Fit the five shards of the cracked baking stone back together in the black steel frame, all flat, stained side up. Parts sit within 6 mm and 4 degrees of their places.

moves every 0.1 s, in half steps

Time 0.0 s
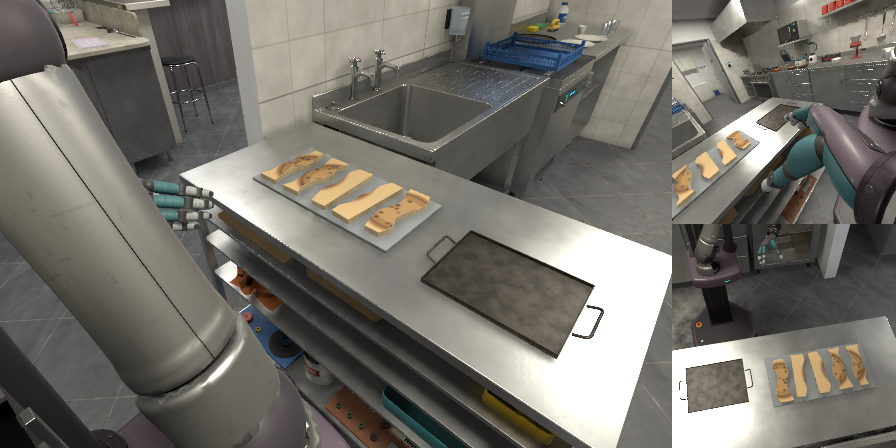C538 R437585376544555571590478462096t515488623i521606624m504606625r487607622l472604602e447514306

R501500499
B501503500
B505510498
B510519496
R501500504 B515529495
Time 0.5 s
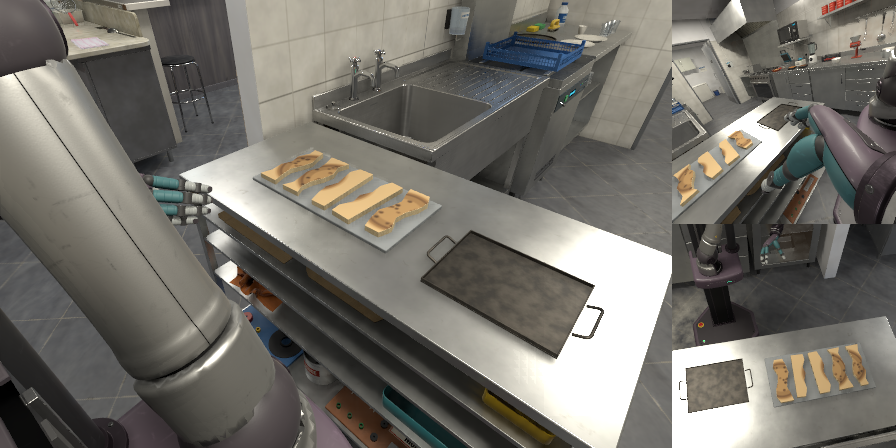C538 R435585381544555571590478461096t515488623i521606624m504606625r487607622l472604602e445515310

B520538494
B524546492
B527552491
B529556490
B531559490
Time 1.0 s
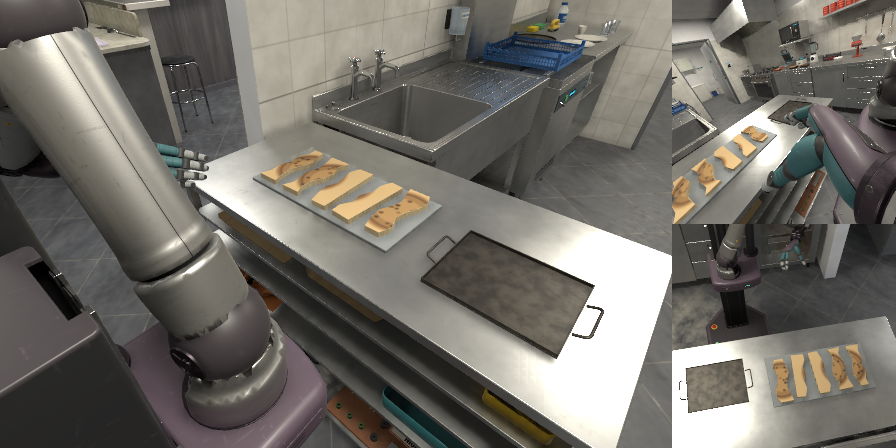C538 R426585410546555569588478458096t515488623i521606624m504606625r487607622l472604602e435515336

B532561489
B531561489
B530560490
B529556491
B527551491
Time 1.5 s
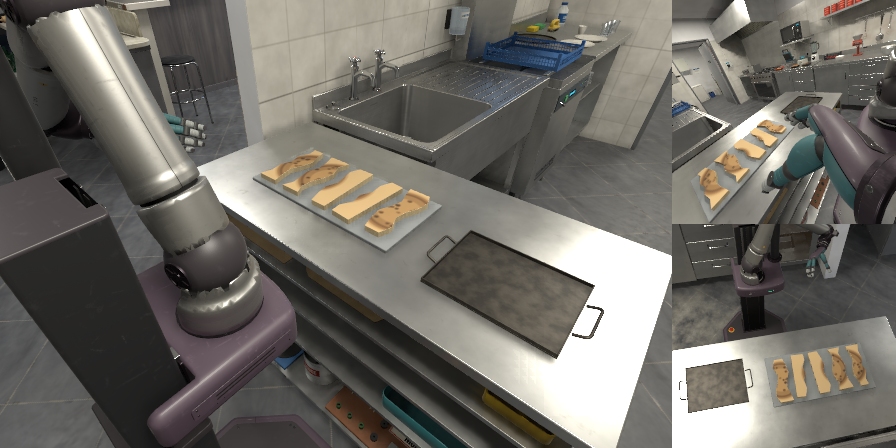C538 R416585444549555567587478455096t515488623i521606624m504606625r487607622l472604602e423514370

B523545492
B519538493
B515529495
B510519496
B505509498
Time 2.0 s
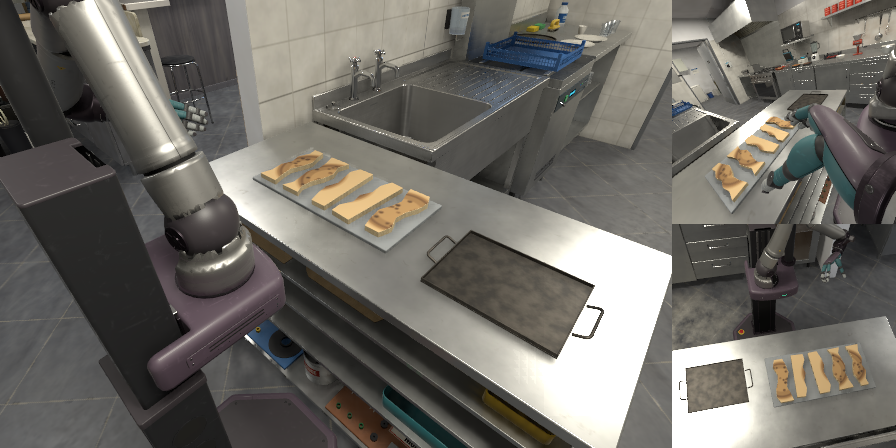C538 R413585461550555566586478453096t515488623i521606624m504606625r487607622l472604602e417514390

hold
hold
hold
hold
hold
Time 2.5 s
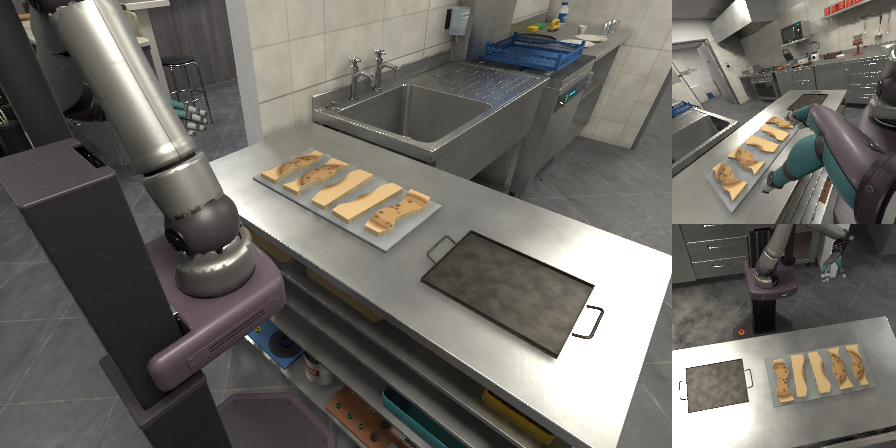C538 R413585461550555566586478453096t515488623i521606624m504606625r487607622l472604602e416514390

hold
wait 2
Ri499500500m500490500r500497501
Ri497500500m500466493r500476499l501488505
Ri495500500m501445471r501442481l504457504
Ri495500500m502450457r502440455l507437481
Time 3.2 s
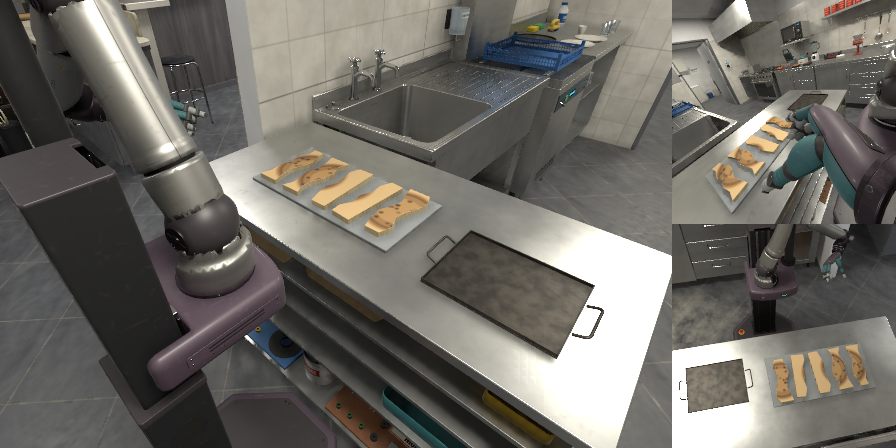C538 R413585461550555566586478453085t515488623i518605624m505571617r487578620l473588608e416514390

Rm502472461r503461449l506449456
Rm501492479r502488467l503477458
Rm501498492l500498475
Rm500500495r500500498l500501494
Rm500500496r500501495l500501496
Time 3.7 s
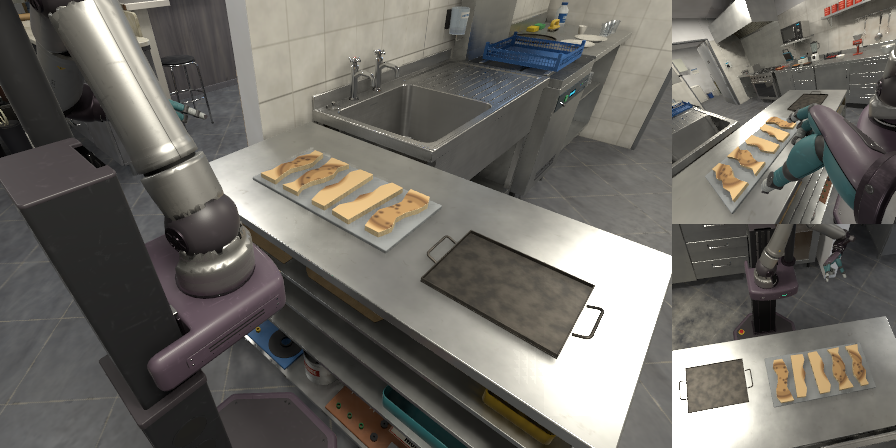C538 R413585461550555566586478453072t515488623i515605624m506543576r490539570l478538562e416514390

hold
hold
R521510503497502503500t500508502i500490502
R542522507496504505500t500504501i500491503e520498517
R569536515491508508500t500514503i500482503m500500498r500500498l501500498
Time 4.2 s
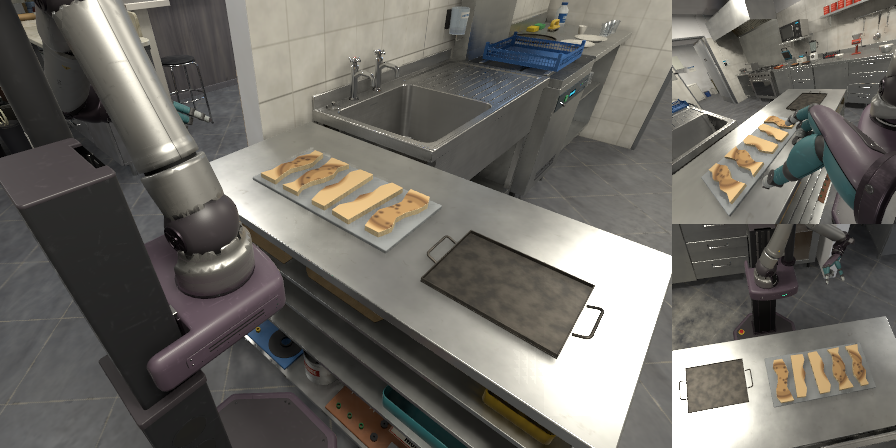C538 R417587462550557565585479452063t515493624i515597626m506544574r490540566l478539560e417514391

R588546520488512511500t500505500i500497500m500500499r500500501l501500500
R604552523484516515500m500500501r500500501
R609556523482516518500t499500500i500504499m500500501r500500501
R612556523480518520500t500514501i500487501m500500498r500501498l500500498
R611558524480518523500t500505500i500496500m500500499r500500499l500500499
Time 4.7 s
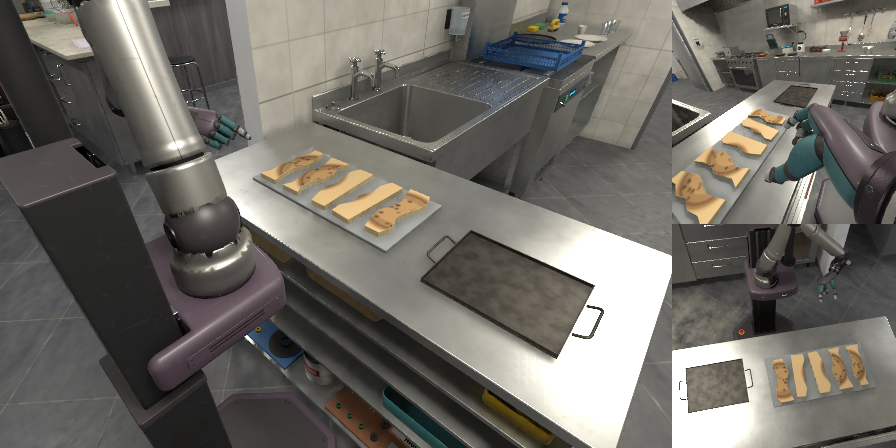C538 R437598466550569552582482446052t515501625i515591626m506544574r490540566l479539560e424514396

R613558526480520523500t501512500i501489500m500500498r500500498l500500498
R613558526479520524500t500491499i500510499m500500502r500500501l500500501
R614556524481520526500i500509499
R612556523479520527500e521516552
R612556523481518528500
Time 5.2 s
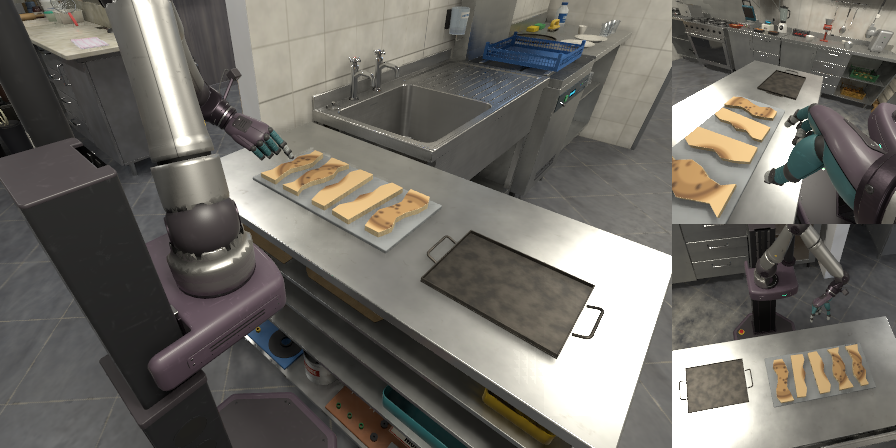C538 R462612472542585533576487436055t515499625i515594626m506544574r490540566l479539559e429516406

R613558526481518528500
R614558524482518527500
R614558524482518527500
R615558523484518528500
R614560524485516529500
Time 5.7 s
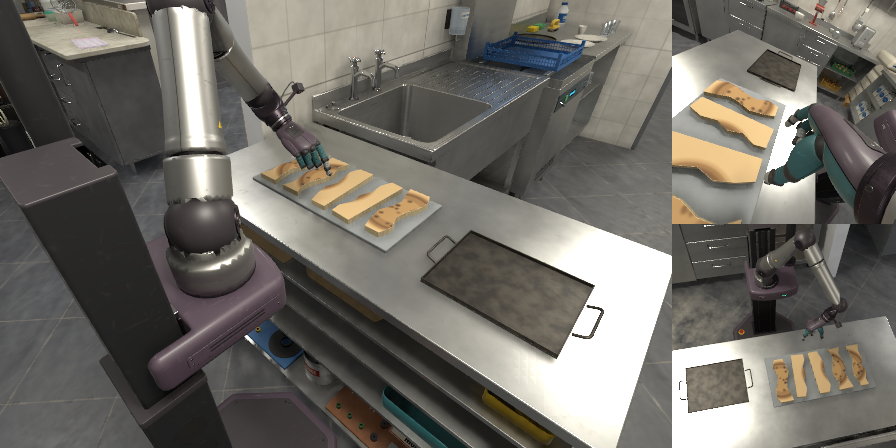C538 R489627477524596513567493426056t515498625i515595625m506544575r490540566l479539559e439523422

R615560523486516528500e590552570
R612560523488514526500e615558559
R609558520490512523500e628562547
R605554519492510522500e627566536
R593548517493508518500e611564527
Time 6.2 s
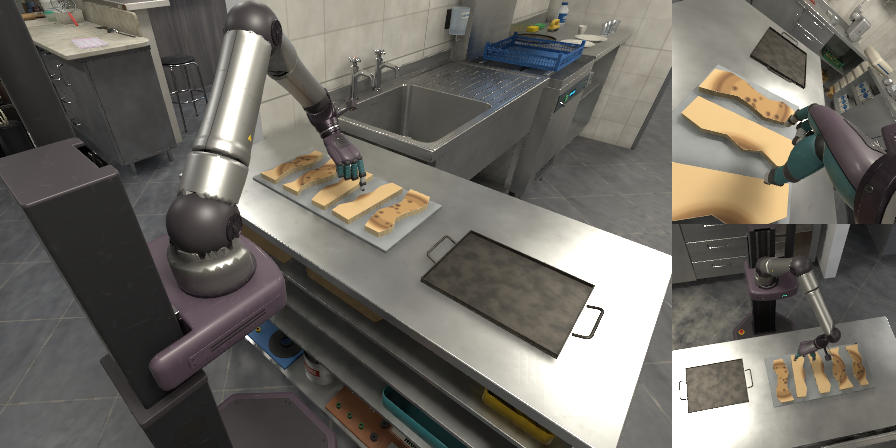C538 R512641483506600502560498420056t515498625i515595625m506544575r490540566l479539559e463536434

R580542514494508513500
R563534509498506509500
R547526506499504504500e543540511
R527514502500502503500
hold
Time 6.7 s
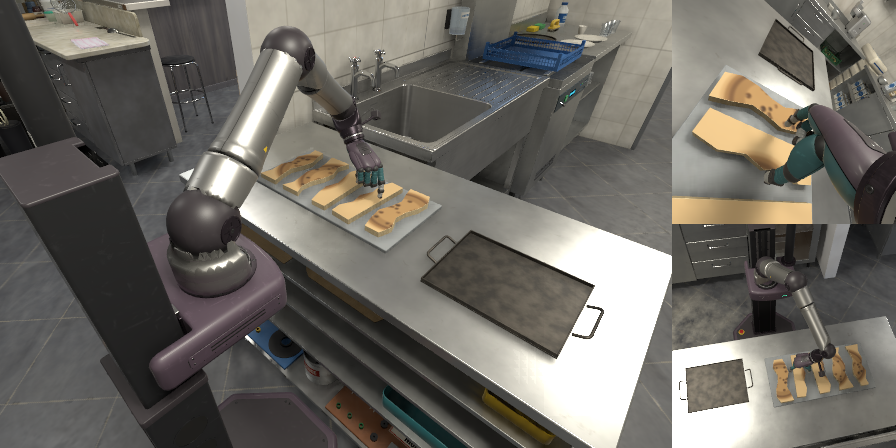C538 R524647485500600500557500418056t515498625i515595625m506544575r490540566l479539559e477546438

hold
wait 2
R501498498
R500506500
R499522502
R497536503
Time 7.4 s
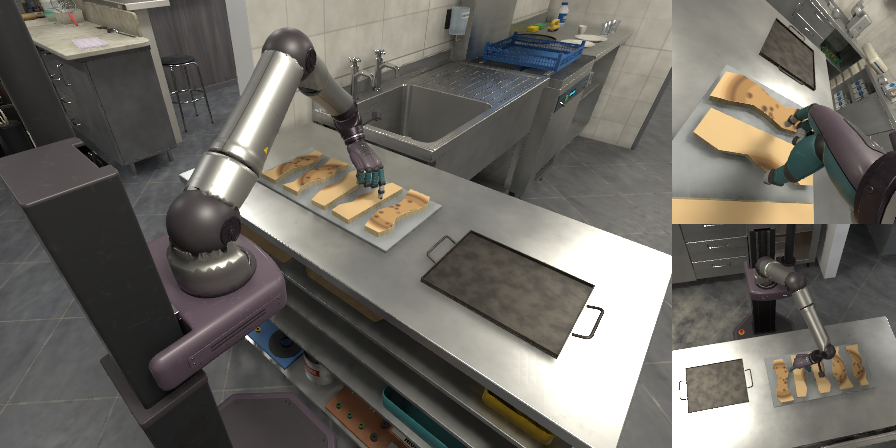C538 R524648485500600500557500418056t515498625i515595625m506544575r490540566l479539559e478548439

R497542503
R497542500
R498540499
R498530499
R500516497
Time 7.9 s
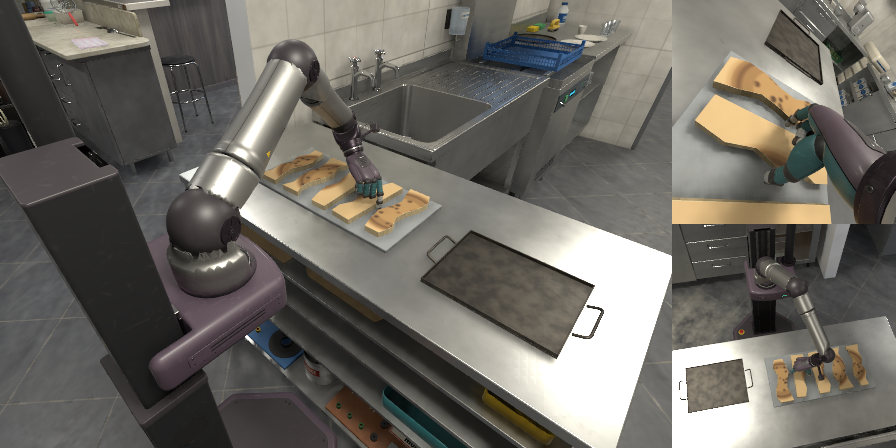C538 R523658486500600499557500418056t515498625i515595625m506544575r490540566l479539559e479553442

hold
R500500497
hold
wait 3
R500498494
hold
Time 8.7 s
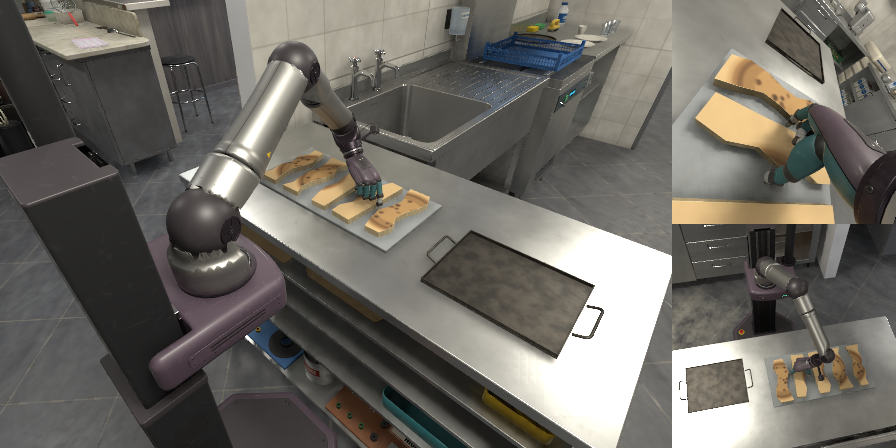C538 R523659486500600500557500418056t515498625i515595625m506544575r490540566l479539559e479553442

R501496496
hold
hold
R500498497
Rt500504500i500494500
R501498496t500510500i500488500
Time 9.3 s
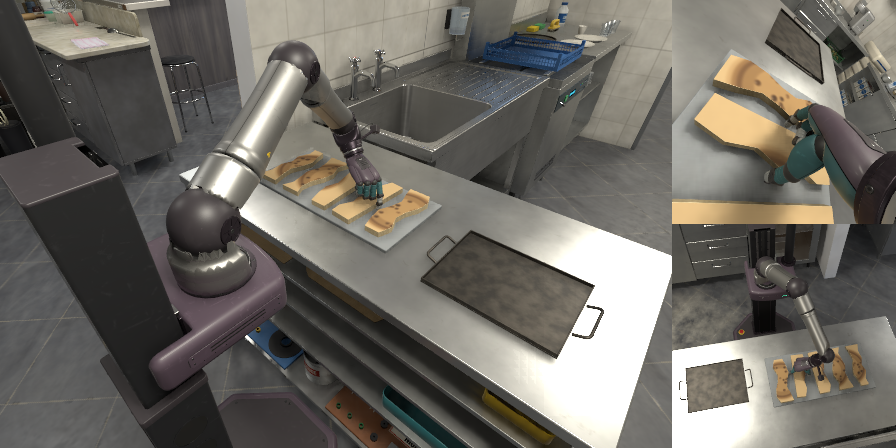C538 R523659486500600500557500418055t515499625i515594625m506544575r490540566l479539559e479553442

Ri500488500
R503498497t500509499i500495500
Rt500503500
Rt500503500i500493500m500500499
Rt501512500i501483499m500500497r500500497l500500497
Rt501522498i502474496l501500497
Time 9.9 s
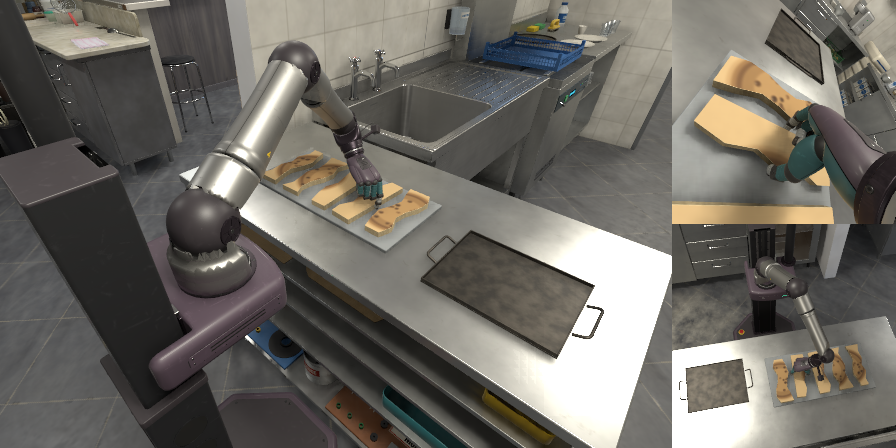C538 R524659485500600500557500418040t515508625i515582626m506544573r490540564l479539558e480553441

R500498497i502476496m500500497
R500486497t501525496i502474495m500500497r500500497l501501498
R501464496m500500497l500500498
R505446491498492499500m500500497r500500497l500500498
R512438484497478495500t502525497m500500497r500500497l500500498
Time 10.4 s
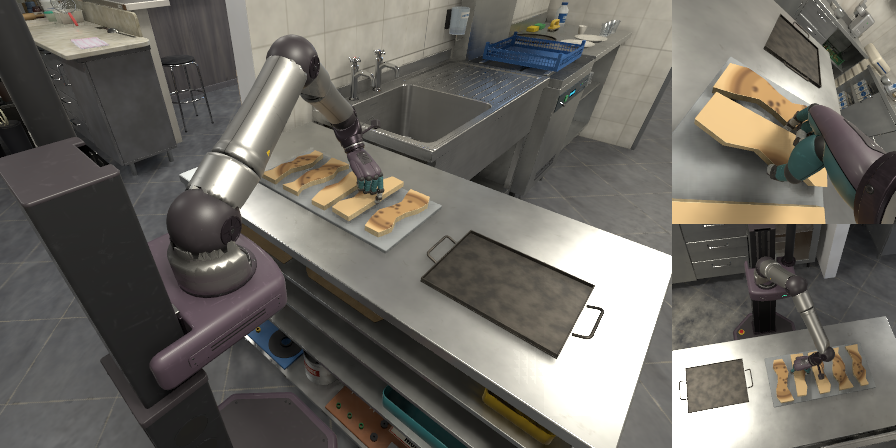C538 R524653485500600499559499419039t515509624i514581625m506544568r491540560l479539555e479550440

R518444476494464492500e477452478
R525456471492458491500t501525497m500500497r500501497l500501498
R526470467491456489500
R527484465491456489500m500500497l500501498
R527490465494456489500m500501498r499501499
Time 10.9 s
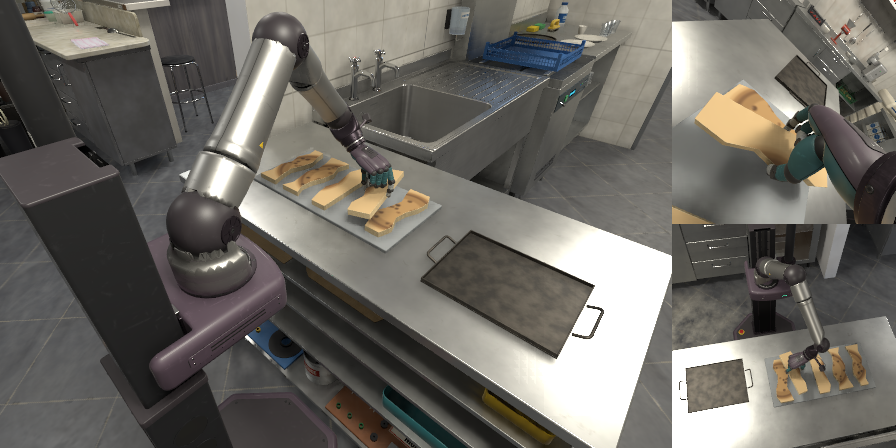C538 R530646479509599495581490443039t515509624i514581625m506544564r491541557l479541552e475540434

R526494467496458489500
R524494466496458489500
R523496467496456489500t500525497r500501499l500501499
R525496468498456487500
R525496468499456489500e479476485
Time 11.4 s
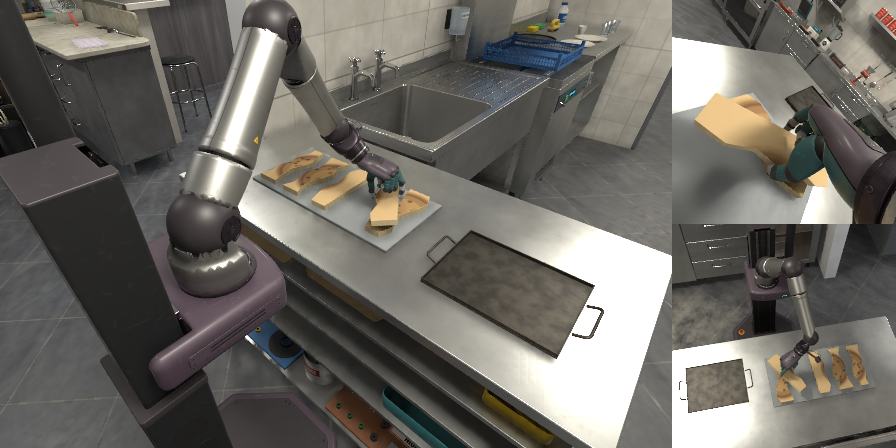C538 R536646472519598497594481473040t515508624i514581625m506545563r490542556l478542551e472534429

R522496469499456489500
R522494469501456490500
R520496470501456490500
R522496469501456493500
R522498469501456493500
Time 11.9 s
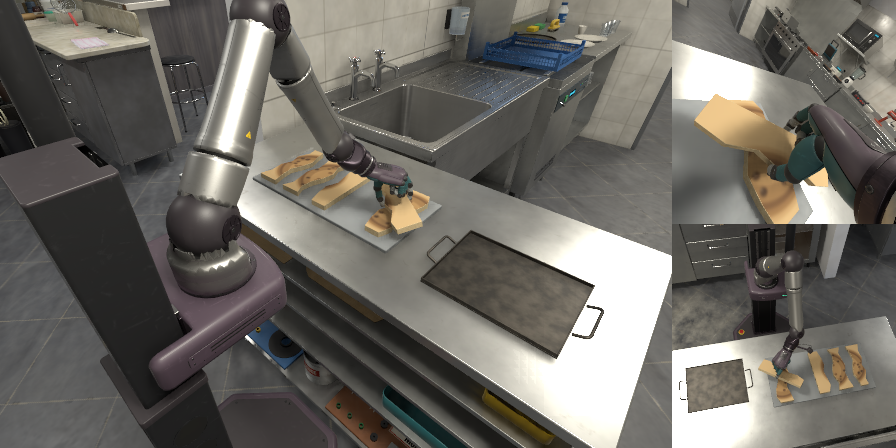C538 R541646466526597504596474506040t515508624i514581625m506545563r490542556l478542551e468529426

R523496467502456494500
R522496469502454494500
R522496469503454497500
R520498470503454497500
R522496471504454498500
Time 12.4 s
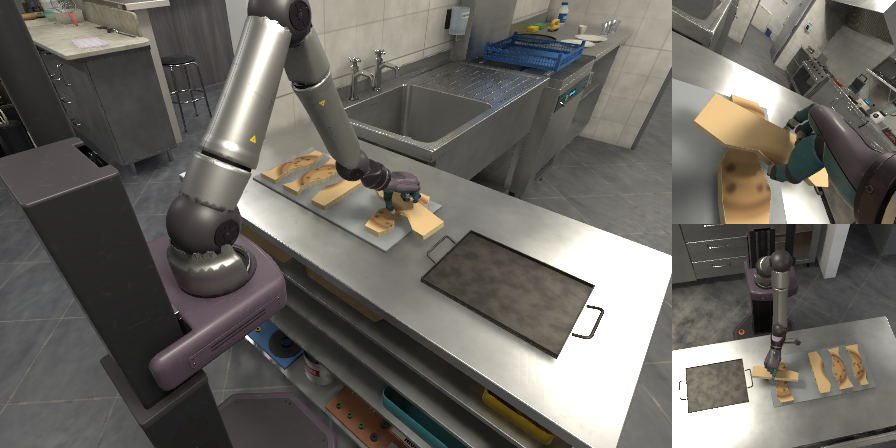C538 R546646461526596513589471535040t515508624i514581625m506545563r490542556l478542551e478527417

R522494471504454498500
R525494471504454498500
R523494473503452500500
R525494474503452500500
R525494474502452501500
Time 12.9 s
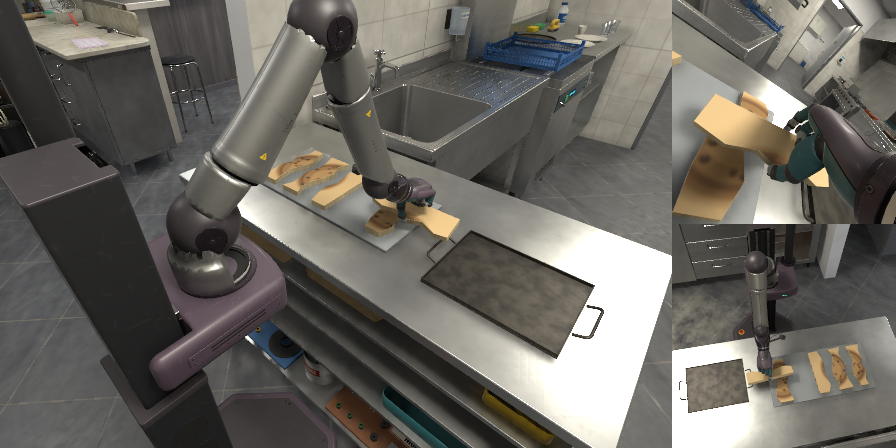C538 R551647455518596523570471566040t515508624i514581625m506545563r490542556l478542551e495527397

R525494474502454501500
R524494476500458503500
R521494479500462503500e560544372
R520492483500468503500e554552373
R522490484500470500500e542548396
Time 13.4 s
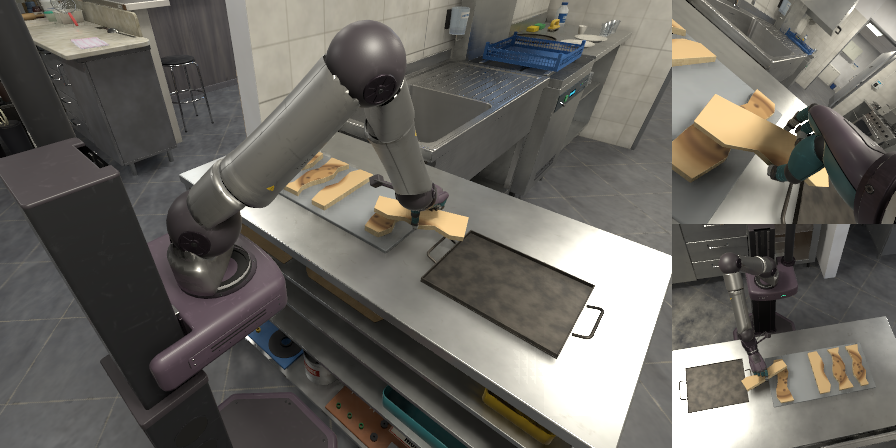C538 R555647450508596526548473583040t514508624i514581625m506545563r490542556l478542551e509534371

R522488484500472500500e523530443
R519492484498472499500e507510498
R514496483496470502500
R516496482495464503500
R520494477493460505500
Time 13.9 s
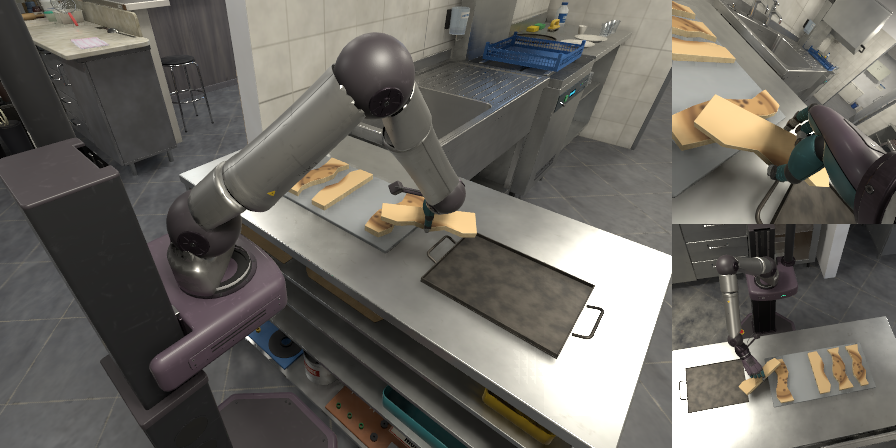C538 R559647447502597526530475592040t514508624i514581625m506545563r490542556l478542551e511537368

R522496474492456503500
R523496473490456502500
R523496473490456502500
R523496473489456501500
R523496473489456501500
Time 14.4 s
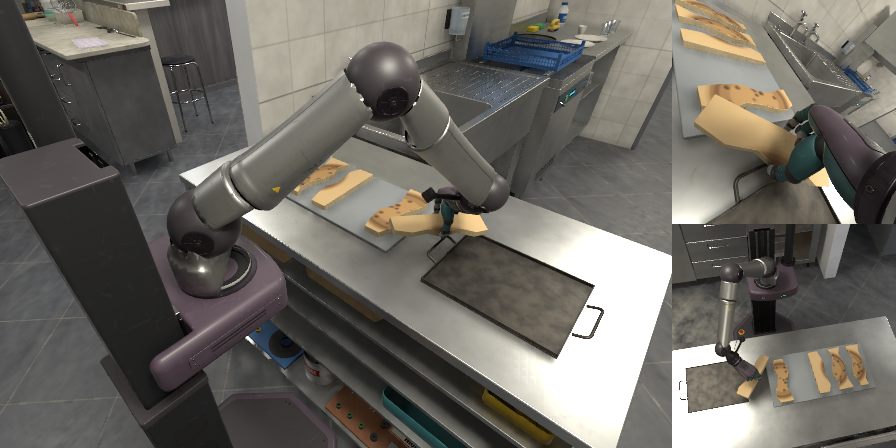C538 R565647440492598517495483598040t514508624i514581625m506545563r490542556l478542551e514541377

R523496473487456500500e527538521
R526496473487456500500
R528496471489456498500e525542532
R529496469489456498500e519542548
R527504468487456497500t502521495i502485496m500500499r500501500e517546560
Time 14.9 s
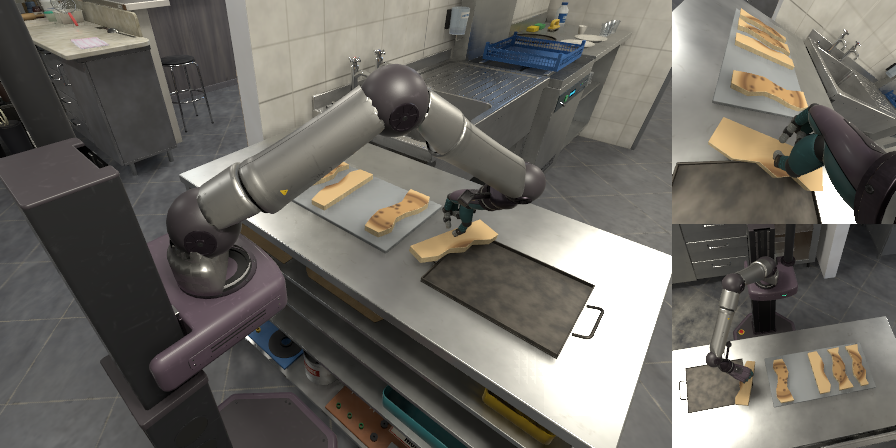C538 R572646433490599505462492592004t515532622i517557621m506545563r490542556l478542551e520549383

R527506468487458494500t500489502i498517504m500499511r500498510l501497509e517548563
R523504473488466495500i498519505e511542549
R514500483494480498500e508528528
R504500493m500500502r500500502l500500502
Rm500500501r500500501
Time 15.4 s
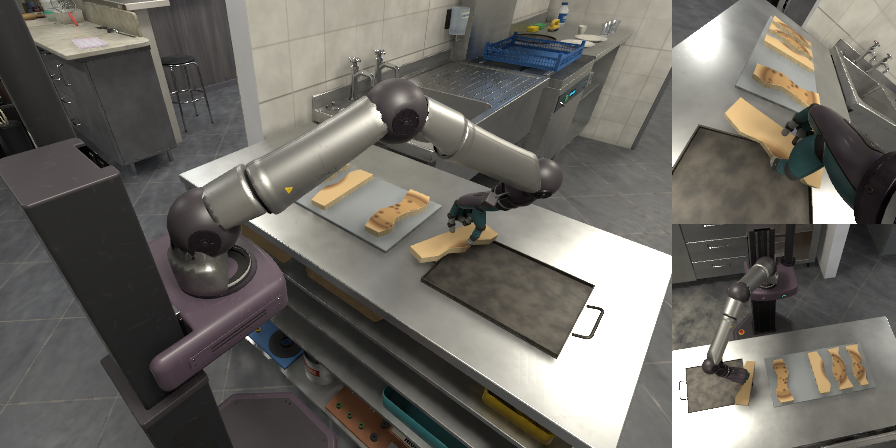C538 R576647429492600497445498583024t515520624i515575626m506543574r490540565l479539559e522556392

hold
R497496500504502495500t500492500i500507500
R497490503512508486500t500481500i500519500
R496482507517514477500t500480500i500519500
R493482508520520470500
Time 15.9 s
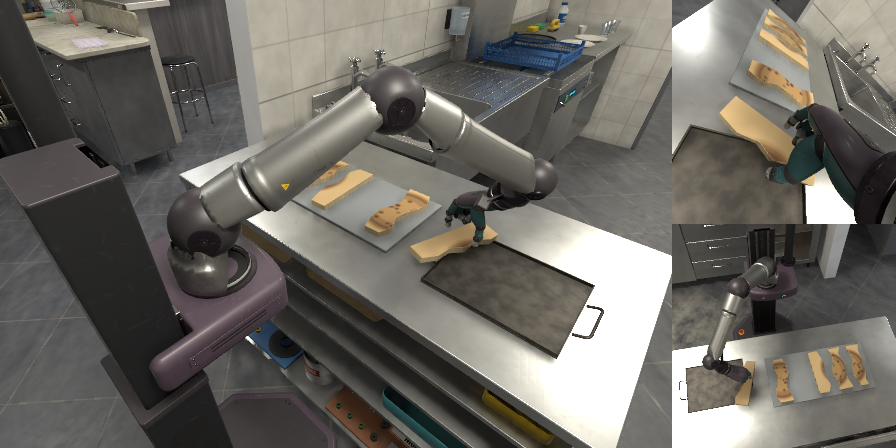C538 R576646430500600504449497586052t515501624i515593626m506543574r490540566l479539559e520552390

R492484509522520469500
R493488508520520467500
R495490509519520469500
R494494513517520468500
R494500513517520468500
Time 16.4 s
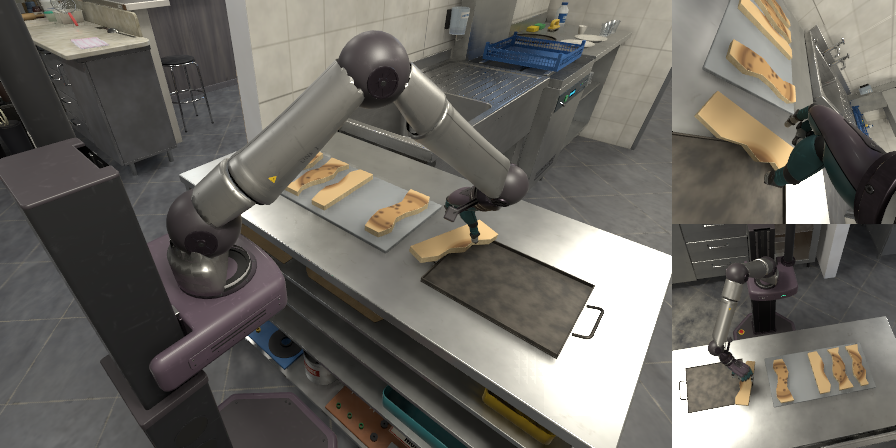C538 R576644433526595517462494592056t515498624i515595626m506543574r490540566l479539559e512539383

R494510510515518471500e489480461
R495516506511514478500e497492463
R497512503506508487500
hold
R497500500
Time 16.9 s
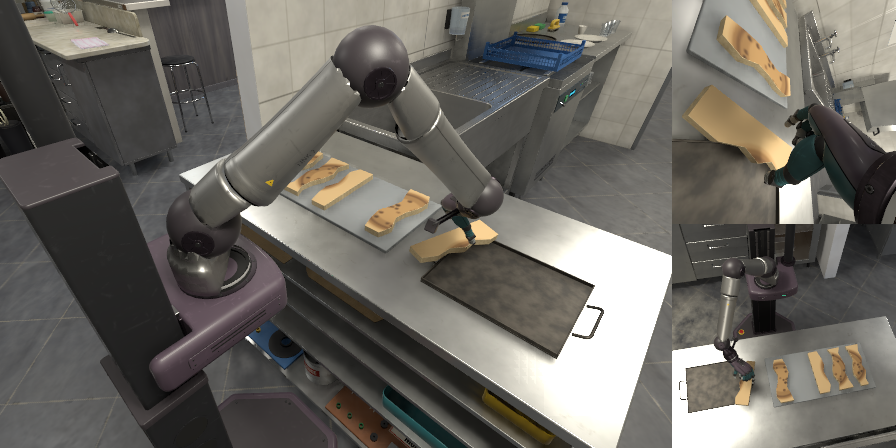C538 R576646434539590520469493595056t515498624i515595626m506543574r490540566l479539559e511536377

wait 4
R497498500
hold
R496498502
hold
hold
hold
R497514500499502502500
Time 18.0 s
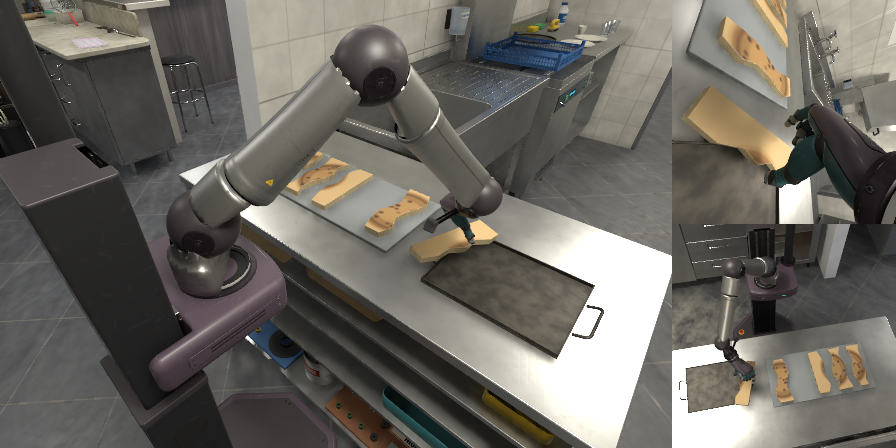C538 R576646435540590520469493595056t515498624i515595626m506543574r490540566l479539559e510536377

R497528503
R496540505499504502500
R497542503
R496542502
R497538500500502500500
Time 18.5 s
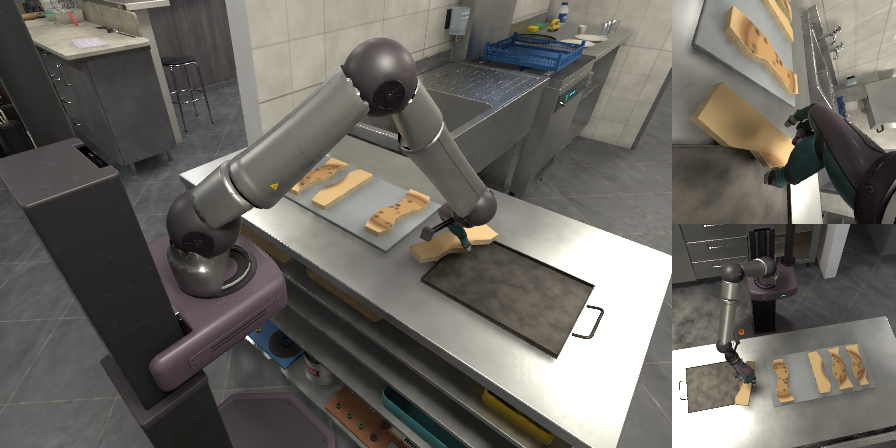C538 R575654435539590519471493595056t515498624i515595626m506543574r490540566l479539559e514541378

R497524500
hold
hold
hold
R501502498t500513500i500489500
R501504498501500498500
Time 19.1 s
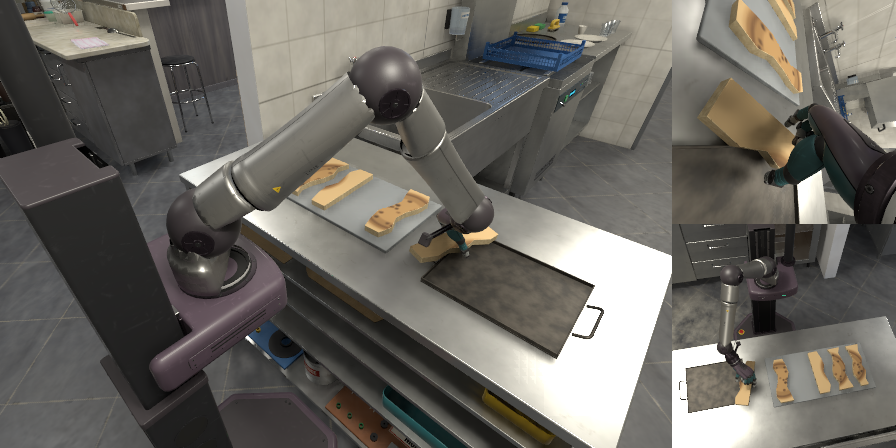C538 R575657436539590518471493596053t515500624i515593626m506543574r490540566l479539559e516543378

Rt500512500i500490500
Rt500501500i500501500
Rt500509500i500491500m500500498r500500498l500500499
Rt501518499i501481499m500500497r500500497l501500497
Rt501523497i502476497m500500497
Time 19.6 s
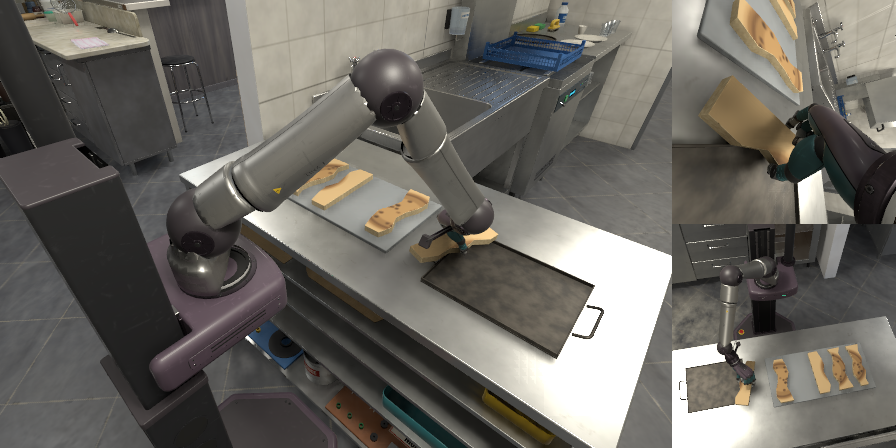C538 R576658436539590519471493595039t515510625i515585626m506544572r490540564l479539557e516543377

Rm500500497r500500497
R500488500t501525496i502475496m500500497r500500497l501500498
R500466497m500500497l500500498e484480497
R502444494498494499500m500500497r500500497l500500498e476470503
R505432485494480500500m500500497l500500498e475470510
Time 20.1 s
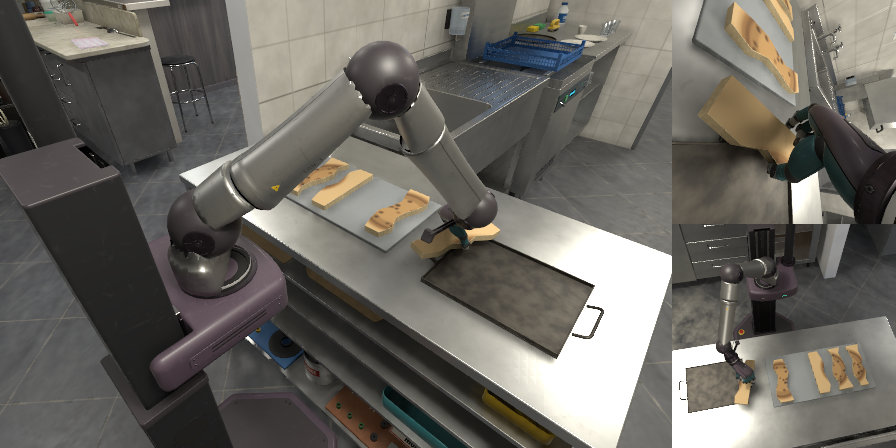C538 R576652435539590519469493595039t516510625i515584626m506544568r490540560l479539554e514541377

R508440472489466501500m500500497r500501497l500501498e487484515
R513462461486458501500
R516486448487462500500m500500497r500501498l500501498
R518506439490468499500
R517518443493478499500m500501498r499501499l500501499
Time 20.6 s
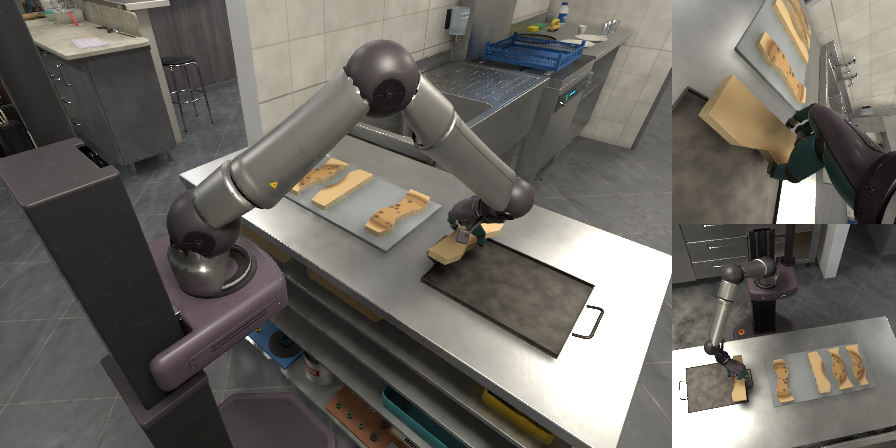C538 R579647427534592521447501584039t516510625i515584626m506544564r491541557l479540552e514541379

R514528456
R507526474
Rr500501499l500501499
hold
hold
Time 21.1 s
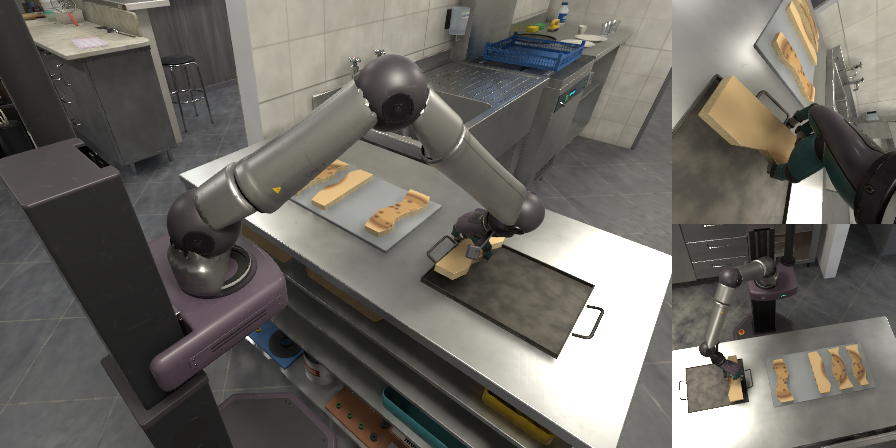C538 R581652421533592521442502582039t516510625i515584626m506545563r490542556l478542551e517545377

R493506499500502500500
R489514498
R489522498503502500500
R493522499
R499520502
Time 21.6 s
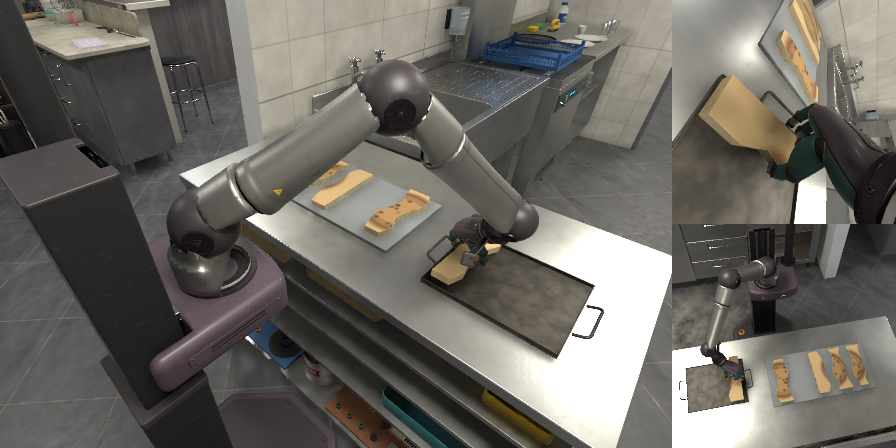C538 R580656420533592522443501582039t516510625i515584626m506545563r490542556l478542550e518546377

R502516504501500498500
R503508505503500497500
R503502505
R502500501504500495500
R498502499504500495500
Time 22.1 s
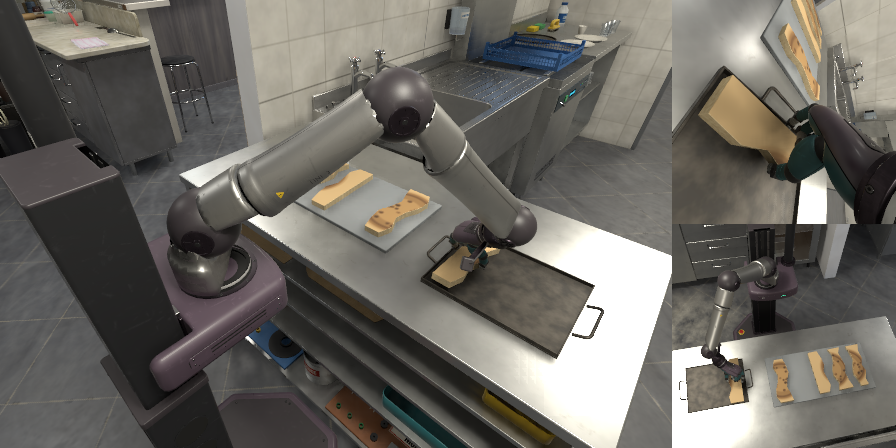C538 R581659422535591523443501582039t516510625i515584626m506545563r490542556l478542550e520549376

R496506499505502494500
R494510498507500495500
R494510498507500495500
R494510495e506510481
R495504496503500497500
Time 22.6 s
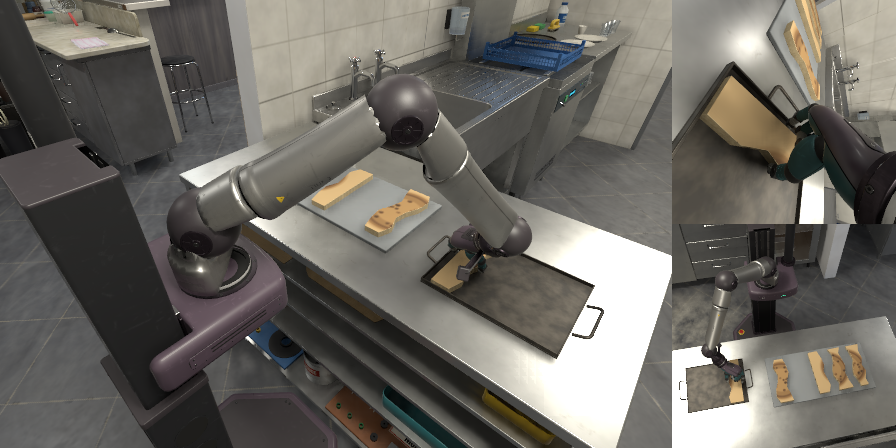C538 R581661421538588527444500583039t515511624i515584626m506545563r490542556l478542550e521550373

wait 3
R498500499t501513499i501488499
R498498499t501500500i501500500
R498498499502500501500t500498500i500502500
R500496497503500503500t500496500i500503500
R501492496512500508500
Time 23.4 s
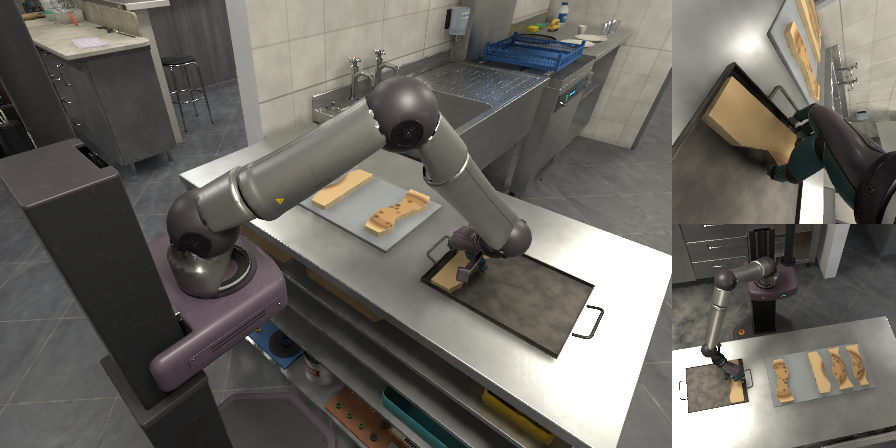C538 R581661421538588528444498583043t514508624i515588626m506545563r490542556l478542550e521550372

R502486494522500514500i500501500
R502484494530500520500
R501482496531500522500
R496488502522500514500i500499500
R487492510t500499500i500498500m500499505r500498503l500499501
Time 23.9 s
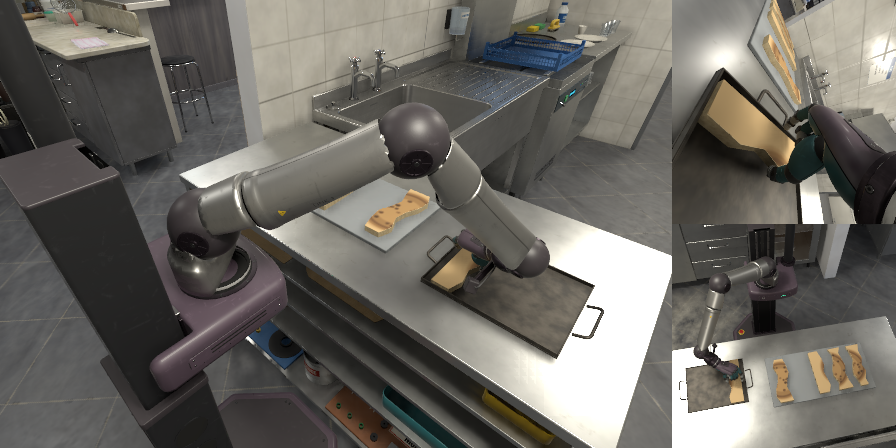C538 R581658421527586544445476580045t514506624i515588626m506545563r490542556l478542550e524557366

R479496519i500499500m500500506r500498506l501498505
R475498523m500500506l500498504
R476498524t501503500m500500505r500500504
R479498521t502505500r500500502l500500502
R484498515t502505500r500500502
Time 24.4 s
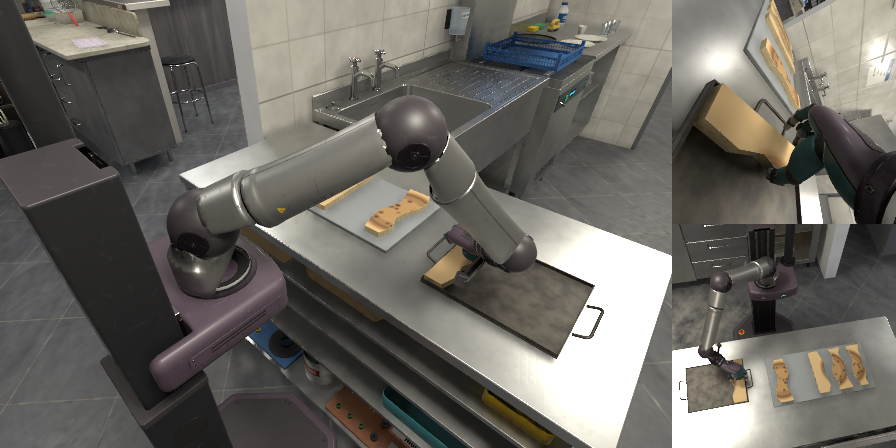C538 R577658425527585545445475580047t514503624i515587626m506544571r490541562l478540555e523555367

R489498509t502505500
Rl501500501
Rt502506501
Rt502507501
Rt502508501l500500501
Rt502509501
R497496500
R500476497t502509500
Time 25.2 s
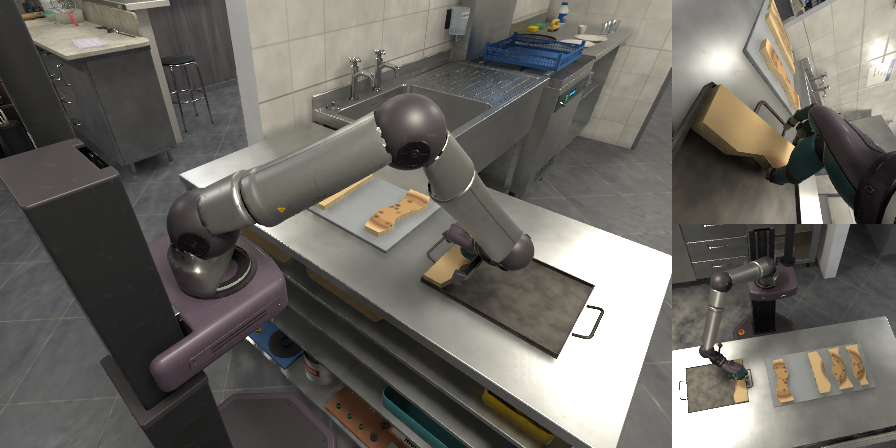C538 R576658426527585545445475580047t515503625i515587626m506544572r490540564l478540557e523554367

R498454499t502510500e485472495
R479436521498500499500e472450505
R452434546496500499500t499504500i500499500m500500503r500500502l500499502e460436516
R427448572t498496500i500500499l500500502e455434530
R414464587494500500500t498495500i500500499r500500502e459442536
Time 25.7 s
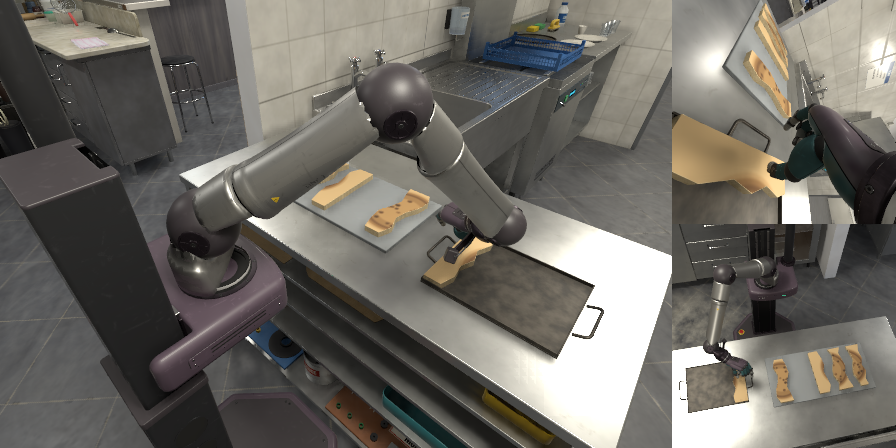C538 R572648431527586543445477580039t516512625i515587626m506544573r490540565l478539558e517544370

R406482593494500500500t499496500i500501500l501500501
R405490595493500499500t500498500
R403496594493500499500
R404496597493500499500e470474540
R404498597493500499500
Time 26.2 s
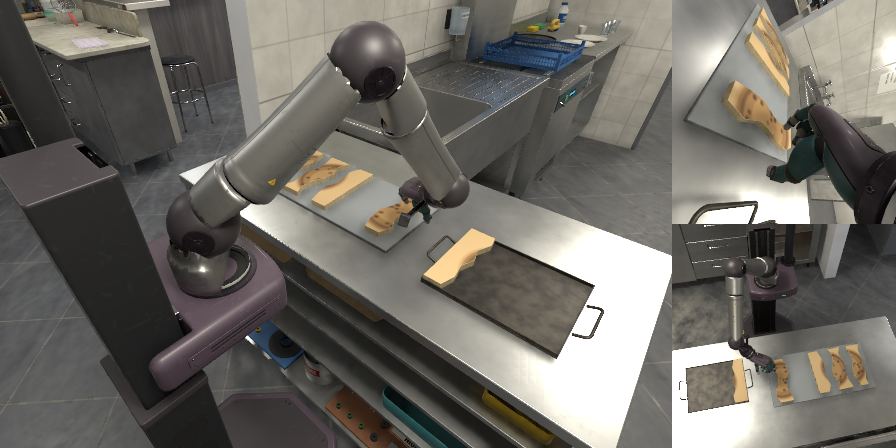C538 R552645451527588539445481582044t515507625i515588625m506544575r490540566l479539560e509535379

R405496595494500500500
R405496595494500500500
R405498595493502499500
R404498597493502499500e481492550
R403498594493500499500e483496551
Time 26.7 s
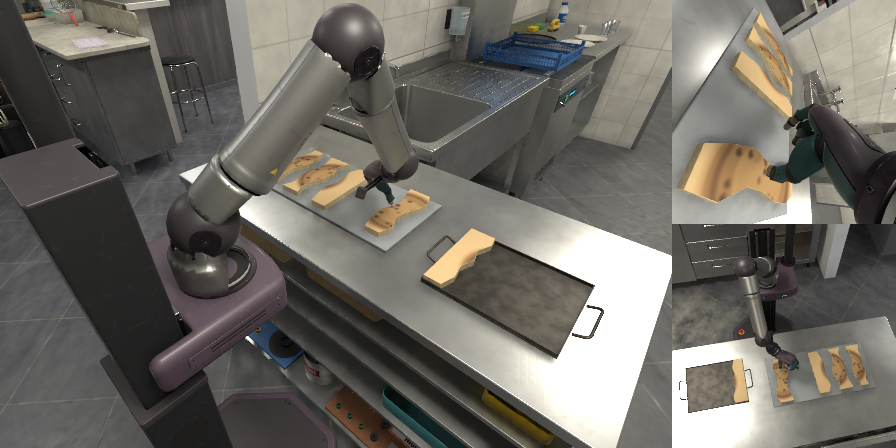C538 R529645475528590533446486583044t515507625i515588625m506544575r490540566l479539560e503532390

R405496595493500499500e481500555
R405498595493500499500
R405498595493500499500
R405498595493500499500
R406496594493502499500
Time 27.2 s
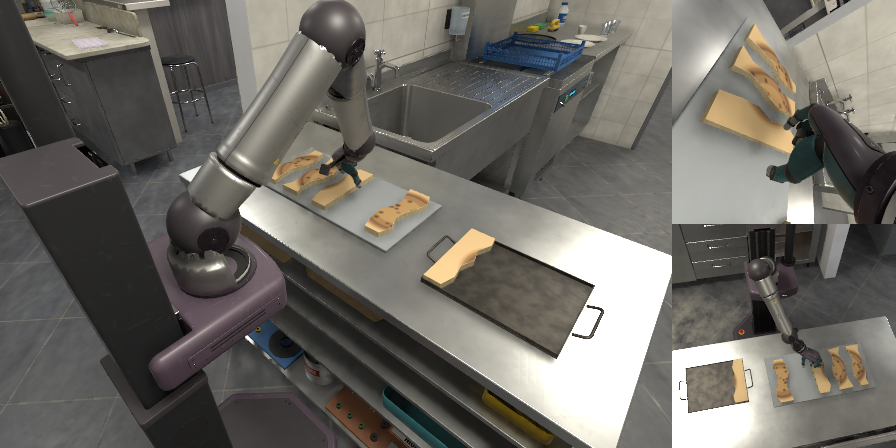C538 R508645496528592528446491584044t515507625i515588625m506544575r490540566l479539560e497532404

R405496595493502499500
R406496594
R405496595494500500500
R406498594494500500500
R405498595493500499500
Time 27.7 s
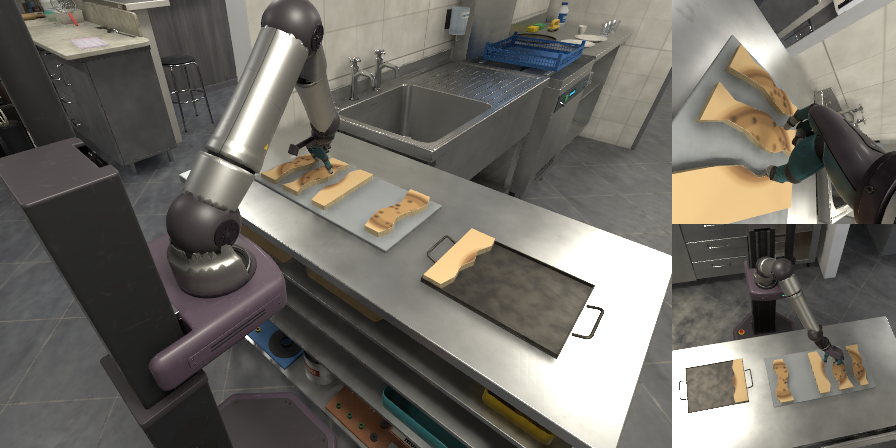C538 R487645518528593522447496585044t515507625i515588625m506544575r490540566l479539560e479533424

R408504592e392528579
R412510587496500499500e399538571
R423520577
R434524564498502499500
R448526548498502499500
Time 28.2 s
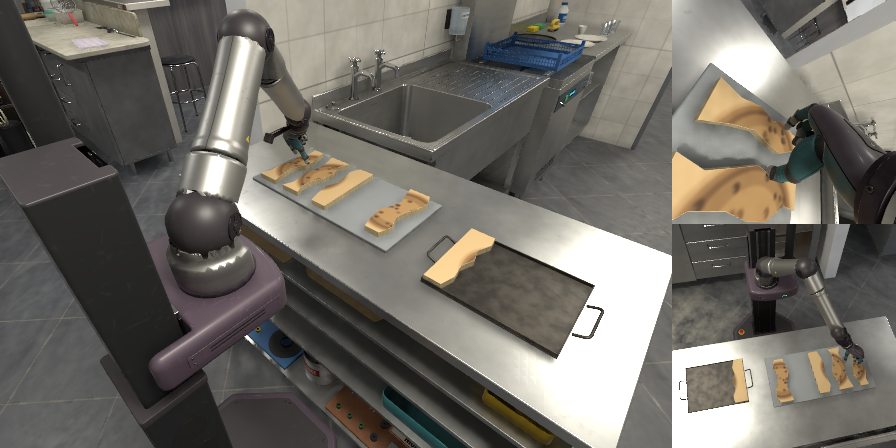C538 R469648537529594519447500585044t515507625i515588625m506544575r490540566l479539560e457541440

R463522534
R479512519500500500500
hold
hold
R500498497
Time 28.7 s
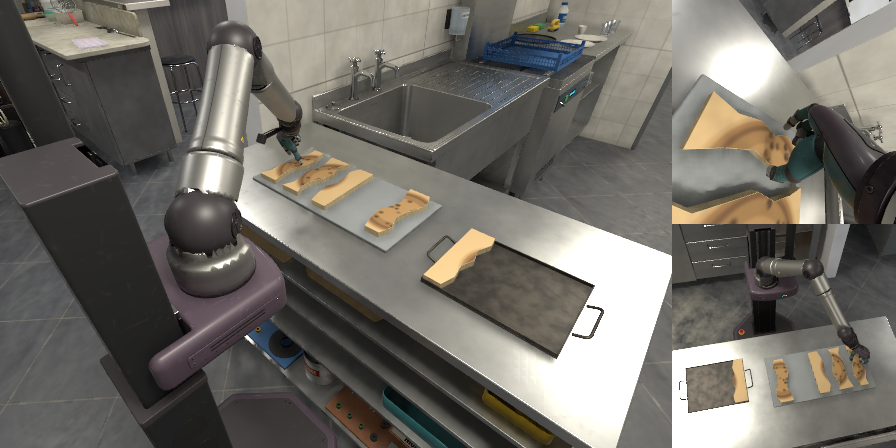C538 R464651541529594518447500585044t515507625i515588625m506544575r490540566l479539560e452545444

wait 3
R501498496
R504498495
hold
hold
R500498497
hold
hold
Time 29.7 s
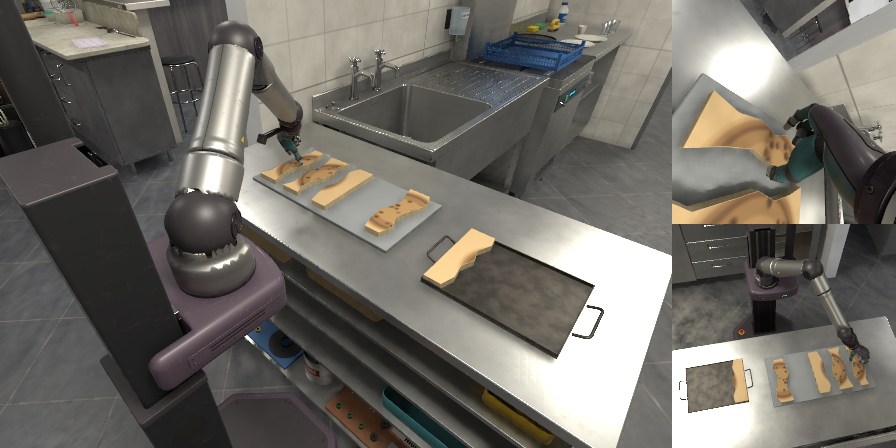C538 R464651541529594518447500585044t515507625i515588625m506544575r490540566l479539560e452545444

R498514493
R497528492
R497540492
R498538496
R500526497
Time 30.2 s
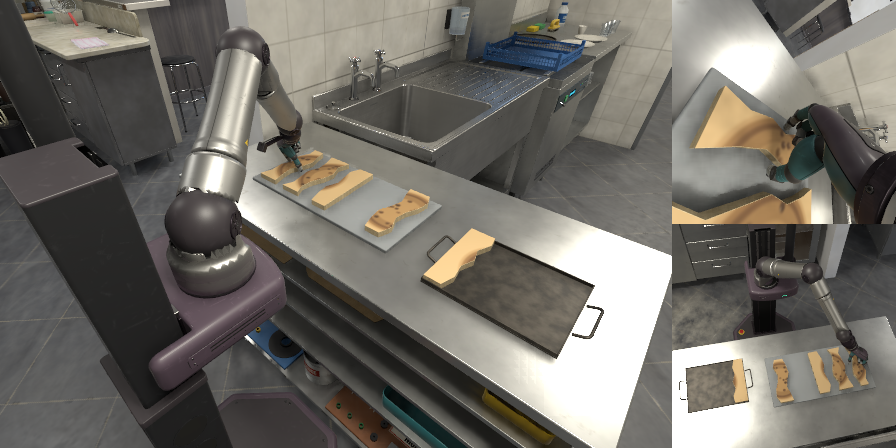C538 R464658541529594518447500585044t515507625i515588625m506544575r490540566l479539560e455548445

R500512497
hold
hold
R500500497500498500500t500505500i500494500
Rt500511500i500488500
Ri500488500
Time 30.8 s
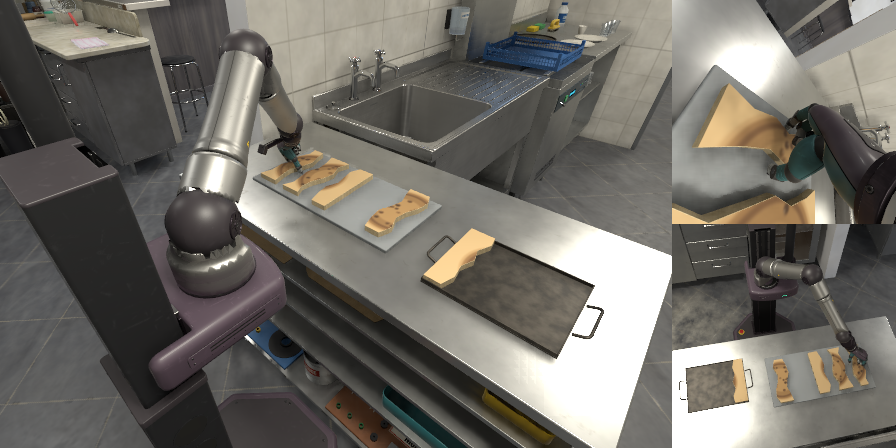C538 R464659541529594518447500585037t515511625i515582625m506544575r490540566l479539560e456549446

Rt500510500i500494500
Rt500498500i500498500
Rt500505499i501490499m500500498r500500498l500500498
Rt501514497i502481496m500500497r500500497
R500496497t502521496i503476495m500500497r500500497l500500497
R501476496m500500497r500500497
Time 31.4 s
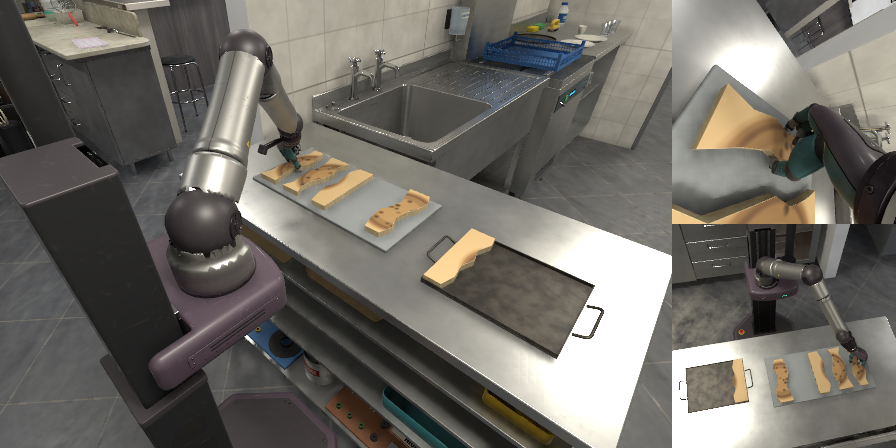C538 R464659541529594518447500585028t515517624i515576625m506544572r490540564l479539558e456549446

R504452493t502524495i503474494m500500497r500500497l501501497
R522430474t501525494i502475494m500500497r500500497e501452469
R545424451m500500497r500500497l501501498
R568444427m500500497r500500497l500500498
R581468412
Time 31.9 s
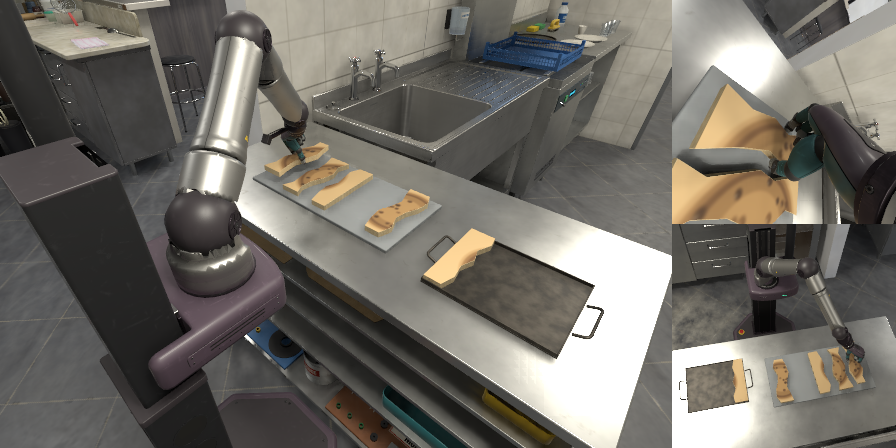C538 R470648534529594518447500585027t516517624i515575625m506544567r490540559l479540554e459539438

R589488405499500502500m500500497r500501497l500500498
R591494404e585472441
R591496404e578478440
R590498401499500502500m500501498r499501499l500501499e571480439
R590498401e558484442
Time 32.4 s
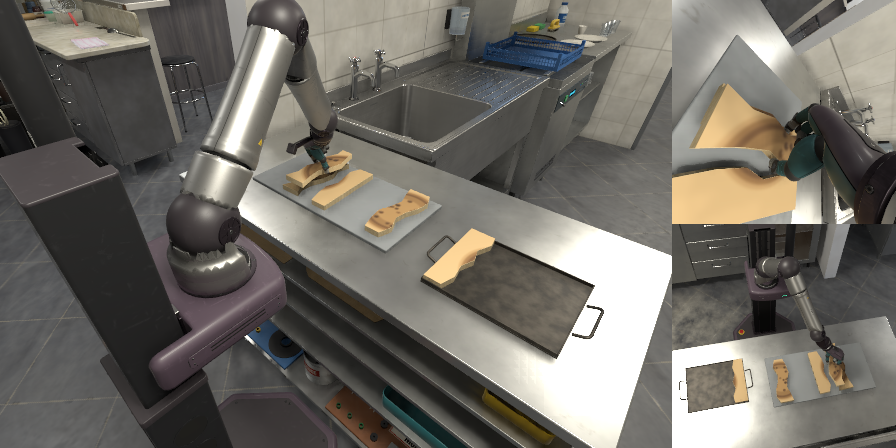C538 R488647516528594518447500585027t516517624i515575625m506544564r490541557l479540552e477532425

R589496403497500503500e550484445
R589496403t500525494r500502499l500501499e543486447
R590496401496502502500e537488450
R590498401e532492454
R592496402
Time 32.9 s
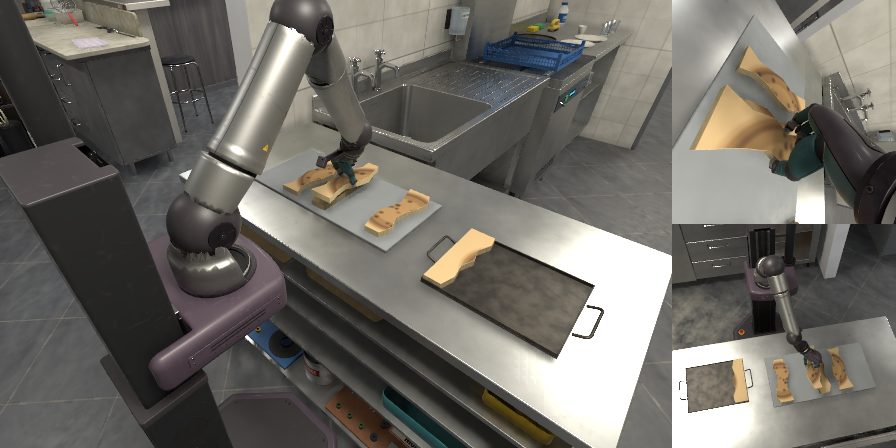C538 R510647492527595516447501585028t515517624i515575625m506545563r490543556l478542551e487529412

R591496404499500502500
R592498402
R590498401
R592498402499502502500
R589496403497502503500e533508465
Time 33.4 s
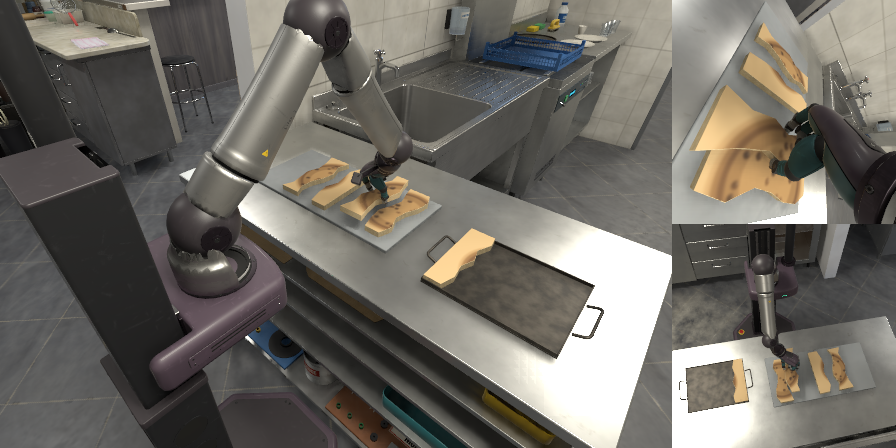C538 R531647471526595515448501585028t515517624i515575626m506545563r490543556l478542551e493528403

R591496404
R591496404
R591496404497500500500
R589498403
R589498403
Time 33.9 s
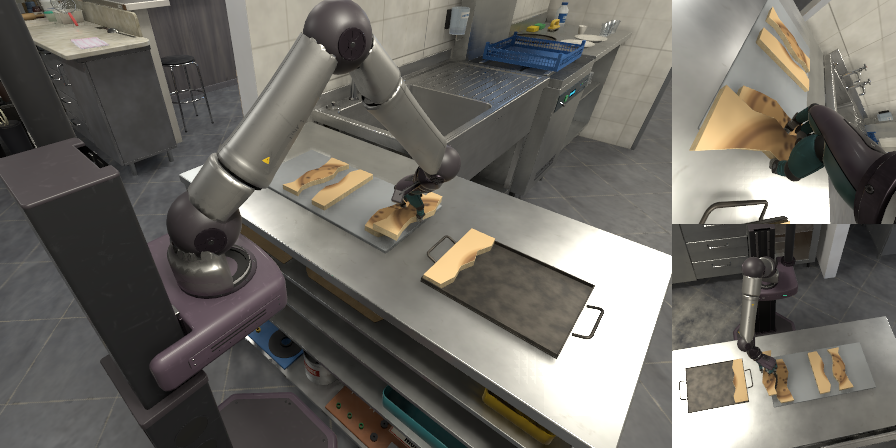C538 R551647450525596513448502585028t515517624i515575626m506545563r490543556l478542551e501531396

R591496404499502502500e544528467
R591496404e546532465
R591496404e546538465
R588498404499500502500e544542467
R585498407e547546467
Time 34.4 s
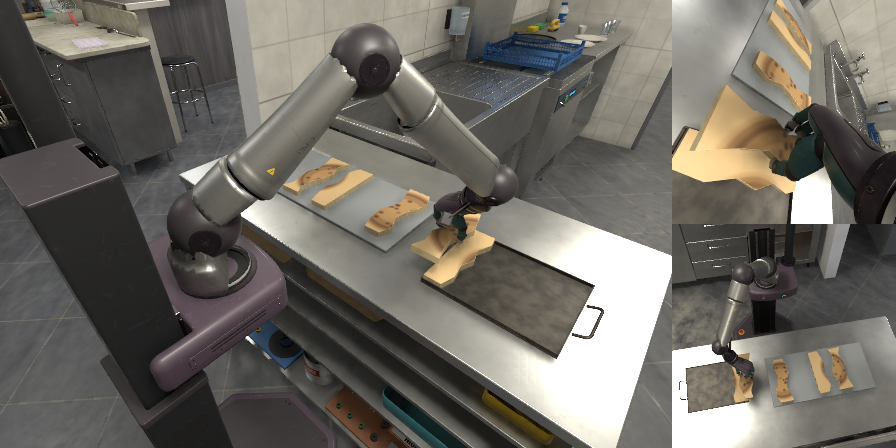C538 R571647429524596513448502586028t515517624i515575626m506545563r490543556l478542551e511539389

R583500410e546548468
R574506421e542548470
R562514434e539550473
R545520451e532544478
R530522465
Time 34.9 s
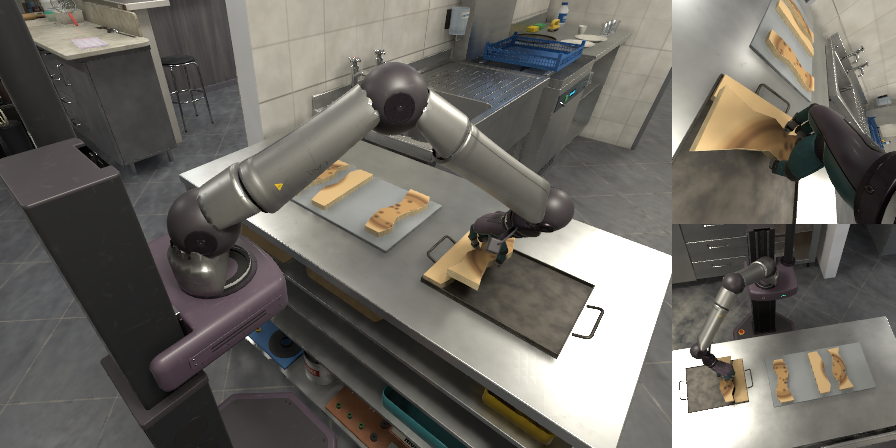C538 R588650412523596512448502586028t515517624i515575626m506545563r490543556l478542551e520549382

R514514481498500499500
hold
R498496499
hold
hold
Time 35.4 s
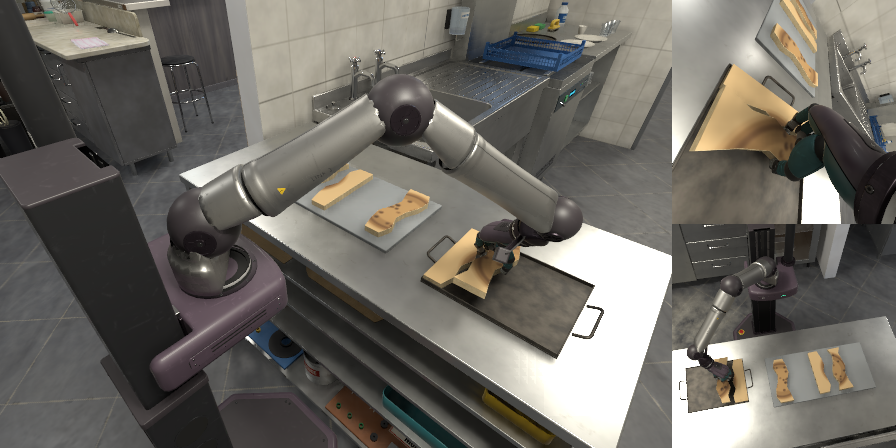C538 R590652409524596512448502585028t515517624i515575626m506545563r490543556l478542551e522552381

hold
hold
R496496502
R495496503
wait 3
R494502500499502502500
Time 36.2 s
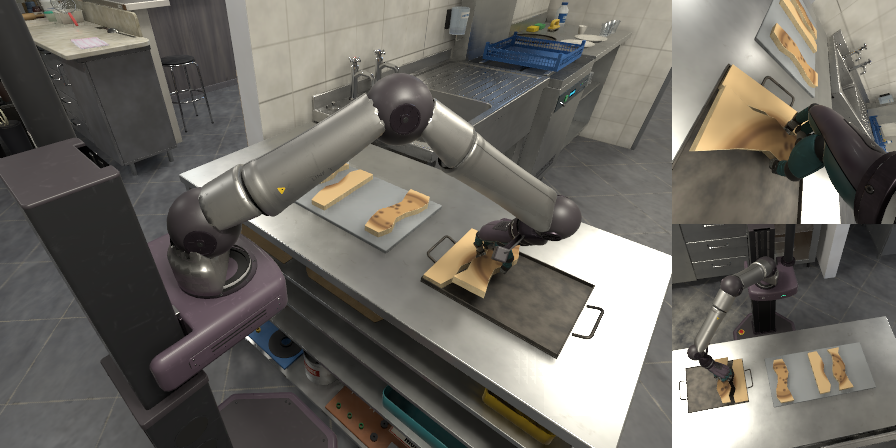C538 R590652410524596512448502586028t515517624i515575626m506545563r490543556l478542551e521552382

R492508501497504503500
R492518501
R494520500500502500500
R499520502
R500514503
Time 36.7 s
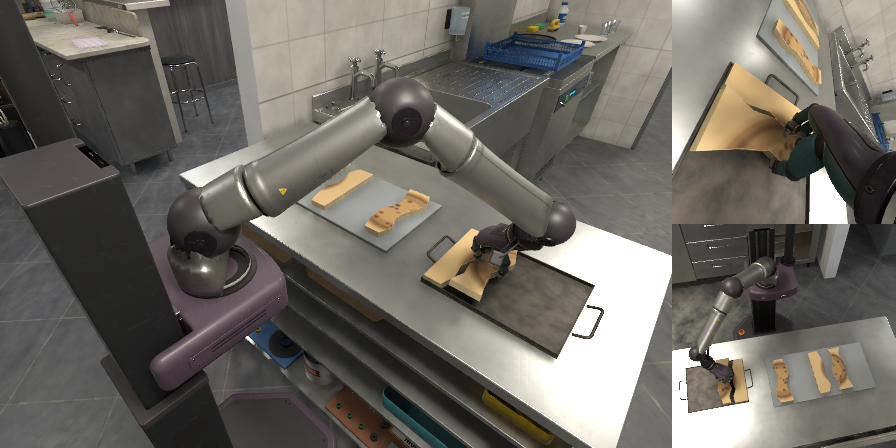C538 R589656410523597511450502586028t515517624i515575626m506545563r490543556l478542551e522554382

R503508505503500497500
R503502505
R502502504504500495500
R499502502504500495500
R497506500505500494500
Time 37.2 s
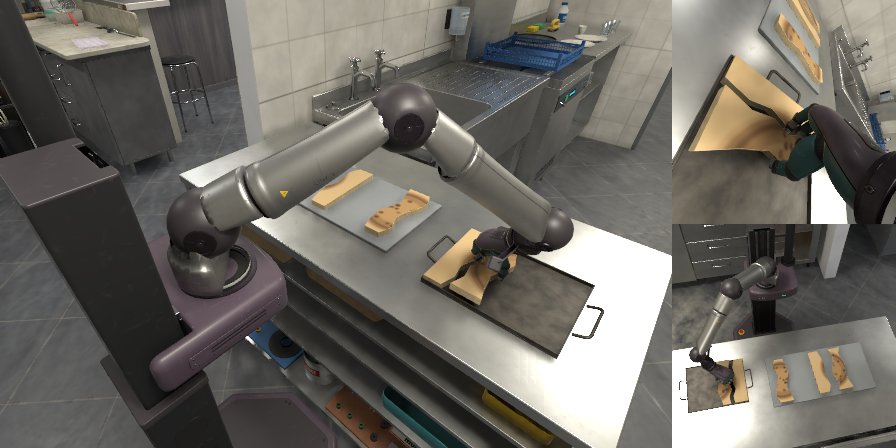C538 R590659411525596512450502586028t515517624i515575626m506545563r490543556l478542551e523555382

R496508499507500495500
R496510499507500495500
R494510498505500494500
hold
R496500499
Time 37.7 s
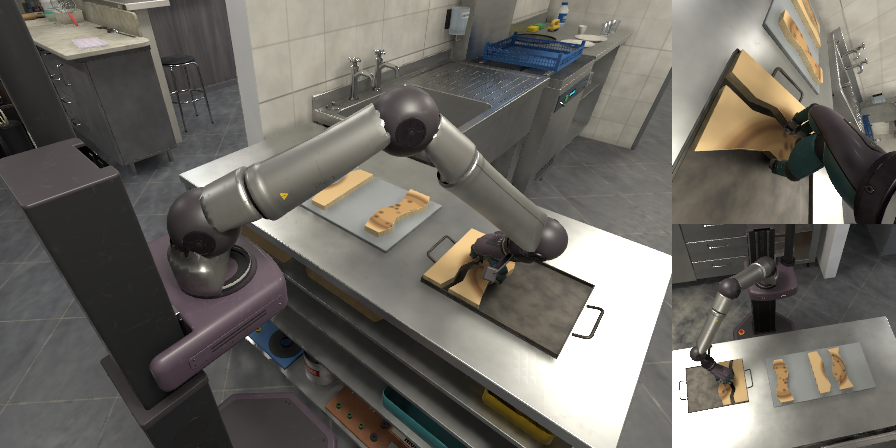C538 R589661411529594516450500586028t515517624i515575625m506545563r490543556l478542551e524555380

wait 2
R498498499t501513498i502487498
Rt501500500i500499500
R497496497502500501500t500498500i500502500
R498496496503500503500t500496500i500504500
R500494494510500506500
R501492496518500510500t500497500i500502500
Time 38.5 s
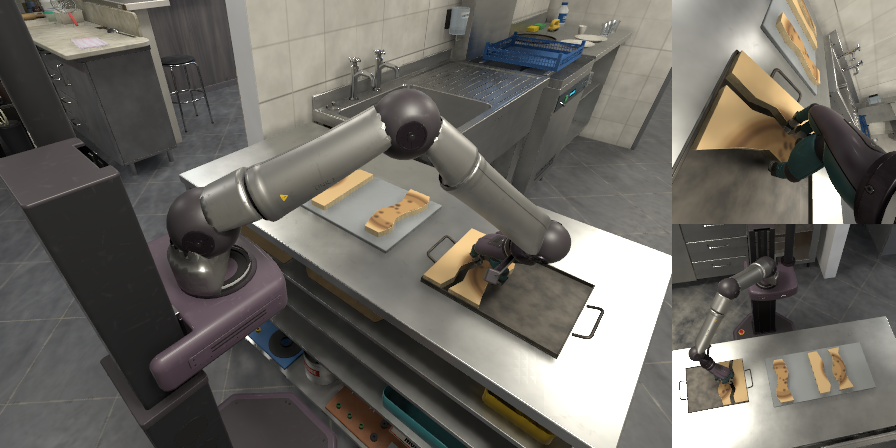C538 R590661410526594520450496586034t515513624i515579626m506545563r490543556l478542551e524556379

R500492494525502514500
R501488493530502518500m500499503r500498502l500499502
R501488493532500517500t500501500m500500506r500499504l500499503
R501488493529500515500m500500506r500497505l501497504e519548453
R494494500519500511500m500500506r500499506l500499504
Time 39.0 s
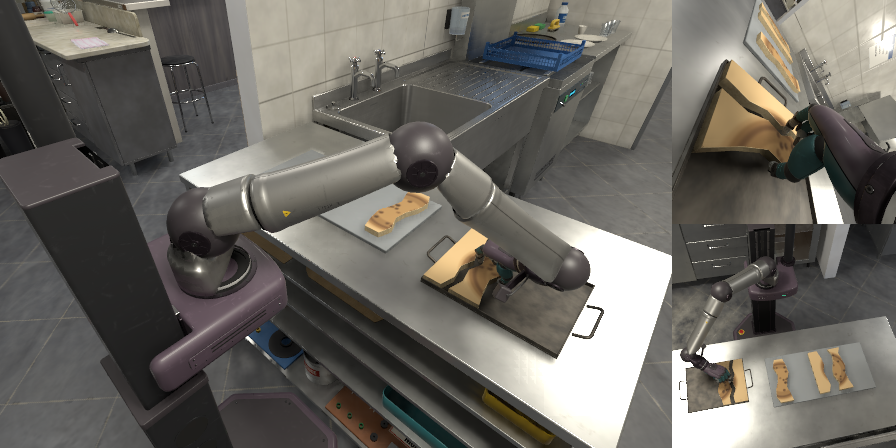C538 R590658410515590540452471583034t515513624i515580626m506545569r490541560l478540554e528565370

R487496510m500499505l500500502
R480498520m500499504r500500504l500500502
R478498523t500501500
R479498521r500500502l501500502
R482498518t501506500m500500501
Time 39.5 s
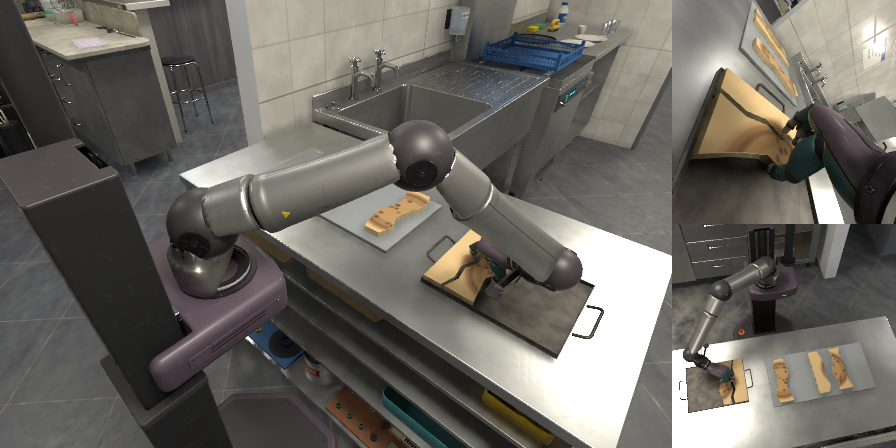C538 R586658413514590541453469583038t515509624i515580626m506543573r490541565l478540557e528564369

R487500515t500507500r500500501l500500502
R490500512t500508500
Rt500509500
Rt500511500l501499501
Rt500512500
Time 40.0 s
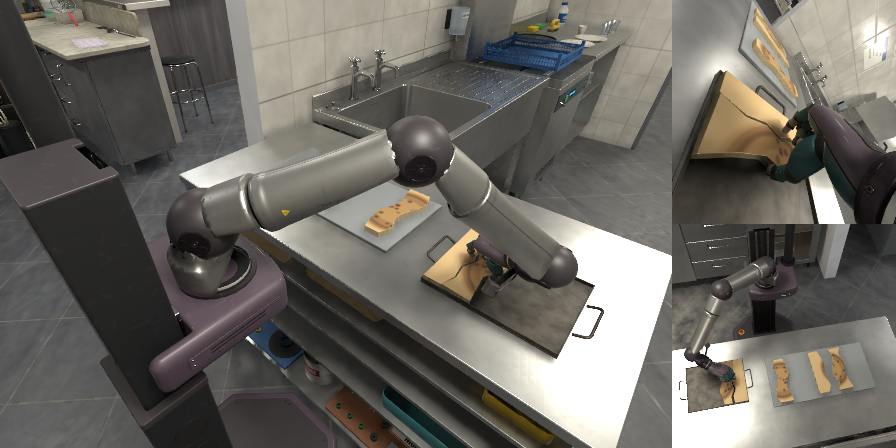C538 R585658414514590541453470583039t515508625i515580626m506543574r490540566l479539559e527563370

Rt500513499
Rt500514499
Rt500514499
Rt500513499
R496494505
R500476497
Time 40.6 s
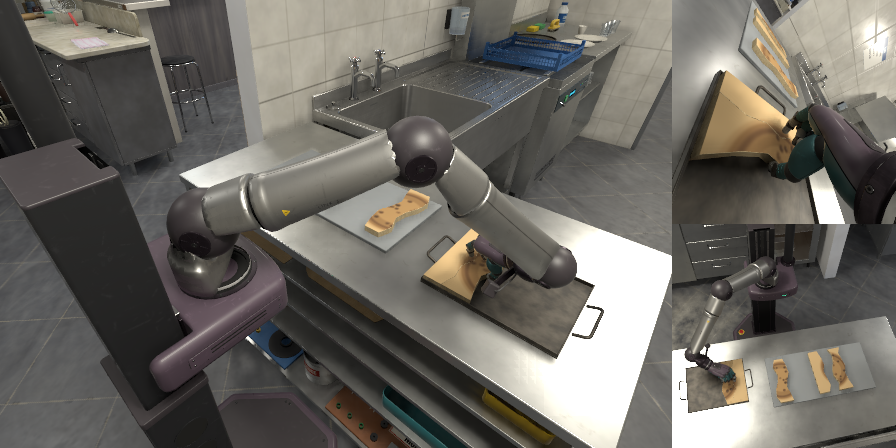C538 R585658414514590541453469583034t515513624i515580626m506543574r490540566l479539560e527563370

R501454496498500499500
R488436516497500495500
R466434545494500492500t500501500i500505500
R447446573494498489500t500486501i500508500
R433462590492498488500t500483501e452424540
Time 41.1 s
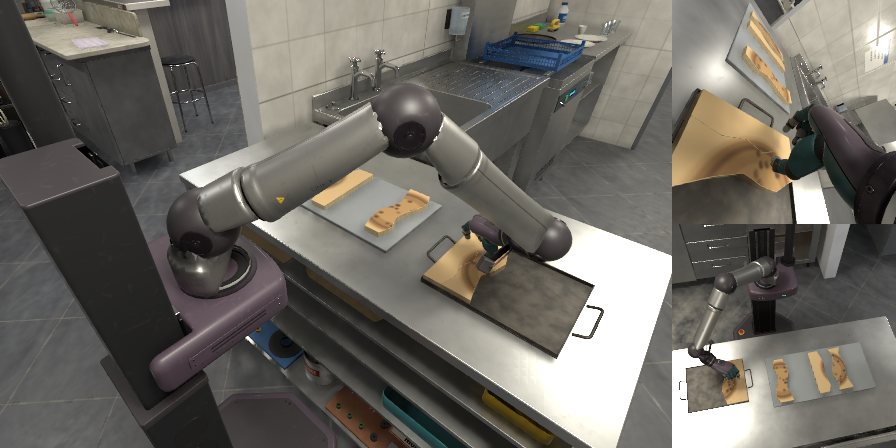C538 R581647420517591539452473583030t515519624i515584626m506543574r490540566l479539560e521551374

R425478599490498487500e452432543
R421488601490496484500t500494500
R420494602490496484500
R421498601490496484500
R423498602490496484500
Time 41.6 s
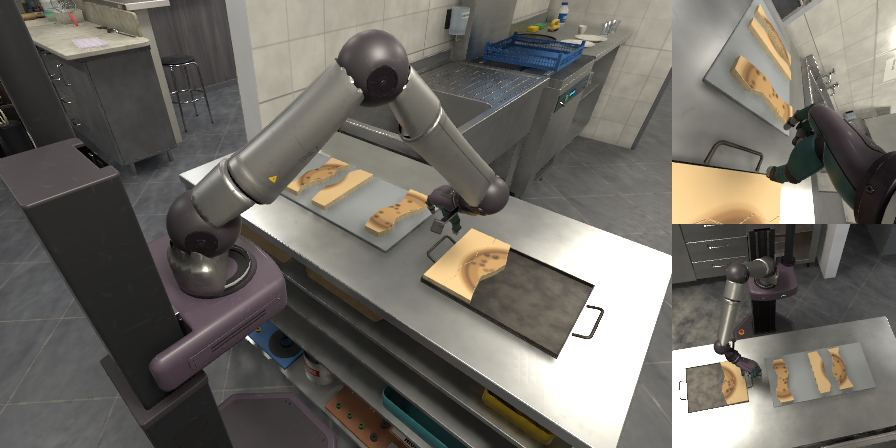C538 R565645443527591533447485584045t515506625i515588626m506543574r490540566l479539560e511538385

R424500601490496484500e462470544
R426508598492496485500
R429516592493496486500
R438522578494496489500
R448524566495496490500
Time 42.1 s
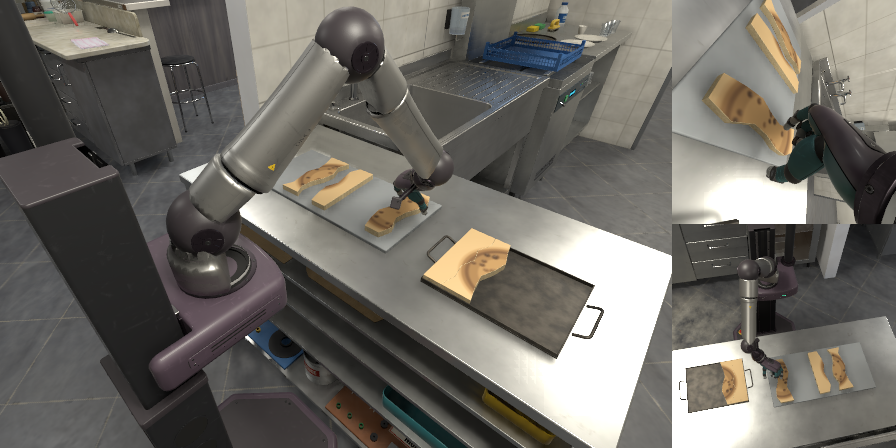C538 R551647462535589528444496583045t515506625i515588626m506543574r490540566l479539560e504533395

R461524551
R470522538
R482514521
hold
hold
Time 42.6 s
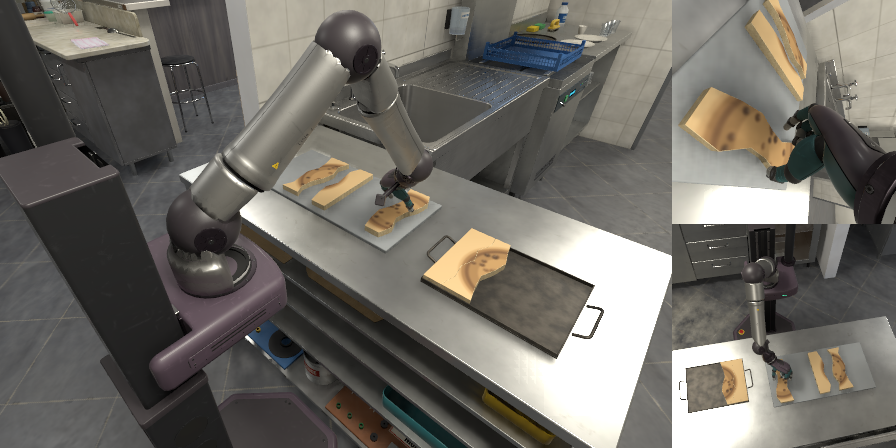C538 R544651472538589527443499582045t515506625i515588626m506543574r490540566l479539560e504535399

hold
hold
hold
hold
R501498496
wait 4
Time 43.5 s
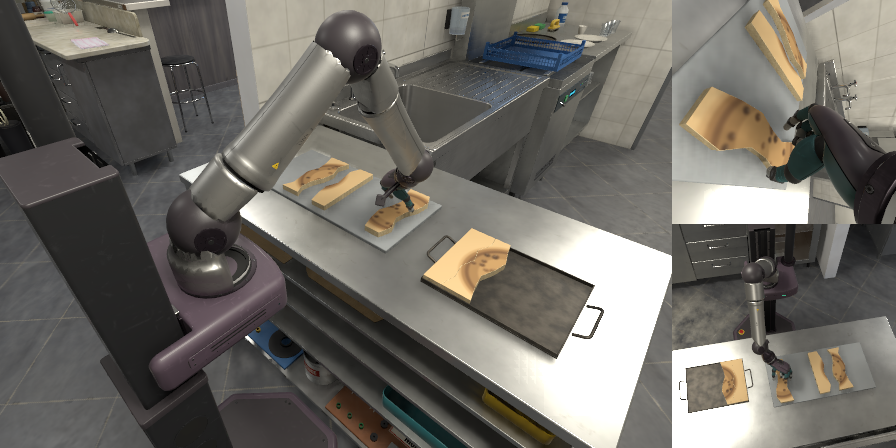C538 R544651471538589527443499582045t515506625i515588626m506543574r490540566l479539560e504535399

R498516499500500497500
R497530497498498496500
R497542497
R498540499e527528497
R498526499e521522494
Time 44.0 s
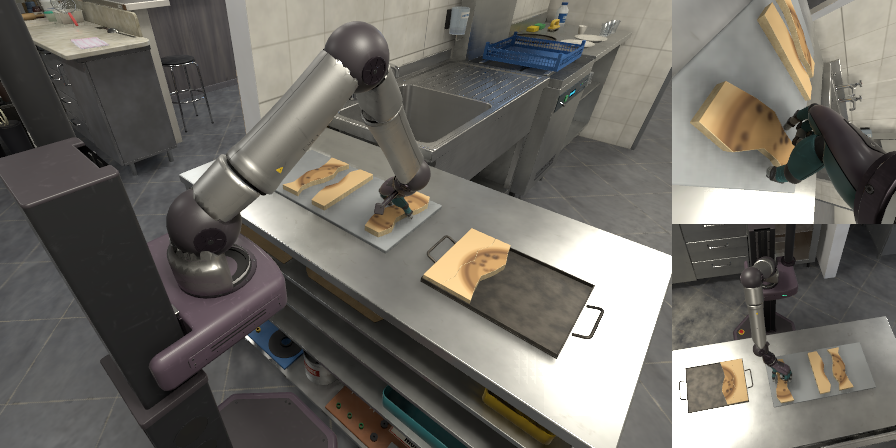C538 R544658472539588527442501582045t515506625i515588626m506543574r490540566l479539560e507539399

Re512512495
hold
hold
R498500499
hold
R498500499
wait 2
R498500499502502501500t500511500i500489500
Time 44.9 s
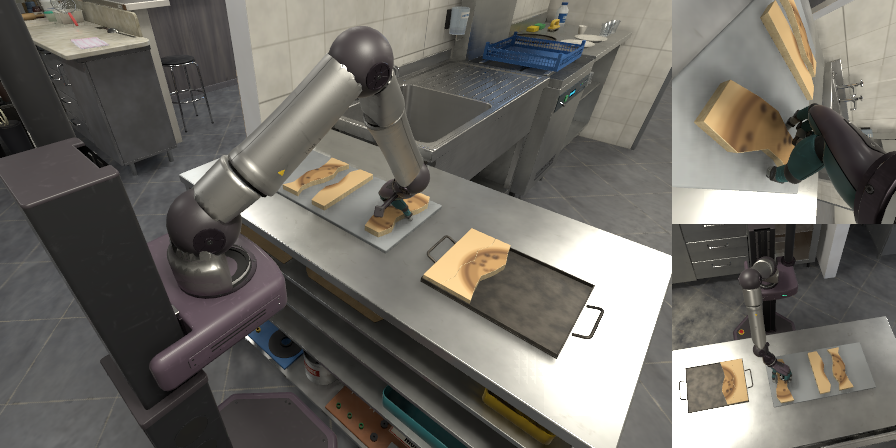C538 R544659471539588527442501582045t515506625i515588626m506543574r490540566l479539560e509540399

R497500500
Rt500510500i500490500
Rt500498500i500499500
Rt501504499i501492499m500500499r500500499l500500499
Rt501514498i502483497m500500497r500500497l500500497
R500498497t502522496i503476495l501500497
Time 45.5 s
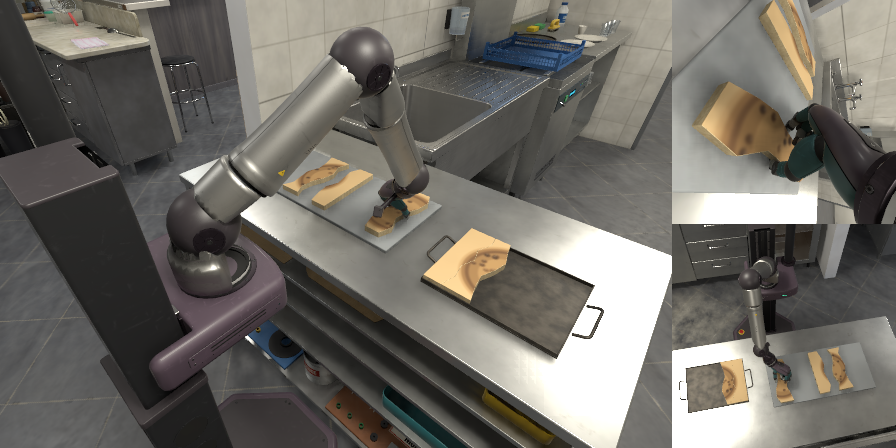C538 R544659472539588527443500582029t515516624i515577625m506543573r490540565l479539558e509540398

R500494497m500500497r500500497
R500476494t502524495i503474494m500500497r500500497l501501497
R502452491m500500497
R518432473t501525494m500500497r500500497
R539424449500500500500m500500497r500500497l500500498
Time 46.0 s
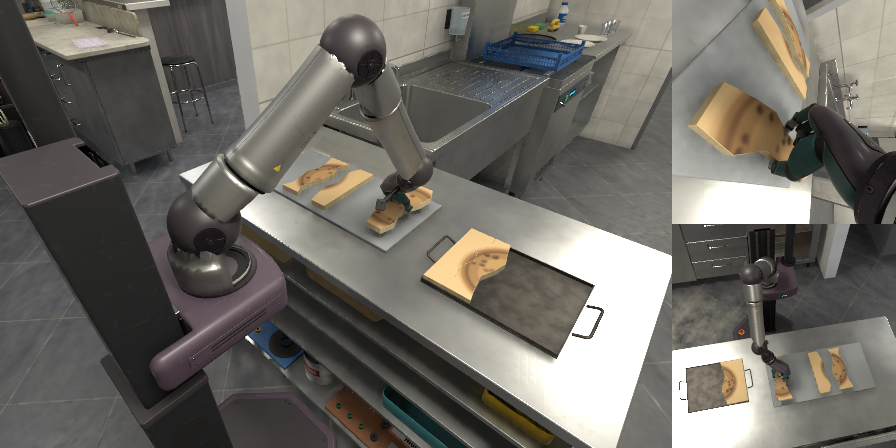C538 R546652469539588527443500582028t516517625i516576626m506544568r490540560l479540554e506536398

R561444420499500502500
R577470405497500503500t500525494m500500497r500501497l500500498
R583492395496500505500
R583496395e532520466
R583496395497500503500m500501498r499501499l500501499e534524463
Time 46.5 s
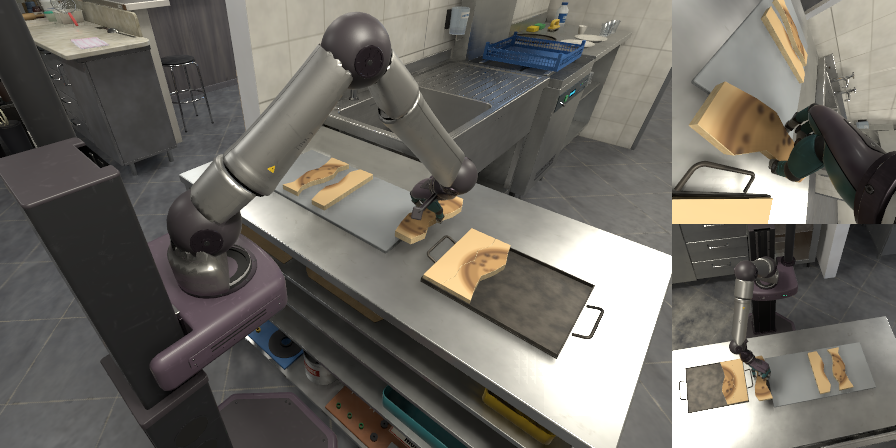C538 R563647448537590525443500582028t516517624i516576626m506544564r490541557l479540552e506535391

R581496393497500503500e536528465
R583498395496500502500e536532468
R581498393495500503500r500502499l500501500
R582498396
R582496396496502502500
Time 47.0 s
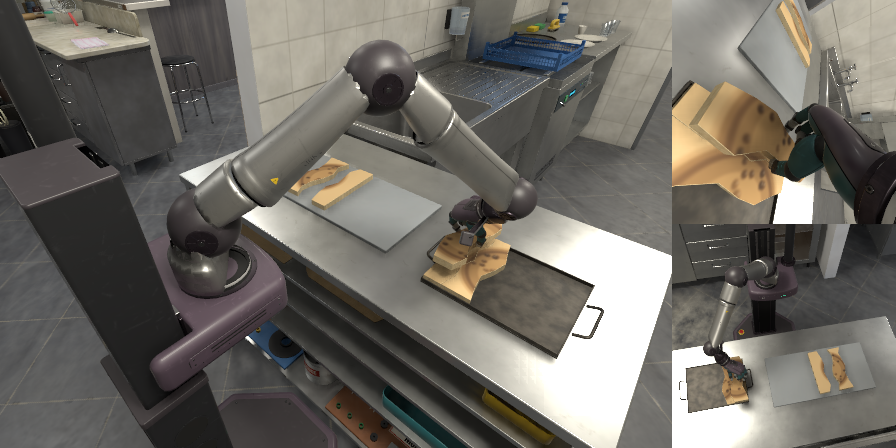C538 R581647425534591523443501582029t516517624i516576626m506545563r490543556l478542551e514542383

R580498398
R576500402497500503500e540556460
R566506411
R555512426499500502500
R540520445
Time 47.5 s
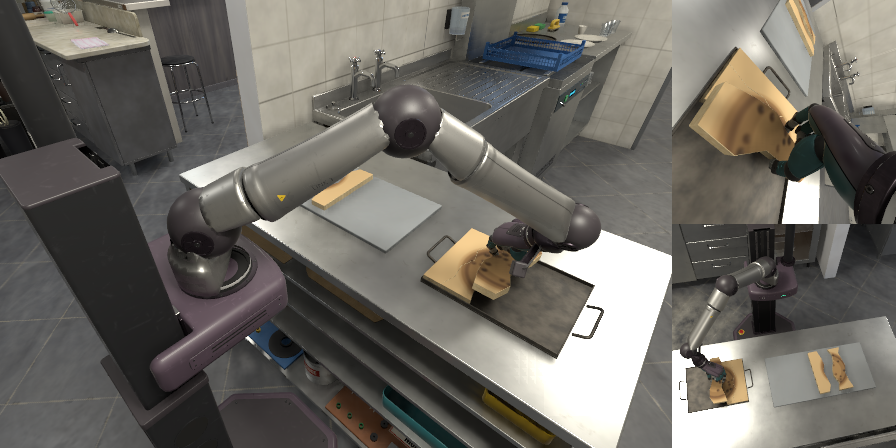C538 R597649405533592522443501582029t516517624i516576626m506545563r490543556l478542551e523554375

R528522461
R514514478
R505504491
hold
hold
hold
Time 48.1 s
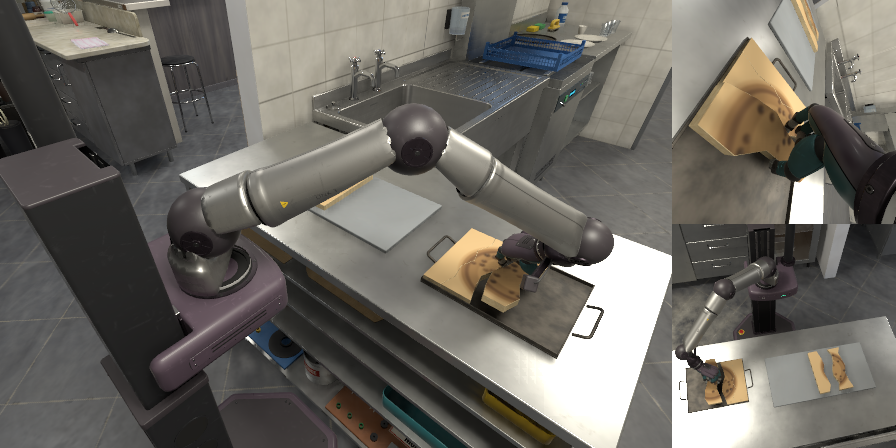C538 R600653401533592522443501582029t516517624i516576626m506545563r490543556l478542551e526560373

hold
hold
R496492502
hold
hold
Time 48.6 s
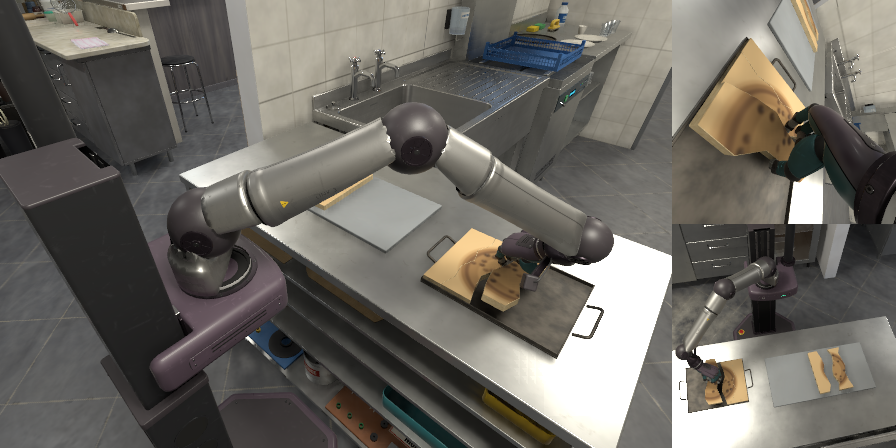C538 R600652401533592522443501582029t516517624i516576626m506545563r490543556l478542551e526559373

hold
R500502503497502500500
R500508506496502502500
R500516506
R499520504
R500518503
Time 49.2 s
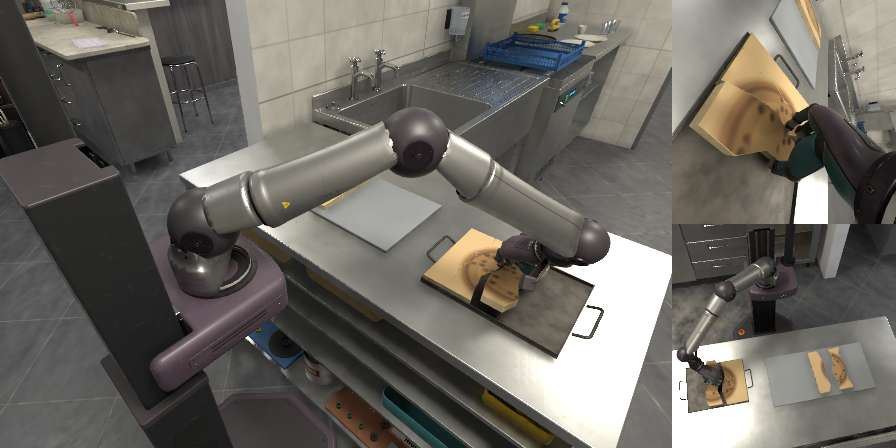C538 R601656402532593520444502583029t516517624i516576626m506545563r490543556l478542551e527561375

R500514503501500498500
R502506504
R502502504503500497500
R502500504504500495500
R499502502504500495500
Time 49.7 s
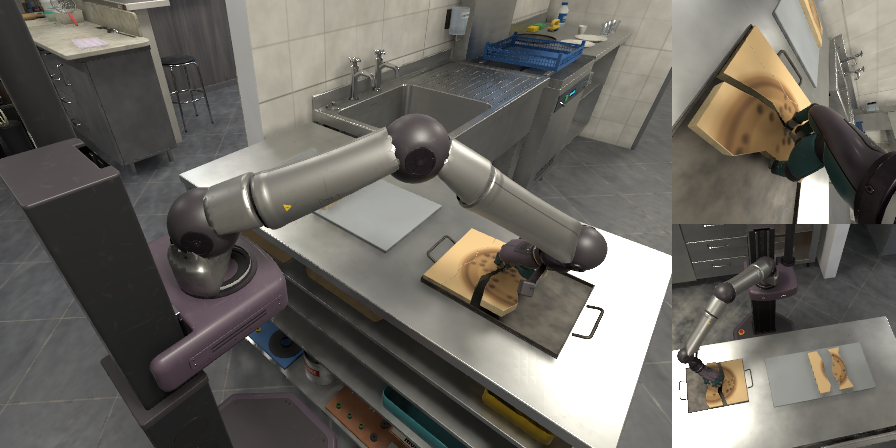C538 R602658403533592521444502583029t516517624i516576626m506545563r490543556l478542551e528564375

R497506500505500494500
R497508500505500494500
R496510499505500494500
R496508499504500495500
R496504499
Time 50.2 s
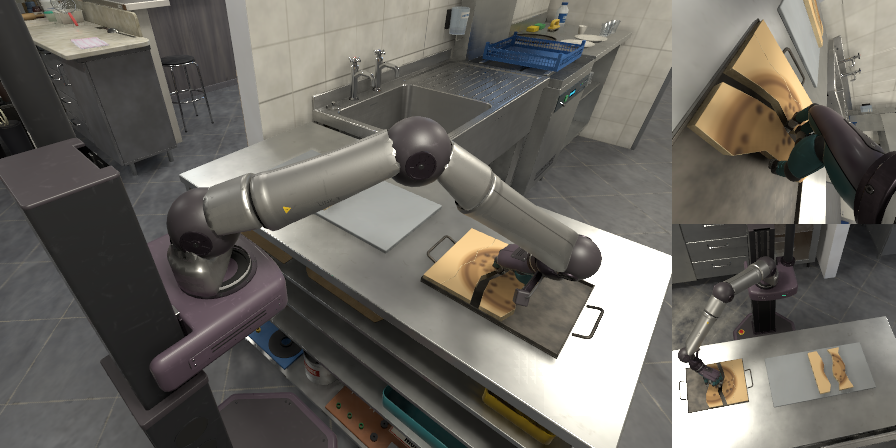C538 R602661403537590524444501583029t516517624i516576626m506545563r490543556l478542551e528564373

R496500499501500498500
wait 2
R497498500t500519497i501481496
R498498499t500506499i500493499
R500498497502500501500t500499500i500501500
R500496497503500503500t500497500i500503500
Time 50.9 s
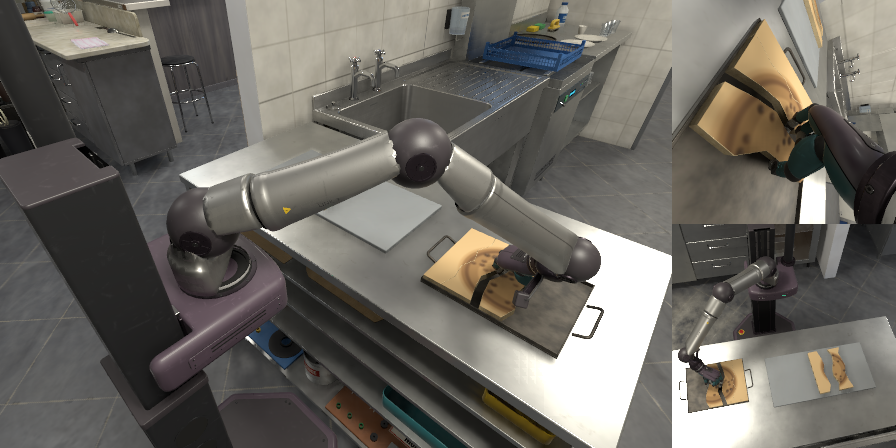C538 R602661403537589525444500583031t516515624i516578626m506545563r490543556l478542551e528565372

R501494496510500506500t500496500i500504500
R501492496515500510500
R500492494524500515500
R501490496528500519500
R501488493530500520500m500499503r500498502l500499501
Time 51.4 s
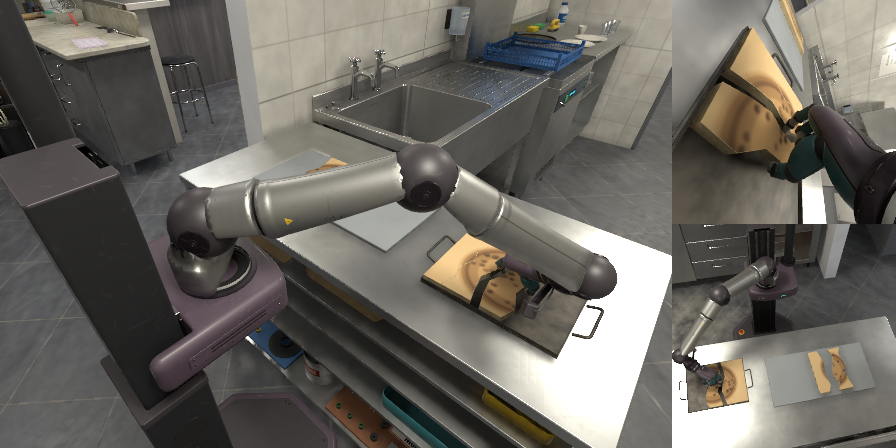C538 R602660402528588539445482581036t516512624i515581626m506545563r490543556l478542551e530572368

R501488496527500518500t500501500m500499507r500499504l501497503
R493492502519500511500m500498507r500498507l501498505
R487496510m500500506l500499503e499506489
R480496517t499501500m500500505r500500504l500500502e497484495
R477496520r500500502l500500502
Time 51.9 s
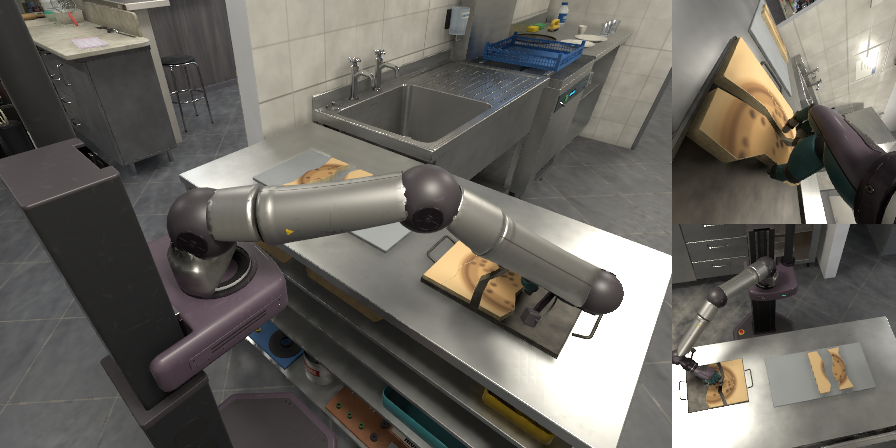C538 R601658403522585548446470579037t515510624i515581626m506543572r490541563l478539556e531578363

R478498523r500500502
R480498520t501506500
R484498515t501507500r500499501l501500502
R489498509t500507500r500499501
hold
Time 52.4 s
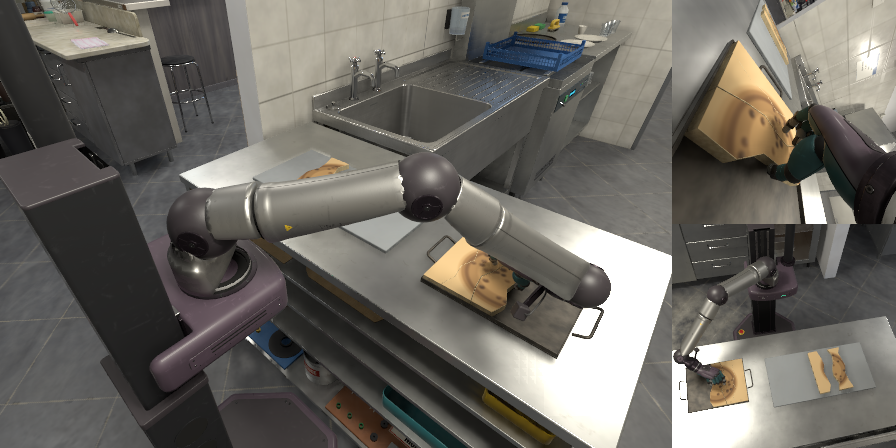C538 R598658407522585548446470579038t515510624i515581626m506543574r490540565l479539559e530574364

Rt500508500
hold
Rt500508499
Rt500509499
R496496502
R500478497t500509499
R500456497
R483436517497500500500t500510500
R459434541494500500500t500499501i500506500
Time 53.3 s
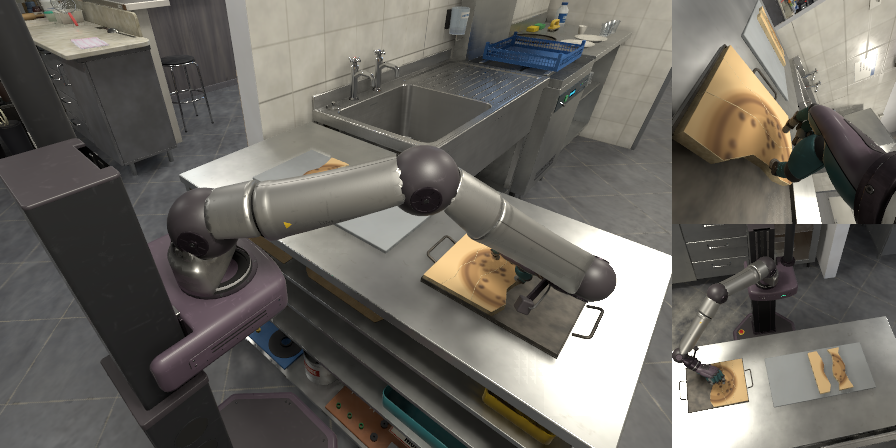C538 R597653407522585548446470579029t515518624i515581626m506543574r490540566l479539559e529569365

R437446567493498502500t500480501i500516500
R422462581492498503500t500478500l500500501e463412542
R414478590490498505500e462422544
R410486592489498504500e462430547
R409494593489498504500e461442551
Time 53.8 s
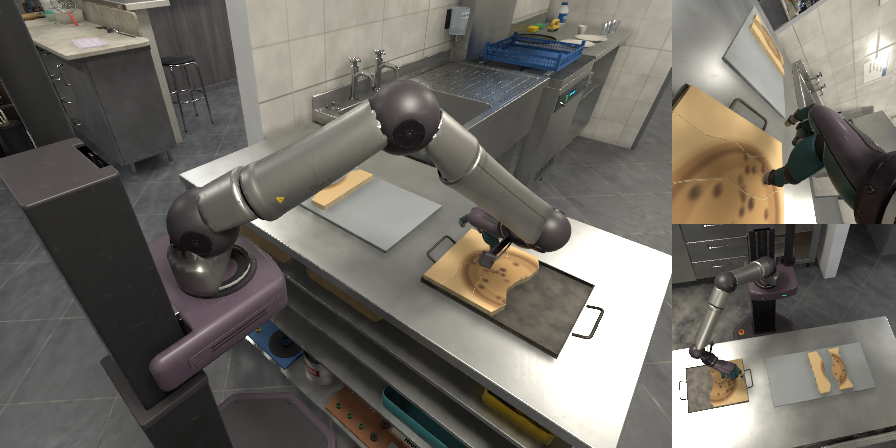C538 R583645422520588543446473580057t515498624i515597626m506543574r490540566l479539560e521550374

R409496593489498504500e463450552
R409496593488498505500e463456552
R410496592488498505500
R412496593488498505500
R412498593488498505500
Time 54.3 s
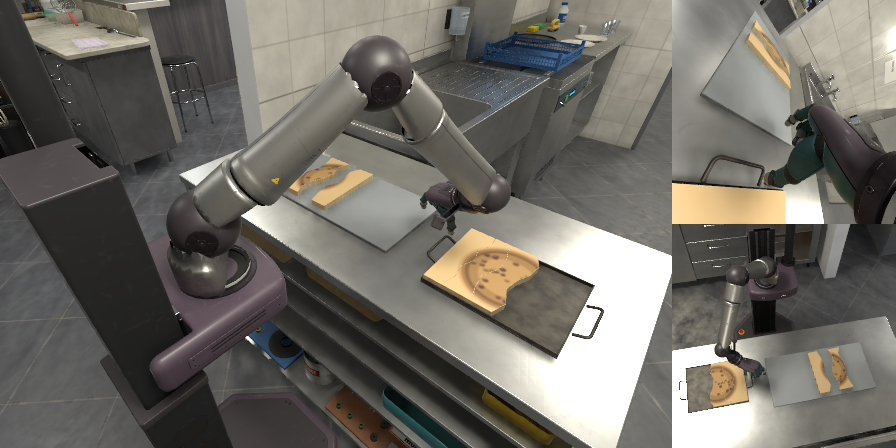C538 R562645445516593534446480582058t515497624i515597626m506543574r490540566l479539560e512540386

R412498593488498505500
R410498592486498507500e466478552
R410498592486498507500
R413496592488498505500
R412498593488498505500
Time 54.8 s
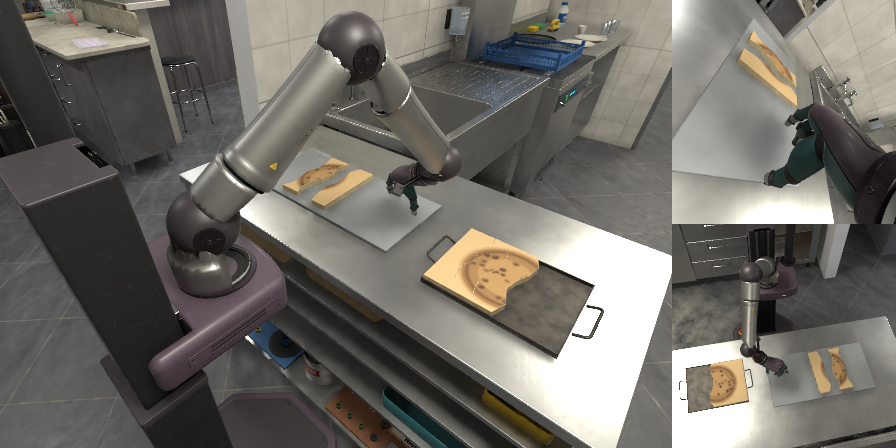C538 R542645466511596524445486582058t515497624i515597626m506543574r490540566l479539560e504535398

R412496593488500505500
R412498593488500505500
R413498592488500505500e463500555
R413498592488500505500
R413498592489500506500
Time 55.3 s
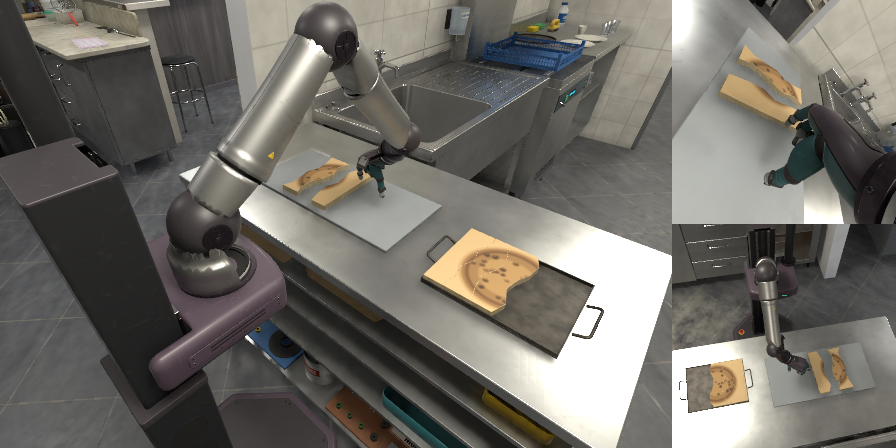C538 R525645484507599515446491583058t515497624i515597626m506543574r490540566l479539560e495534411

R412498593490500505500
R412498590490500505500
R413498592489500504500
R415500590490500505500e456524560
R414508587490500505500e459532560
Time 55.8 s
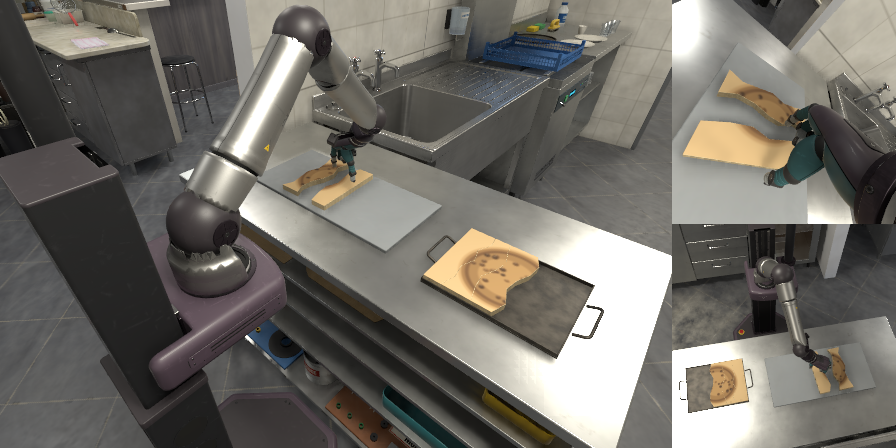C538 R503645507503600505446497584058t515497624i515597626m506543574r490540566l479539560e484537425

R421516582492500503500e465536557
R430522572493500502500
R442524558496500502500
R455524543
R468520531499500502500
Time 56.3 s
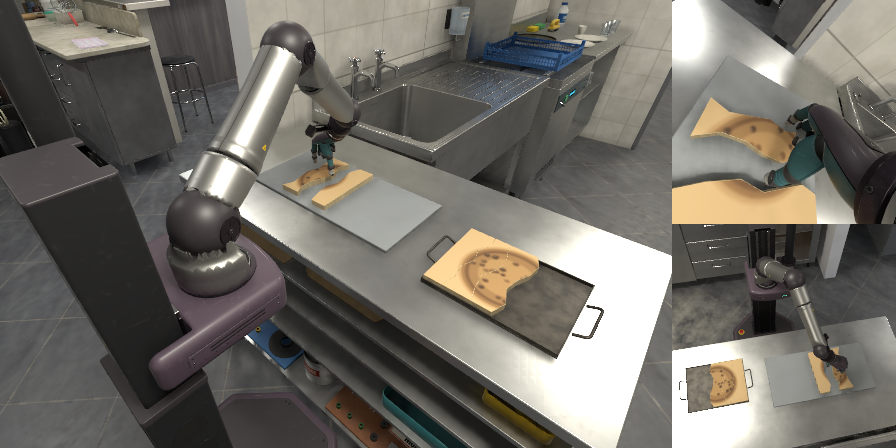C538 R488650522500600500446500584058t515497624i515597626m506543574r490540566l479539560e477545437

R482512518
hold
hold
hold
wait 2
R501498496
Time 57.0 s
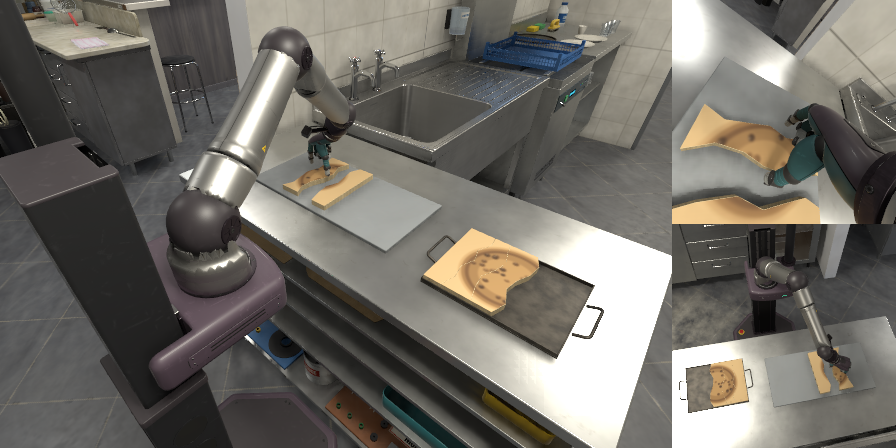C538 R486652525500600500446500584058t515497624i515597626m506543574r490540566l479539560e476547439

R502500494
hold
hold
R500498497
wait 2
R498512496
R497526495
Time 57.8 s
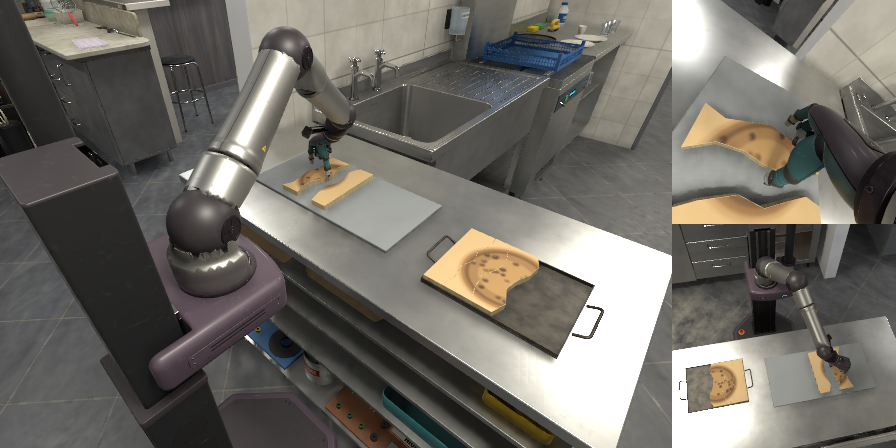C538 R486652525500600500446500584058t515497624i515597626m506543574r490540566l479539560e476547439

R498538493
R500536497
R501524496
hold
hold
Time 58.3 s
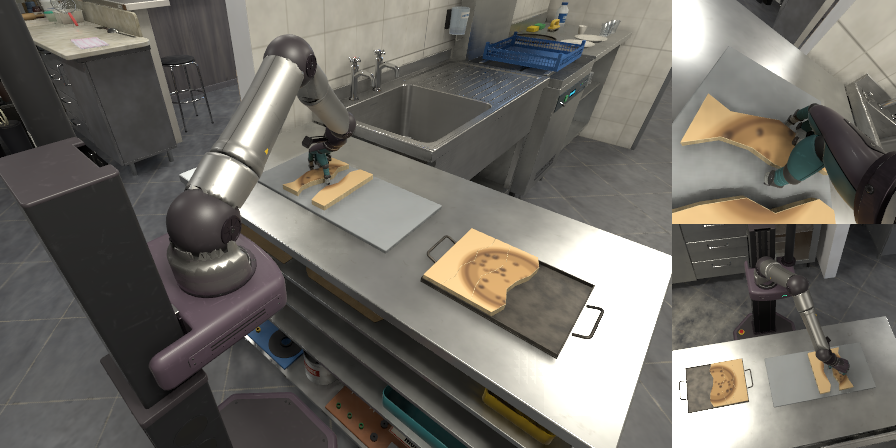C538 R486659524500600500446500584058t515497624i515597626m506543574r490540566l479539560e478550441

hold
hold
R500498500t500513500i500489500
hold
Rt500512500i500489500
Rt500501500i499500500
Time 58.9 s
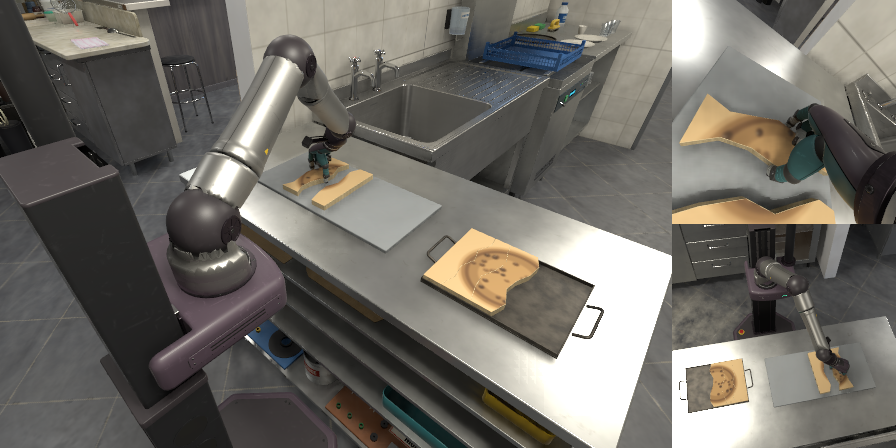C538 R486659524500600500446500584044t515507624i515589626m506543574r490540566l479539560e478551441

Rt500508500i500491500m500500499r500500499l500500498
Rt501518499i501482499m500500497r500500497
Rt501523498i502477498l501500497
R500494497i502478499m500500497r500500497
R501474496t501526497i502474497m500500497r500500497l501501497
R505452491503502500500m500500497
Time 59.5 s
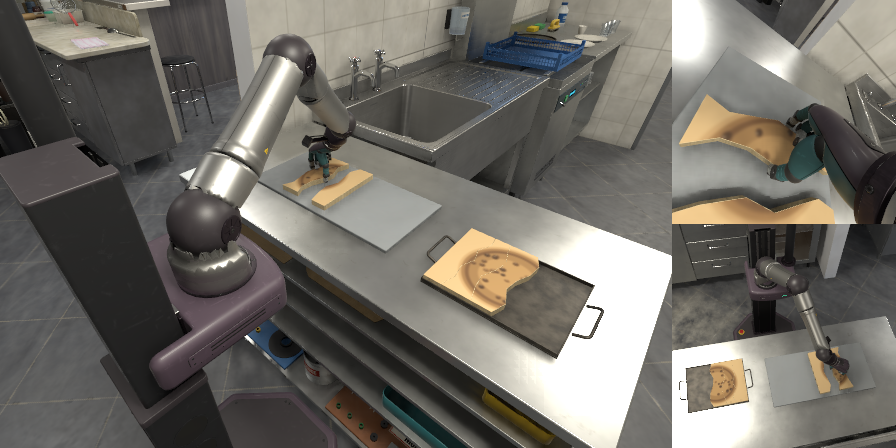C538 R486658524500600499446500584041t515509625i515586626m506543569r490540561l479540556e477550440

R522430474507514501500m500500497r500500497l500500498e506448460
R540424453510526503500m500500497r500500497l500500498e515434439
R559442432512538505500e530436428
R568468421512542505500m500500497r500501498l500501498
R569490420512542505500
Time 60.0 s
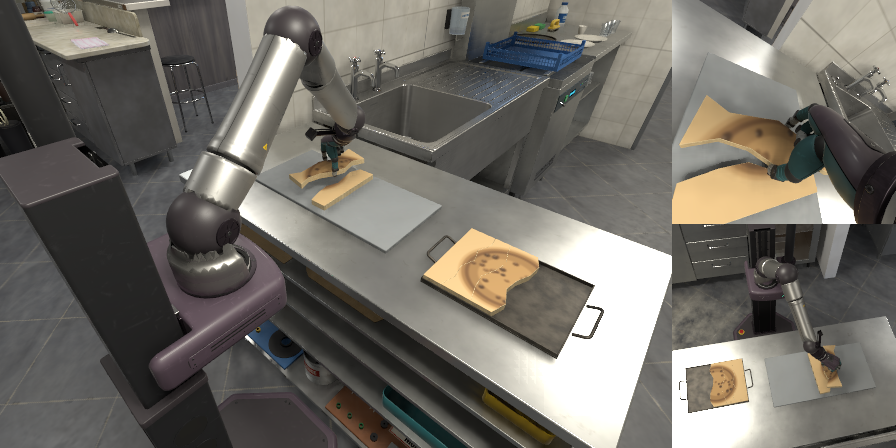C538 R496646513498600507467492594041t515509625i515586626m506543565r490540558l479540553e481537428

R568496421513542503500
R562496424514542502500m500501499r499501499l500501499
R560496427513544500500e566486414
R555496434511540499500e563494417
R547496440510538501500t503526496m500501499r500501499l500501499e538494440
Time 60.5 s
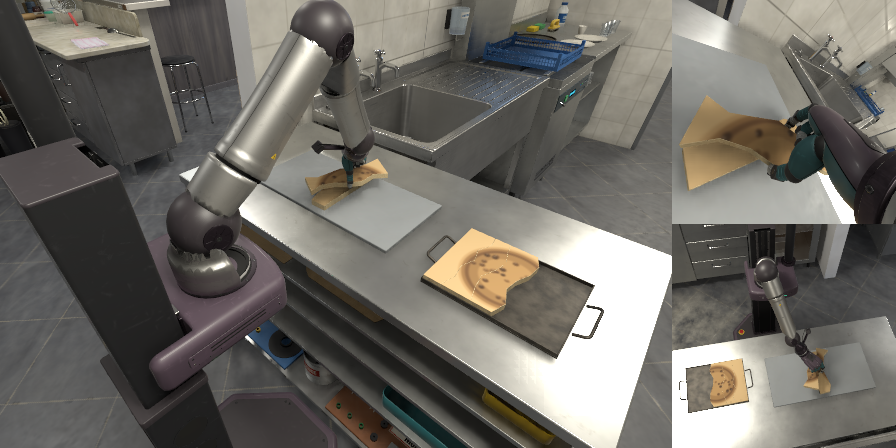C538 R509646499501599517496483599041t515509625i515586626m506544563r490541557l478541552e494532410

R542498442508536499500e493482478
R545500441508540499500
R549498440508542497500
R552496439510544495500
R552494439510546495500
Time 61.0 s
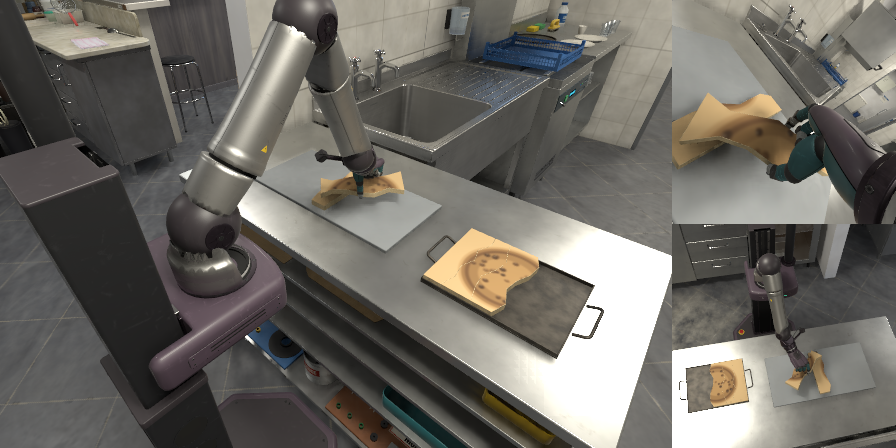C538 R520647487508597522525477594042t516509625i515586626m506545563r490542556l478542551e488528409

R554494441510546495500
R552494442508546494500
R550496442505546494500t500526496r500501500
R547496443504546495500
R547496443504546495500
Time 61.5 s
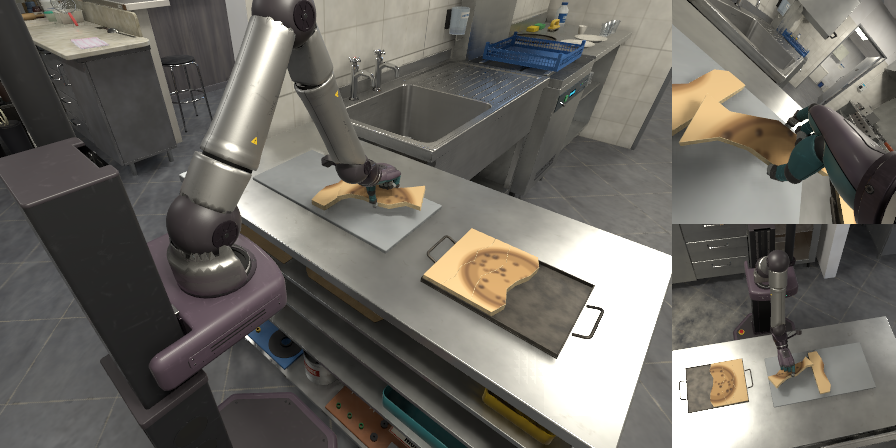C538 R533647473520595522557470576042t515509624i515586626m506545563r490543556l478542551e480526414

R548496444504546495500
R547498445501546496500
R548496447500546497500
R547496448500544497500
R548496447501546498500
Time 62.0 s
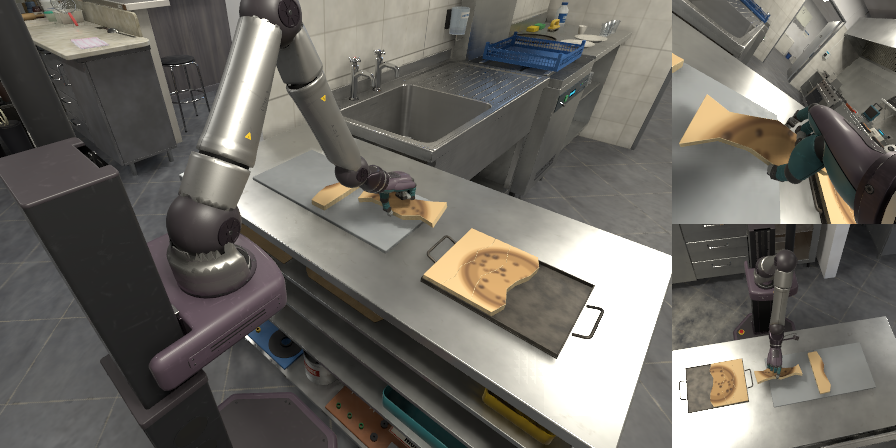C538 R543647462528595515577468555042t515509624i515586626m506545563r490543556l478542551e474527420

R548496447500546500500
R548496447497546500500
R548498447497546500500
R548498447499546502500e456538560
R550496445497546503500
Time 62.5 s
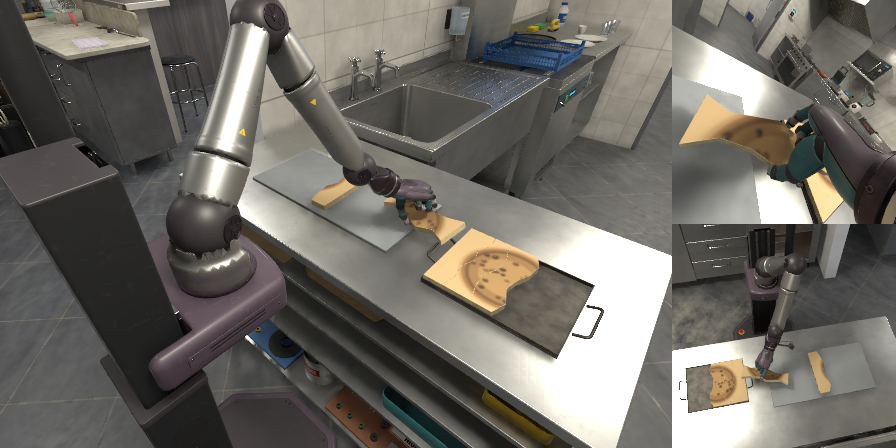C538 R555647449531595503593469521042t515509624i515586626m506545563r490543556l478542551e467532429

R551496444497546503500
R551496444498544506500
R553498445498544506500
R554494446499544507500
R554492449500544506500
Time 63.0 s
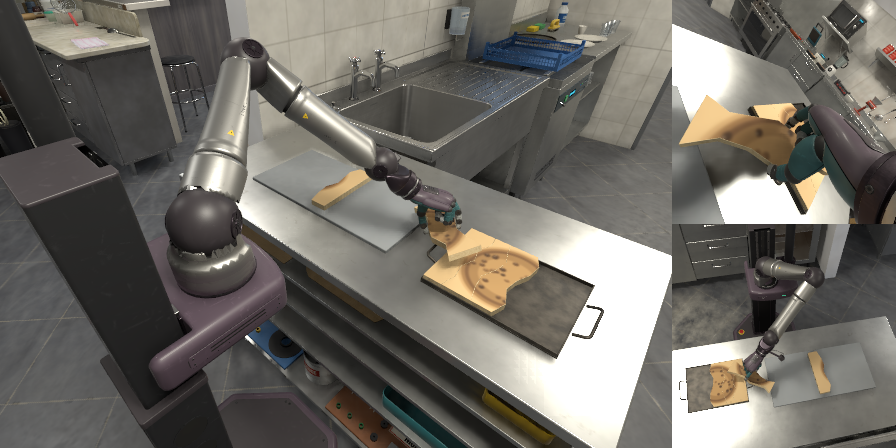C538 R567648436524597492596475489042t515509624i515586626m506545563r490543556l478542551e455553449

R554488446500544506500
R555492442501544508500
R558494436501546508500
R560496433502546510500
R559496432502544510500
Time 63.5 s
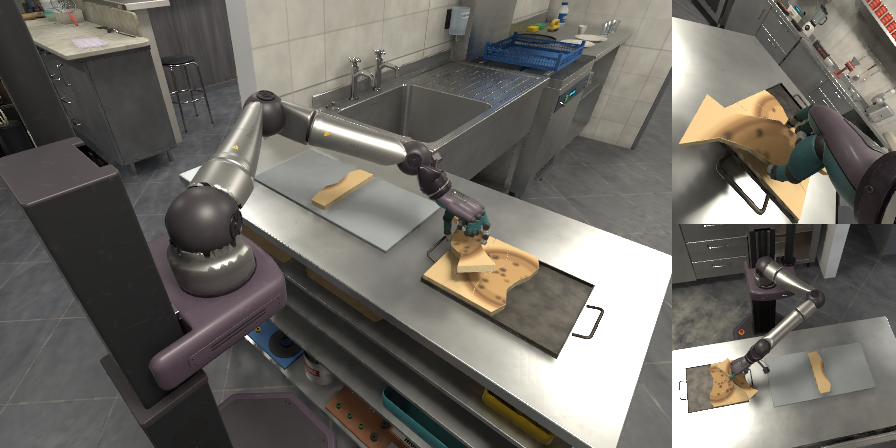C538 R579647424514598486588482457042t515509624i515586626m506545563r490543556l478542551e459582458

R562494432503544508500e597546483
R563496430505544510500e604538474
R565496427508544509500e609530465
R569496423508544509500
R572496419508542509500
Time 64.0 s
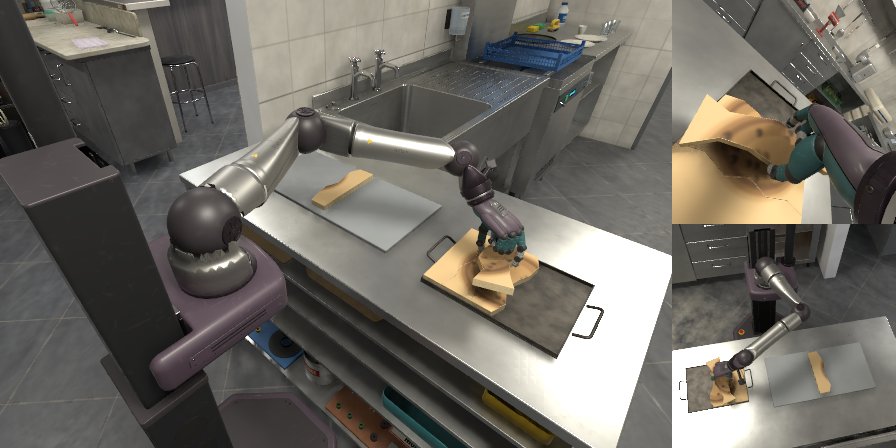C538 R593647408501599488569491429042t515509624i515586626m506545563r490543556l478542551e482590452

R576498415508542509500
R573502418509536508500
R565508424507528504500e598514426
R552516439506518502500e572520438
R538522456
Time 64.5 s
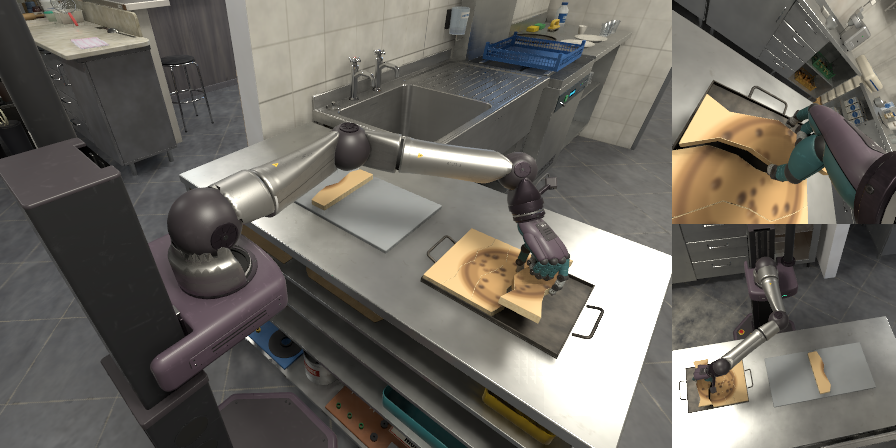C538 R608650392494600494551498414042t515509624i515586626m506545563r490543556l478542551e505592436

R523518473
R510510485
hold
R498494499
hold
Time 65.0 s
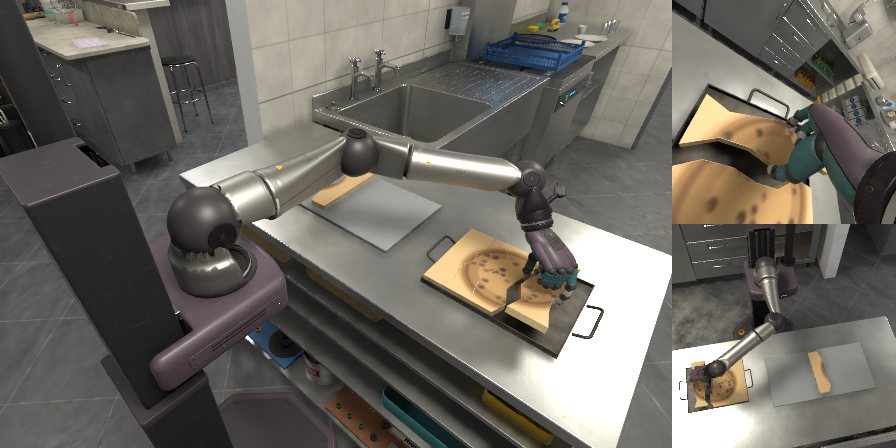C538 R610652390494600494551498414042t515509624i515586626m506545563r490543556l478542551e509594432

hold
hold
hold
R497494500
hold
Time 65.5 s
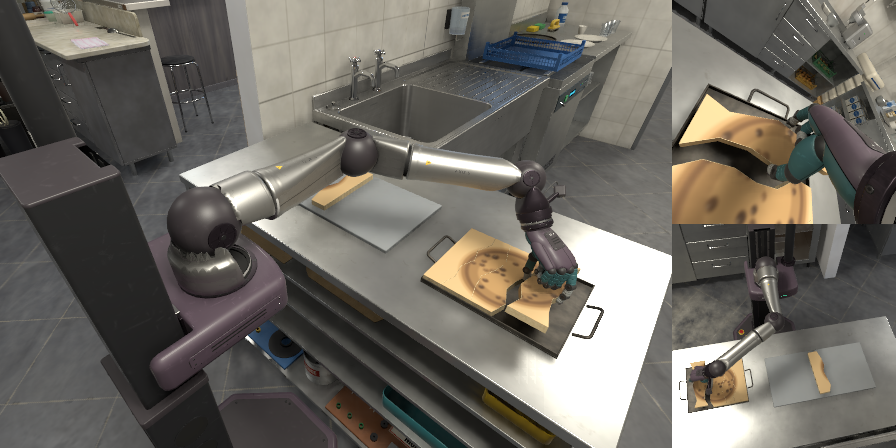C538 R610652390494600494551498414042t515509624i515586626m506545563r490543556l478542551e509594433

hold
R495500503
R493508505498502499500
R493516505
R496520502
R499520502
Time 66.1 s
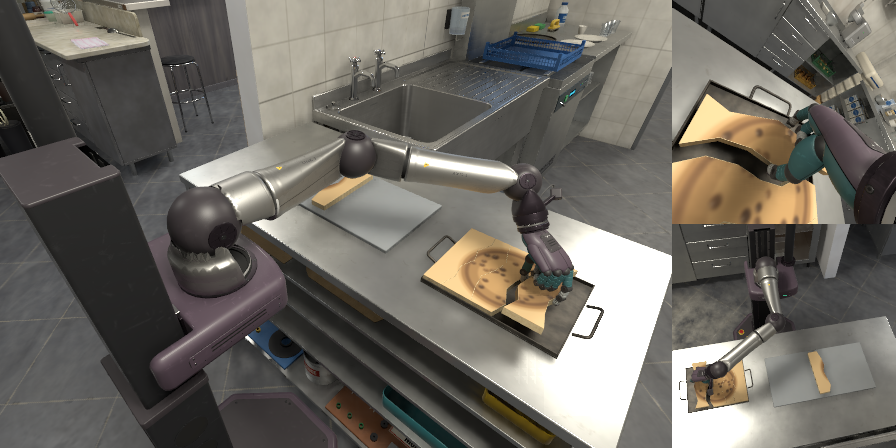C538 R609654391495600494550497414042t515509624i515586626m506545563r490543556l478542551e508596433

R500516503501500498500
R503508505
R503502505503500497500
R503500503504500495500
R500502500504500495500
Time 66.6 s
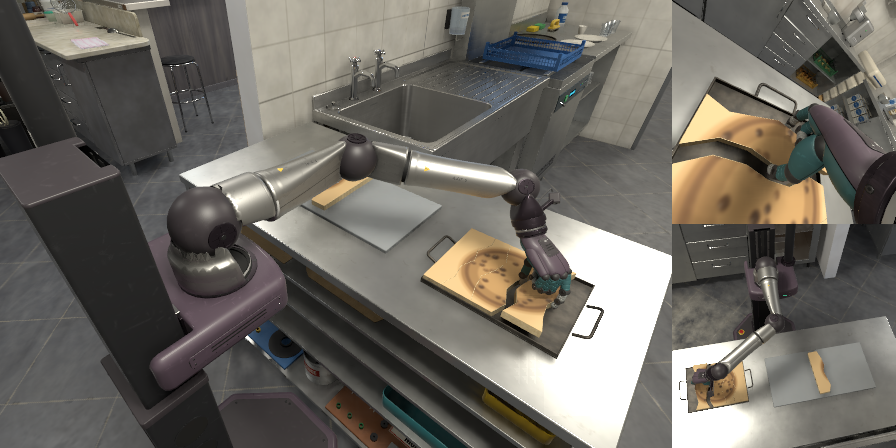C538 R610658392496600495550498414042t515509624i515586626m506545563r490543556l478542551e509597433

R497506497505500494500
R496508499505500494500
R495510496505500494500
R495508496504500495500
R495504496
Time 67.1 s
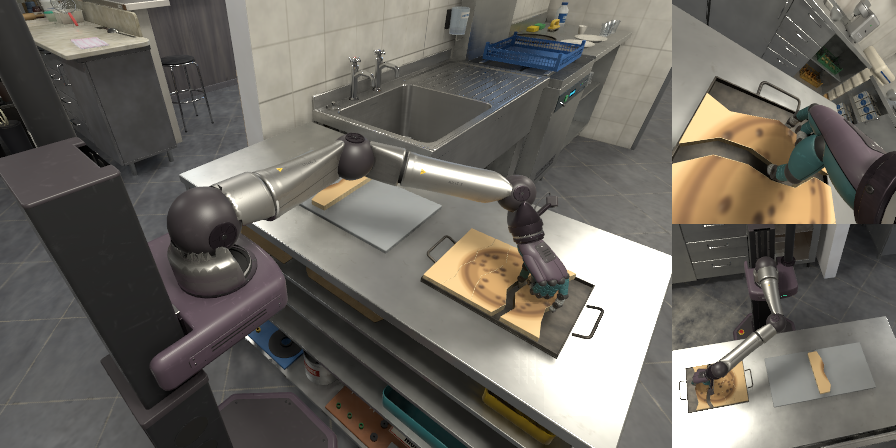C538 R610660391500600498550499414042t515509624i515586626m506545563r490543556l478542551e508597434

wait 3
R498500499t501513499i501487499
R498498499t500499500i500499500
R498496499500500500500t500498500i500502500
R498496499503500503500t500497500i500503500
R500492497512500508500
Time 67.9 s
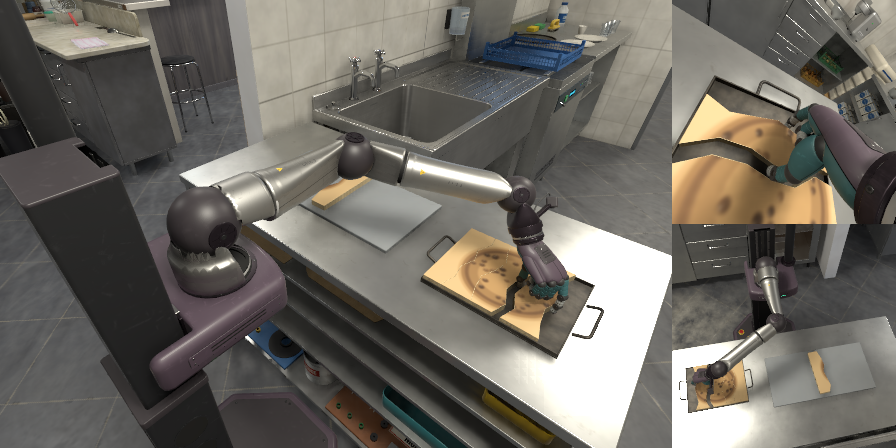C538 R610661391500600500550500414046t515506624i515589626m506545563r490543556l478542551e508597434

R501490493522500514500
R502486491530500518500
R502486491532500517500t500498500i500499500m500499504r500498502l500499501e540462450
R496488499524500512500m500498507r500497504l501498505e525476468
R489492506m500499508r500498506l500498503
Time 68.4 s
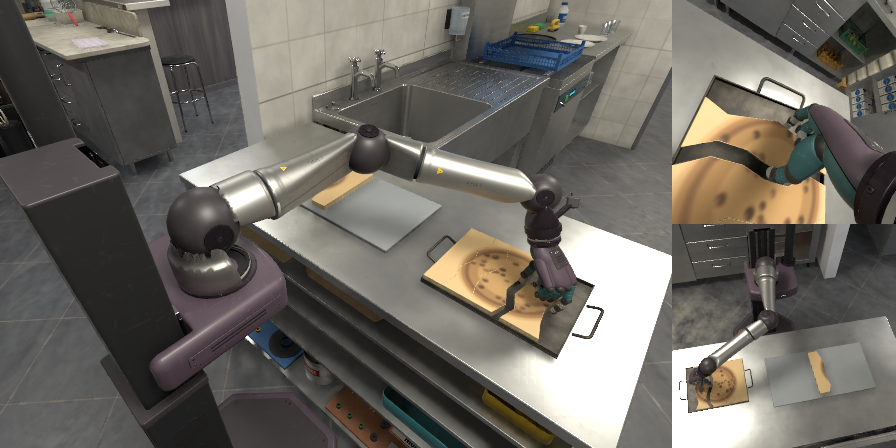C538 R610659391490598517549520415047t515505624i515590625m506544565r490542557l478542551e515589426

R484496515m500500506l501498505
R479498519m500500504r500499503l500499504
R480498517m500500502r500500502
R481498516i499495500r500500502l500500502
R488498511
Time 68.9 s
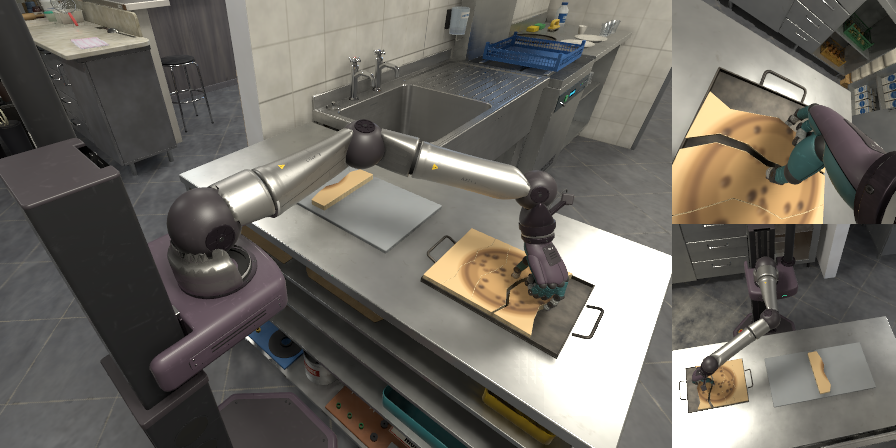C538 R607658394488597520549523416050t515504624i515594625m506543573r490540563l478539558e512587429

R491498508i500493501
R493498505i500492501
hold
Ri500492501
Ri500492501
Ri500491501
R497494500
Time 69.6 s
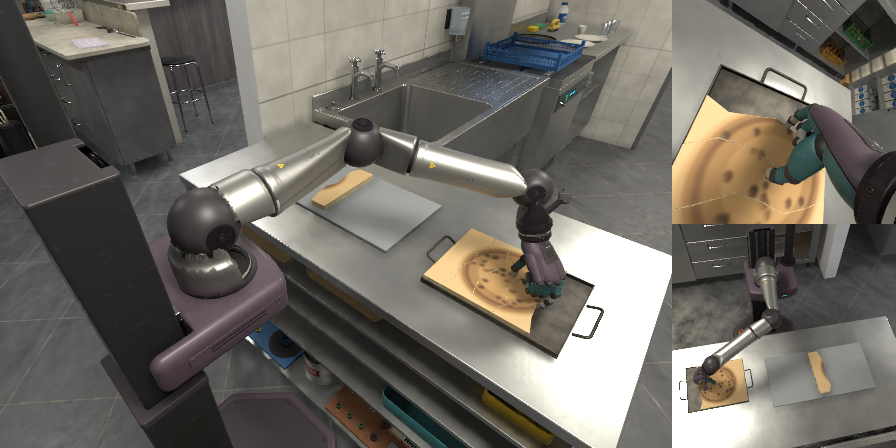C538 R606658395488597520549523416049t515504624i515592625m506543573r490540564l478539559e511587430

R498476499i500491500
R497454500i500490500
R479436521501500496500
R454434550501498493500t500499500i500496500r500500501e442464553
R428448575501498490500i500506500m500500501
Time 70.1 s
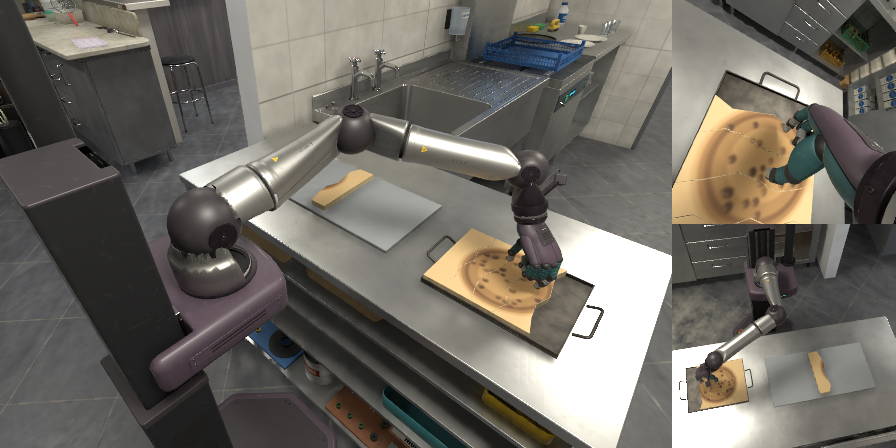C538 R603649398490597521549523416044t515504624i515582625m506543573r490540564l478539559e507581433

R414466587499498489500i500508500r500500501l501500501
R408480592499498489500m500500501r500500501e384486579
R405490595499498489500i500503500m500500501
R406496596502498489500
R406498596503498487500e378500553
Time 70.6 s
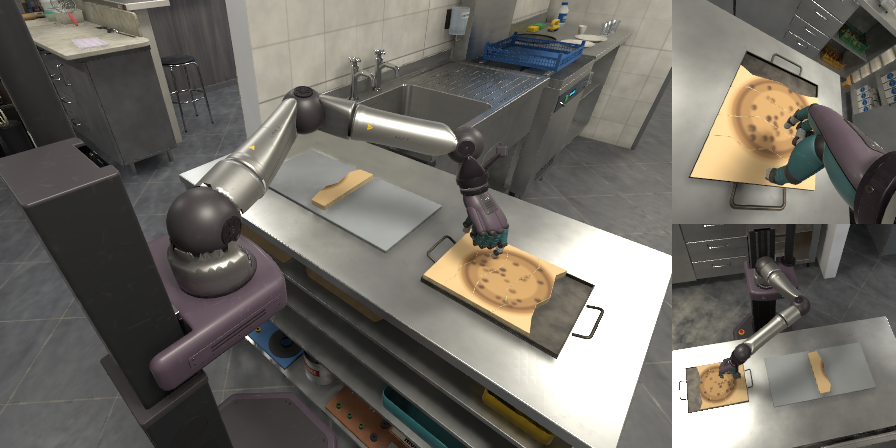C538 R584644419499598521553518417049t515503624i515591626m506543574r490540566l479539560e482577450

R405500595502498486500e373508546
R405500595502498486500e372514538
R406500596502496486500e373516528
R408500595502496486500e372522519
R406500594502496486500e373528512
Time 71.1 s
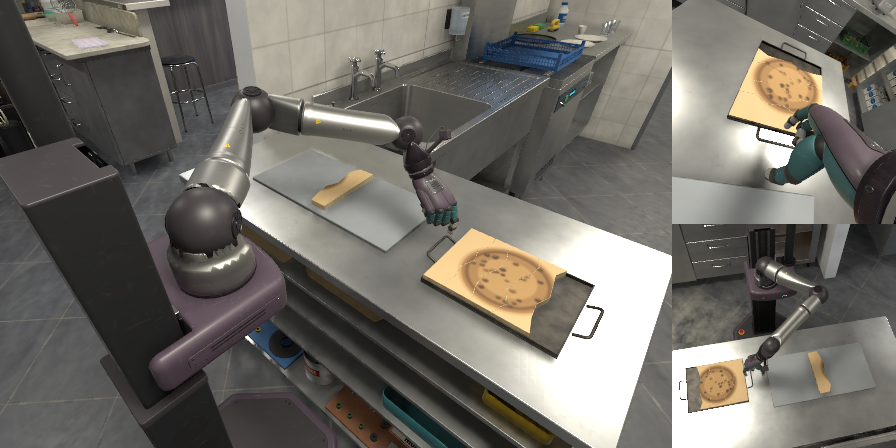C538 R561645443510597522557513419049t515503624i515591626m506543574r490540566l479539560e453580458

R406500594503496484500e375530504
R408500595503496484500e382532496
R408502595503496484500e386534489
R408500595505496485500e395540484
R406500594505496485500e402542479
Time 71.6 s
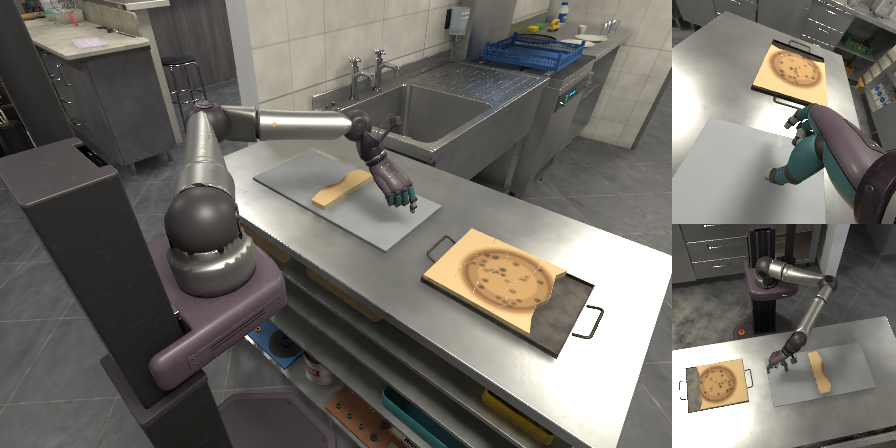C538 R543645462521595525560508420049t515503624i515591626m506543574r490540566l479539560e426587457

R406500594503494487500e409540474
R408500595503494487500e416540472
R409500593503496487500e427538471
R409500593503496487500e435536471
R410510592503496490500e447538473
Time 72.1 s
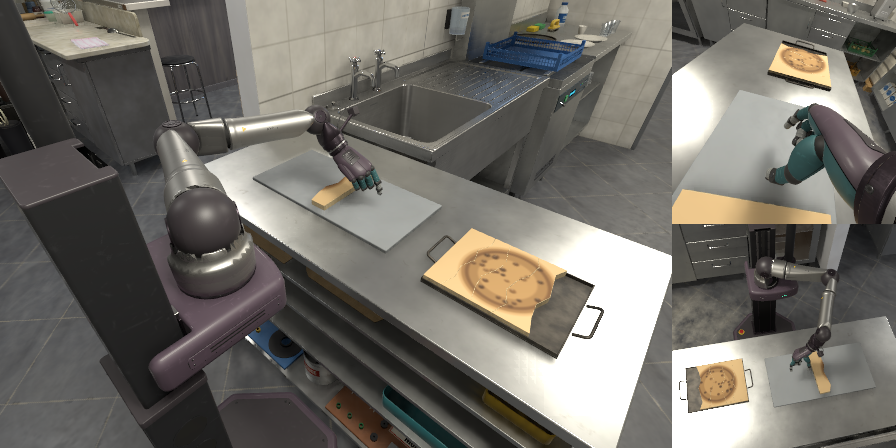C538 R523645484530591528563503423049t515503624i515591626m506543574r490540566l479539560e408596451

R414514587503496490500e461542477
R425524575502496491500
R437528564
R451528548501498496500
R464524535503498497500
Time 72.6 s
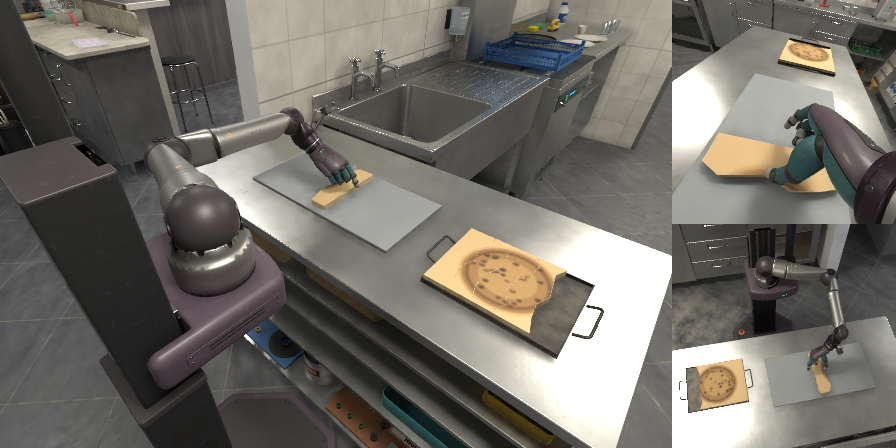C538 R506650502535589530565499424049t515503624i515591626m506543574r490540566l479539560e402604447

R479514519
R491506508
hold
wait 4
R501498496
R504498495
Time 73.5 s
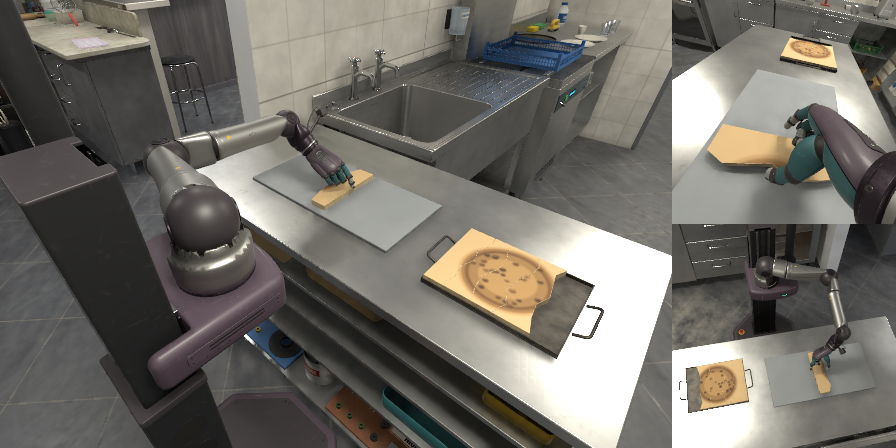C538 R504652504535588530566500425049t515503624i515591626m506543574r490540566l479539560e401605447

hold
hold
R500498497
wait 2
R500512497
R501526496
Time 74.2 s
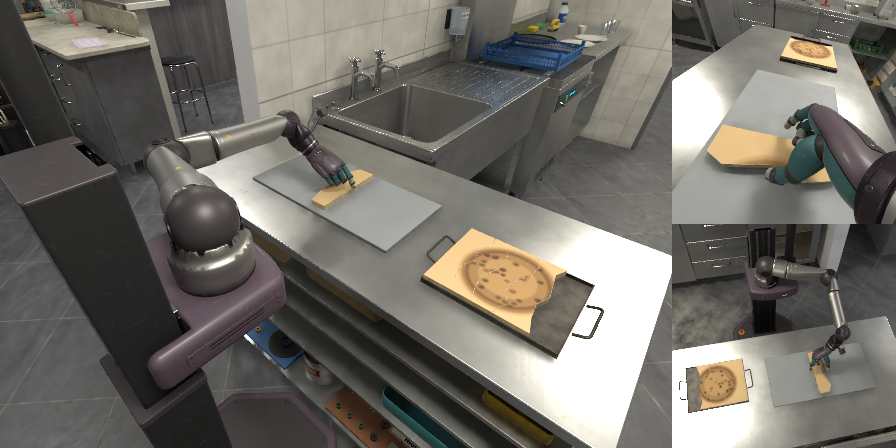C538 R505652504535588530566500425049t515503624i515591626m506543574r490540566l479539560e401605447

R501538496e503530497
R501536496503502500500e503530497
R500524497e501518498
Re500504500
R500502497500500500500
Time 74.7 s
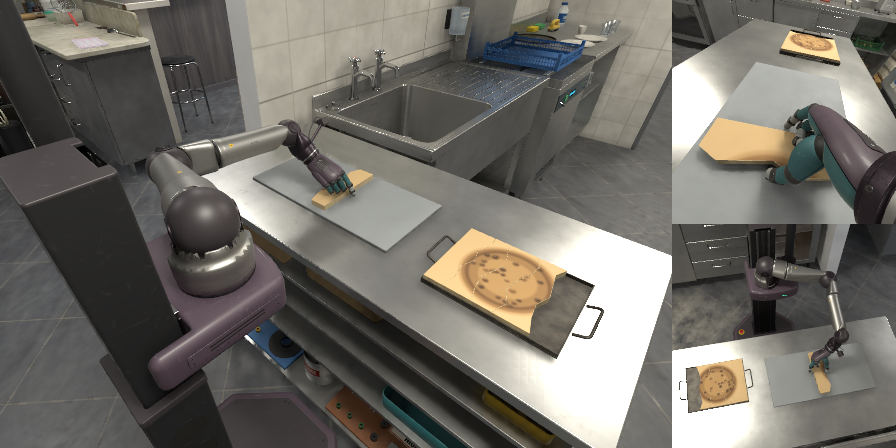C538 R505659503536588531565500424049t515503624i515591626m506543574r490540566l479539560e402610446

hold
hold
R498498499t500506500i500495500
R498498499499498502500t500512500i500489500
Rt500512500i500489500
Rt500499500i500499500
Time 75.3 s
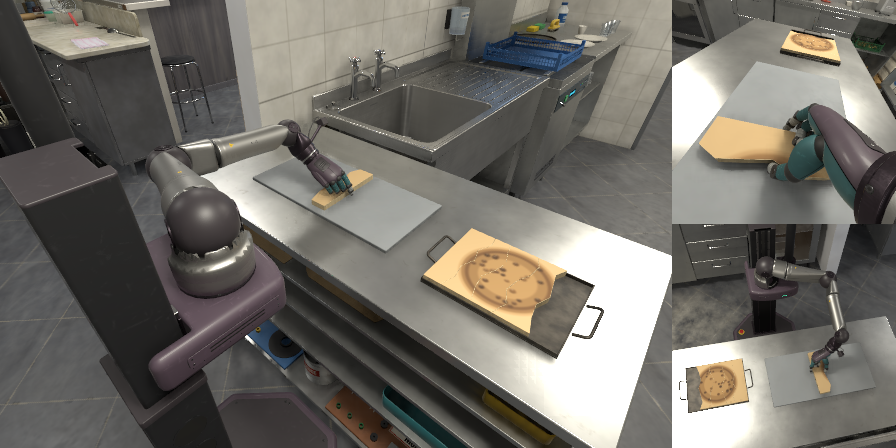C538 R504659504535589531566500424036t515512624i515582626m506543574r490540566l479539560e402609447

Rt500505500i500495500m500500499r500500499l500500499
Rt501515498i501486498m500500497r500500497l500500498
Rt501525496i502476496l500500497
R500496497t501524496i502477496m500500497r500500497
R501476496t502526495i503475495m500500497r500500497l501501497
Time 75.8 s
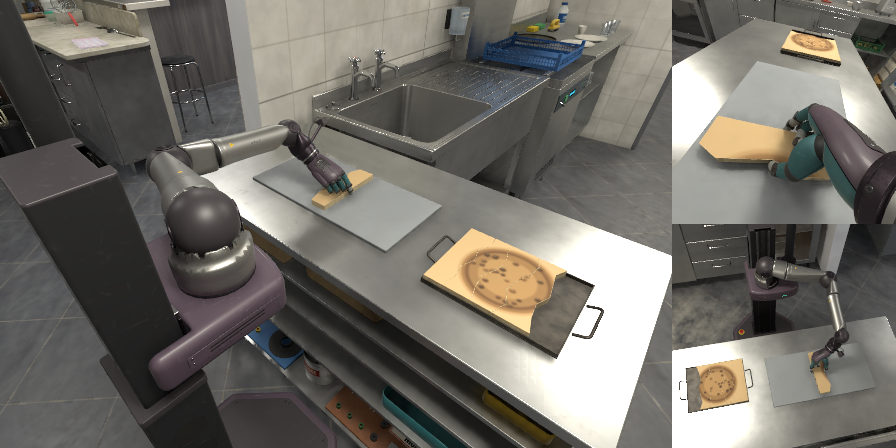C538 R504659504535589531566500425033t515514624i515580625m506543571r490540563l479539557e402609447

R505452491m500500497r500500497
R522430474500500497500m500500497r500500497l501501498
R542424452m500500497r500500497l500500498e500466506
R565444427498500499500e509478508
R581466412498500499500m500500497r500501498l500500498
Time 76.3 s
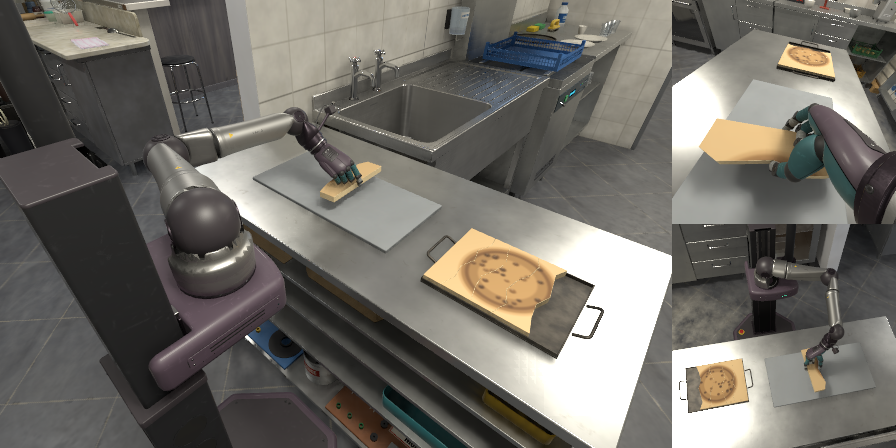C538 R513647495535589530566499425032t514514624i516580625m506543566r490540558l479540553e402603447

R591486404497500497500
R589494403497502497500
R589494403494502498500t504526495m500501498r499501499l500501499e540492521
R589494403e544492522
R590494401495500496500e551492523
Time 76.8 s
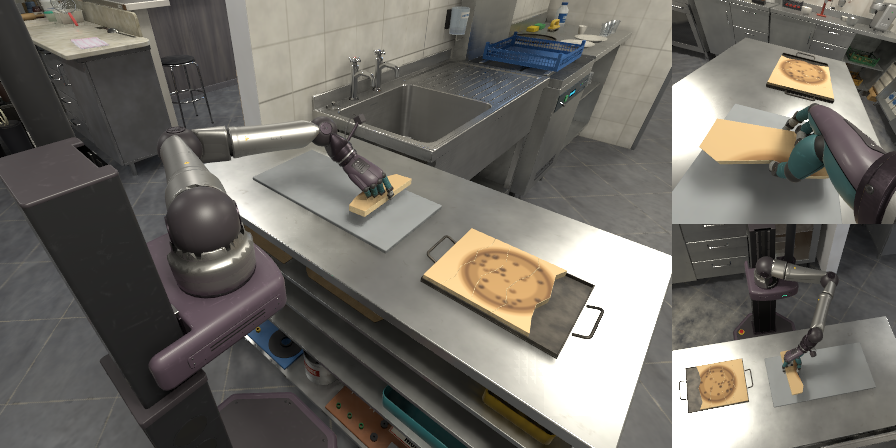C538 R533646474537589527565496424033t514514624i516580626m506544563r490541557l478541552e409600451

R590494401497500497500t504526495m500501499r500501499l500501499e556484524
R590494401495502496500
R589494403494502498500
R589494403
R589494403495500496500e588474520
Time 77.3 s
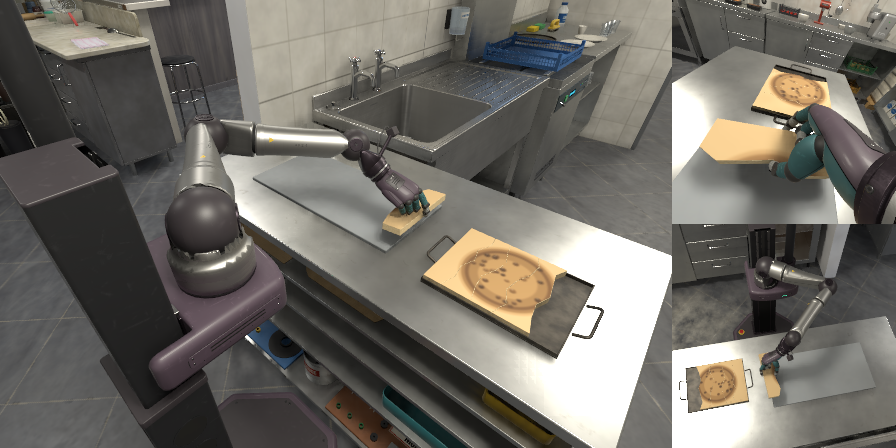C538 R553646453538590523565492424033t514514624i516579626m506545562r490542556l478542551e424595457

R589494400495500496500e591480517
R589494403495500496500e595478513
R590494401495502496500
R589496403495502496500t505526495i501475495r500501500
R589492403494502498500
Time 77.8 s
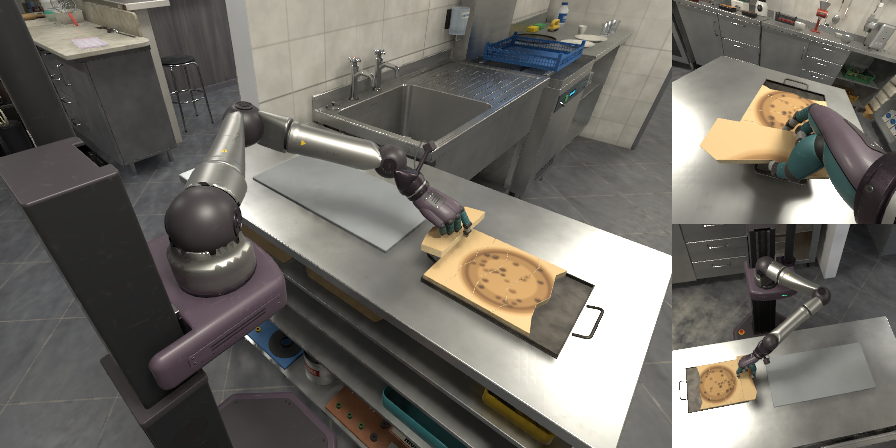C538 R574646431540589519564487424033t515514625i515579625m506545562r490542556l478542551e446589460

R589494403e614466487
R590494401497500497500e618474480
R590494401495500496500e616476473
R589492403e615476464
R589494403497502497500t501526495e613478458
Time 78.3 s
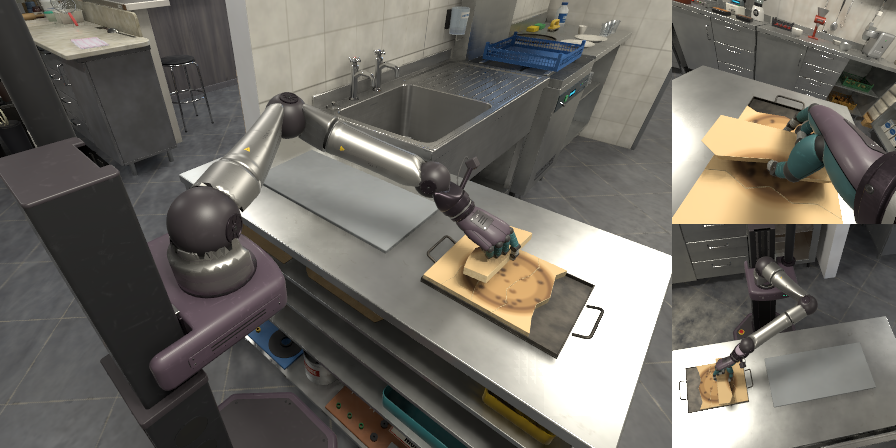C538 R594646410541590516564484425034t517514625i514579625m506545562r490543556l478542551e472582455

R588494401497502497500e611484451
R588494404497502497500e608492445
R587494406497500497500e599498443
R583498410497500497500
R572504419
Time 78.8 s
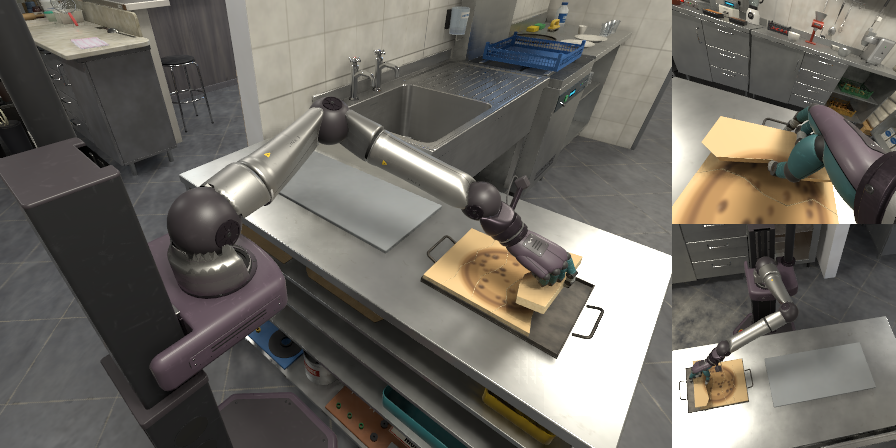C538 R614646389542590513563481425034t516514625i514579625m506545562r490543556l478542551e496580443

R562512432
R544518448
R530520465t501526495i504475495
R514512481
R504504493
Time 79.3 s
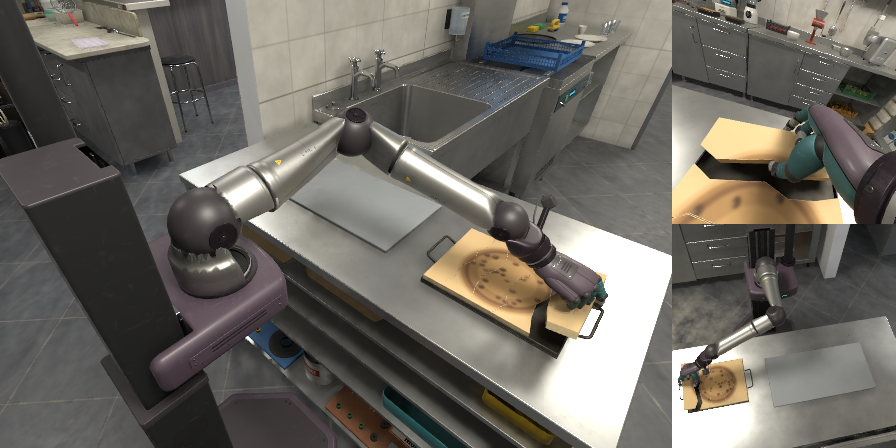C538 R623650380543589513563481425034t515514624i515579625m506545562r490543556l478542551e507583433

R500498497498500499500
hold
hold
R494504500504500495500e500498500
R490512499505500494500e500488497
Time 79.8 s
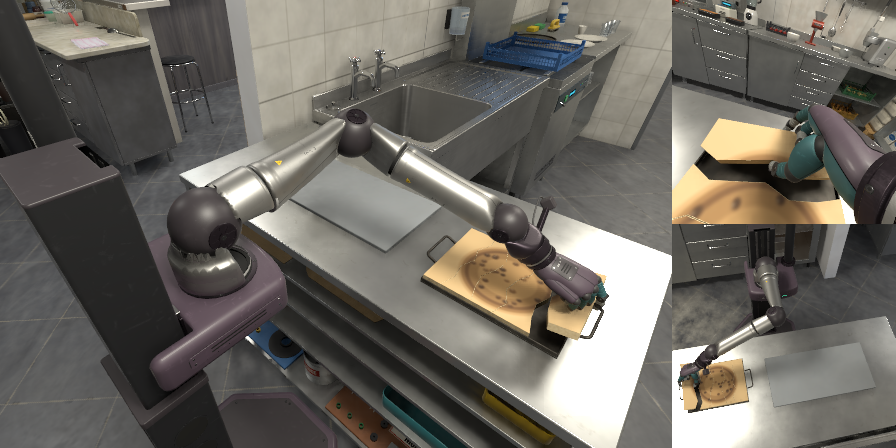C538 R623651380544589514563480425033t514514624i515579625m506545562r490543556l478542551e508583433

R490520499507500495500e505494494
R493522499504500495500
R497520500
R500516503503500497500
R502506504
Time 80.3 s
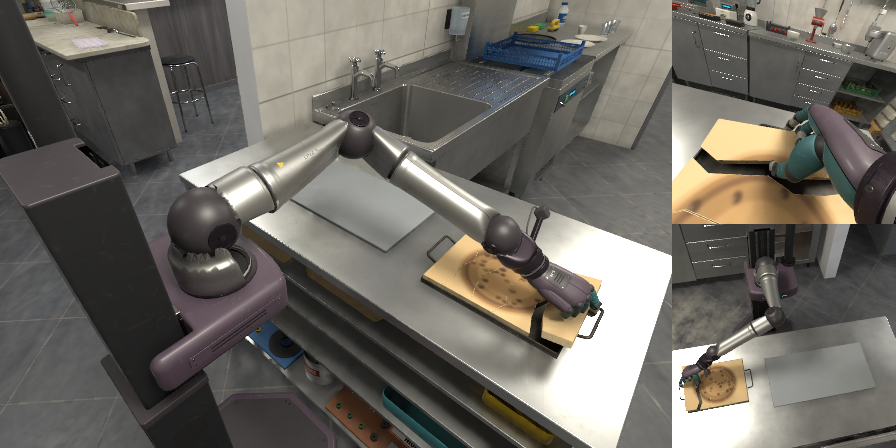C538 R622656380546587516562481424033t514514624i515579625m506545562r490543556l478542551e508584432

R502502504
R500500503503500497500
R498502499504500495500
R497508497507500495500
R494510498507500495500
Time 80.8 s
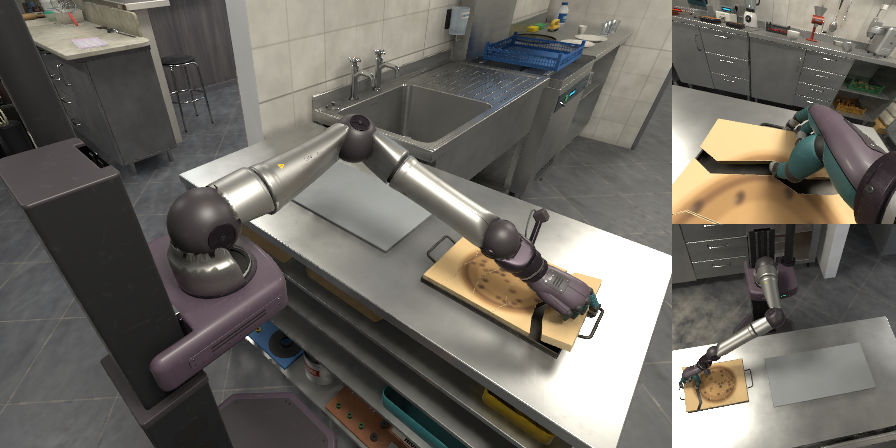C538 R623657381548586518562481424033t513514624i515579625m506545562r490543556l478542551e509586432

R494512498507500495500
R494508498505500494500
hold
hold
R497500497
hold
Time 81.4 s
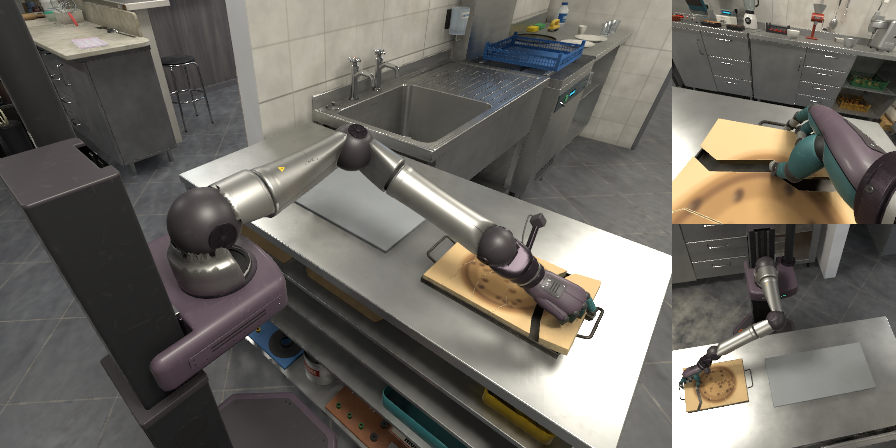C538 R622659381551584521561482423033t514514624i515579625m506545562r490543556l478542551e508592434

hold
R498500499t503520497i502481497
R498498499t501507499i501494499
R498496499502500501500t500499500i500501500
R498496499503500503500t500497500i500503500
R500494497509500508500t500496500i500503500
R500492497518500513500
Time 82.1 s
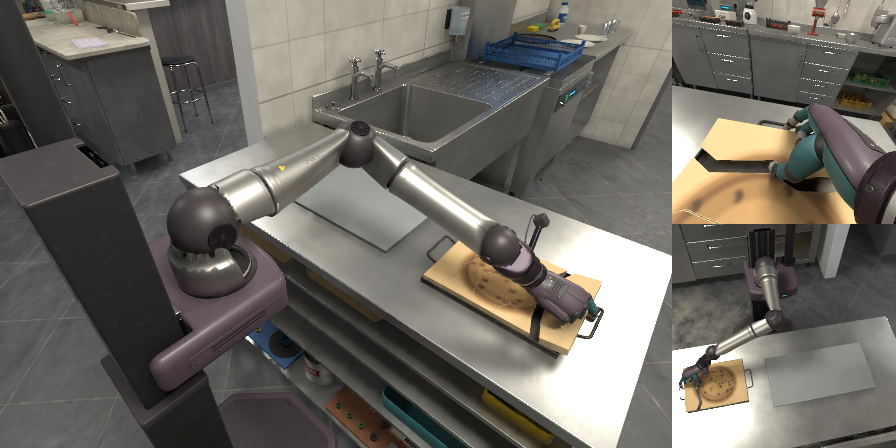C538 R623659380549584523562485423037t514512624i515583625m506545562r490543556l478542551e509589433

R501486496526500519500t500496500
R502484494530500523500
R502484494532500525500t500497500
R500486494527500523500m500499503r500499502l500499501
R494492500518500516500t501501500m500499506r500497503l501497503
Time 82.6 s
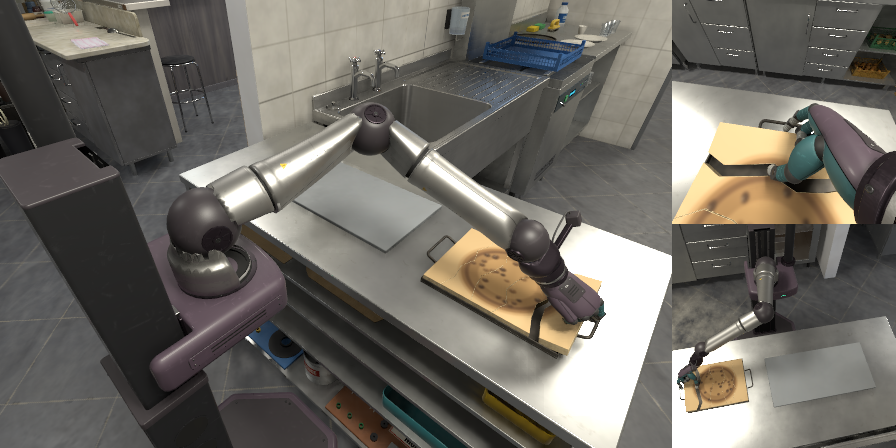C538 R623656380534584542562514422041t514508624i515584625m506545564r490542557l478541551e516576421

R489498506r500498506l500499504
R484502513m500500506r500499504l500499503
R481502516i500498500m500499505r500500503l500500502
R481502516r500500502l500500502
R484502515i499495500r500500502
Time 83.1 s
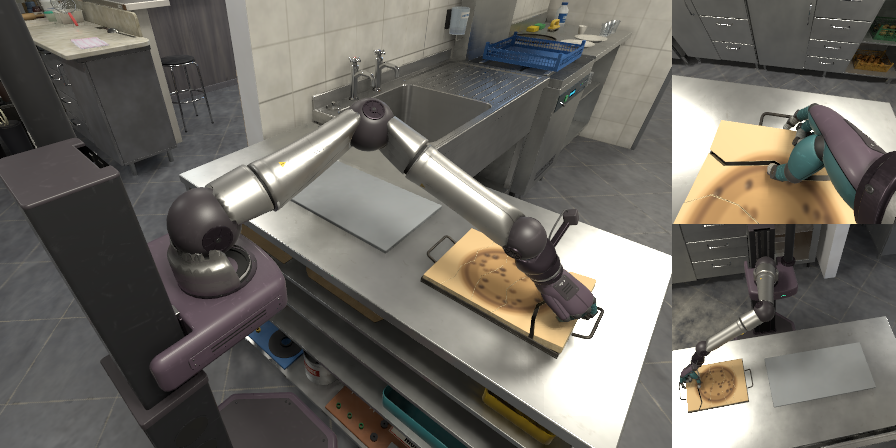C538 R620657383533584544561516423040t515510624i515586625m506543572r490540563l478540556e515574422

R489502509m500500501r500500502l500500502
R493500505i500496500r500500502
R495500503i500496500
Rl501500501
R496500502i500495500
hold
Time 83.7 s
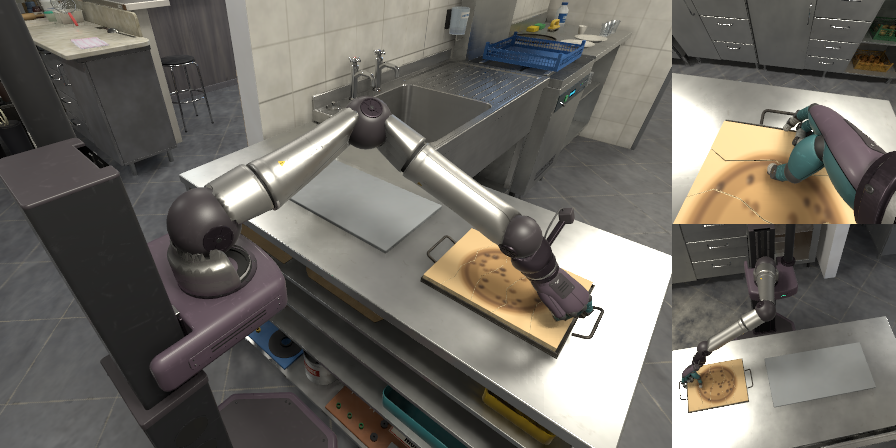C538 R619657384533584543561516423040t515510624i515585625m506543573r490540565l479540558e514574423

Ri500494500
R497496500
R500478497l500499500
R501456493
R498426490i500495501
R486406488i500502500l500500501e478452504
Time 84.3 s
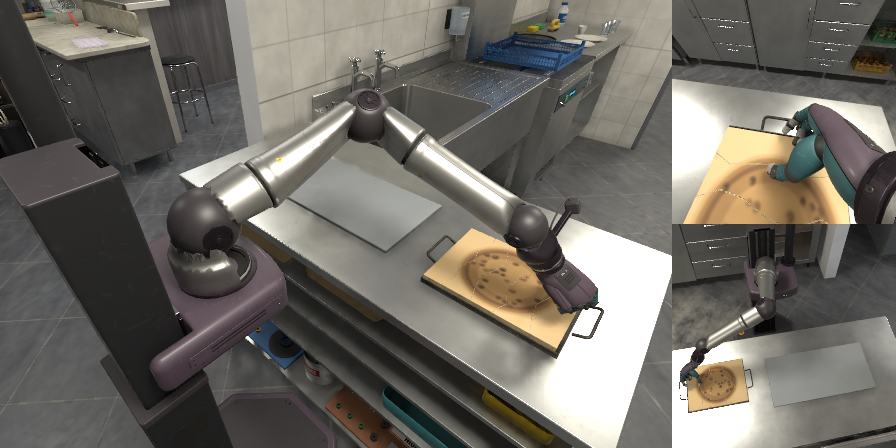C538 R619649383533584544561516423037t515510624i515579626m506543573r490540565l479539558e513570422

R467396490i500504500m500500501r500500501e464442514
R450394491
R438400492
R437408493
R440420496e446444514
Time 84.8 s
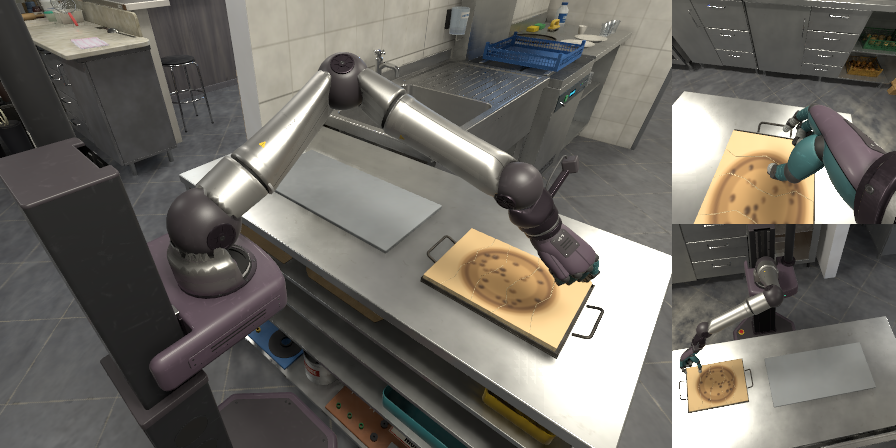C538 R608627382533584544561516423038t515510624i515583625m506543574r490540566l478539559e503555425

R450432497
R460446497
R470460495
R481474497
hold
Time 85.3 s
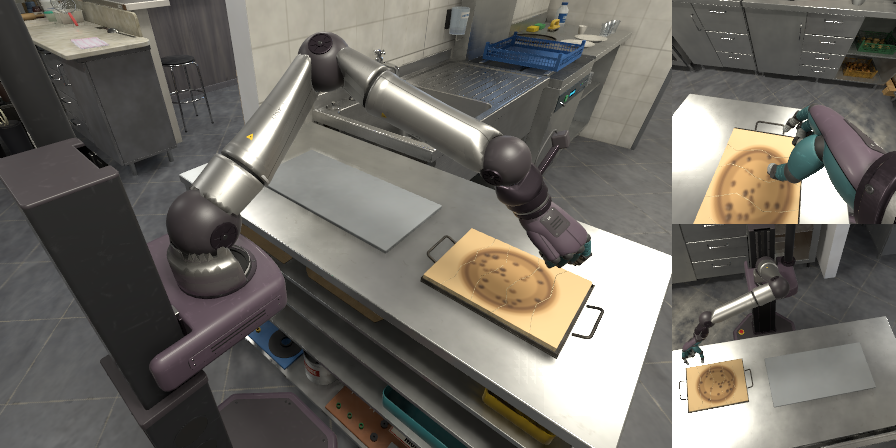C538 R601617381533584544561516423038t515510624i515583625m506543574r490540566l478539559e495547427

hold
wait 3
R497500500
hold
hold
hold
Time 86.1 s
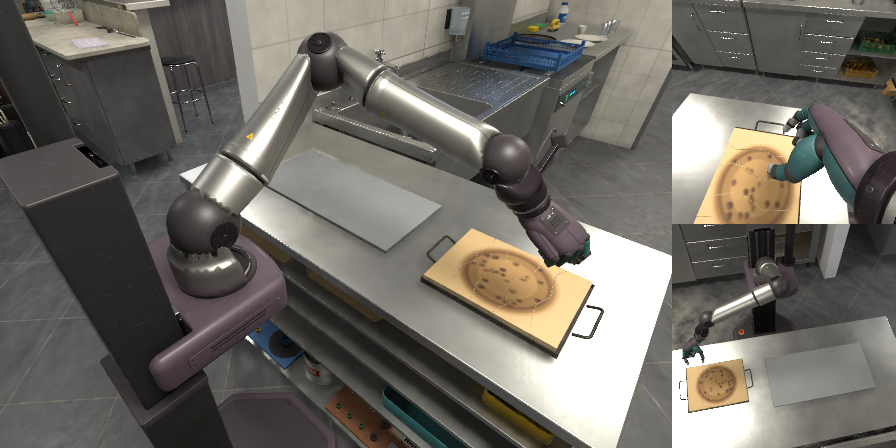C538 R601617381533584544561516423038t515510624i515583625m506543574r490540566l478539559e494547427

hold
hold
hold
hold
hold
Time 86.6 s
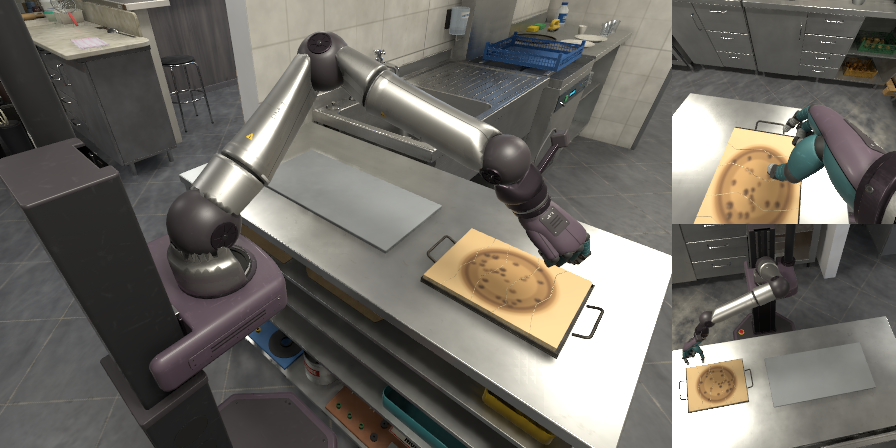C538 R601617381533584544561516423038t515510624i515583625m506543574r490540566l478539559e494547427

done
